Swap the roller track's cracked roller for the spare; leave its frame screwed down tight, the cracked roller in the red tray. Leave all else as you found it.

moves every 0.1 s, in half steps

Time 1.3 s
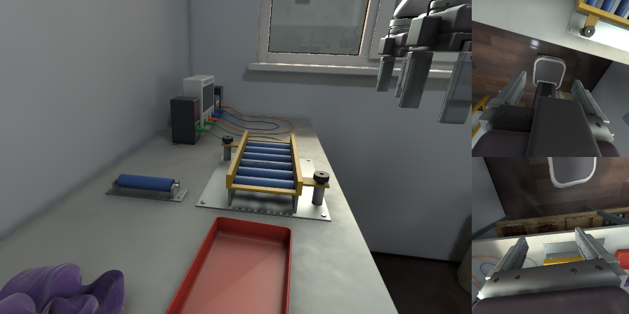C522 R601523419501600500492500400094e653423403 L575521348501600499509501600094e628429321

R501498498 L501498498
B504499499
B514495497
B527491494
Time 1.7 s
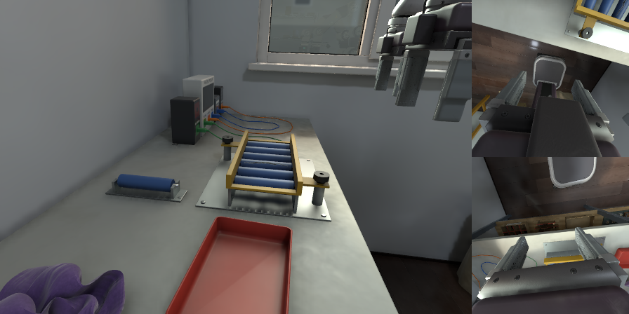C522 R600522420500600500492500400094e651423404 L574520349500600500509500600094e626429322

B540486490
B550482488
B555480487
B558480486
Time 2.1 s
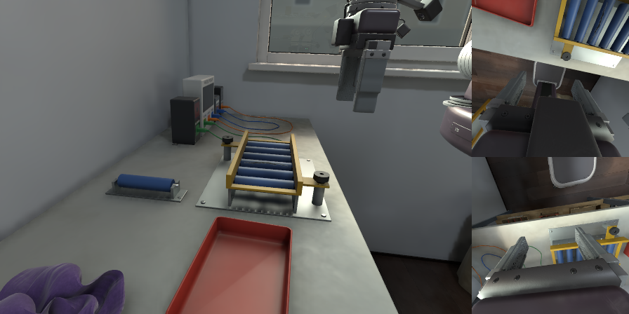C522 R579523434501600500488500401094e633423414 L550521364501600499513501599094e606429332

B557480486
B553481487
B544484489
B534488492
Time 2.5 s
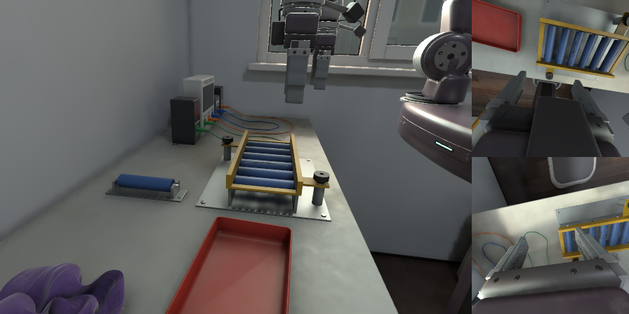C522 R561523447501600500484500401094e614423425 L530521378501600499516501599094e583429345

B522493495
hold
hold
hold
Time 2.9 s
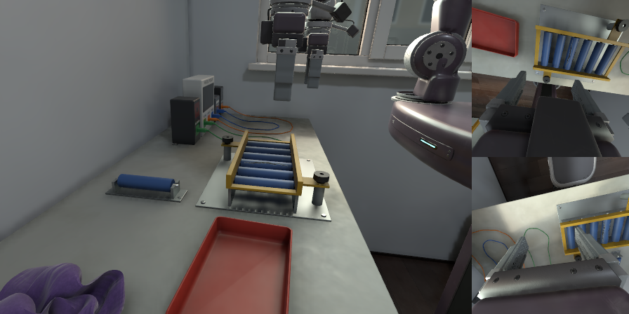C522 R559523448501600500484500401094e610423428 L528520380500600499517501599094e578429348

hold
hold
hold
hold
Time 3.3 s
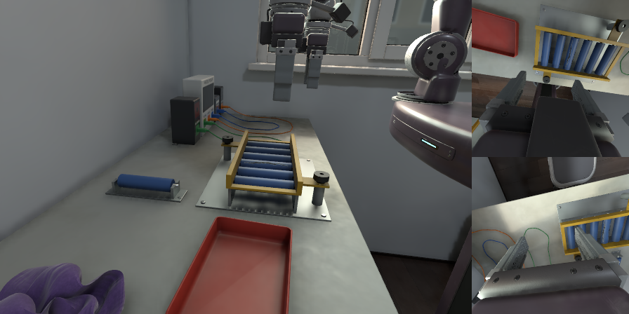C522 R559523449501600500484500401094e609423428 L527521380501600499517501599094e578429348

L504498498
hold
hold
R498500499500502500460 L501500498500504500460
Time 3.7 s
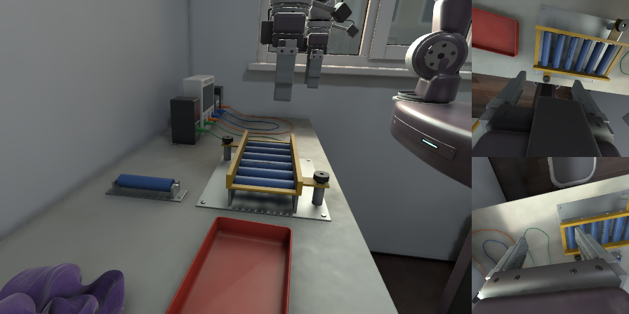C522 R559523448501600500484500401094e609423428 L527521380501600499517501599094e578429348

R490504496500516500460 L507504498500520500460
R478510492500534500460 L511512496500540500460
R458520487500562500500 L518522495500570500500
R439532484499588502500 L524530494500596500500
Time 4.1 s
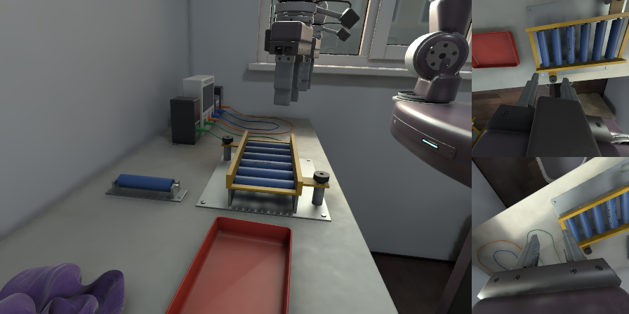C522 R552526447501600500452501412046e604424429 L530524379501600499553500585046e578429348

R428536482499602502500 L525534495502606501500
R425538480499610502500 L528536495502612501500
R425538480502610501500 L528534492499612502500
R425538480502612501500 L528534492499612502500
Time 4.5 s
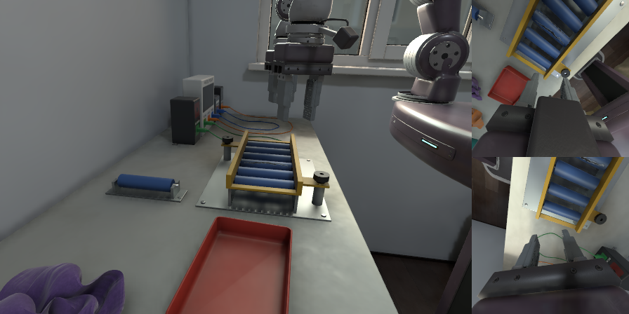C522 R538534443501600500407501463046e588430431 L535531379500600500596500529046e579430349

R425538480500612503500 L529534494500610500500
R425538480500610503500 L528534495500610500500
R425538480500610503500 L527534494500612500500
R424540481500610503500 L528536492500612500500
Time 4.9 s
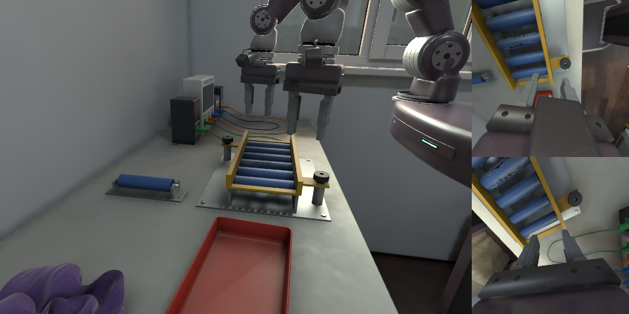C522 R520544439501600500414501552046e574439430 L541540377500600500581500441046e579431350

R425538480500610503500 L529534494500612500500
R429536481500604503500 L528534495500610500500
R438530483500590503500 L528534495500610500500
R450524488499574502500 L527534494500610500500
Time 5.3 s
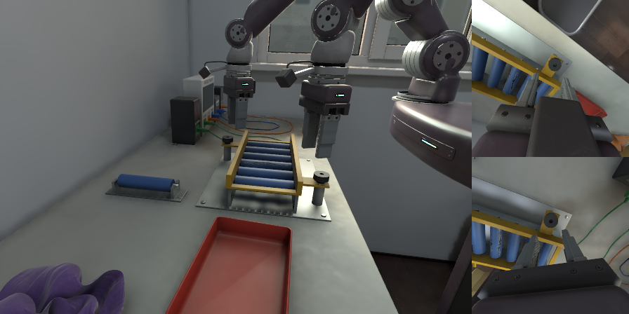C522 R506551435501600500468500595046e562451429 L547548376500600500513500401046e578433352

R465516491499550502500 L524530494502600501500
R480510493500530503500 L522526496502586501500
R493502496500514503500 L517518496500562500500
R498498499 L511510496500538500500
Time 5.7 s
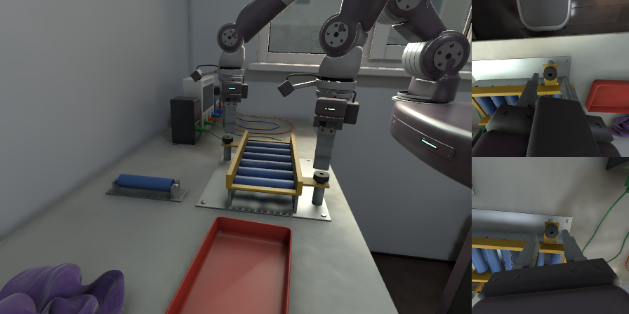C522 R502553434500600500488500599046e558455429 L550553376500600500459500409046e578435354

L507504498500518500500
hold
hold
R503498500
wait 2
R504496498 L504498498
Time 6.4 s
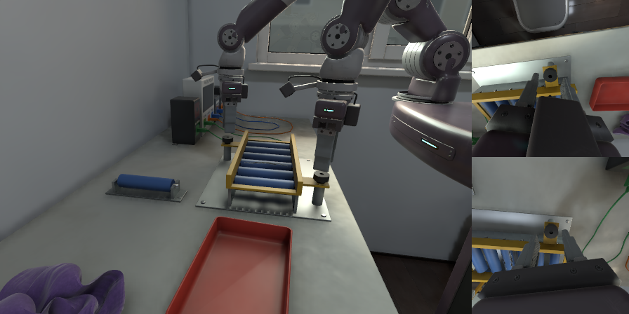C522 R502553434500600500488500599046e558455429 L551553376500600500454500411046e577435354

hold
hold
L501498498
hold
R500504500 L500504500
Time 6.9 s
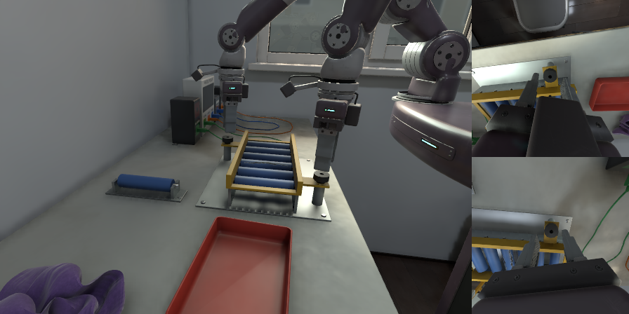C522 R502553434500600500488500599046e558455429 L551553375500600500455500411046e578435354

R499514502500502500500 L500514500
R497526503 L500524500
R497534503 L500530500
R499532502 L500530500
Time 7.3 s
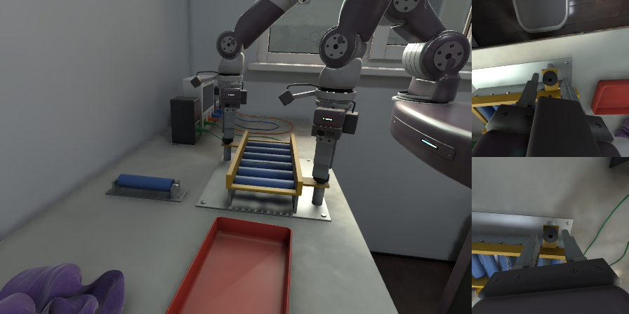C522 R501557434501600500489500599046e556458429 L551557376501600500455500411046e575438356

R500522500 L501522498
R501510498 L501512498
R501504498
R501500498502500501460 L503500500500500503460
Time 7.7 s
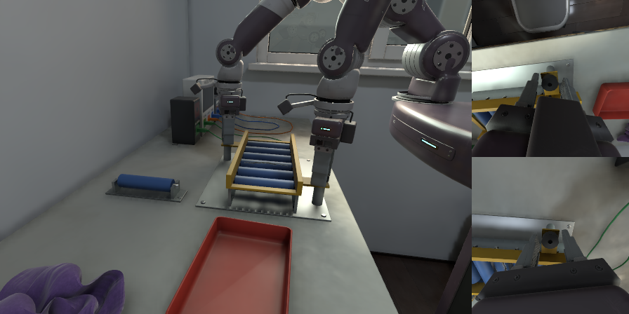C522 R501562434500600500489500599046e555460429 L551561376501600500455500411046e573440358

R503498500502500501460 L503498500502500501460
R503498500500500500470 L501498498500500500465
hold
R503498500500488500500 L501498498500488500500
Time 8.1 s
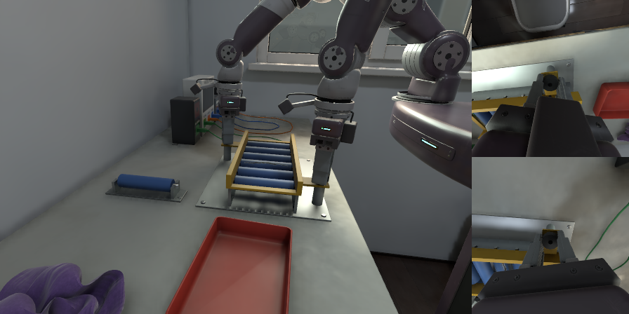C522 R501562434500600500488500599030e555460429 L551561376500600500454500411029e573440358

R503498500500466500500 L501498498500464500500
R503498500500434500500 L501498498500434500500
R502498501502404501500 L501498498500404500500
R502498501502384501500 L501498498500384500500
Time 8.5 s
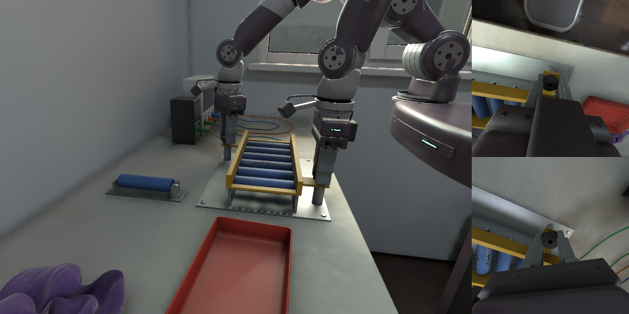C522 R501562434500600500446500584029e555460429 L551561376500600500498500400029e573440358

R502498501502378501500 L501498498500378500500
R502498501502378501500 L501498498501378498500
R502498501502376501500 L501498498501376498500
R502498501502378501500 L501498498500378500500
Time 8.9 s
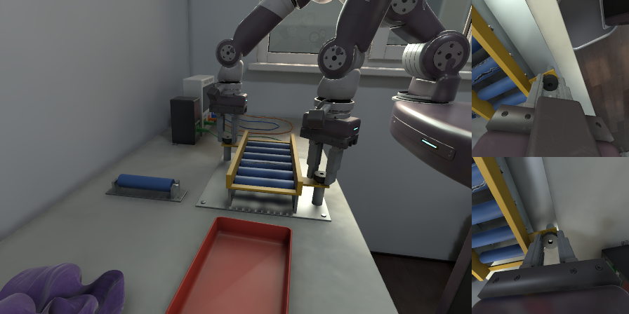C522 R501562434501600499401501510029e555461429 L551561376500600500577500436029e573440357

R500498500502380501500 L501498498500380500500
R500498500503378503500 L500498500500378500500
R500498500502376504500 L500498500500376500500
R500498500500378503500 L500498500501378498500
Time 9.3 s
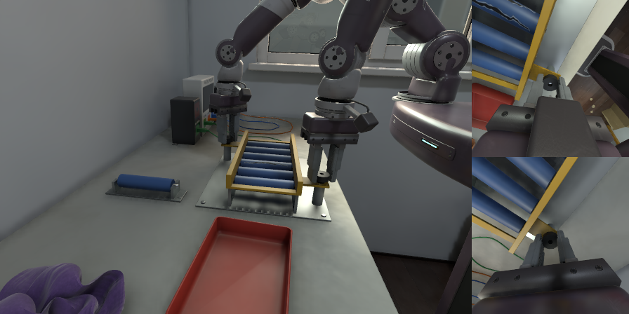C522 R501562434501600500429501429029e555461429 L551561375500600500598500520029e573440357

R500498500500378503500 L500498500501378498500
R500498500500376503500 L500498500501378498500
R500498500500378503500 L500498500501378498500
R500498500500378503500 L500498500503378500500
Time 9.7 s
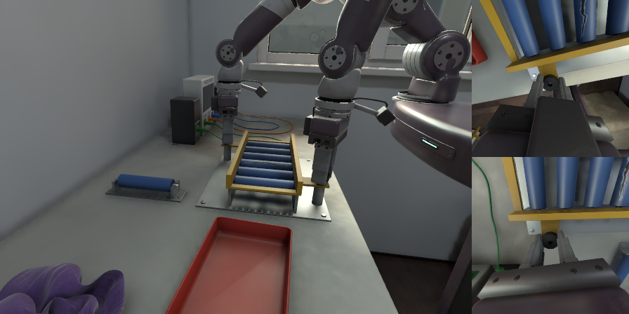C522 R501562434501600500511500401029e555461429 L551561376500600499546501589029e573440358

R500498500500378503500 L500498500503376500500
R500498500499376502500 L500498500503376500500
R500498500499378502500 L498498499503378500500
R500498500500378503500 L498498499502378501500
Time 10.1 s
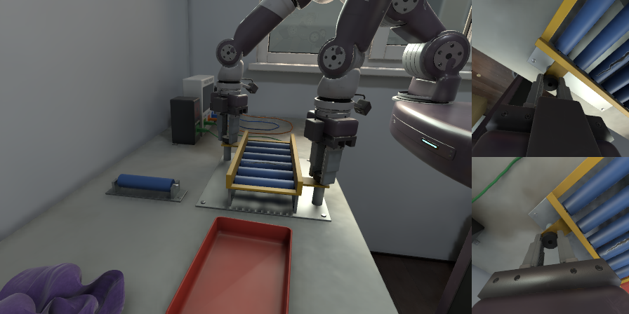C522 R501562434501600500585500448029e555461429 L551561376501600500458501591029e573440358

R500498500502378501500 L498498499502378501500
R500498500502378501500 L498498499502378501500
R501496498502378501500 L500498497502378501500
R501496498502380501500 L500498497502378501500
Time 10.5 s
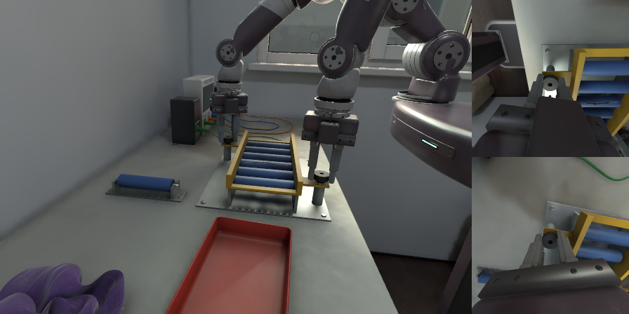C522 R501562434501600500597499523029e555461429 L551561376501600500406501535028e573440357

R501496498502378501500 L500498497502378501500
R501496498502388501500 L500498497500390500500
R501496498500408503500 L500498497500410500500
R501496498500438503500 L501498498500438500500
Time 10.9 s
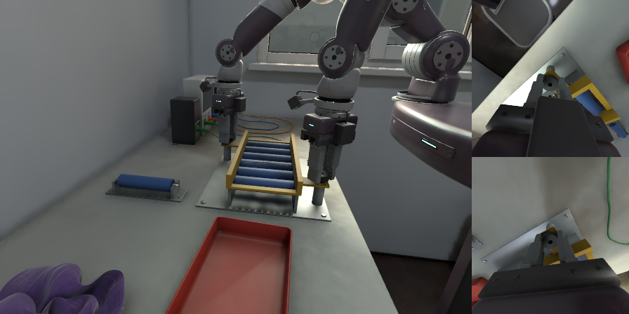C522 R501562434501600500542500591029e555461429 L551561376500600500415500448028e573440357

R501498498500472503500 L501498498500470500500
hold
hold
R501498498499550502517 L501498498500550500517
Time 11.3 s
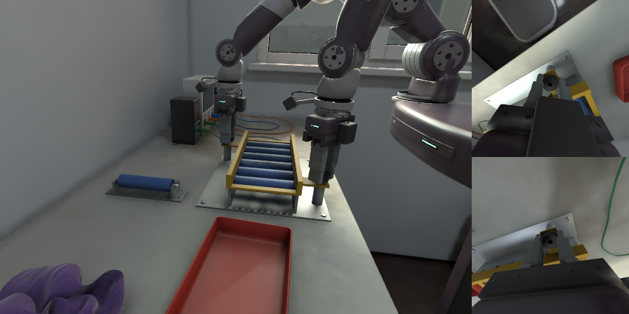C522 R501562434501600500530500595029e555461429 L551561376500600500422500437028e573440357

R501498498499600502500 L501498498499600502500
R501498498499622502500 L501498498499622502500
R502498501500622500500 L501498498500624500500
R502498501500622500500 L501498498500622500500
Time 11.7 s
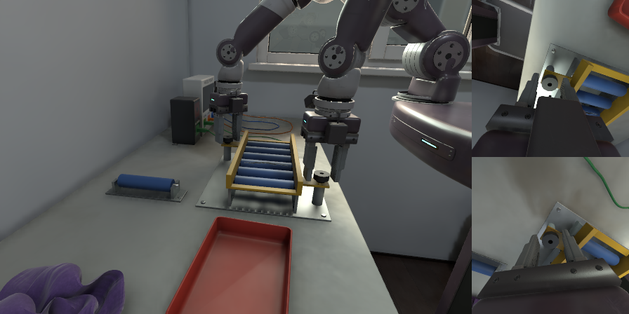C522 R501562434500600500589500545046e556461429 L551561376500600500401500512045e573440357

R501498498500624500500 L501498498500622500500
R501498498500622500500 L503500500500622500500
R501498498500622500500 L501500498500624500500
R501498498500622500500 L501498498500622500500
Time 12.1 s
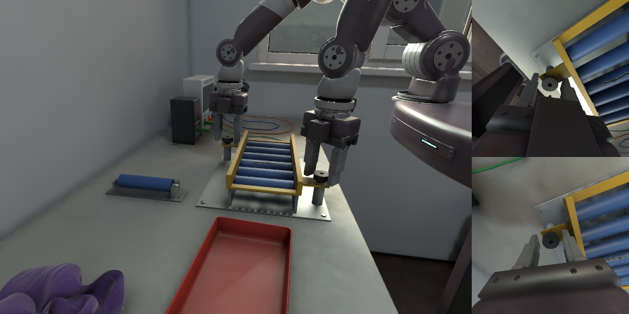C522 R501562434500600500591500458046e556461429 L551561376500600500448500585045e573440357

R501498498497622500500 L501498498499622502500
R501498498497620500500 L503498500499622502500
R503498500500622500500 L503498500500622500500
R503498500500624500500 L501498498500622500500
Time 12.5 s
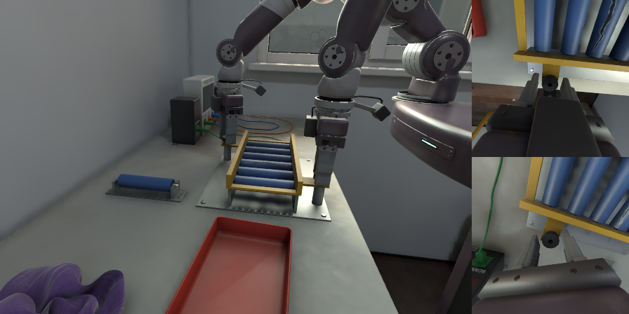C522 R501562434500600500524500403046e556461429 L551561376500600500534500594045e573440357

R501498498498622499500 L501500498500622500500
R501498498498622499500 L501500498499622502500
R501498498500622500500 L501498498499622502500
R503498500499624502500 L503498500500624500500
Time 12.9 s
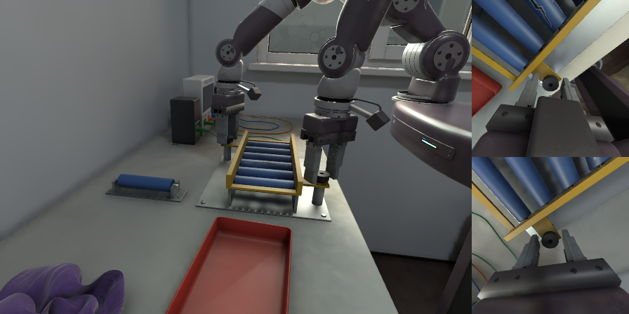C522 R501562434500600500438500421046e556461429 L551561376500600500595500532045e573440357

R503498500499622502500 L503498500500622500500
R501498498500622500500 L501498498499622502500
R501498498498622499500e494496500 L501498498499622502500e503500500
R501498498499622502500 L501500498500622500500
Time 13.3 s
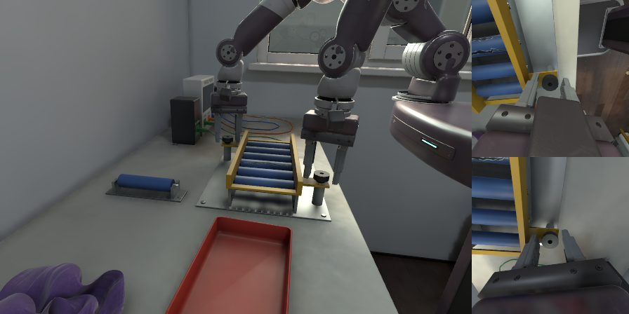C522 R501562434500600500400500500046e555460429 L551561375500600499584499445045e573440357

R503498500500618500500 L500500500502618501500
R503498500500606500500 L501500498502606501500
R500496500500578500460 L501498498500578500460
R501496498500516500460 L501498498500516500460
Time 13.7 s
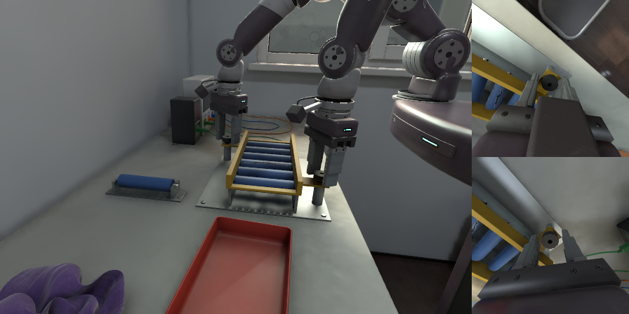C522 R501562434500600500426500567046e555460429 L551561375500600500524500403034e573440357

R501498498500452500460 L502498501500452500465
R501498498500408500500 L503498500500408500500
R501498498500388500500 L503498500500388500500
R503498500502380501460 L503498500500378500500
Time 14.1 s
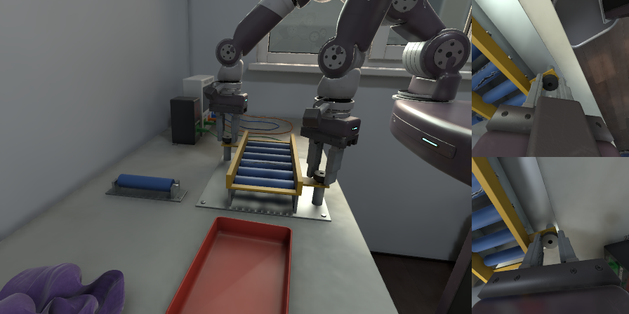C522 R501561434501600500402501518030e555460429 L551561375500600500571500430030e573440357

R500498500500378503490 L503498500500376500500
R500498500500378500490 L502498501500378500500
R500498500500378500490 L502498501501378498500
R500498500502376501500 L500498500501378498500
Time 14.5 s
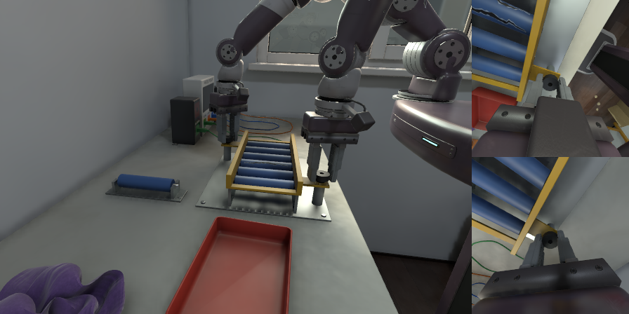C522 R501561434501600500418501443029e555460429 L551561375500600500600500501030e573440357

R500498500502378501500 L500498500501378498500
R500498500500376500500 L500498500503376500500
R500498500500378500500 L500498500503376500500
R500498500502376501500 L500498500503376500500
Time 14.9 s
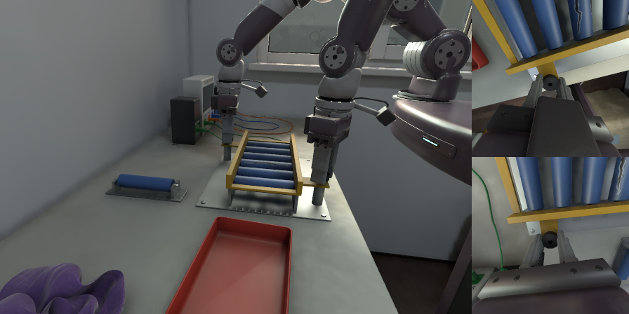C522 R501561434500600500504500400029e555460429 L551561375500600499552500586030e573440357

R500498500502378501500 L500498500503378500500
R500498500502378501500 L498498499503378500500
R500498500502378501500 L498498499503376500500
R500498500502378501500 L498498499503376500500
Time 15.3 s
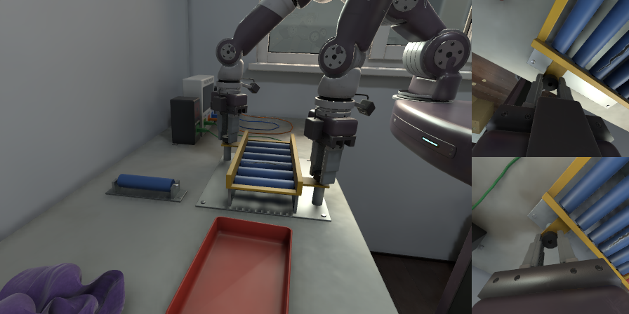C522 R501561434501600499580499441029e555461429 L551561376500600499466501594030e573440357

R500498500502376501500 L498498499503378500500
R500498500502376501500 L498498499502376501500
R500498500500378503500 L500498497502376501500
R500498500500376503500 L500498497502376501500
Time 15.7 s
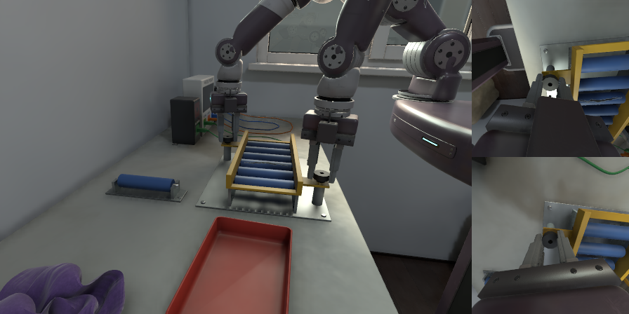C522 R501561434501600500597499526029e555461429 L551561376501600500405501531030e573440357

R500498500500378503500 L500498497502378501500
R500498500500378503500 L500498497502378501500
R500498500500384503500 L500498497500386500500
R500498500500426503500 L500498497500426500500
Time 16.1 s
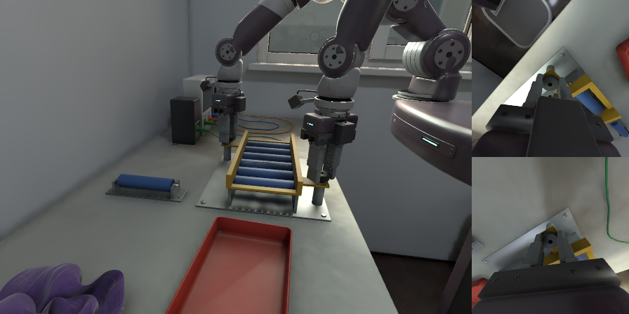C522 R501561434501600500550499587029e555461429 L551561376500600500410500456030e573440357

R500498500500474503500 L500498497499472502500
hold
hold
R500498500499550502517 L501498498500550500515
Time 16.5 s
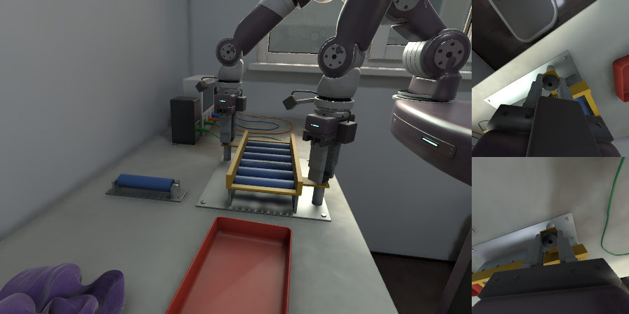C522 R501561434501600500530500595029e555460429 L551561376500600500422500437030e573440357

R500498500499600502500 L501498498499600502500
R501498498499622502500 L503498497499622502500
R504498498500624500500 L503498497499624502500
R504498498500622500500 L501498498500624500500
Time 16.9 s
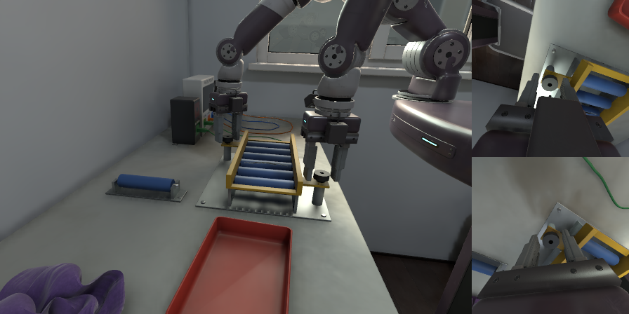C522 R501561434500600500589500545046e556460429 L551561376500600500401500512045e573440357

R501498498498622499500 L501498498500622500500
R501498498498622499500 L501498498500622500500
R503498500500622500500 L503498500500622500500
R503498500500622500500 L503500500500620500500
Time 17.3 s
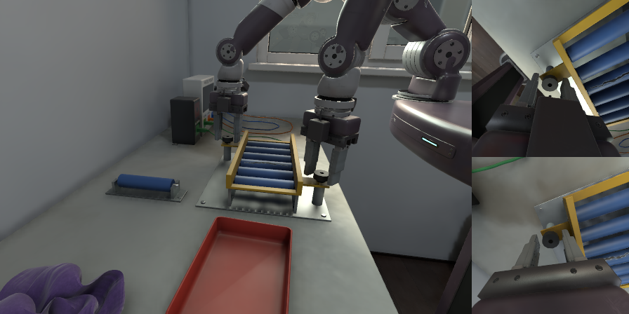C522 R501561434500600500591500458046e556460429 L551561376500600500447500585045e573440357

R501498498500624500500 L501500498499622502500
R501498498498620499500 L501498498499622502500
R501498498497620500500 L500498500500622500500
R502498501499622502500 L501498498500622500500
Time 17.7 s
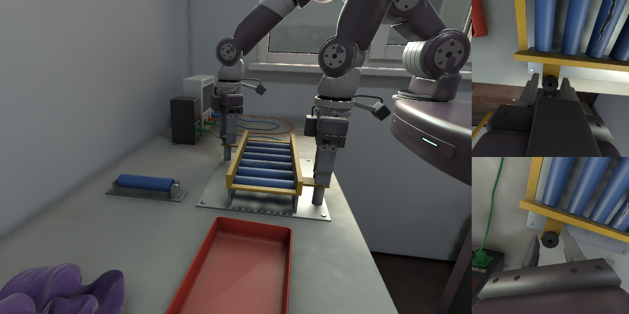C522 R501561434500600500524500403046e556460429 L551561376500600500534500594045e573440357

R502498501500624500500 L501498498500622500500
R501498498500624500500 L503498500499622502500
R501498498500622500500 L503500500499622502500
R501498498498622499500 L501500498500624500500
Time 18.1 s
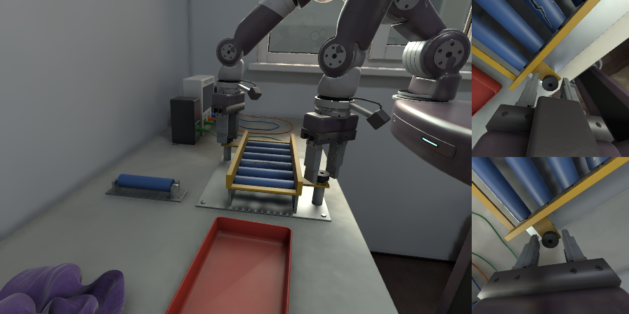C522 R501561434500600500439500421046e556460429 L551561376500600500595500532045e573440357

R501498498497622500500 L501498498500624500500
R501498498499622502500 L500498500499622502500
R503498500500622500500 L503498500499622502500
R503498500500624500500 L503498500500622500500
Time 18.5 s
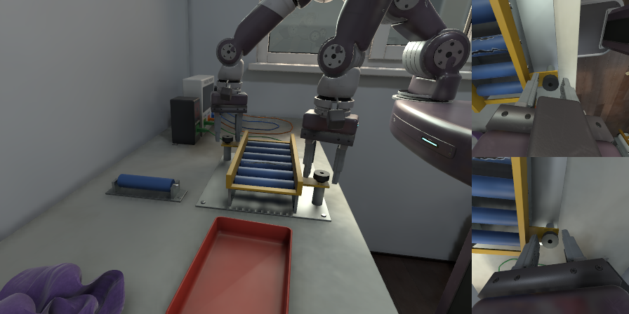C522 R501561434500600500400500499046e556460429 L551561376500600499584500446045e573440357

R501498498500620500500 L501498498500620500500
R501498498500606500500 L501500498500606500500
R501498498499578502460 L501500498502578501460
R501498498499516502460 L501498498502516501460
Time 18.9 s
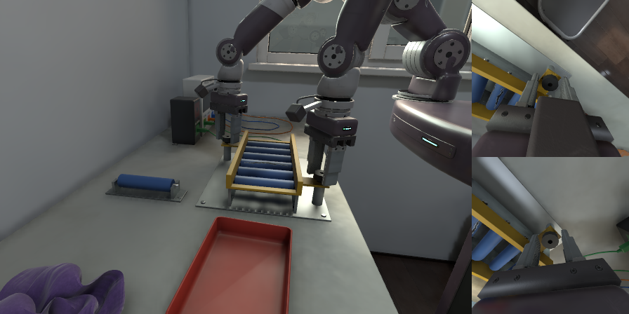C522 R501561434500600500426500568031e556460429 L551561376500600500524500403031e573440357

R500498500500452500469 L501498498500452500469
R500496500502408501500 L501498498500408500500
R500496500502386501500 L501498498500386500500
R500496500502378501500 L501498498500378500500
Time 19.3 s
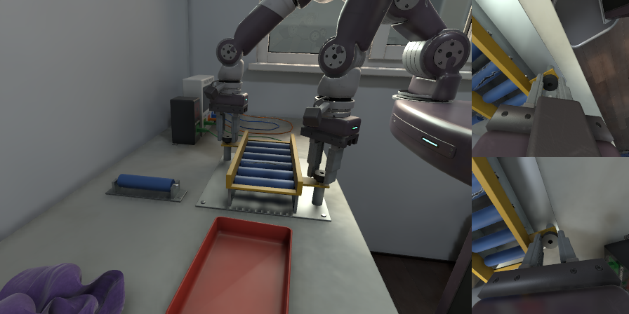C522 R501561434500600500402500519031e556460429 L551561376500600500571500430029e573440357

R500496500502376501500 L501498498500378500500
R500496500502378501500 L500498500501378498500
R500496500502378501500 L500498500501378498500
R500496500502376501500 L500498500501376498500
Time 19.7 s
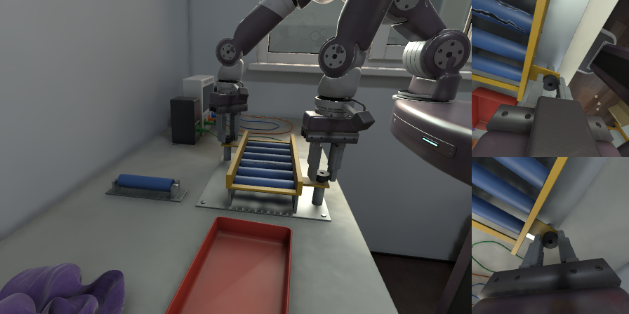C522 R501561434501600500424500435031e556461429 L551561375500600500599500512029e573440357

R500496500502376501500 L500498500501376498500
R500496500500378503500 L500498500503378500500
R500496500500378503500 L500498500503378500500
R500496500500376503500 L500498500503378500500
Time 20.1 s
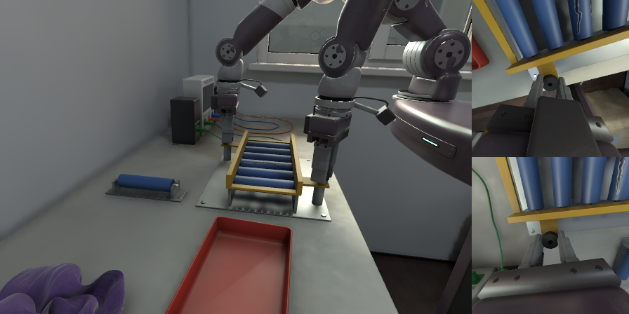C522 R501561434501600500504500400031e556461429 L551561376500600499552501586029e573440357

R500496500500378503500 L500498500503378500500
R500496500502378501500 L500498500503376500500
R500496500502380501500 L498498499503378500500
R500496500502376501500 L498498499502378501500
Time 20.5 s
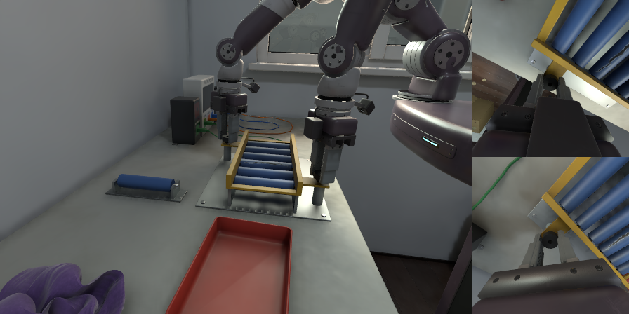C522 R501561434501600500580499441031e556461429 L551561376501600499466501594029e573440357

R500496500502376501500 L498498499502376501500
R500496500500378503500 L498498499502376501500
R500496500500378503500 L500498497502378501500
R500496500500378503500 L500498497502378501500
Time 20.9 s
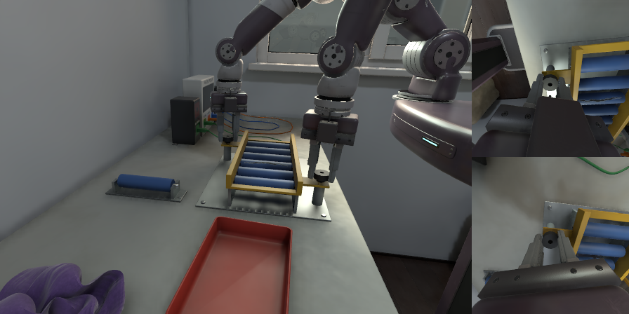C522 R501561434501600500597499526031e556461429 L551561376501600500405501532029e573440357

R500496500500376503500 L500498497502376501500
R500496500500376503500 L500498497500376500500
R500496500500386503500 L500498497500388500500
R500496500500430503500 L500498497499430502500
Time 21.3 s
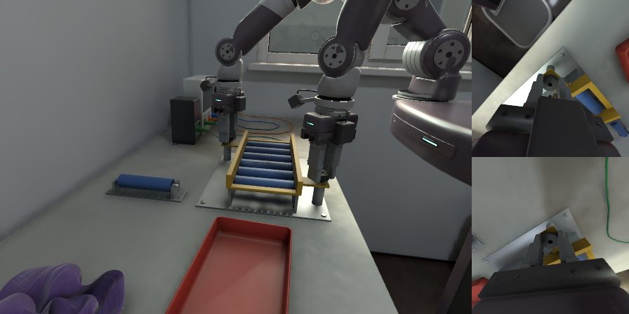C522 R501561434501600500541499591031e556461429 L551560376500600500415500447028e573440357

R500496500500474503500 L501498498500472500500
hold
hold
R500496500500550503515 L501498498499552502517
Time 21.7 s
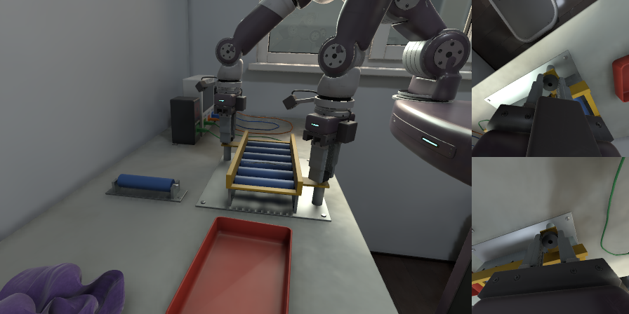C522 R501561434501600500530500595031e556461429 L551560376500600500423500437028e573440357

R500496500499600502500 L501498498499602502500
R501498498499624502500 L501498498500622500500
R503500500500624500500 L501498498500622500500
R503498500500624500500 L501498498500624500500
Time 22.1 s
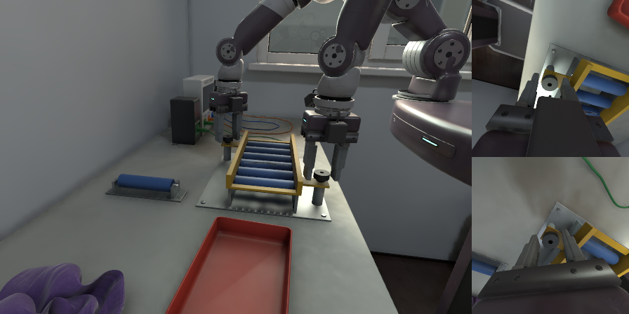C522 R501561434500600500590500544046e556461429 L551560376500600500401500513045e573439357

R501498498500620500500 L501498498500622500500
R501498498500622500500 L501498498500622500500
R501498498500622500500 L501498498499622502500
R501498498499622502500 L503498500499620502500
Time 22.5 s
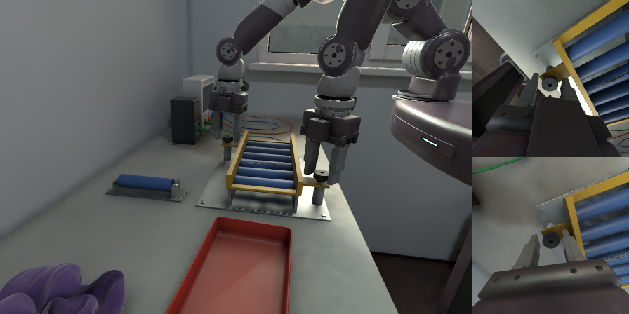C522 R501561434500600500595500469046e556461429 L551560376500600500438500579045e573439357

R503498500497622500500 L503500500500622500500
R503498500498624499500 L501500498500624500500
R501498498498622499500 L501498498500622500500
R501498498500622500500 L501498498500622500500
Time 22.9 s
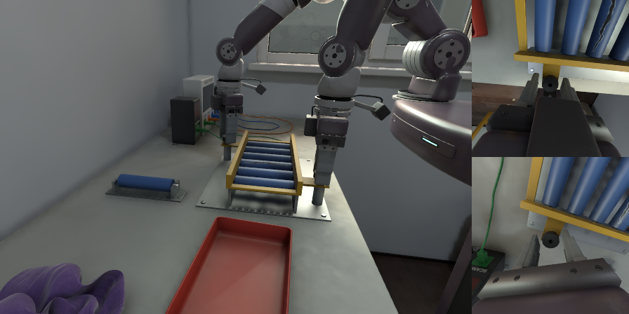C522 R501561434500600500524500403046e556461429 L551560376500600500534500594045e573439357

R503498500500622500500 L501498498500622500500
R501498498500622500500 L503498500499622502500
R501498498499622502500 L503498500499624502500
R501498498499624502500 L501500498500624500500
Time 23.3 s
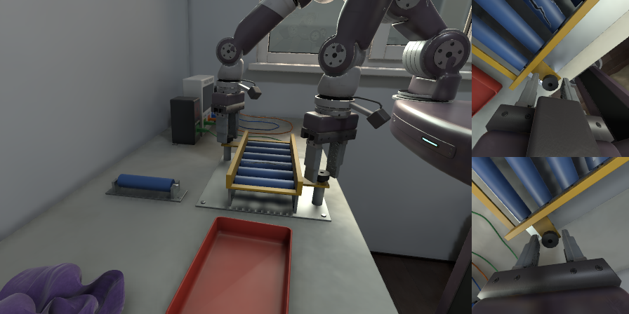C522 R501561434500600500439500421046e556460429 L551560376500600500595500531045e574439357

R503498500498622499500 L501500498500622500500
R501498498498622499500 L501498498499622502500
R501498498500622500500 L501498498499622502500
R503498500499620502500 L503498500500620500500
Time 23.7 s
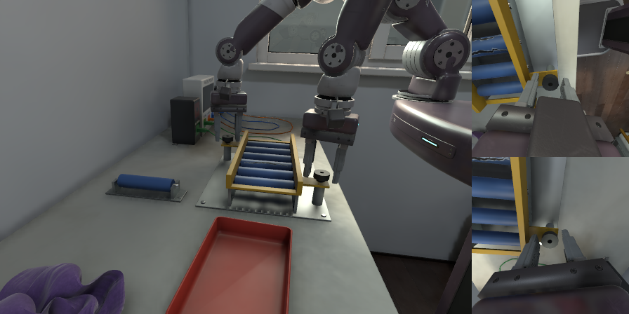C522 R501561434500600500400500499046e556461429 L551560375500600499584500445045e573440357

R503498500499618502500 L503498500500618500500
R501498498500608500500 L501498498502606501500
R501498498500580500460 L500498500502580501460
R501498498500516500460 L500500500500516500460
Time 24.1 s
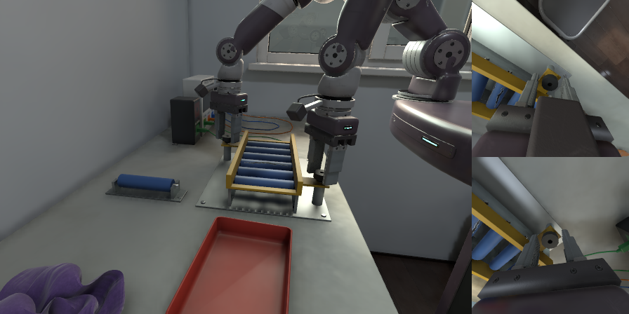C522 R501561434500600500426500567035e556461429 L551560376500600500524500403041e573439357

R503498500500452500466 L501500498500452500460
R500498500500408500500 L501500498500408500500
R500498500500388500500 L501498498500388500500
R500498500502380501500 L503498500500380500500
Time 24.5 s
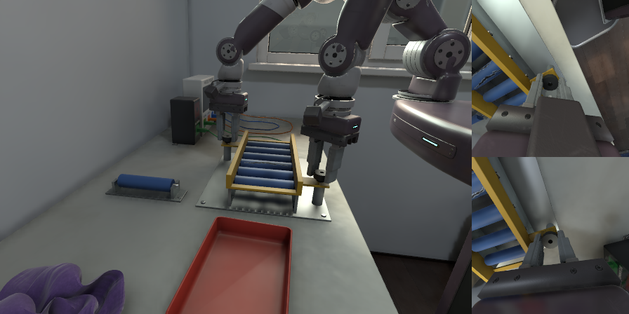C522 R501561434500600500402500519030e556461429 L551560375500600500572500430030e573439357

R500498500502378501500 L503498500501378498500
R500498500502376501500 L502498501501376498500
R500498500502376501500 L500498500501376498500
R500498500502376501500 L500498500501378498500
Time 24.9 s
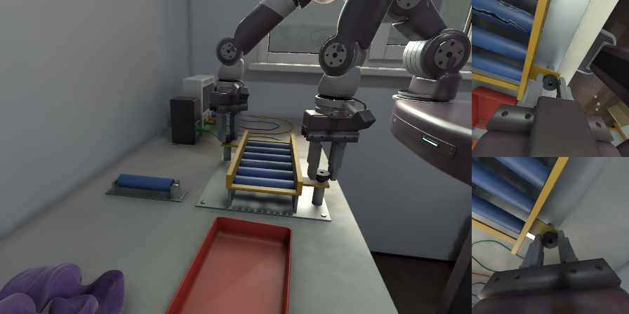C522 R501561434500600500424500435030e556461429 L551560375500600500599500513030e573439357

R500498500502378501500 L500498500501378498500
R500498500502378501500 L500498500501378498500
R500498500502378501500 L500498500501378498500
R500498500502376501500 L500498500503376500500
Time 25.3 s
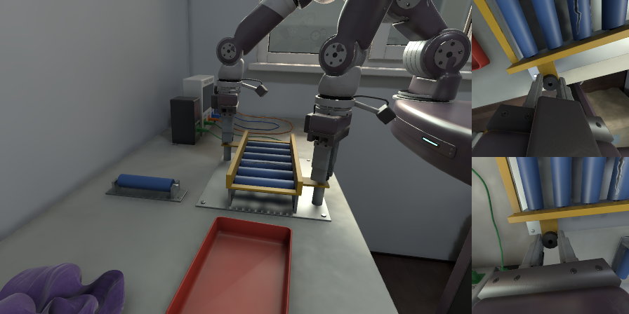C522 R501561434500600500504500400030e556461429 L551560376500600499552501585030e573439357

R500498500502378501500 L500498500503378500500
R500498500502376501500 L500498500503376500500
R500498500502378501500 L498498499503378500500
R500498500502378501500 L498498499503376500500
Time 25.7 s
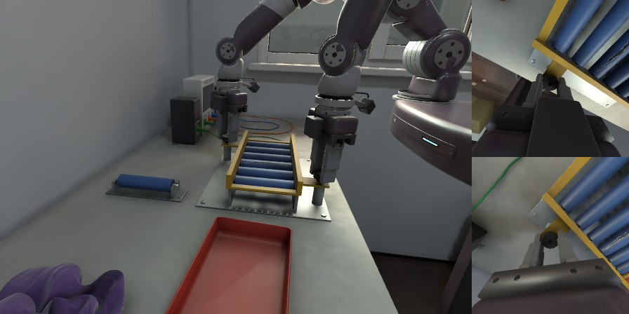C522 R501561434501600499581499441030e556461429 L551560376500600499466501594030e573439357

R500498500502378501500 L498498499503376500500
R500498500502378504500 L498498499502378501500
R500498500500376503500 L500498497502378501500
R500498500500376503500 L500498497502376501500
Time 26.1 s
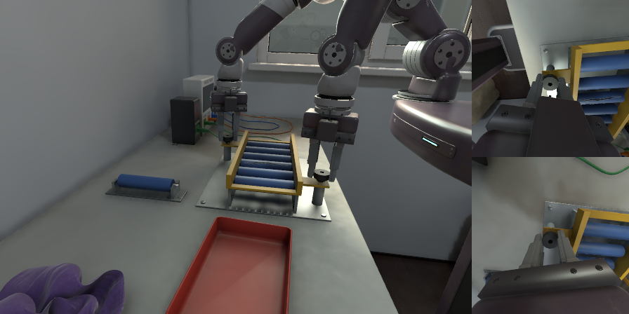C522 R501561434501600500596499526030e556461429 L551560376501600500405501532030e573439357

R500498500500378503500 L500498497502376501500
R500498500500378503500 L500498497502378501500
R500498500500384503500 L500498497500384500500
R500498500500428503500 L500498497500428500500
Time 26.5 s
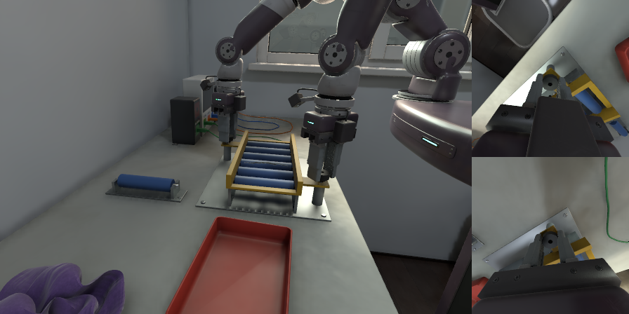C522 R501561434501600500541500591030e556461429 L551560376500600500415501447030e573439357

R500498500500474503500 L501498498499474502500
hold
R500498500500500500500
L501498498500500500500
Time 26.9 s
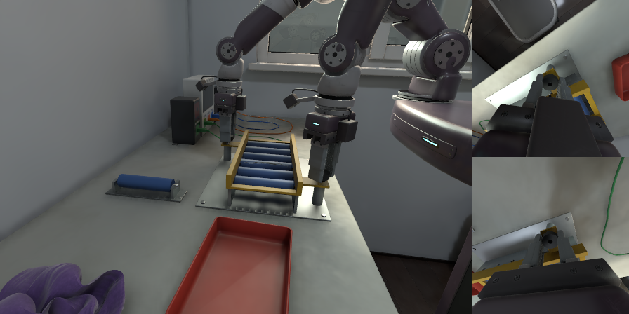C522 R501561434501600500530500595030e556461429 L551560376500600500422500437030e573439357

hold
hold
R501498498500550500516 L501498498499550502515
R501498498499600502500 L501498498499600502500
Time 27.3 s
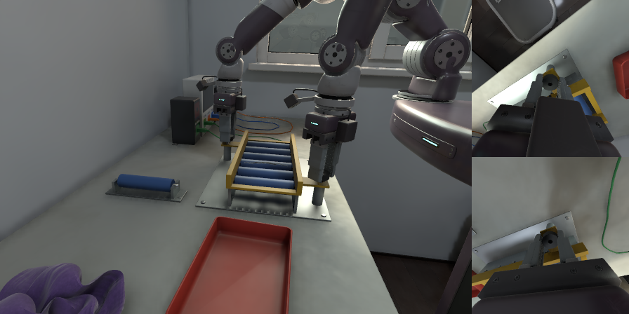C522 R501561434501600500542500591030e556461429 L551560376500600500414500448044e573439357

R501498498499622502500 L501500498500620500500
R503498500500626500500 L501500498500622500500
R503498500500622500500 L501498498500622500500
R501498498498622499500 L501498498500624500500
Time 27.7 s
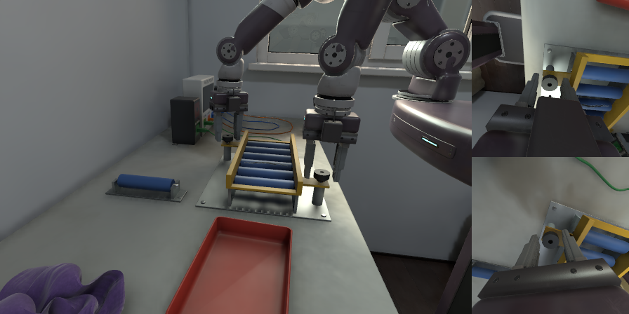C522 R501561434500600500597500524046e556460429 L551560376500600500406500533045e573439357

R501498498498624499500 L501498498500624500500
R500498500500622500500 L501500498499622502500
R503498500500622500500 L503500500499622502500
R503498500498620499500 L503498500500620500500
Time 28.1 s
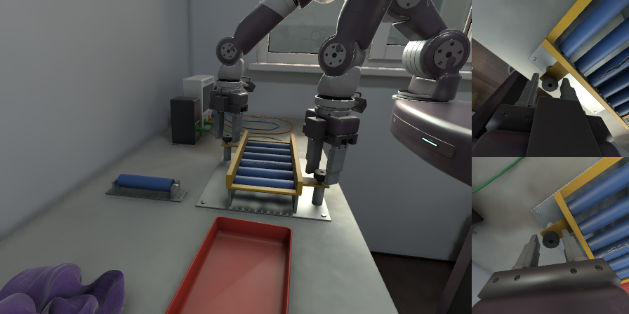C522 R501561434500600500579500439046e556461429 L551560376500600500468500595045e573439357

R501498498498622499500 L501498498500622500500
R501498498500622500500 L500498500500622500500
R501498498500622500500 L501500498500622500500
R503498500499624502500 L501498498500622500500
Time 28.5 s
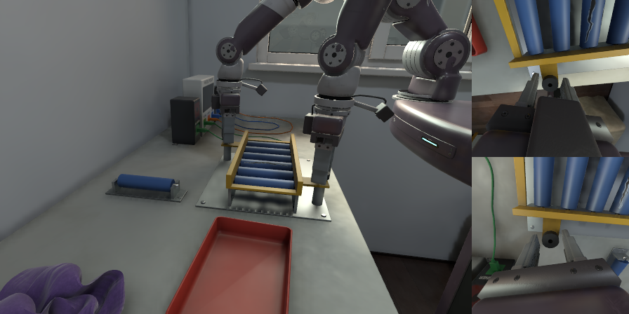C522 R501561434500600500501500400046e556461429 L551560376500600500554500584045e573439357

R503498500499622502500 L501498498499622502500
R501498498498620499500 L502498501499622502500
R501498498498620499500 L503500500500620500500
R501500498500624500500 L501500498500622500500
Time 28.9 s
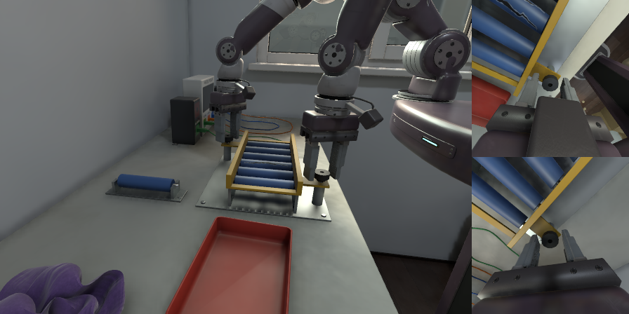C522 R501561434500600500430500428046e556461429 L551560376500600500598500521045e573439357

R503500500500622500500 L501500498500622500500
R503498500499622502500 L501498498499622502500
R501498498499622502500 L501498498500622503500
R501498498500620500500 L503498500502620501500
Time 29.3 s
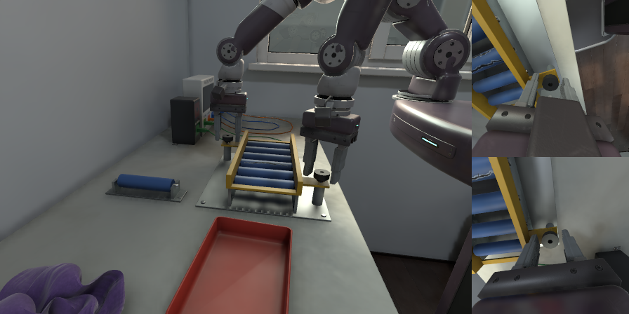C522 R501561434500600500402500521046e556461429 L551560376500600500570500429045e573439357

R501498498500606500500 L503498500500606500500
R501498498500580500460 L501498498500580500460
R503498500500516500460 L501500498500516500460
R500498500500452500470 L501500498500452500460
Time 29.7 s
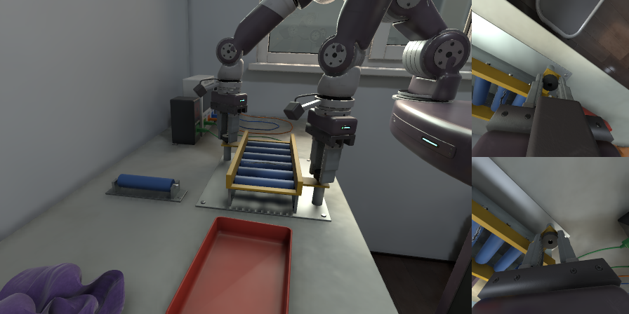C522 R501561434500600500425500566030e556461429 L551560376500600500525500403029e573439357

R500496500500408500500 L501500498500408500490
R500496500500386500500 L501500498500386500490
R500496500502378501500 L501500498500378500490
R500496500502376501500 L501500498500376500500
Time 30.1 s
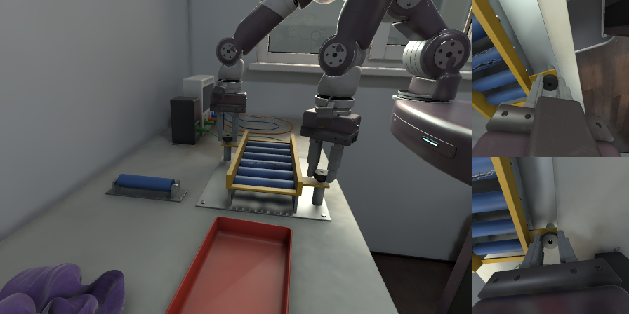C522 R501561434500600500400500496030e556461429 L551560375500600500585500448029e573439357

R500496500500376500500 L500500500500378500500
R500496500502378501500 L500500500500378500500
R500496500502378501500 L500500500501376498500
R500496500502376501500 L500498500503376500500
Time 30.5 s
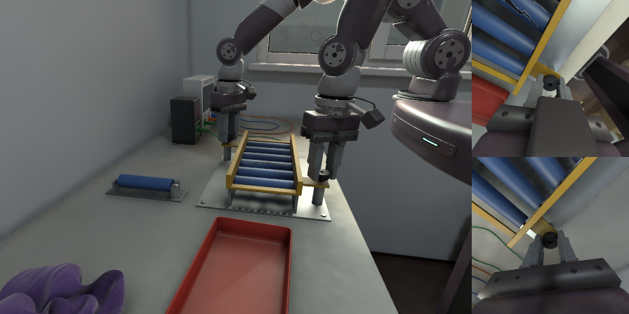C522 R501561434500600500432500427030e556461429 L551560375500600499597500523029e573439357

R500496500502376501500 L500498500502378501500
R500496500502378501500 L500498500500378500500
R500496500502380501500 L500498500502378501500
R500496500502378501500 L500498500502378501500
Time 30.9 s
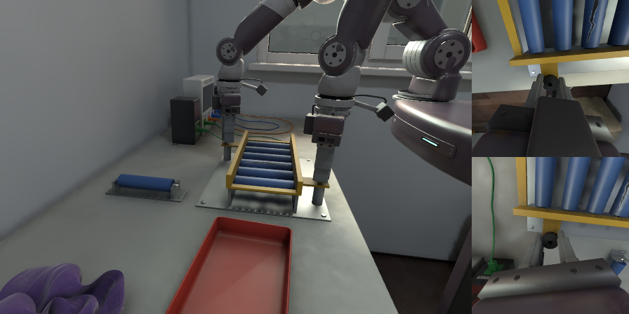C522 R501561434500600500526500403030e556461429 L551560376500600500531500595029e574439357

R500496500502378501500 L500498500503378500500
R500496500502378501500 L498498499502378501500
R500496500502376501500 L498498499502378501500
R500496500502378501500 L498498499502378501500
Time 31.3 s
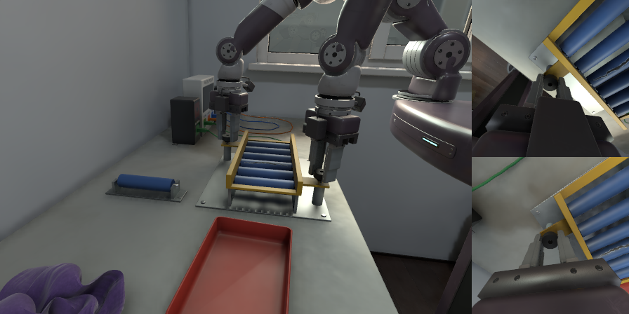C522 R501561434501600500592499460030e556461429 L551560376500600500446501584028e573439357

R500496500502378501500 L498498499502376501500
R500494500502378501500 L500496497502378501500
R500492500500376503500 L500494497502376501500
R500492500500378503500 L501494498500378500500
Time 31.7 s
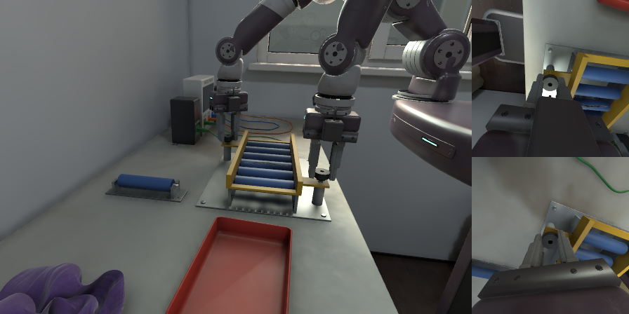C522 R501561434501600500593499537030e556461429 L551560376500600500402500520028e574439357

R500490500500378503500 L501496498500380500500
R500490500500384503500 L501496498500386500500
R501490498500428503500 L501496498500426500500
R501496498502474501500
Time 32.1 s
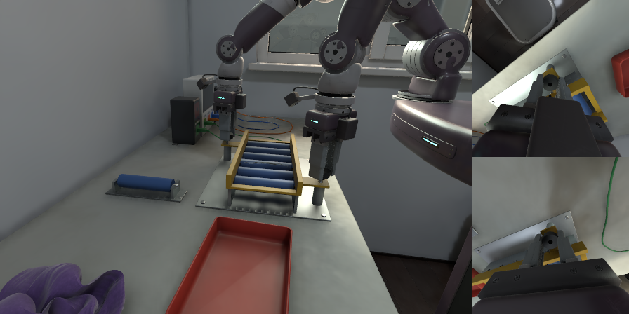C522 R501560434500600500535500594030e557460429 L551559376500600500419500441028e574439357

hold
hold
hold
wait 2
R501500498
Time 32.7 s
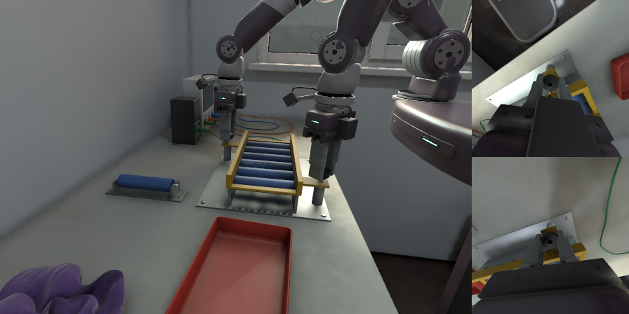C522 R501560434500600500530500595030e557460429 L551559376500600500422500437028e574439357

hold
hold
hold
R501486498 L501488498
R501476498 L503478500
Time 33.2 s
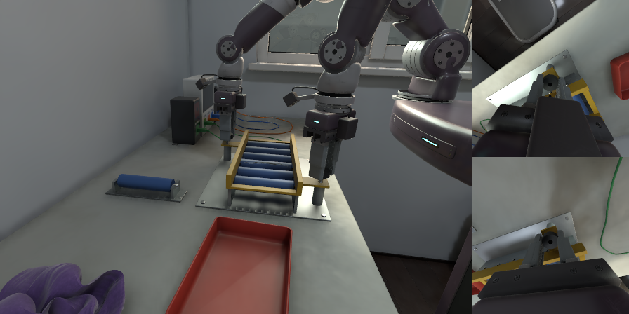C522 R501559434500600500530500595030e557460429 L551558376500600500422500438028e574438356

R501472493500506500500 L503472505502508501500
R500474484500516500500 L505474515500522500500
R495482464500542500500 L509484535500554500500
R490492444498568499500 L514492554500584500500
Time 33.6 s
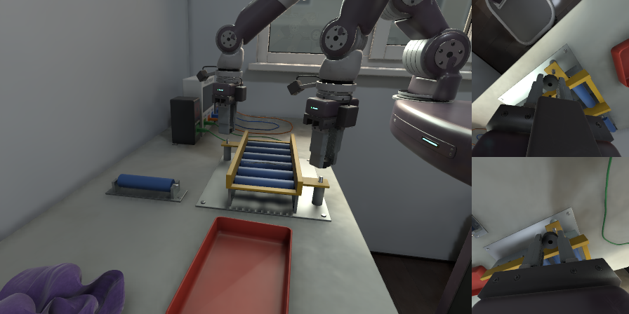C522 R500554431500600500544500590030e558457427 L551554379500600500411500454028e578436356

R487502436498582499500 L517500563500600500500
R489510440500588500500 L515510558500606500500
R494532458500590500500 L511532539500608500500
R497554479499590502500 L505554518503608500500
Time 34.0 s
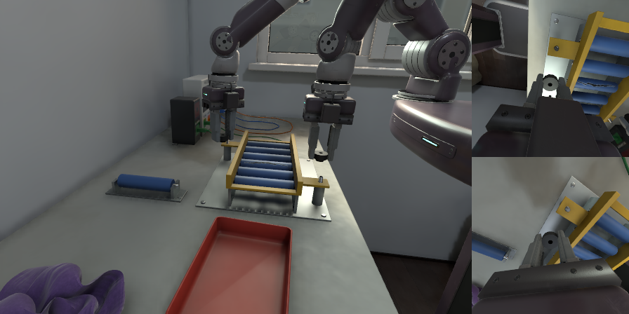C522 R498557419500600501589499546030e556461420 L554556391500600499404500527028e578439364

R500564494499584502500 L503564505503602500500
R500562500499576502500 L502562501502594501500
R500548500499558502500 L503550500500572500500
R503536500500540500500 L501538498500552500500
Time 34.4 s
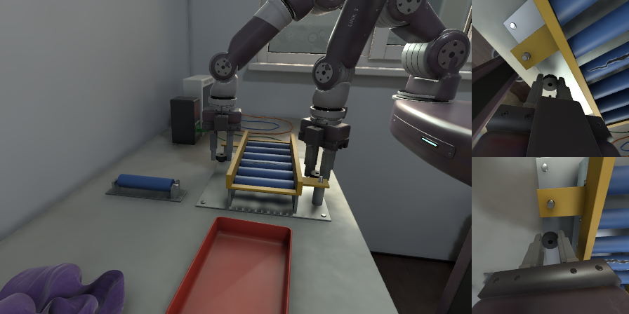C522 R498570418500600500600500494030e552469420 L554569392501600500441500581028e572448370

R503524500500520500500 L501528498502526501500
R501518498 L501520498502508501500
R501510498 L501512498
hold
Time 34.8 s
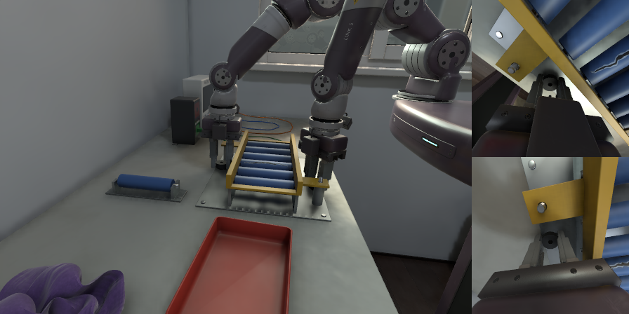C522 R498575418500600500599500485030e551472420 L554574391500600500452500588029e571452372

hold
R503500500500500500512 L501502498500500500513
hold
hold
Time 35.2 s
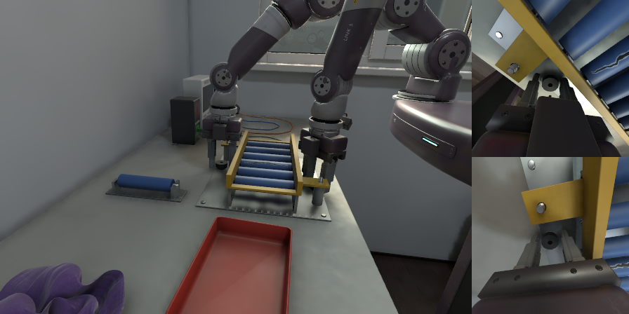C522 R498575418500600500599500485042e551472420 L554574391500600500452500588041e570452372

R501496498
R501488498 L503488500500504500500
R501474498 L503472500500512500500
R501452498 L504446498502526501500
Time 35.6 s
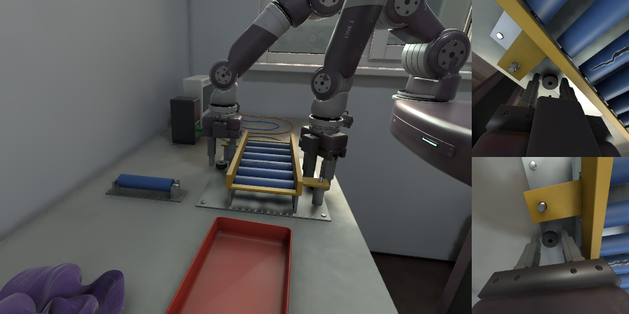C522 R498573418500600500599500485042e552470420 L554572392501600500455500589041e571450371

R503426500 L507418495502540501500
R504414498 L512400495499550502497
R505420497 L517392493497554500500
R513442488 L518400492498550499500
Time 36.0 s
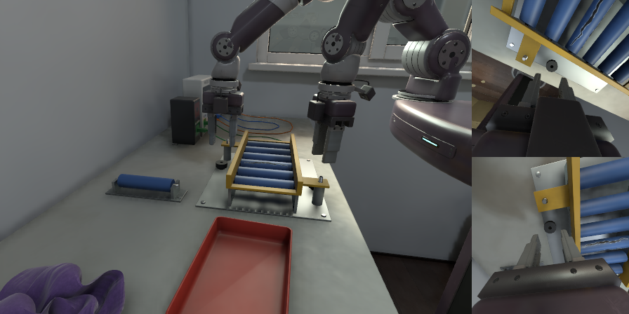C522 R498557418500600500599500485042e556460420 L556552391499600501488499599038e581437361

R524466476 L518416492498544499500
R537488463501500498492 L514436493498534499500
R545500457 L510454495498522499500
R541504462 L505474497498512499500
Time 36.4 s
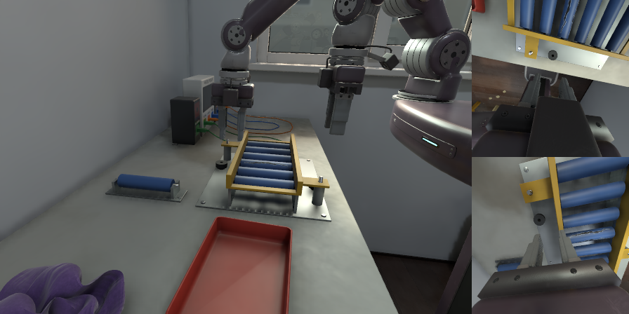C522 R505553411500600500599500485034e561454417 L559538389500600500513500599038e588429353

R529504472
R516502485
L502500501
hold
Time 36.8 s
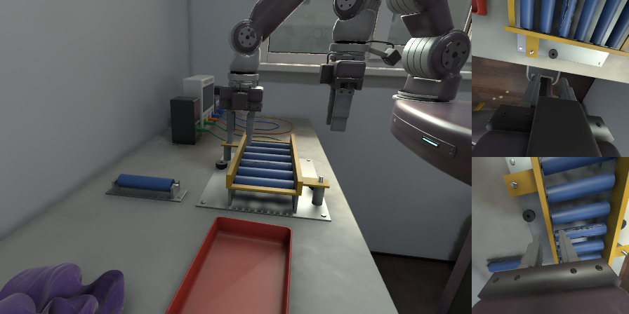C522 R509554408500600500599500485034e563453415 L559537389500600500515500599038e588429353

hold
hold
R503508500
R503520500
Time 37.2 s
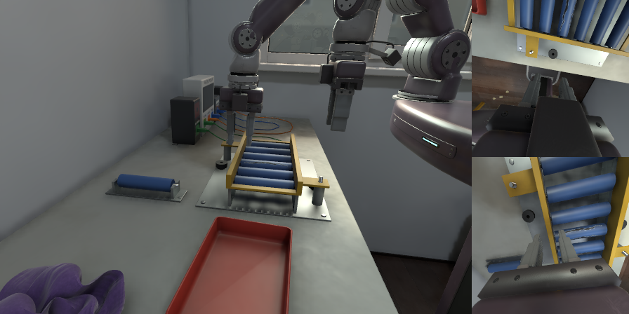C522 R509555408500600500599500485034e563453415 L559537389500600500515500599038e588429353

R502528501
R502532501
R503526500499500502500
R503516500
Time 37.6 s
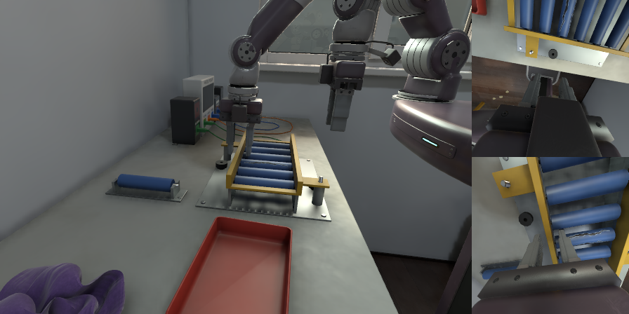C522 R509561408500600500599500485034e560456415 L559537390500600500515500599038e588429353

hold
hold
R501498498500500500466
hold
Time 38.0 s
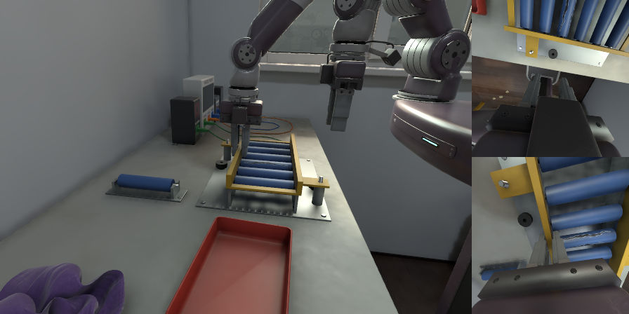C522 R509562408500600500599500485010e560457415 L559537390500600500515500599038e588429353

hold
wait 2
R503490500501500498500
R503480500500500497500
R501462498
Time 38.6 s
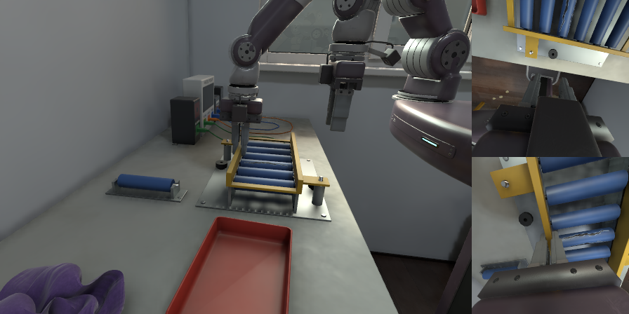C522 R509560408501600500599499485010e561456415 L559537390501600500515500599038e588429353

R503450500
R503446500
R503456500
R501472498
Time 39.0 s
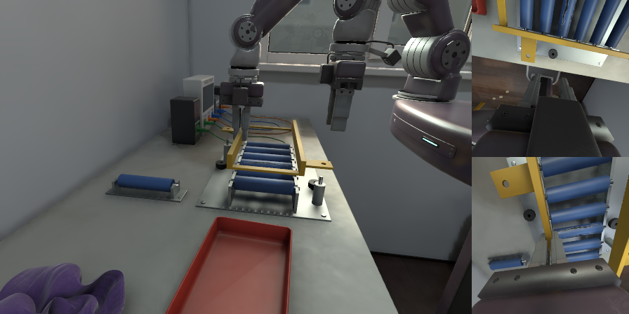C522 R509551408500600500599500485010e564451415 L559537390500600500515500599038e588429353

hold
hold
R503496500500500497500
R506494502
R510490516498500496500
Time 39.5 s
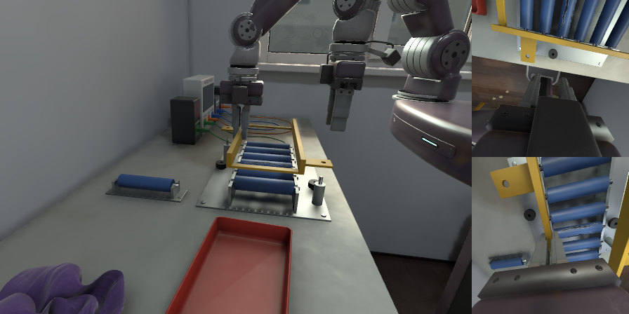C522 R509551408501600500599499485010e564451415 L559537390500600500515500599038e588429353

R514484536
R520480565
R526480589
R530484600
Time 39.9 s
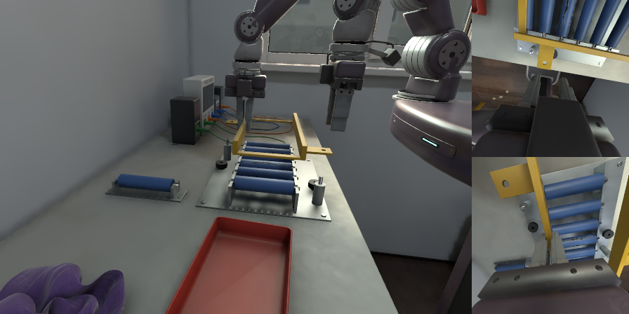C522 R513548421501600499599499486010e567447422 L559537389501600500515500599038e588429353

R531490604503502497500 L500498500
R531494604 L485500502
R530494603 L465504509
R531496604 L437508517
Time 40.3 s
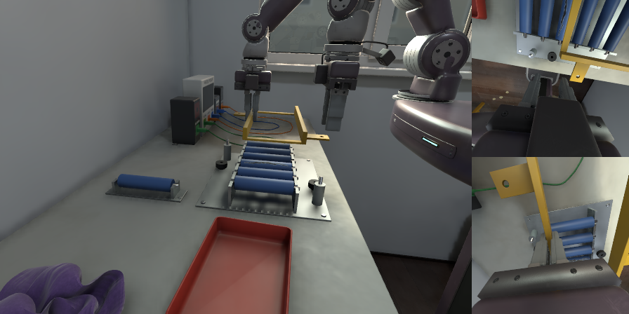C522 R518547443501600499599499485010e570445433 L555538391501600500515500599038e586430354

R531496604 L415510524
R531494604 L405512526
R530494603 L404516525500502503500
R529494594 L412526522
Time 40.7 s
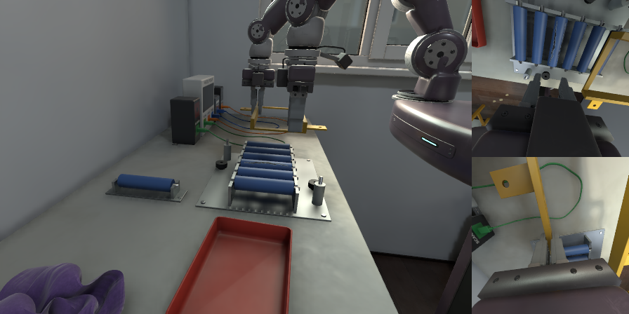C522 R524547465501600499599498485010e573446444 L536541396501600500515500599038e574437361

R525494580 L429540518
R519494557 L455552512
R512494532 L482558503
R508494512 L497548497
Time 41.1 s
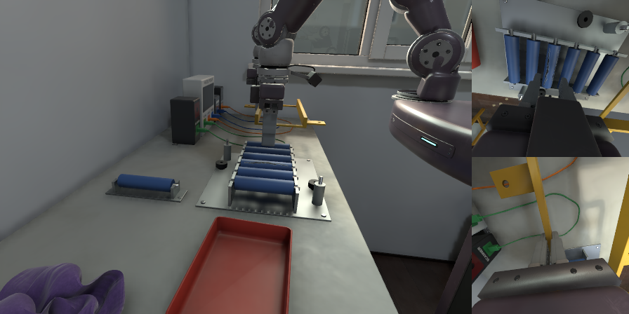C522 R527548478501600499599498485010e574447451 L525551399501600499516500599038e564447366

L503532497
hold
L501504498
hold
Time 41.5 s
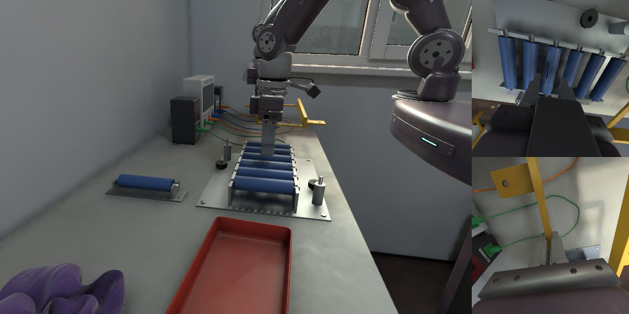C522 R528547479501600499599498485010e575447451 L525556399500600500516500599038e563449367

hold
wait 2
R503492497 L503496497
hold
hold
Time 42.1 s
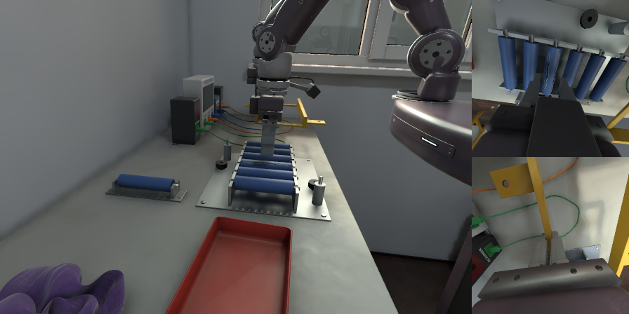C522 R528547479501600499599498485010e575447451 L525556399500600500516500599038e563449367

hold
L501514496
L502530494
L503540497
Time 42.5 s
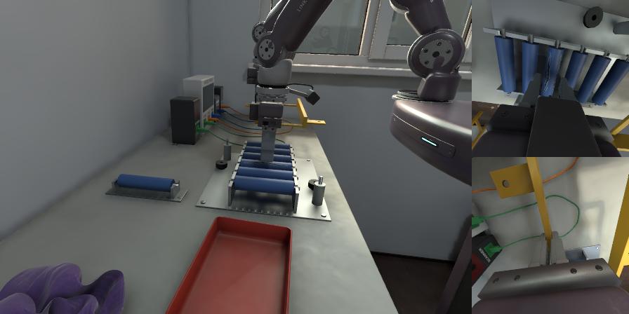C522 R528547479501600499599498485010e575447451 L525560399500600500516500599038e562451368

L501542498
L503536497
L503524497
L503510497
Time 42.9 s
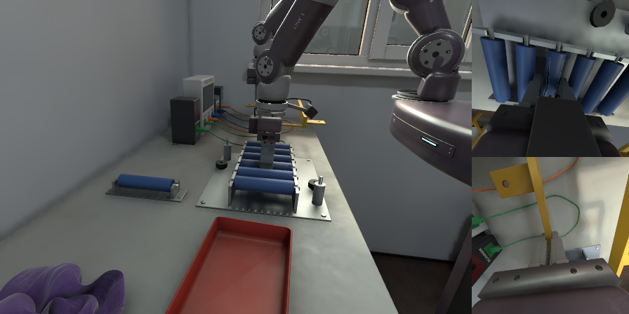C522 R528547479501600499599498485010e575447451 L525567399500600500516500599038e559455370

L501502498502500501461
hold
hold
hold
L503496497
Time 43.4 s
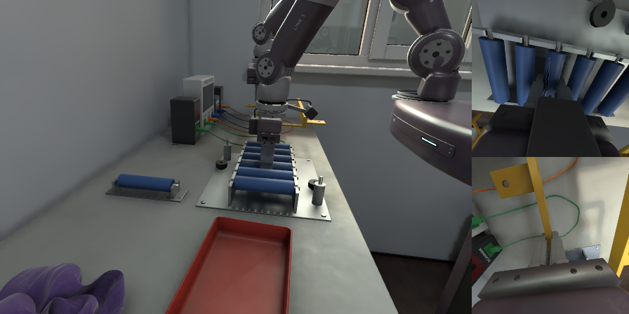C522 R528547479501600499599498485010e575447451 L525567399500600500516500599028e559456370

L503482497
L503464497
R504492495 L501446496500498500500
L499438492500496500500
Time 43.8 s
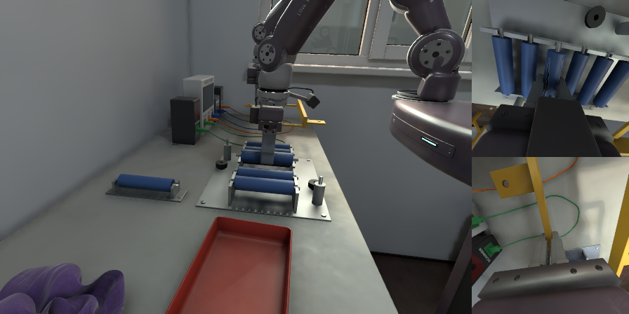C522 R528547479501600499599498485010e575447451 L525561398500600500515500599028e562451368

R503494497 L495444472500484500500
L489458448500470500500
L483474422500456500500
L479488402498444499500
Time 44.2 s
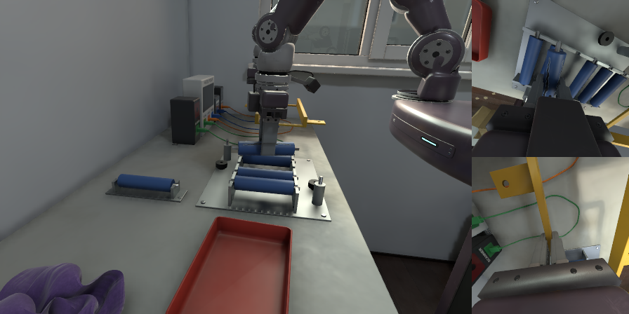C522 R528547479501600499599498485010e575447451 L523552389499600501495499600028e563444360

L477496395498440499500
L477498395500438500500
L477498392500438500500
L478500391499438502500
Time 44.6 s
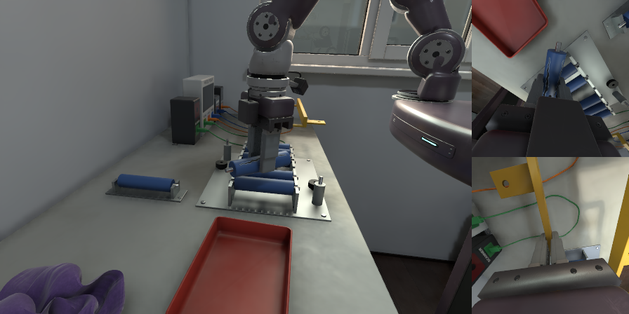C522 R528547479501600499599498485010e575447451 L518552364500600501447499585028e561442348

L477500392497438500500
L477498392497436500500
L477498392499438502500
L480500395499440502500
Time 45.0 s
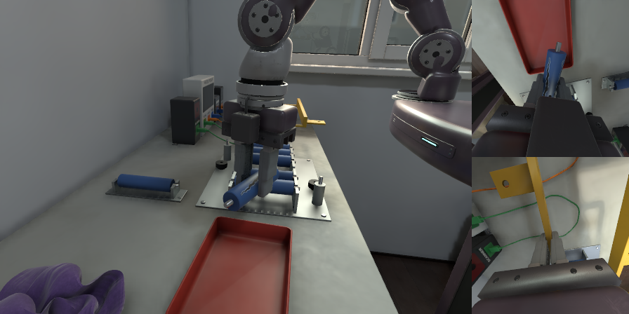C522 R527547479501600499599498485010e575447451 L513552342500600501415499553028e559441337

L481504404500444500500
L481512415498452499500
L487526441497466500500
L494538468499482502500
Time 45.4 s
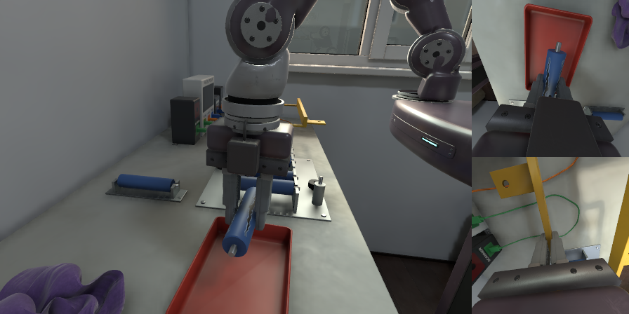C522 R527547478501600500599498485010e575447451 L510556327500600500403500525028e555444328

L499538486499492502500
L501528496
L503514500
hold
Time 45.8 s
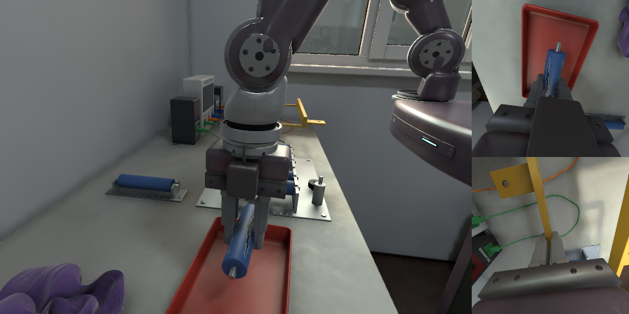C522 R527547479501600500599498485010e575447451 L510561327500600500403500523028e552448328

hold
L501496498
L500498497
L499506489
L500516482
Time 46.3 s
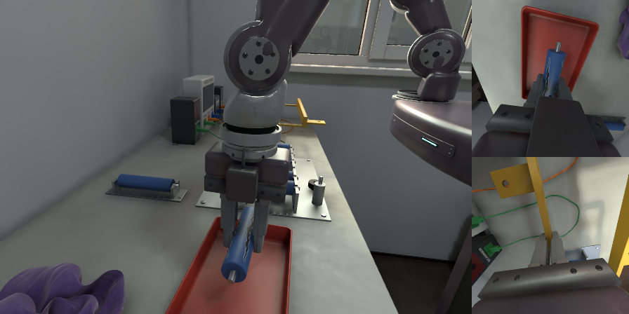C522 R528547479501600499599498485010e575447451 L510562325500600500403500523028e551448327

L500530482
L499540486
L499540492
L501534496
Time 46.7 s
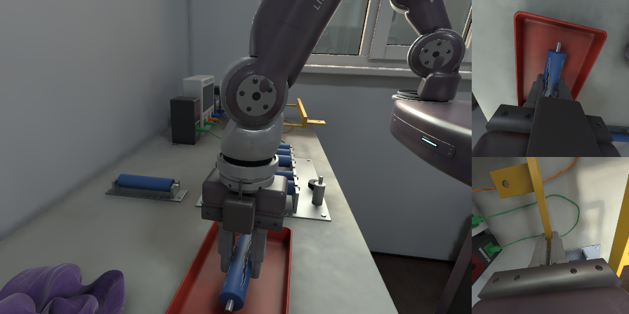C522 R527547478502600500599498485010e575447451 L509571323500600500403500523028e548454325

L503524497
L503514500
L503506500
hold
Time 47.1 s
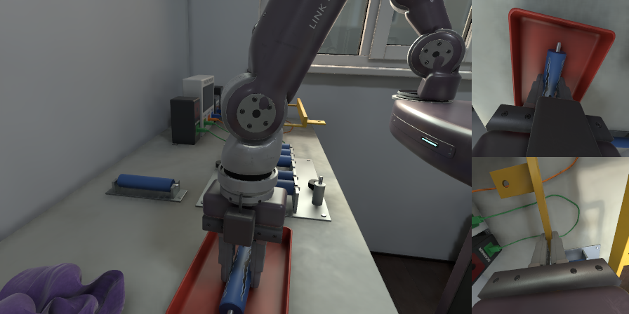C522 R528547479501600500599498485010e575447451 L509574323500600500403500523028e546456325

hold
L501500498502500501510
L501500498500500500507
L503500500500500500500
L503498500
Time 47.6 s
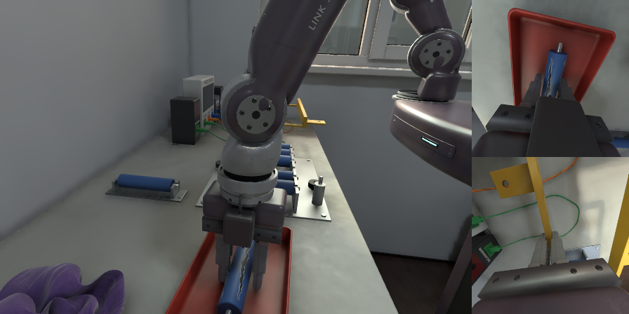C522 R527547479501600500599498485010e575447451 L509574323500600500403500523035e546457325

L501488498
L501470498
L502446501500502500500
L499422504500504500500
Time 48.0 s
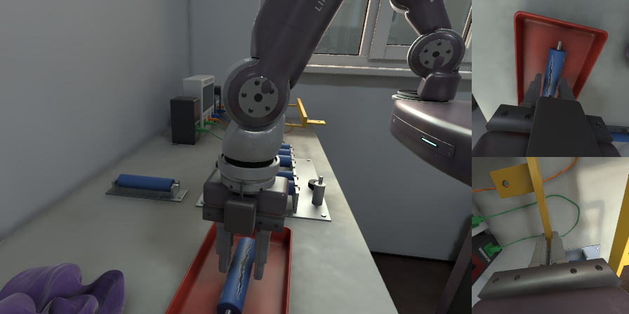C522 R527547479502600500599498485010e575447451 L509570323500600500403500523035e549452325

L487422521497516500500
L471440546494536500500
L452464570493552502504
L443484583492560503500
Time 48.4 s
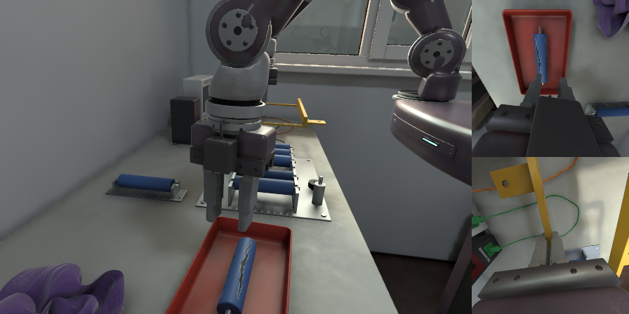C522 R528547479501600500599499485010e575447451 L503555332498600496411500545037e552447332

L442494588492564506500
L441498589492566509500
L441498589494566510500
L438498592496566510500
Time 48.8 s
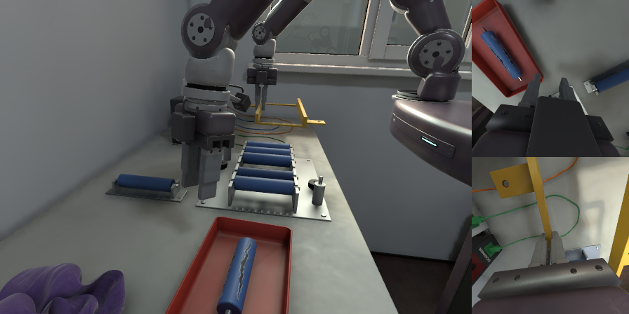C522 R527547479501600500599499485010e575447451 L490555351491599493441501581039e547453343

L437498591496568510500
L437498591498566511500
L441500589499564513500
L445502585501560511500
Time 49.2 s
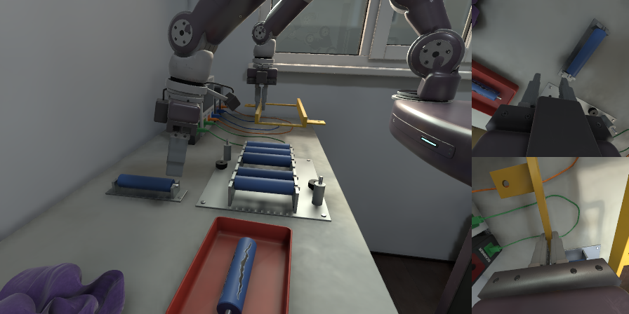C522 R527547479501600500599498485010e575447451 L476555370481598497486500599039e543461352

L454506571502552510500
L467512550502538507500
L481518528502522507500
L492522512
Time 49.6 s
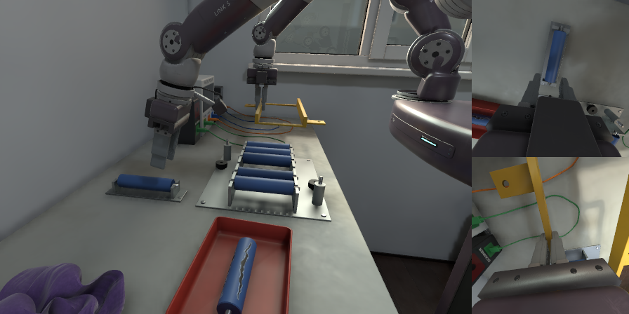C522 R527547479501600499599498485010e575447451 L468558382477597503514500599039e539470357

L499516502502502501500
L501508496
hold
hold
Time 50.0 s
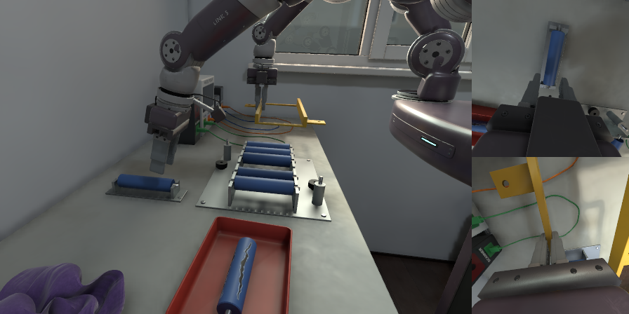C522 R528547479501600499599498485010e575447451 L468560382477597504515500599039e539472357

hold
L501516498
L497534500502502501500
L494546500
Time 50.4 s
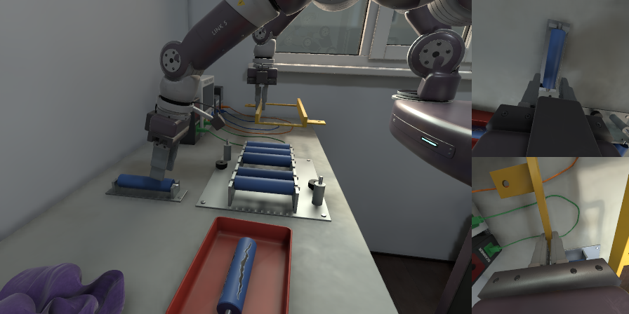C522 R528547479501600499599498485010e575447451 L467565382476597504516500599039e538474357

L492546501
L493540499
L496528499
L498512499
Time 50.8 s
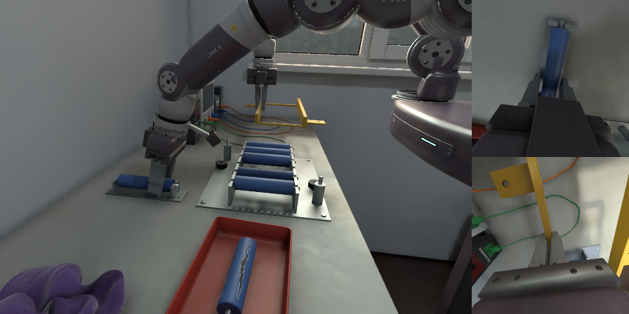C522 R527547479501600499599498485010e575447451 L466573383476597504516500599039e536482358

hold
hold
L503498497500500500460
hold
hold
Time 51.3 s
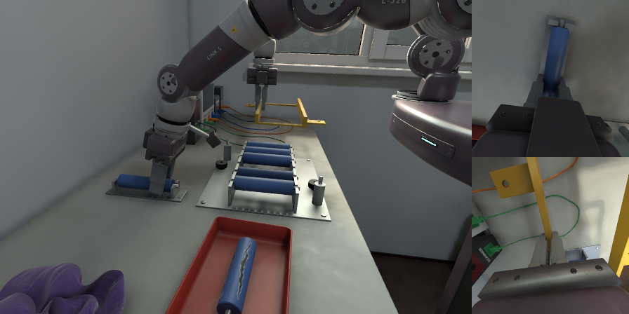C522 R528547479501600499599498485010e575447451 L466573383476597504516500599028e536483358

hold
L501494498
L501478498
L501456498
L504434498
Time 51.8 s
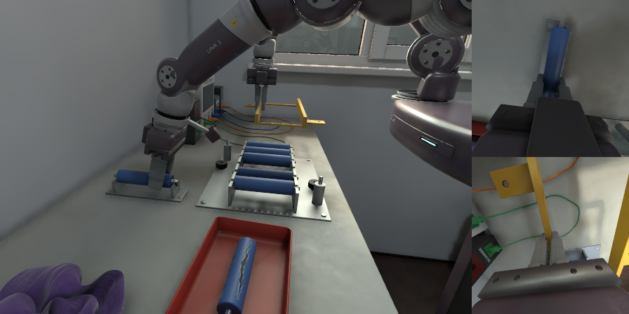C522 R527547479502600499599498485010e575447451 L465569383476597504516500599028e536480357

L514420499
L536422505
L560438510
L585462515
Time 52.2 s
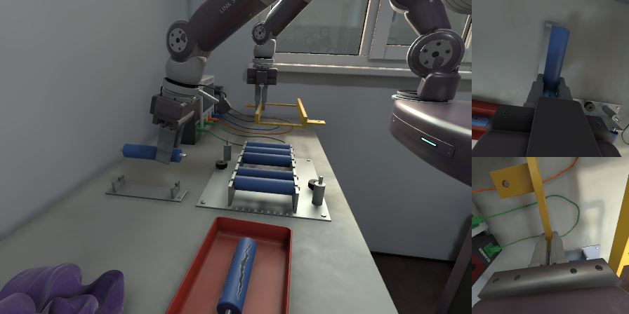C522 R528547479502600499599498485010e575447451 L472555384476597504516500599028e542465357

L601482519
L608496520
L610500519
L612500521
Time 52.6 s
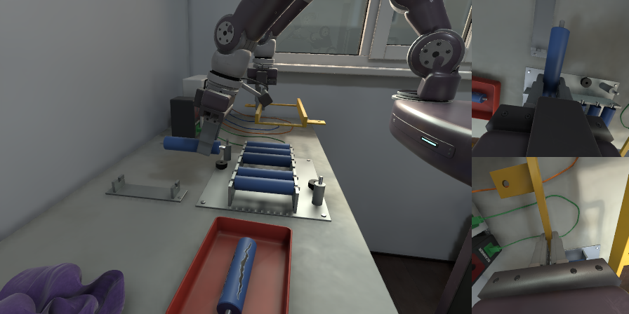C522 R528547479502600499599498485010e575447451 L490552388475597504516500599028e554452360

L612498521
L610500519
L609500521
L606502521
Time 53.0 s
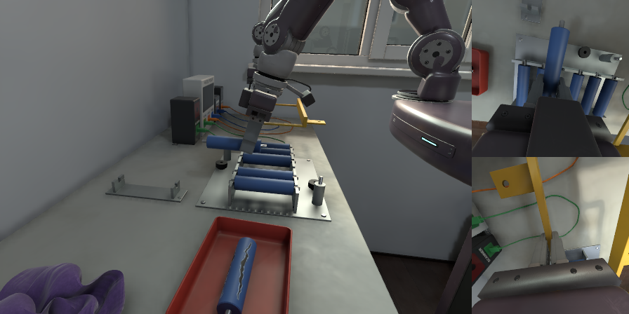C522 R528547479502600499599498485010e575447451 L516552394476597504516500599028e567445362

L599506517
L577514512
L550522506
L524526503
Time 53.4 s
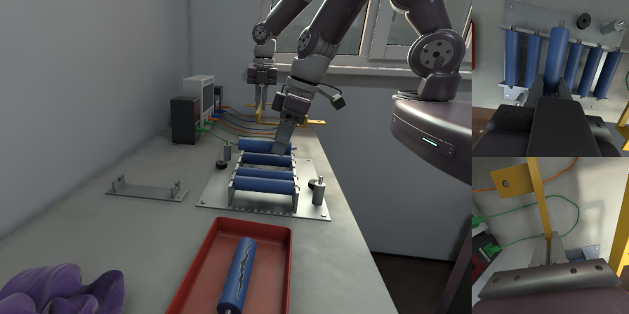C522 R528547479501600499599498485010e575447451 L532555397476597504516500599028e574443364

L510524501
L504514498
hold
hold
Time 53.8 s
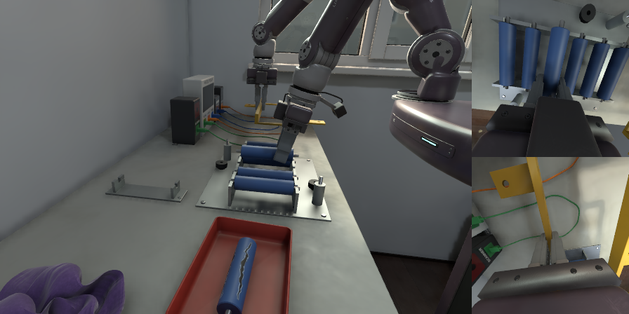C522 R527547479501600499599498485010e575447451 L533559398476597504516500599028e573446366

hold
L501512498e492508509
L501526498502498501500e488518514
L501530498e490520515
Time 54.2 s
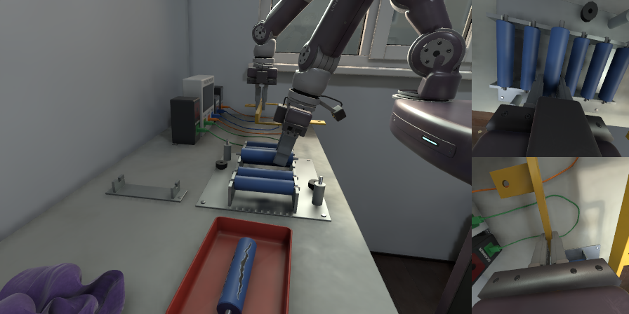C522 R528547479501600499599499485010e574447451 L533562398476597504516500599028e572447367

L504526498
L503522497
L503518497
L501510498
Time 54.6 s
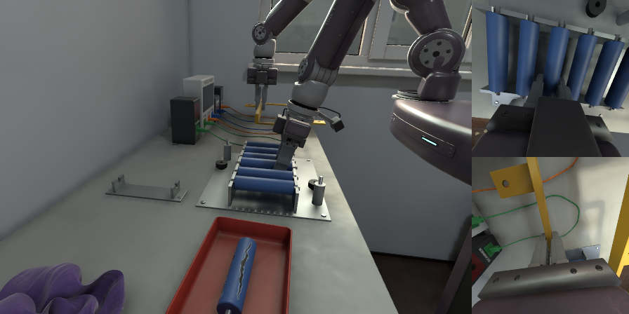C522 R528547479501600499599498485010e575447451 L533567398476597504515499599028e571451369

hold
L501496498499500502500
hold
hold
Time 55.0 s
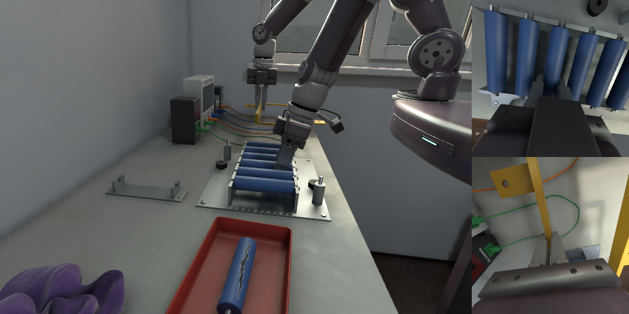C522 R528547479501600499599498485010e575447451 L533568398476597504515500599028e571452369

L500498497500500500511
hold
hold
hold
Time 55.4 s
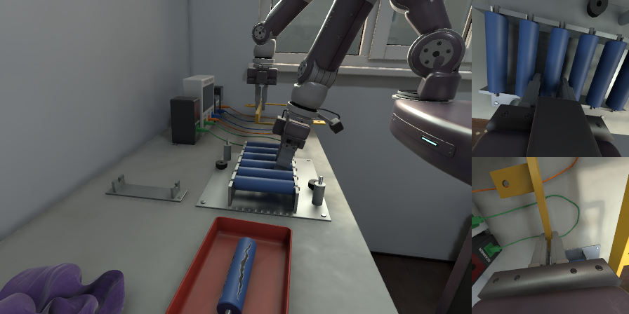C522 R528547479501600499599498485010e575447451 L533568398476597503515500599039e571452369

L503496497501500498500
L504482498500500494500
R502494494 L505466497499500489500
R497494479 L507440495496500480500
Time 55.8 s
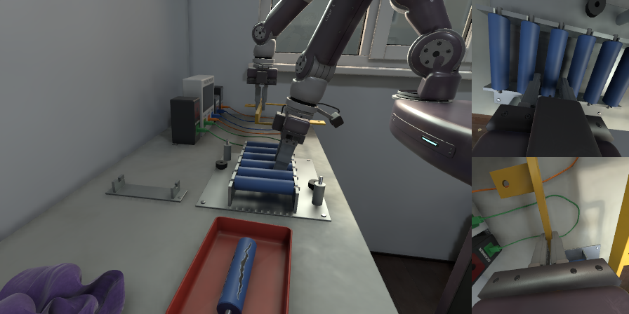C522 R528547479501600499599498485010e574447451 L533564398480598503515500599039e570448369

R493494459 L515420495495500472500
R485492432 L536416489497500473500
R479494408 L555420482497500479500
R476492397 L576436474498500487500
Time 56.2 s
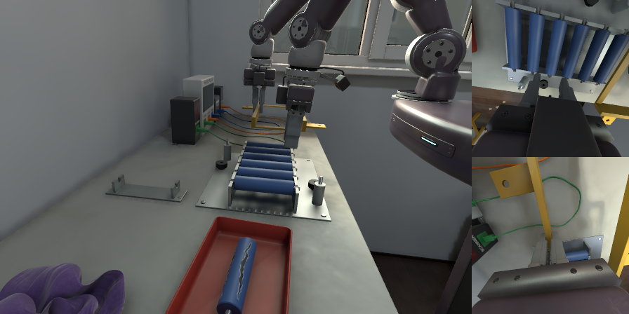C522 R524547466501600500599499484010e573445444 L539548396496600501515500599039e574438363

R476494394 L583450472498502493500
R476494394 L580462472
R476496394 L569470475500500497500
R474496395497498497500 L550480480
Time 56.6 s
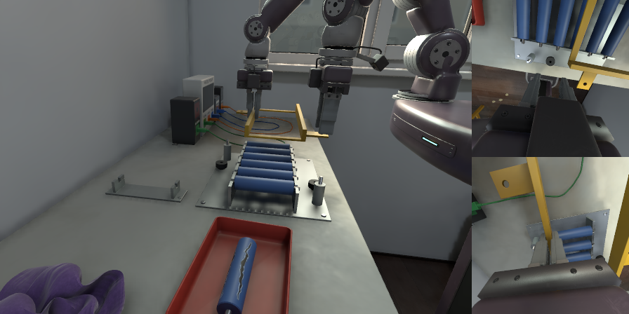C522 R519547444502600500599499484010e570445433 L555539391499600501516500599039e586429355

R473494394 L532486485
R474494395 L517494493
R476496397
R476498402
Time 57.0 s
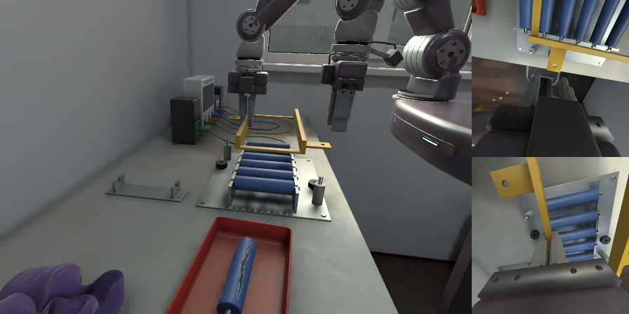C522 R513547422502600500599498484010e567447422 L559538389500600500516500599039e588428353

R480504413 L501498498
R487518436
R493528462
R499530483
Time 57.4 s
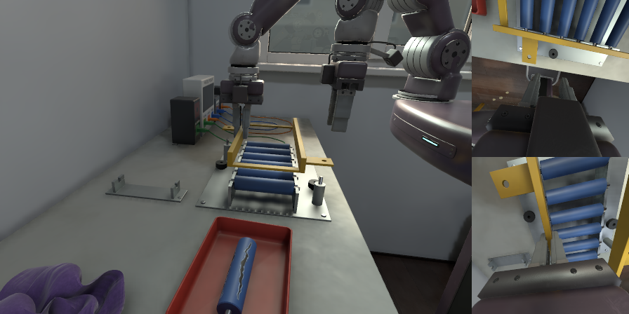C522 R509551408502600500599498485010e563451415 L559538389500600500516500599039e588428353

R501522496
R503510500
hold
hold
hold
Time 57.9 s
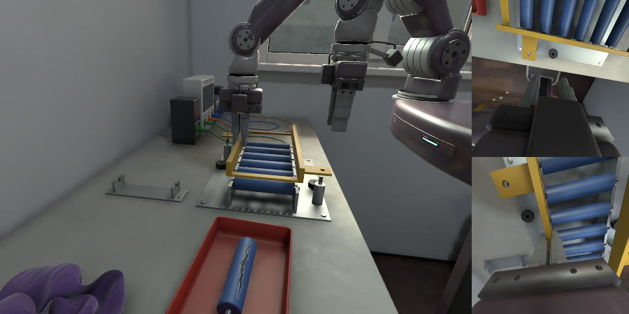C522 R509555408502600499599498485010e562453415 L559538389500600500516500599039e588428353

hold
hold
R504496501 L503498503
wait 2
R503494500
hold
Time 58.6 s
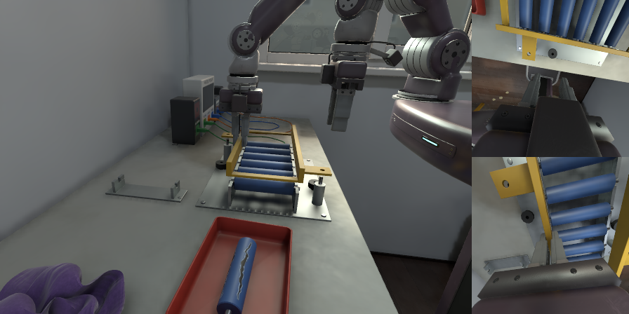C522 R509555408502600499599498485010e562453415 L559537390500600500516500599039e588428353

R503500500
R503508500
R503516500
R503520500
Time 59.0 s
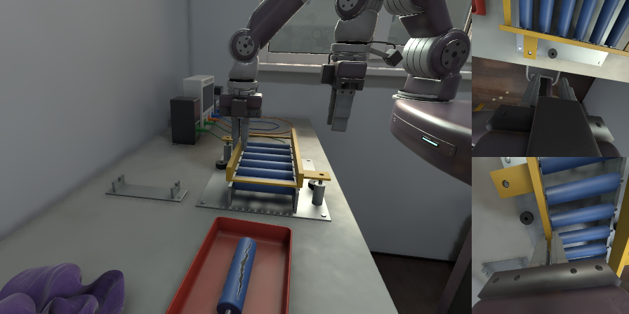C522 R509559408502600499599498485010e561455415 L559537390500600500516500599039e588428353

R503518500
R504514498
R504508498
hold
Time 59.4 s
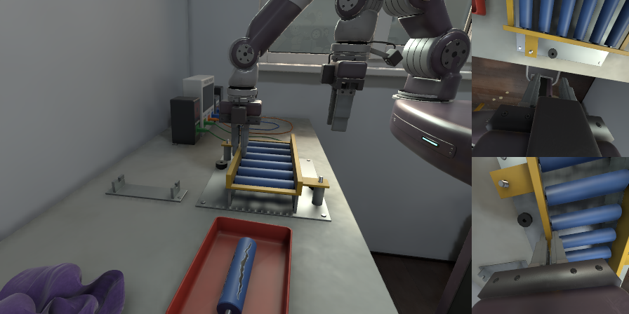C522 R509562408501600499599499485010e560457415 L559537390500600500516500599039e588428353

L501500498
hold
hold
R503502500500500500524
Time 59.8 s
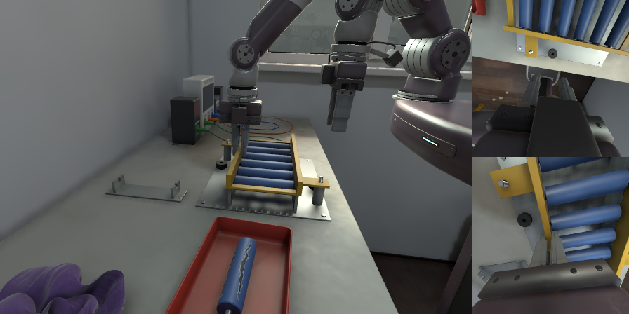C522 R509562408501600499599499485010e560457415 L559538389500600500516500599039e588428353

hold
hold
hold
hold
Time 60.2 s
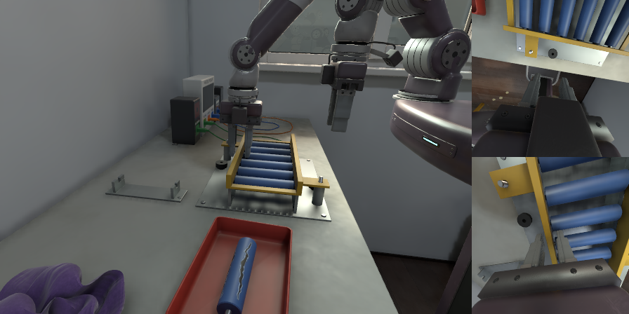C522 R510562408501600499599499485034e560457415 L559538389500600500516500599039e588428353

hold
R503488500 L500502500500492500506
R503470500 L499508502500478500500
R499458502500494500500 L495520503500454500500
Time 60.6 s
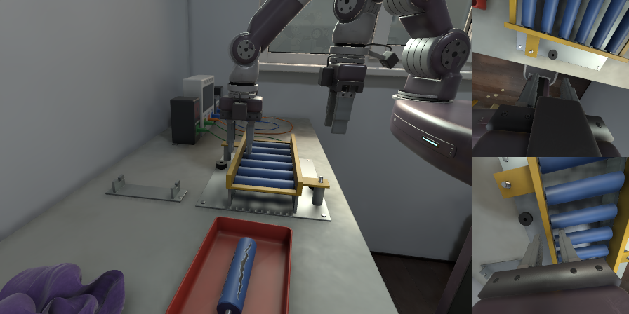C522 R509559408501600499599499485034e561456415 L558539390500600500504500600045e588429354

R493454508501482498500 L492534503500426500500
R479464518500458500512 L486542504500408500500
R460482531502428501500 L483544507500404500500
R450496539502408501500 L486546507500402500500
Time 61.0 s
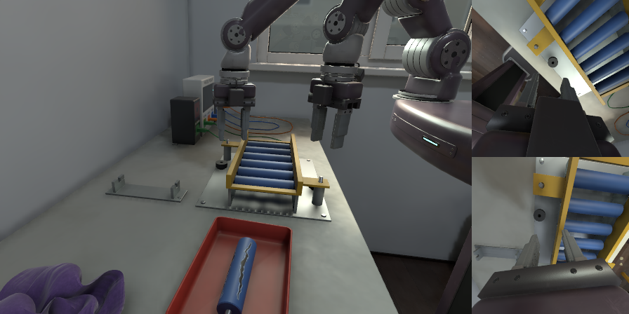C522 R503553413501600500597499524046e560455417 L555548391500600499442501581045e582433360

R450502542502400501500 L490548505502398501500
R464512532500404503500 L493548502502398501500
R486528517500412503500 L497546500502400501500
R500540503500422503500 L501542498500410500500
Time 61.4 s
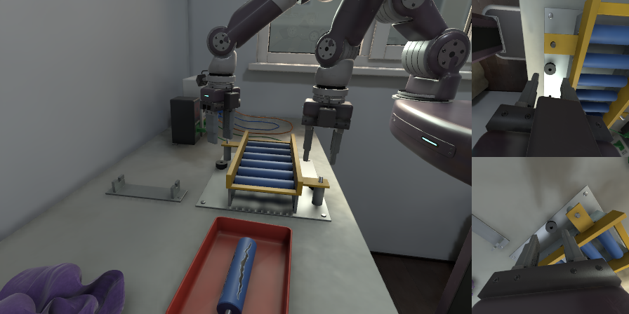C522 R497557419501600500560499580046e555461420 L554559392500600499402500521045e577440365

R507544498499428502500 L504536498500422500500
R507540498499440502500 L503528500502440501500
R506526500502460501500 L501518498502462501500
R506514500502478501500 L501508498502480501500
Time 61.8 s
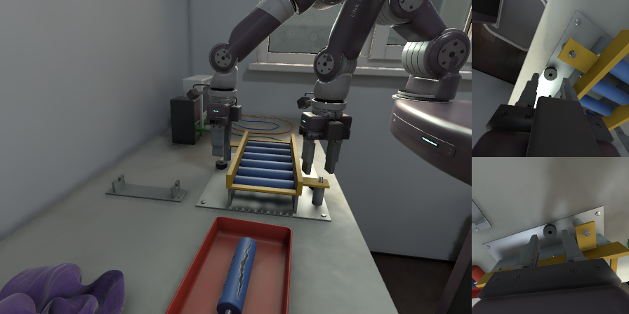C522 R498565419500600500526500596046e554465420 L554565392500600500402500482045e574444369

R504504498500490500500 L501502498500492500500
R501498498
hold
hold
hold
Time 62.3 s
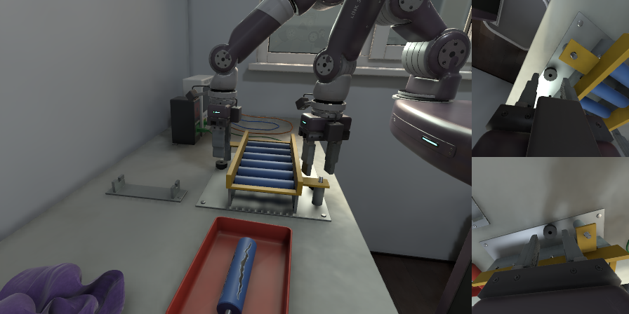C522 R498565418501600500524500597046e553466420 L554565391500600499402500481045e574444369

R503510500 L503510500
R501524498 L501522498502500501500
R501534498 L500534500
R501536498 L500536500
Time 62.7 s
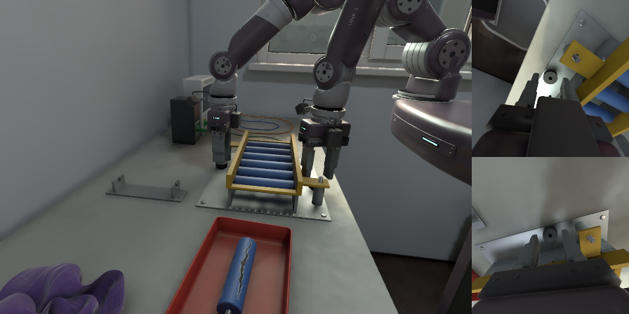C522 R498570418501600500524500597046e552469420 L554569392500600500402500481045e572448371

R501530498 L503530500
R501520498 L501520498
R503508500
R503500500500500503460 L501502498500500500460
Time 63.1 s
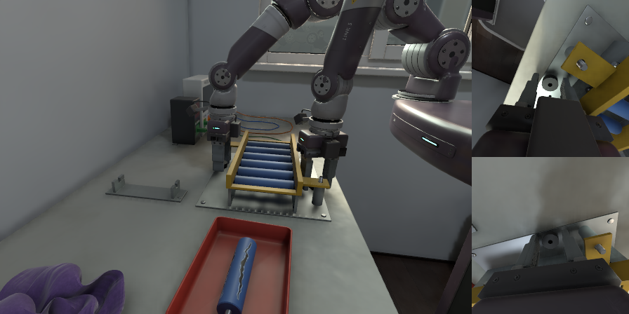C522 R498575418501600500524500597046e551472420 L554574392500600500402500481045e570451373

R503498500500500503460 L503498500500500500460
R501498498500500500469 L503498500500500500469
hold
R500494500 L501496498
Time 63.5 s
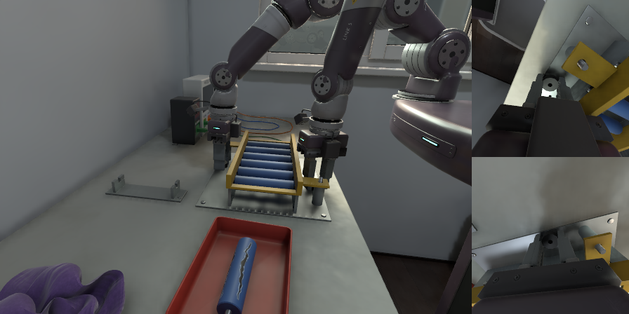C522 R498575418500600500524500597031e551472420 L554574392500600500402500481030e570451373

R503478500 L501482498
R503454500 L501464498
R503430500 L501442498
R503418505 L503428497500498500500
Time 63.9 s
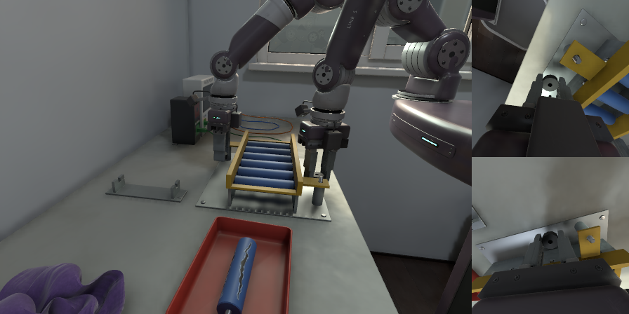C522 R498566419500600500524500597031e553466420 L554567391500600500402500481030e573446370

R507430525500504500500 L501430487500490500500
R512450550500506500500 L495442475500478500500
R516476564500508500500 L490466454498460499500
R516492567501508498500 L487484439498446499500
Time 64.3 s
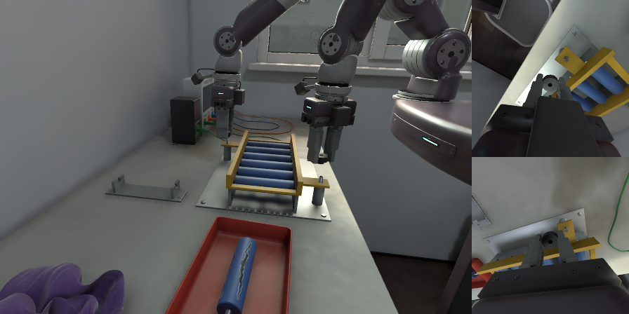C522 R500555428499600500528501596031e557458425 L553555386500600500406500465030e577437361

R512502547 L489496440500448500500
R507504525500502500500 L491500452499458502500
L495502469497476500500
L499504486500488500500
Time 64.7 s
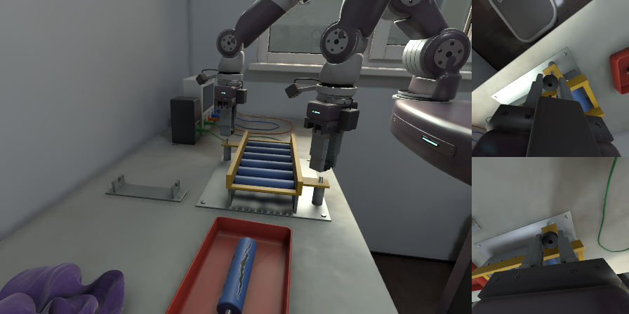C522 R501556434500600499530501595031e558458429 L551555376500600500421500439030e576436356

L501504496500496500500
hold
L501498498
hold
R503500500 L501500498
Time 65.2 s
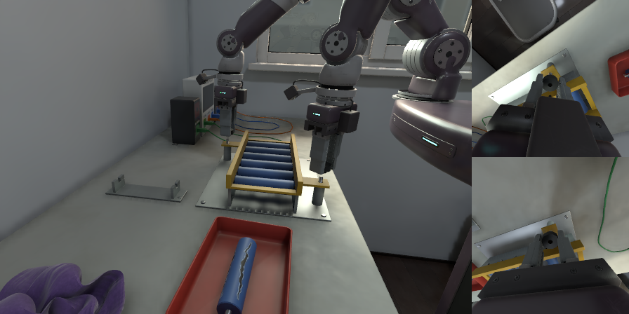C522 R501556434500600500530500595031e558458429 L551556376500600500422500437030e575436356

R503508500 L501510498
R503518500 L501518498
R501522498 L501520498
R501518498500504500500 L501518498502502501500
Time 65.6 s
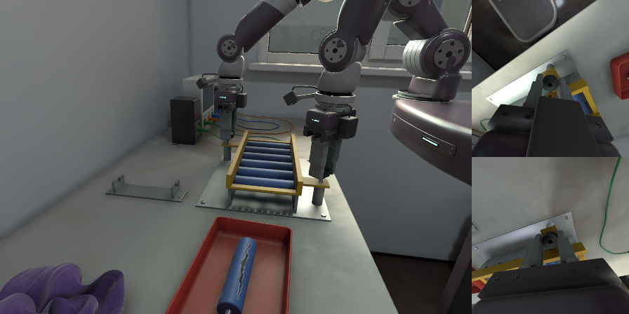C522 R501560434500600500530500595031e557460429 L551559376500600500422500437030e573438357

R501510498500518500500 L501510498500518500500
R503502500500538500500 L501502498499538502500
R503502500500570500500 L501502498499570502500
R503502500500598500500 L501502498499598502500
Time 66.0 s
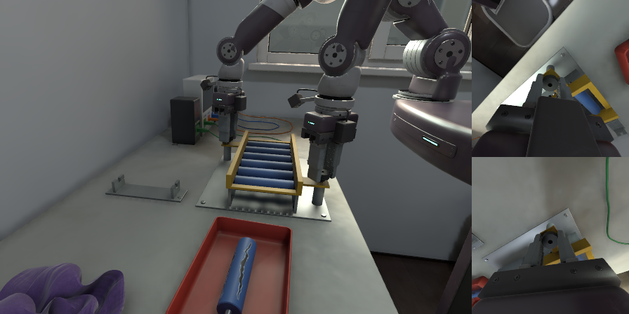C522 R501561434500600500556500583030e556461429 L551560376500600500408500462030e573439358

R503502500500612500500 L501502498499612502500
R503502500498614499500 L501502498499614502500
R503502500498614499500 L501502498500614503500
R503502500500616500500 L501502498500616503500
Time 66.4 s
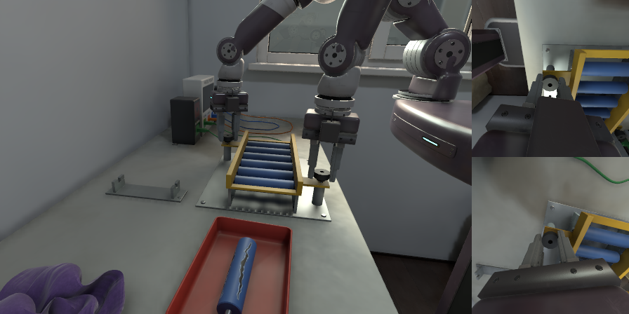C522 R501561434500600500599500516030e556461429 L551560376500600500409500541030e573439358

R503502500500616500500 L501502498500616503500
R503502500497614500500 L501502498499614502500
R503502500497614500500 L500502500499614502500
R503502500498614499500 L500502500502614501500
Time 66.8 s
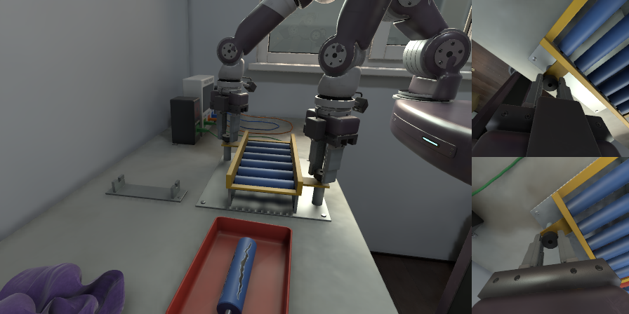C522 R501561434500600500578500437030e556461429 L551560376500600500470500595030e573439358

R503502500498616499500 L500502500500616500500
R503502500498616499500 L500502500499616502500
R503502500498614499500 L500502500500614503500
R503502500497616500500 L500502500502614501500
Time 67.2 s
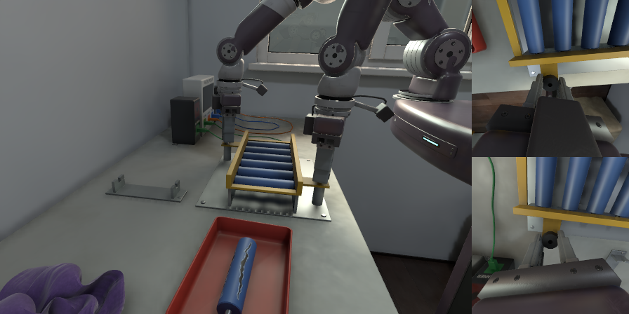C522 R501561434500600501505501400030e556461429 L551560376500600500551500586030e573439358

R503502500497616500500 L500502500499614502500
R503502500497616500500 L500502500499616502500
R503502500497616500500 L500502500499616502500
R503502500497616500500 L500502500500618503500
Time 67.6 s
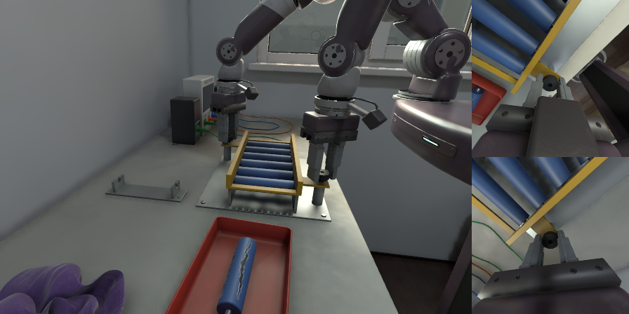C522 R501561434500600501429501429030e556461429 L551560376501600500598499520030e573439358

R503502500497614500500 L500502500500616503500
R503502500499616502500 L500502500500616503500
R503502500499616502500 L500502500500614503500
R503502500499614502500 L500502500500614503500
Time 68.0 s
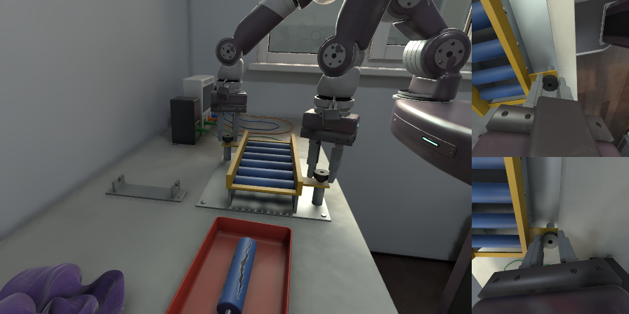C522 R501561434501600500400501506030e556461429 L551560376501600500580499440030e573439358

R503502500499614502500 L500502500500614503500
R503502500499616502500 L500502500500614503500
R503502500499616502500 L501502498500616503500
R503502500500614500500 L501502498502614501500
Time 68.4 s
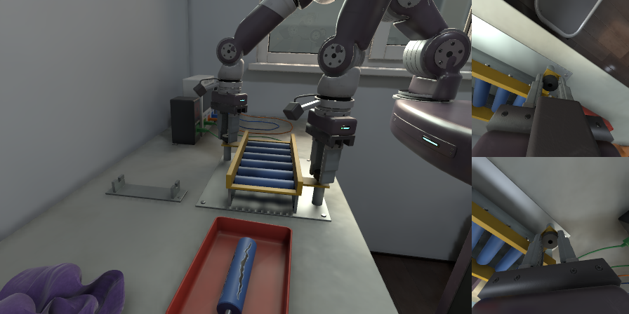C522 R501561434500600500437500578030e556461429 L551560376500600500510500400030e573439358

R503502500500598500500 L501502498500598500500
R503502500500578500500 L501502498500578500500
R503502500500544500500 L501502498502544501500
R503502500500516500500 L501502498502516501500
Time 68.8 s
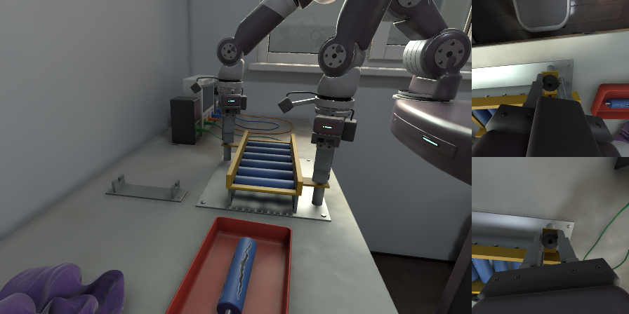C522 R501561434500600500487500599030e556461429 L551560376500600500456500410030e573439358

L501502498500504500500
hold
hold
R503504500500452500516 L501502498500450500516
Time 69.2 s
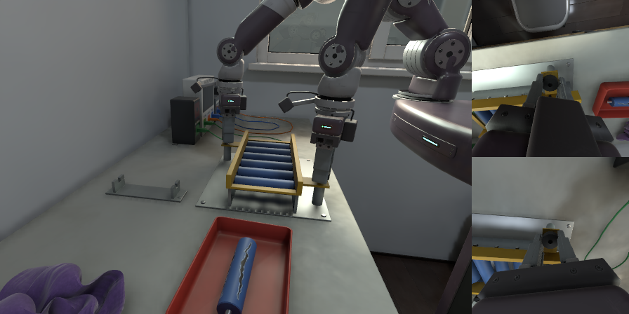C522 R501561434500600500488500599030e556461429 L551560376500600500455500411030e573439358

R503504500500402500500 L501502498500400500500
R503502500500380500500 L501502498500380500500
R500496500500376500500 L503498500500378500500
R501496498502378501500 L503498500500378500500
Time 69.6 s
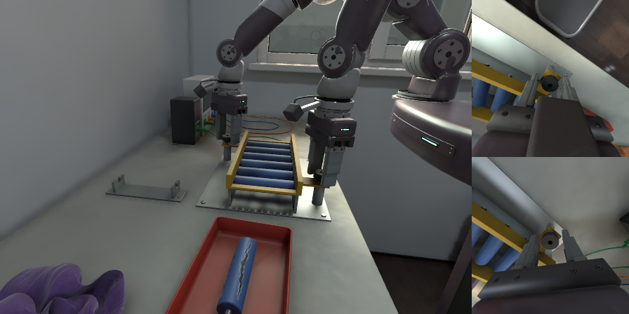C522 R501562434500600500421500561046e556461429 L551561376500600500532500405046e573440358

R501496498502376501500 L501498498500376500500
R503498500500378500500 L501498498501378498500
R501498498500380500500 L501498498503378500500
R501498498502380501500 L503498500500380500500
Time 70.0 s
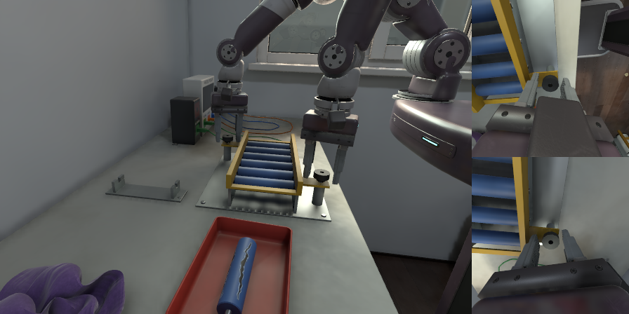C522 R501562434500600500403500476046e556461429 L551561376500600500594500467046e573439358

R501496498502378501500 L503498500500380500500
R503498500500376500500 L503498500500378500500
R502498501500378500500 L501500498501378498500
R500498500502378501500 L500500500501376498500
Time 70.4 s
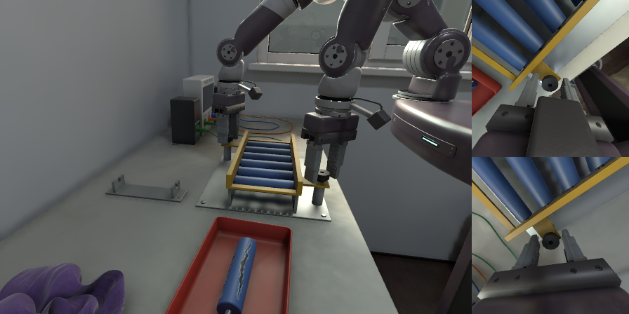C522 R501561434500600499459499409046e556461429 L551561376500600500585500552046e573439358

R501498498502378501500 L500498500500376500500
R503498497503376500500 L501498498500378500500
R503498500503380500500 L503498500501380498500
R503498500502380501500 L503498500501378498500
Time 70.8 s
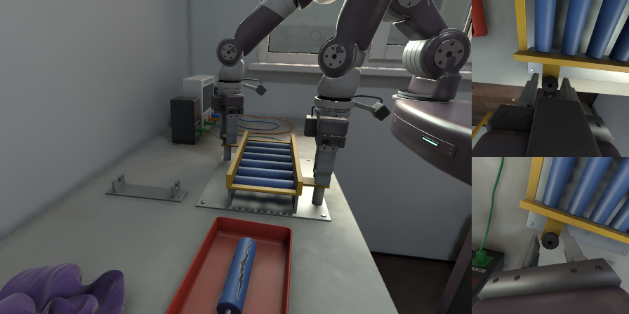C522 R501561434500600500535500406046e556461429 L551561376500600500523500597046e573439358

R501498498500378500500 L501498498500378500500
R500496500500376500500 L501498498500378500500
R500498500502378501500 L501498498500378500500
R503498500502378501500 L501498498500378500500
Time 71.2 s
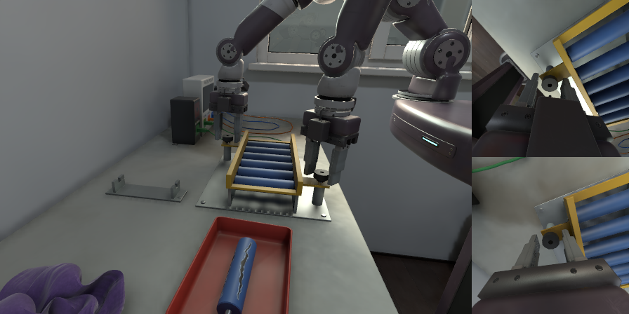C522 R501561435500600500598500480046e556461429 L551560376500600500429500571046e573439358

R504498498502382501500 L503498500502380501500
R501498498502396501500 L503498500502394501500
R501498498502420501460 L501500498500422500460
R501498498500484500460 L501500498500484500460
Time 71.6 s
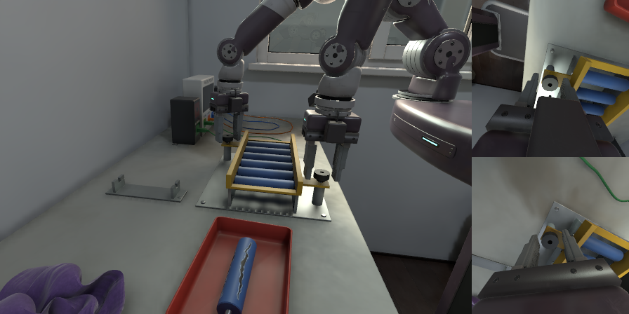C522 R501561434500600500585500552038e557461429 L551560376500600500400500504038e573439358

R501498498500548500462 L501498498500548500462
R503498500500592500500 L500498500500592500500
R503498500498614499500 L500498500500614500500
R503498500498622499500 L500498500500622500500
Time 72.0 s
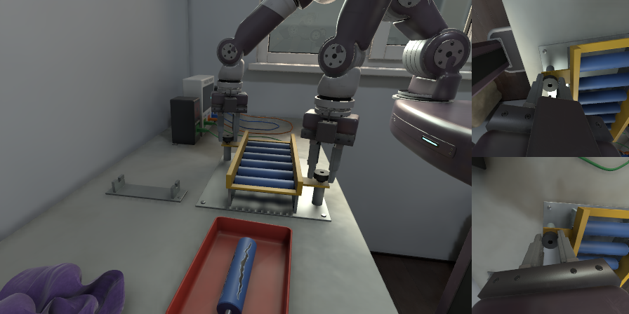C522 R501561434500600500600500499030e556461429 L551560376500600500417500556029e573439358

R503498500498622499500 L500498500500622500500
R503498500498622499500 L501498498500624503500
R503498500500622500500 L501498498500622503500
R503498500500622500500 L501498498499622502500
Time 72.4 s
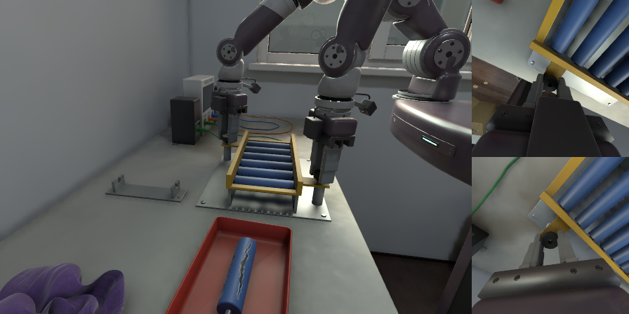C522 R501561434500600500562500421030e556461429 L551561376500600500491500600029e573439358

R503498500498622499500 L501498498500624500500
R503498500498622499500 L501498498500622500500
R503498500497622500500 L501498498499622502500
R503498500497622500500 L501498498499622502500
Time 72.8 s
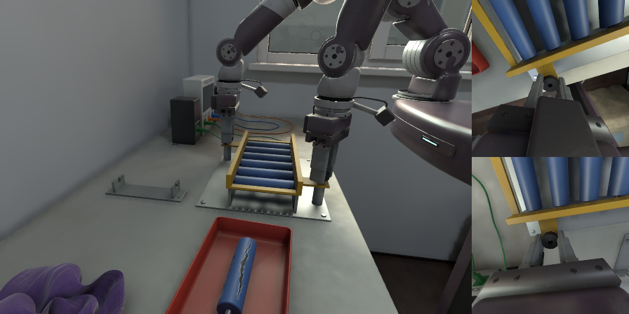C522 R501561434500600501488501401030e556461429 L551561376501600500565499576028e573439358

R503498500497622500500 L501498498499622502500
R503498500497622500500 L501498498499622502500
R503498500497622500500 L501498498500622503500
R503498500497622500500 L501498498500624503500
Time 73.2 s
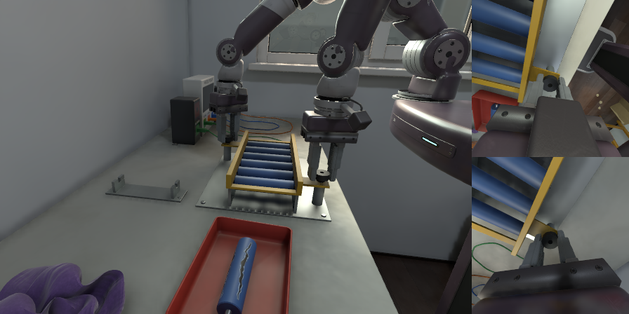C522 R501561434500600500410500457030e556461429 L551561376501600500599499486028e573440358

R503498500499624502500 L500498497500624503500
R503498500499622502500 L500498497500622503500
R503498500500622500500 L500498497500624503500
R503498500500622500500 L498498499500622503500
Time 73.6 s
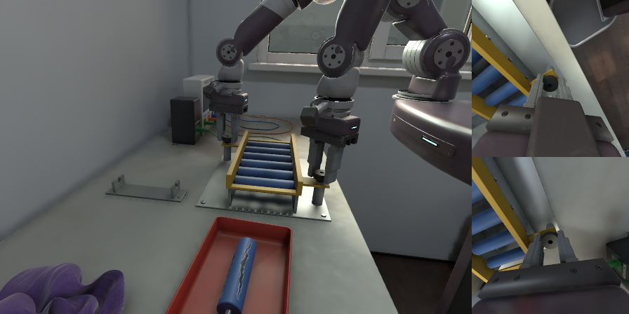C522 R501561434500600500410500544030e556461429 L551561376501600499550499413028e573440358

R503498500500622500500 L498498499500622503500
R503498500500624500500 L498498499500624503500
R503498500500616500500 L498498499502616501500
R503498500500574500500 L500498500503572503500
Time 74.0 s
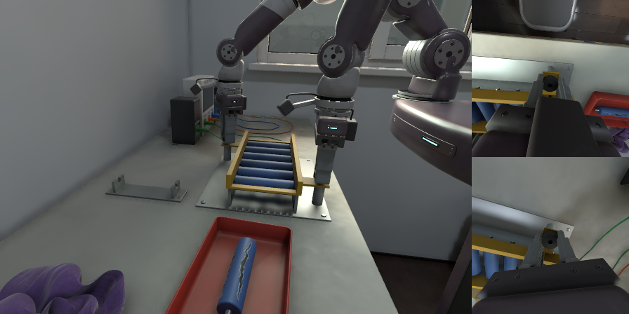C522 R501561434500600500477500597030e556461429 L551561376501600499465499406028e573440358

L500498500503526503500
hold
hold
R503498500500450500516 L500498500502450501517
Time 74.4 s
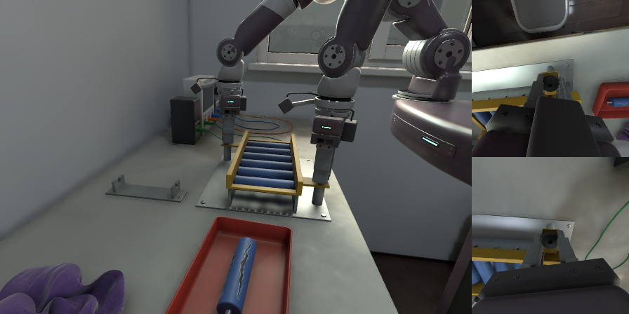C522 R501561434500600500489500599030e556461429 L551561376500600499454499411028e573440358

R503498500500400500500 L500498500502400501500
R501498498500376500500 L500498500502376501500
R501498498500376500500 L501500498502376501500
R501498498500378500500 L501500498502378501500
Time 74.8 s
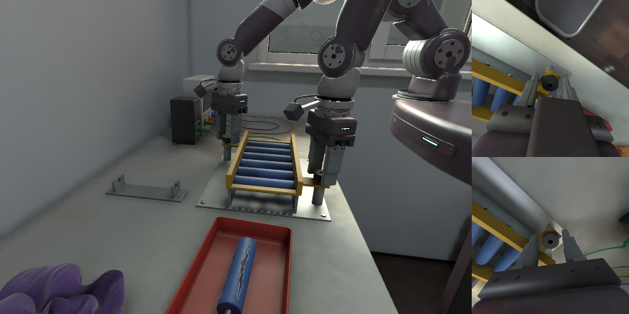C522 R501561434500600500421500561046e556461429 L551561376500600499532499405045e573440358

R500498500502378501500 L501498498501378498500
R501498498502378501500 L502498501501380498500
R503498500500376500500 L502498501500376500500
R503498500500380500500 L501498498500378500500
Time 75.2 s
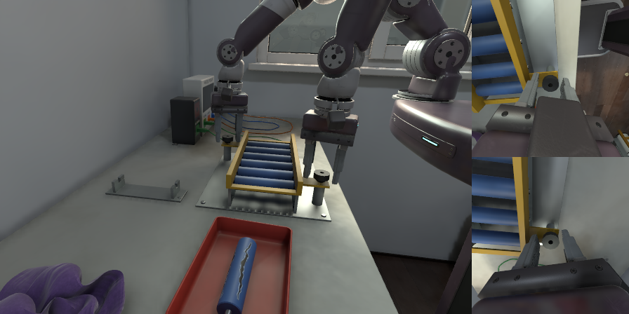C522 R501561434500600500403500475046e556461429 L551561376500600500594500467045e573440358

R501498498502380501500 L501498498500380500500
R501498498502376501500 L501500498500378500500
R501498498501378498500 L501500498501378498500
R502498501501376498500 L501498498501376498500
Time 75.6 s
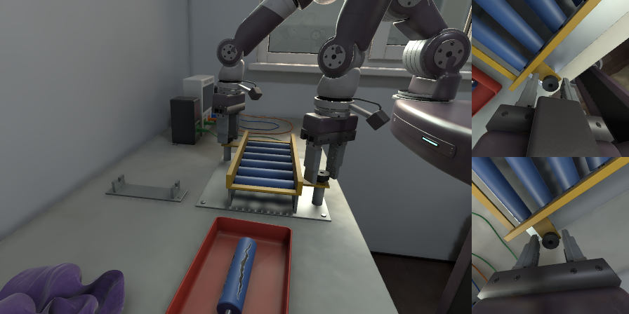C522 R501561434500600500458500409046e556461429 L551561376500600500585500552045e573440358

R501498498502376501500 L502498501500376500500
R503498500502378501500 L503498500500376500500
R503498500500380500500 L501498498500378500500
R501498498500376500500 L501498498500378500500
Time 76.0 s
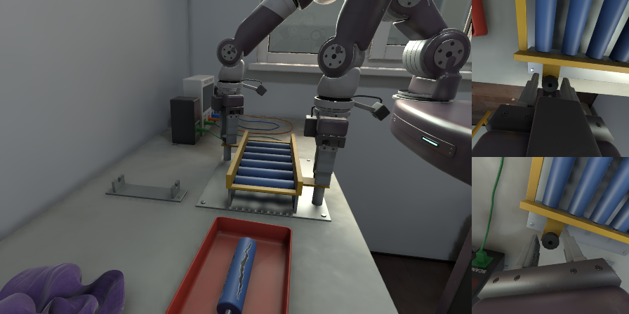C522 R502561434500600500535500406046e556461429 L551561376500600500522500597045e573440358

R501498498502378501500 L500500500502378501500
R501498498502376501500 L501500498502376501500
R503496500502376501500 L503498500501376498500
R503498500502378501500 L503498500501380498500
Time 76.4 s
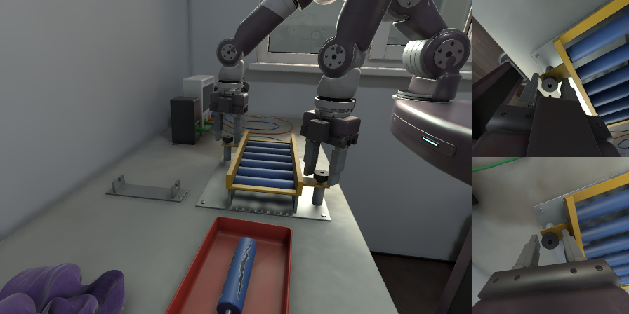C522 R501561434500600500598500480046e556461429 L551561376500600500429500570045e573440358

R500498500502382501500 L500498500500382500500
R500498500502396501500 L501498498500394500500
R501498498500420500460 L501498498502420501460
R503498500500482500460 L501500498502484501460
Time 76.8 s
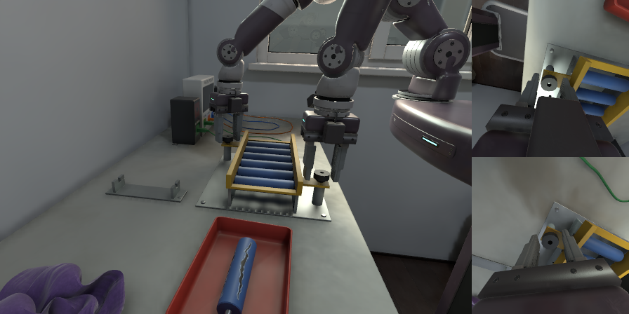C522 R501561434500600500585500552046e556461429 L551561376500600500400500504032e573440357

R501498498500548500460 L500500500500548500467
R503498500500594500490 L499500502499592502500
R503498500500614500490 L499500502500614503500
R503498500500622500490 L499500502502624501500
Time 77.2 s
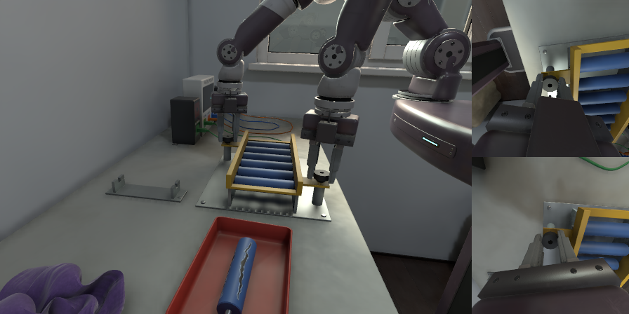C522 R501561434500600500600500499031e556461429 L551561375500600500416500555030e573440358

R503498500498622499500 L500500500500624500500
R503498500498622499500 L500500500502626501500
R503498500498622499500 L500500500502626501500
R503498500498624499500 L500500500500626503500
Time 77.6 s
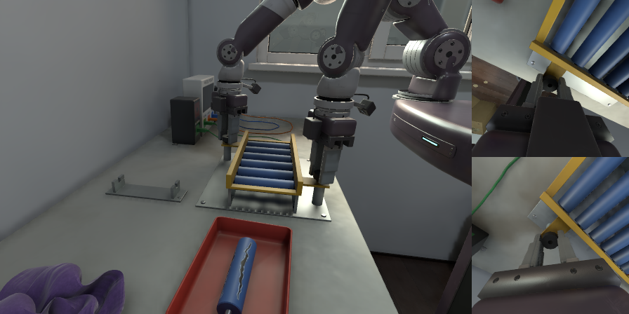C522 R501562434500600501562501422031e556461429 L551561376501600500491500600030e573440358

R503498500497624500500 L500500500500624503500
R503498500497622500500 L500500500500624500500
R503498500497622500500 L501500498500626500500
R503498500497620500500e500502503 L501500498500624503500e493498505
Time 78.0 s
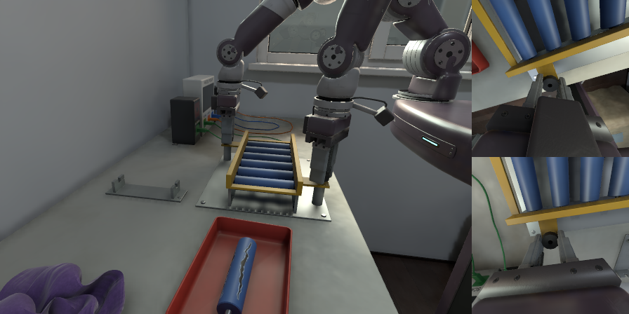C522 R501562434500600501477501403031e556461429 L551561376501600500572500569030e573440358

R503498500497622500500 L500500497499624502500
R503498500497622500500 L500500497499624502500
R503498500497622500500 L500500497499624502500
R503498500499622502500 L500500497499624502500
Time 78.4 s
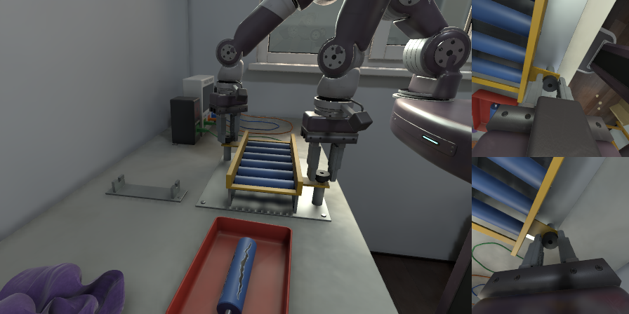C522 R501562434501600500410501457031e556462429 L551561376501600500599499488030e572439358

R503498500499624502500 L498500499500628503500
R503498500499622502500 L498500499500626503500
R503498500499622502500 L497500497500624503500
R503498500499622502500 L497500497500624503500
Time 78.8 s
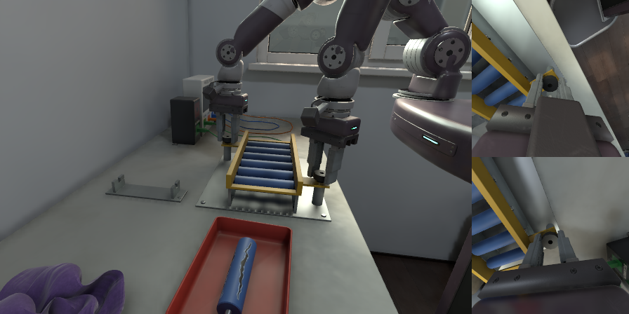C522 R501562434500600500411500545031e556462429 L551561376501600500551499414030e572439358

R503498500500620500500 L497500497500624503500
R503498500500622500500 L496500499500626503500
R503498500500616500500 L497500500500618503500
R503498500498572499500 L497500500502574501500
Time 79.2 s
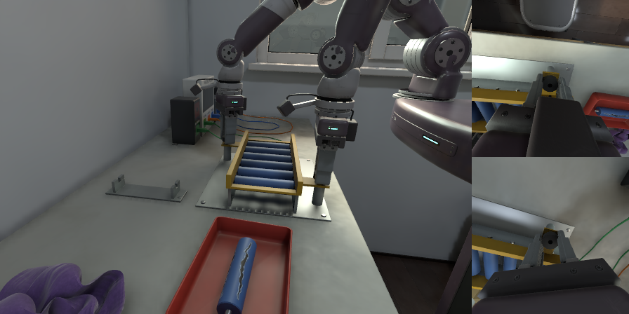C522 R501562434500600500477500597031e556461429 L551561376501600499467500406030e572439358

R503498500498528499500 L497500500502530501500
hold
hold
R503498500500450500516 L497500500502452501515
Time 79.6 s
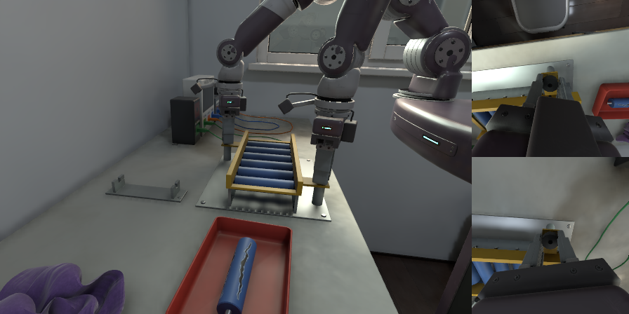C522 R501562434500600500489500599031e556462429 L551561376501600499455500411030e572439358

R503498500500400500500 L497500500502402501500
R503498500500376500500 L498500499502380501500
R501498498500376500500 L501498498502378501500
R503498500500378500500 L503498500500376500500
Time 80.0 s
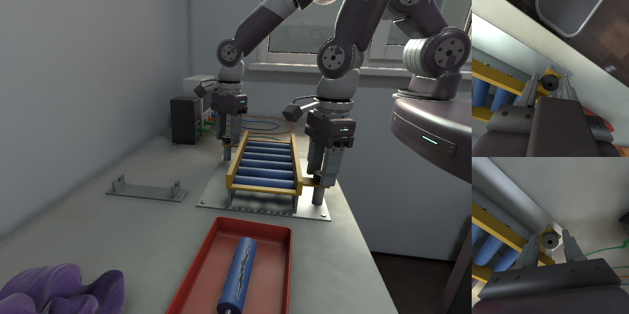C522 R501562434500600500421500561047e556461429 L550561376500600500532500405045e572439358

R503498500500378500500 L503498500500376500500
R501498498502376501500 L501498498500378500500
R501498498502378501500 L501498498501380498500
R501498498500378500500 L501498498501378498500
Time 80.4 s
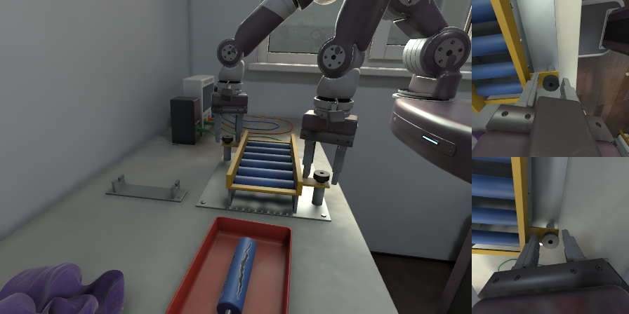C522 R501562434500600500403500476047e556461429 L550561376500600500594500466045e572439358

R501498498501378498500 L501500498500378500500
R503498500502376501500 L503500500500378500500
R503498500502378501500 L502498501501378498500
R503498500502378501500 L501498498501378498500
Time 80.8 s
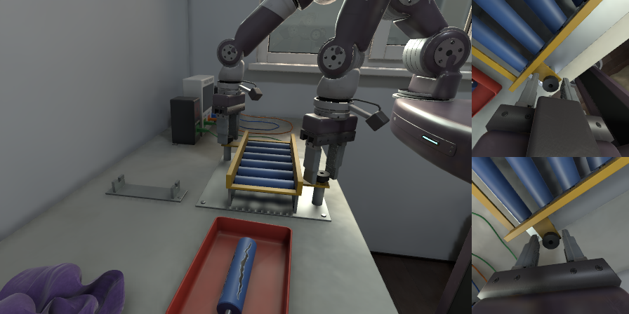C522 R502562434500600500458500409047e556461429 L550561376500600500585500552045e572439358

R501498498501378498500 L501498498500376500500
R501498498501378498500 L501498498500378500500
R500498500502378501500 L500498500501378498500
R501498498502378501500 L501500498501378498500
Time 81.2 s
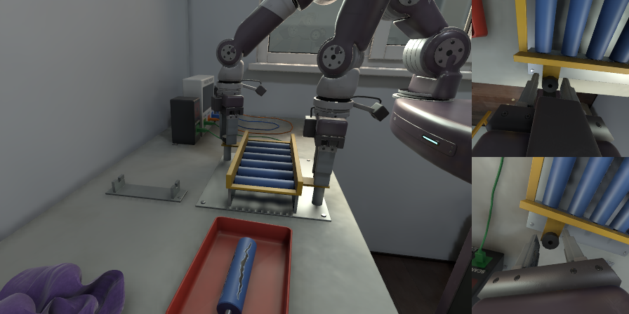C522 R501562434500600500546500411047e556461429 L550561376500600500511500599045e572439358

R501498498502380501500 L503500500500380500500
R501498498500378500500 L503498500500378500500
R503498500500376500500 L500498500500376500500
R503498500502378501500 L500498500500376500500
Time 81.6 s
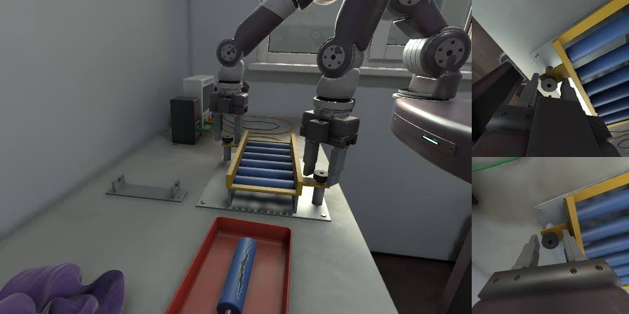C522 R501562434500600500598500481047e556461429 L550561376500600500429500570045e572439358

R501498498502382501500 L501498498502382501500
R501498498502396501500 L501498498502396501500
R501498498502420501460 L501500498500422500460
R502498501500484500460 L503500500500484500460
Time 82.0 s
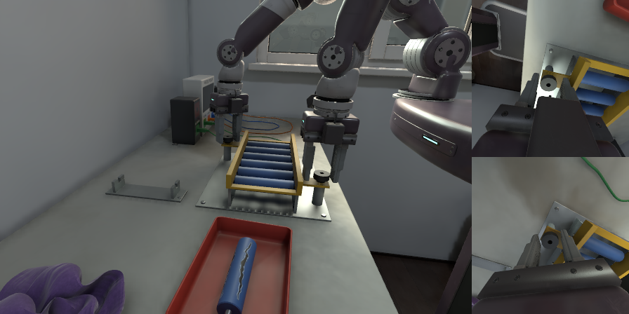C522 R501562434500600500585500552030e556461429 L550561376500600500400500504045e572439358

R502498501500548500470 L503498500500548500460
R502498501500592500500 L496498502502592501490
R503498500500614500500 L497498500502614501490
R503498500498624499500 L497498500502624501490
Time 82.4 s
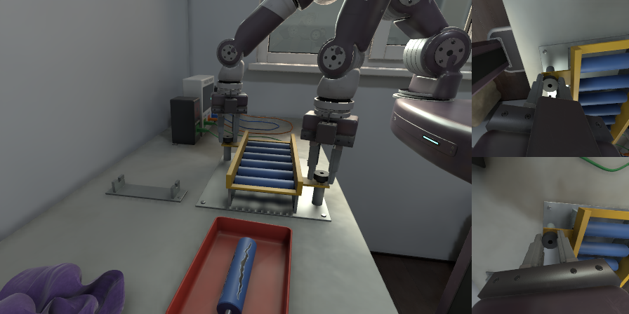C522 R501562434500600500600500501029e556461429 L551561375501600500416501555028e572440358

R503498500498624499500 L497498500502626501500
R503498500498624499500 L497498500502624501500
R503498500498624499500 L497498500502624501500
R503498500498624499500 L497498500502624501500
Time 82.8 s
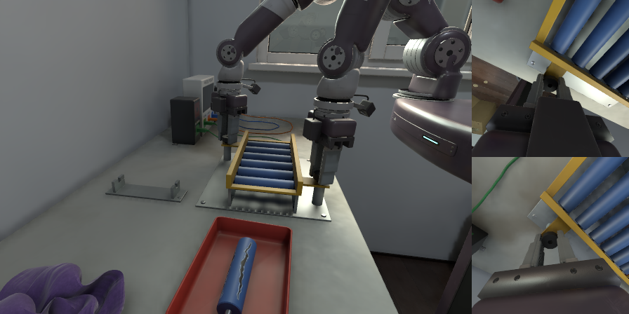C522 R501562434500600501563500422029e556462429 L551561376500600500491500600028e572440358

R503498500497624500500 L497498500502626501500
R503498500497624500500 L498498499502624501500
R503498500497626500500 L498498499502626501500
R503498500498624499500 L498498499502624501500
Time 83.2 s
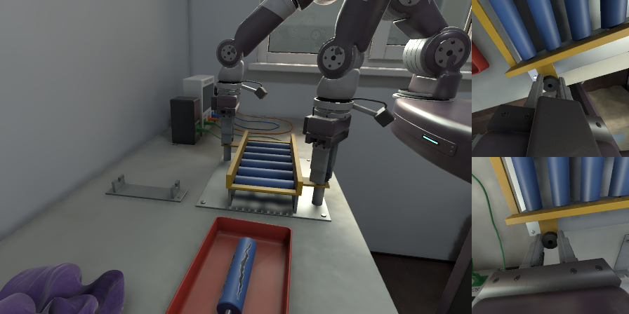C522 R501562434500600501477501403029e556462429 L551561376500600500573500569028e572440358

R503498500497622500500 L498498499502624501500
R503498500497624500500 L498498499502624501500
R503498500497626500500 L497498497502624501500
R503498500497624500500 L497498497502624501500
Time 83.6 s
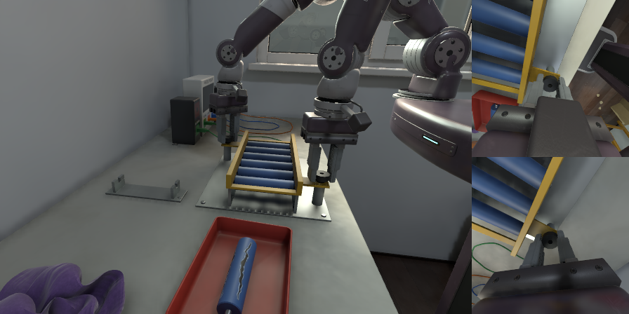C522 R501562434501600501410501457029e556462429 L551561376501600500599499486028e572440358

R503498500496622502500 L497498497502624501500
R503498500497624503500 L496498499502624501500
R503498500499624502500 L496498499500624503500
R503498500499624502500 L496498499500624503500
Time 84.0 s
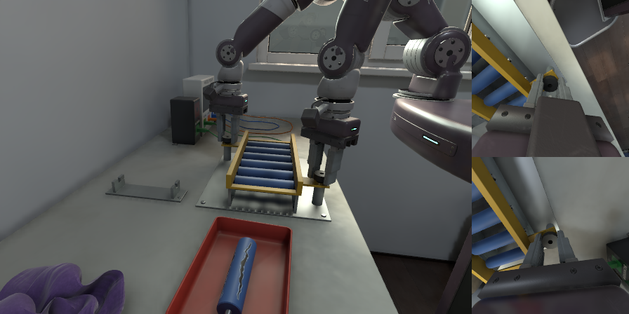C522 R501562434501600500410501544029e556462429 L551561376501600500551499414028e572440358

R503498500499624502500 L496498499502624501500
R503498500499624502500 L496498499502624501500
R503498500499616502500 L496498499500618503500
R503498500500572500500 L496498499502574501500
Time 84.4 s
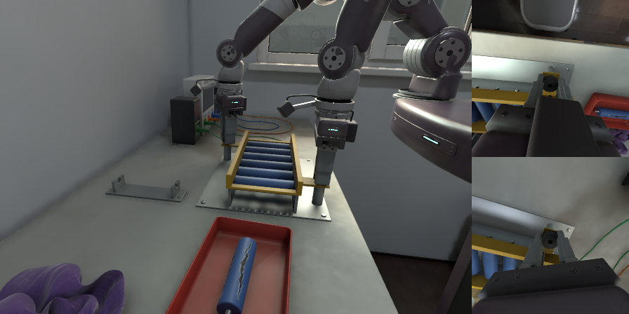C522 R501562434500600500475500597029e556462429 L551561376501600499467500406028e572440358

R503498500500530500500 L494498500502530501500
hold
hold
R503498500500452500517 L494498500502452501517
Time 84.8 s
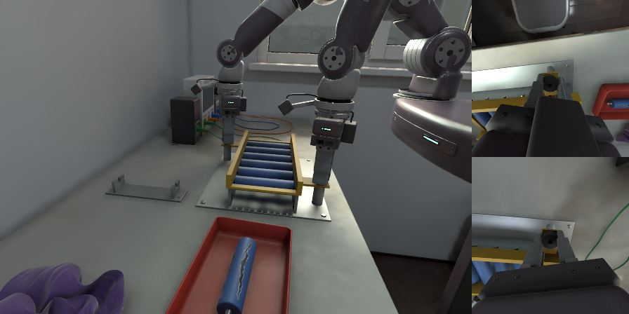C522 R501562434500600500488500599029e556462429 L551561376501600499455500411028e572440358

R503498500502402501500 L494498500502402501500
R503498500502380501500 L498498499500380500500
R501498498502378501500 L503498500500378500500
R501498498500376500500 L503498500500376500500
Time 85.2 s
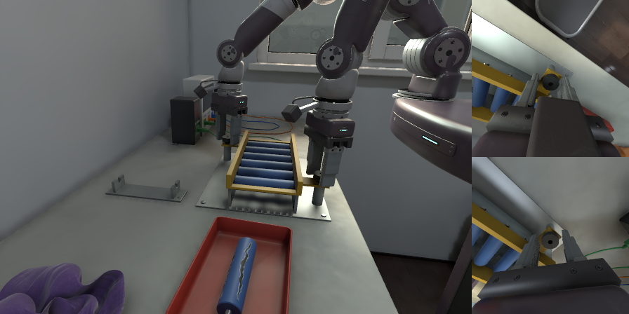C522 R501562434500600500421500561046e556461429 L550561376500600500532500405045e572440358

R503498500500378500500 L501498498500378500500
R503498500502380501500 L501498498500380500500
R501498498502376501500 L501498498500376500500
R501498498501378498500 L503498500500378500500
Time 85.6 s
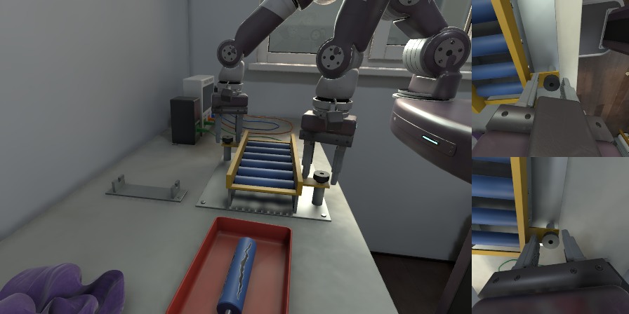C522 R501562434500600500403500476046e556461429 L550561376500600500594500466045e572440358

R501498498501378498500 L501500498500378500500
R501498498502378501500 L501500498501378498500
R503498500502378501500 L501498498503378500500
R503498500500378500500 L503498500500378500500
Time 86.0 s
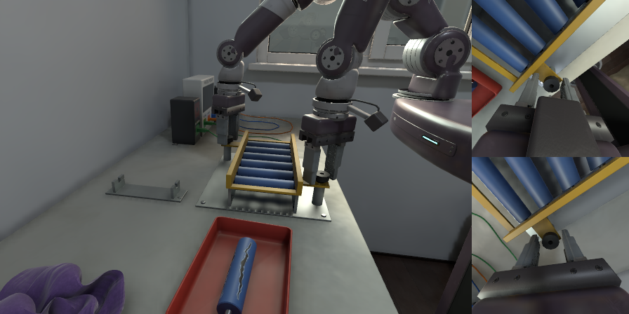C522 R501562434500600500458500409046e556461429 L550561376500600500585500553045e572440358

R501498498500378500500 L503498500500378500500
R500498500502378501500 L500498500500378500500
R502498501502378501500 L500498500501378498500
R503498500503376500500 L501498498501376498500
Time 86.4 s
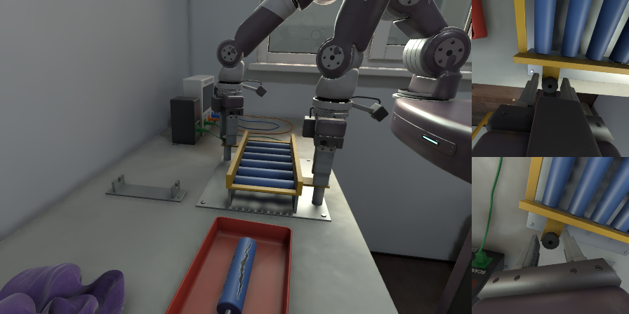C522 R501562434500600500545500411046e556461429 L550561376500600500512500599045e572440358

R501498498503378500500 L501498498500376500500
R501498498500378500500 L501498498500378500500
R501498498500378500500 L503498500502378501500
R501498498502378501500 L503498500502380501500
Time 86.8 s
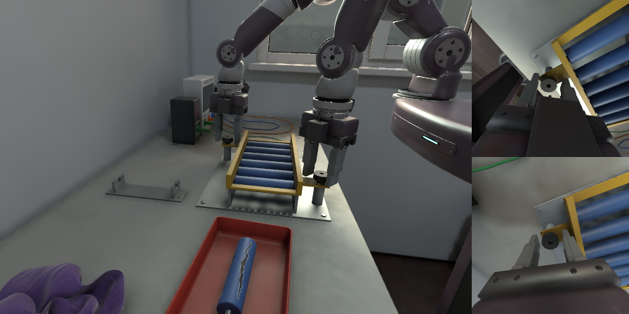C522 R501562434500600500598500479046e556462429 L550561376500600500430500571045e572440358

R501498498502380501500 L501498498500380500500
R503498500502394501500 L501500498501394498500
R503498500500420500460 L500500500500420500460
R501498498500484500460 L502498501500484500460
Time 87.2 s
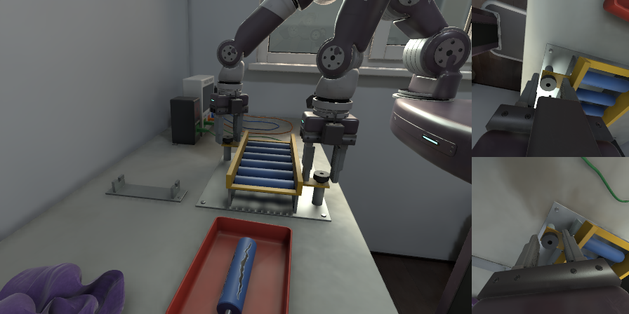C522 R501562434500600500588500548046e556461429 L550561376500600500400500509045e572440358

R500498500500548500462 L502498501500548500462
R503498500500592500500 L495498503503592503500
R503498500500614500500 L495498503503614503500
R503498500498624499500 L496498502502624501500
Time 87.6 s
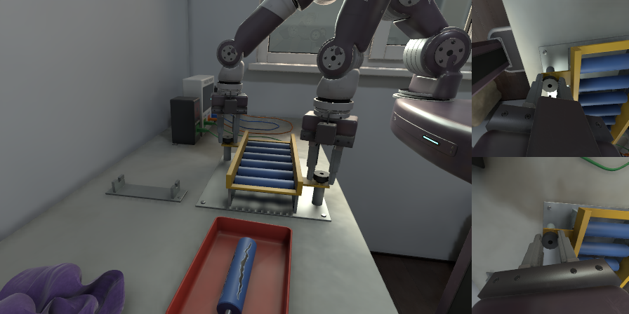C522 R501562434500600500599500511031e556462429 L551561375501600500411501545030e572440358

R503498500498622499500 L496498502500626503500
R503498500498624499500 L497498503500626503500
R503498500498624499500 L499498502502626501500
R503498500497624500500 L497498500502626501500
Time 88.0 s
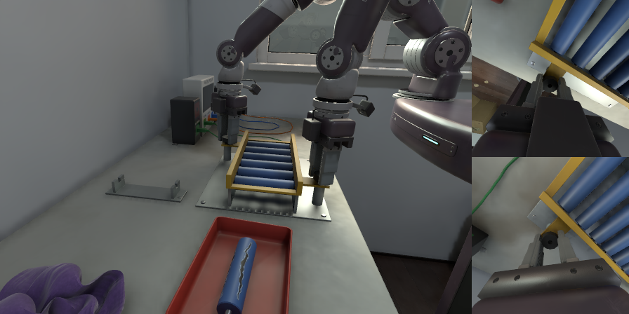C522 R501562434500600501562501421031e556462429 L550561376501600499491501600030e572440358

R503498500497622500500 L497498500502624501500
R503498500497622500500 L497498500502624501500
R503498500498622499500 L498498499502626501500
R503498500497622500500 L498498499502626501500
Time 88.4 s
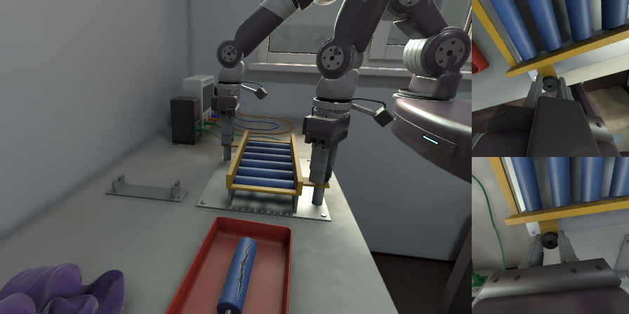C522 R501562434500600501488501401031e556462429 L551561376501600499563500577030e572440358

R503498500497622500500 L497498497502626501500
R503498500497624500500 L497498497502628501500
R503498500497624500500 L495498496500626500500
R503498500497622500500 L495498496500624500500
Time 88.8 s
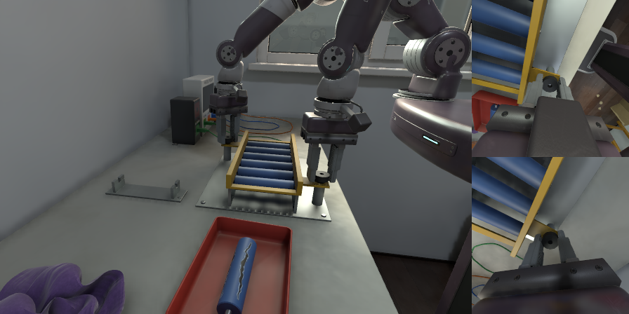C522 R501562434500600501410501457031e556462429 L551561376501600500599499487030e572440358

R503498500497624500500 L494498498499626502500
R503498500499624502500 L494498498500626503500
R503498500499624502500 L493498496500626503500
R503498500499624502500 L491498498500626503500
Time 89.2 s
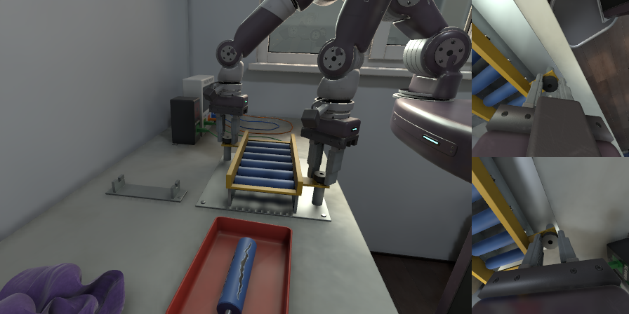C522 R501562434500600500406500534031e556462429 L551561376501600500561499421030e572440358

R503498500500622500500 L491498498500626503500
R503498500500622500500 L493498499500626503500
R501498498500616500500 L499498502500618503500
R501498498500574500500 L501498498500576503500
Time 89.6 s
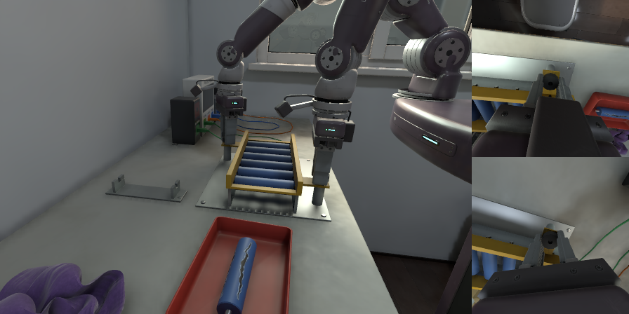C522 R501562434500600500475500597029e556462429 L550561376500600500468500405028e572440358

hold
L501498496500510500500
hold
hold
R500498500500454500517 L501498496500456500517
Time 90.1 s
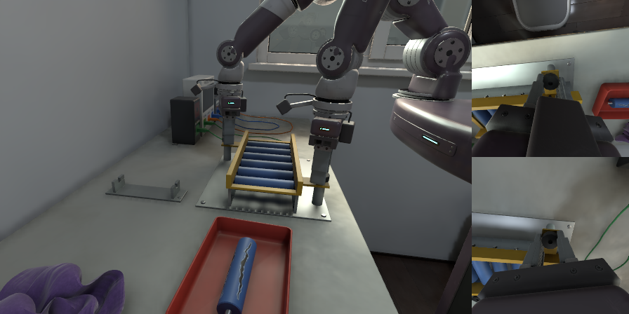C522 R502562434500600500487500599029e556462429 L550561376500600500456500410028e572440358

R500498500500404500500 L503498497500404500500
R501498498502382501500 L503498497500382500500
R503498500502378501500 L504498498501378498500
R503496500500378500500 L504498498501378498500
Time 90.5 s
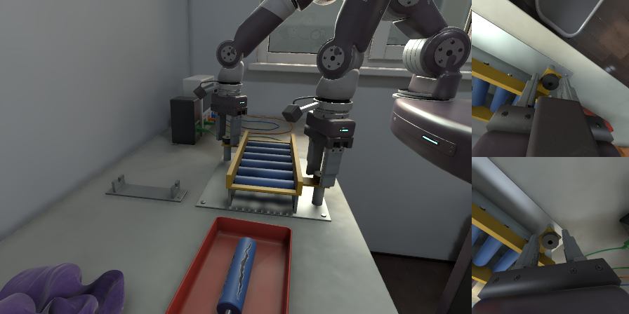C522 R501562434500600500421500561046e556462429 L550561376500600500533500406045e572440358

R501496498500382500500 L504498498500382500500
R501498498500396500500 L504498498500396500500
R501498498500420500460 L503500500500422500460
R501498498500484500460 L501500498500484500460
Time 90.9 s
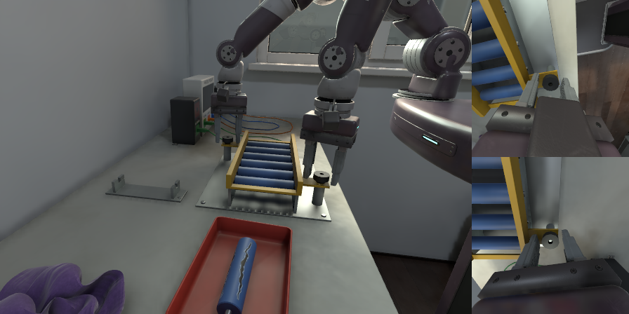C522 R501562434500600500400500490041e556462429 L551561375500600500588500453031e572440358

R501498498500548500460 L501498498500548500468
R501498498500594500500 L500498500500594500500
R503498500500616500500 L500498500500616500500
R502498501499624502500 L500500500499624502500
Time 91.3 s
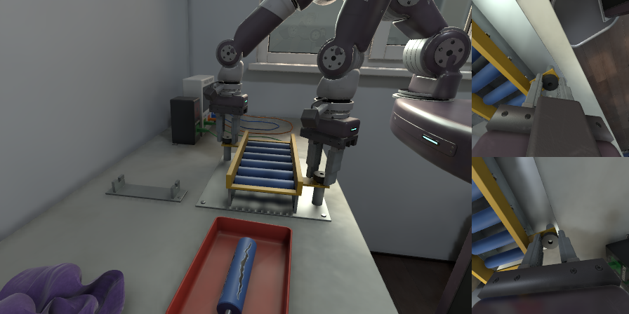C522 R501562434500600500409500542032e556462429 L550561375501600500552500415031e572440358

R503498500499618502500 L501500498500618503500
R501498498500576500500 L503500500502576501500
R501498498500532500500 L503500497500532500500
hold
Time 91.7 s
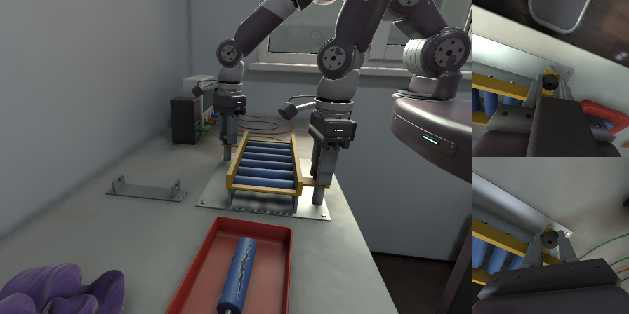C522 R501562434500600500445500584031e556461429 L550561376500600500500500400030e572440358

hold
R500498500500504500515 L503500497500504500515
hold
L501498498
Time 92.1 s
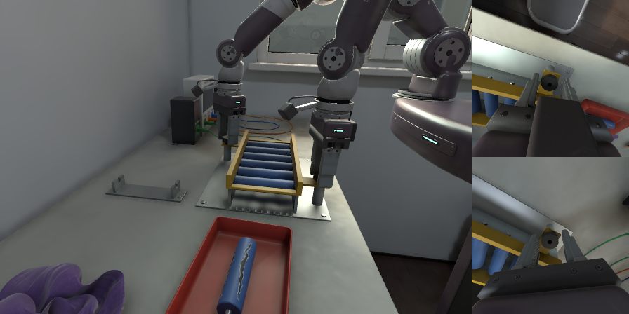C522 R501562434500600500446500584046e556462429 L550562375500600500498500400045e572440358

hold
R503496500 L503496500
R504482498 L503482500
R503464497 L501464498
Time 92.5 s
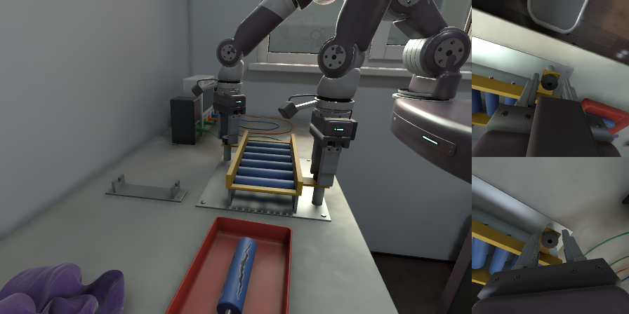C522 R501561435500600500447500585046e557461429 L550560375500600500498500400045e573439357

R501444498 L501446498
R501432498500500500514 L501432498500500500514
R503426500 L503426500
R503428500 L503428500
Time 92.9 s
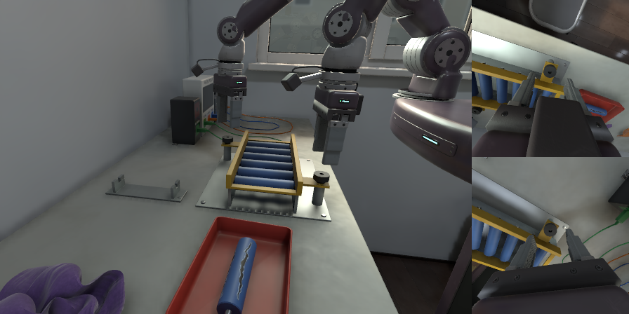C522 R501548434500600500447500585060e560453429 L551547375500600500498500400059e581431351

R501446498 L500446500
R501466498 L501466498
R501484498 L501486498
hold
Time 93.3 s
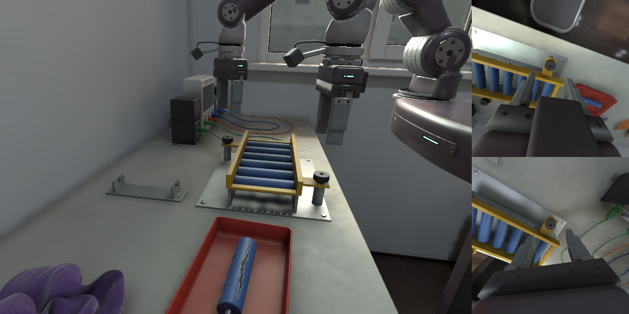C522 R501540434500600500447500585060e563450428 L551539375500600500498500400059e585428348

L502498501
hold
hold
hold
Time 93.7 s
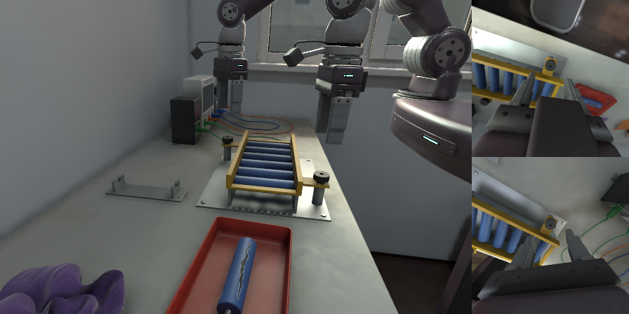C522 R501540434500600500447500585060e563450428 L550539376500600500498500400059e585428348

hold
hold
hold
hold
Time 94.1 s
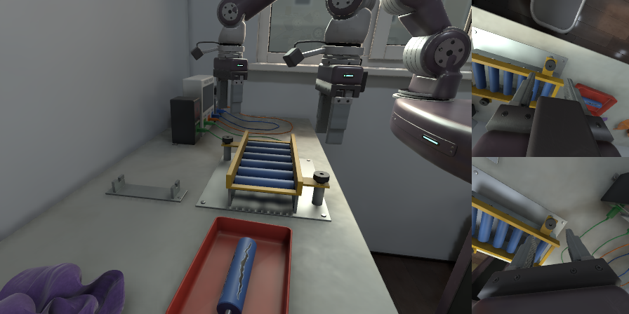C522 R501540434500600500447500585060e563450428 L550539376500600500498500400059e585428348

hold
hold
hold
hold
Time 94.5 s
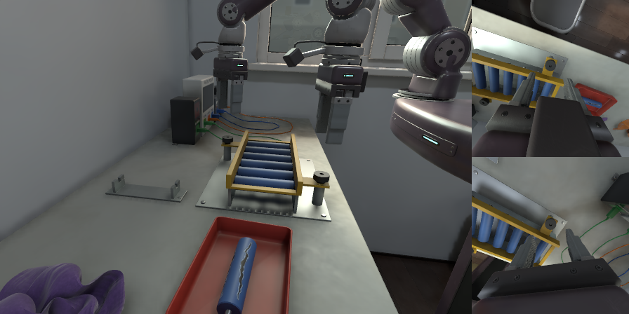C522 R501540434500600500447500585060e563450428 L550539376500600500498500400059e585428348

done
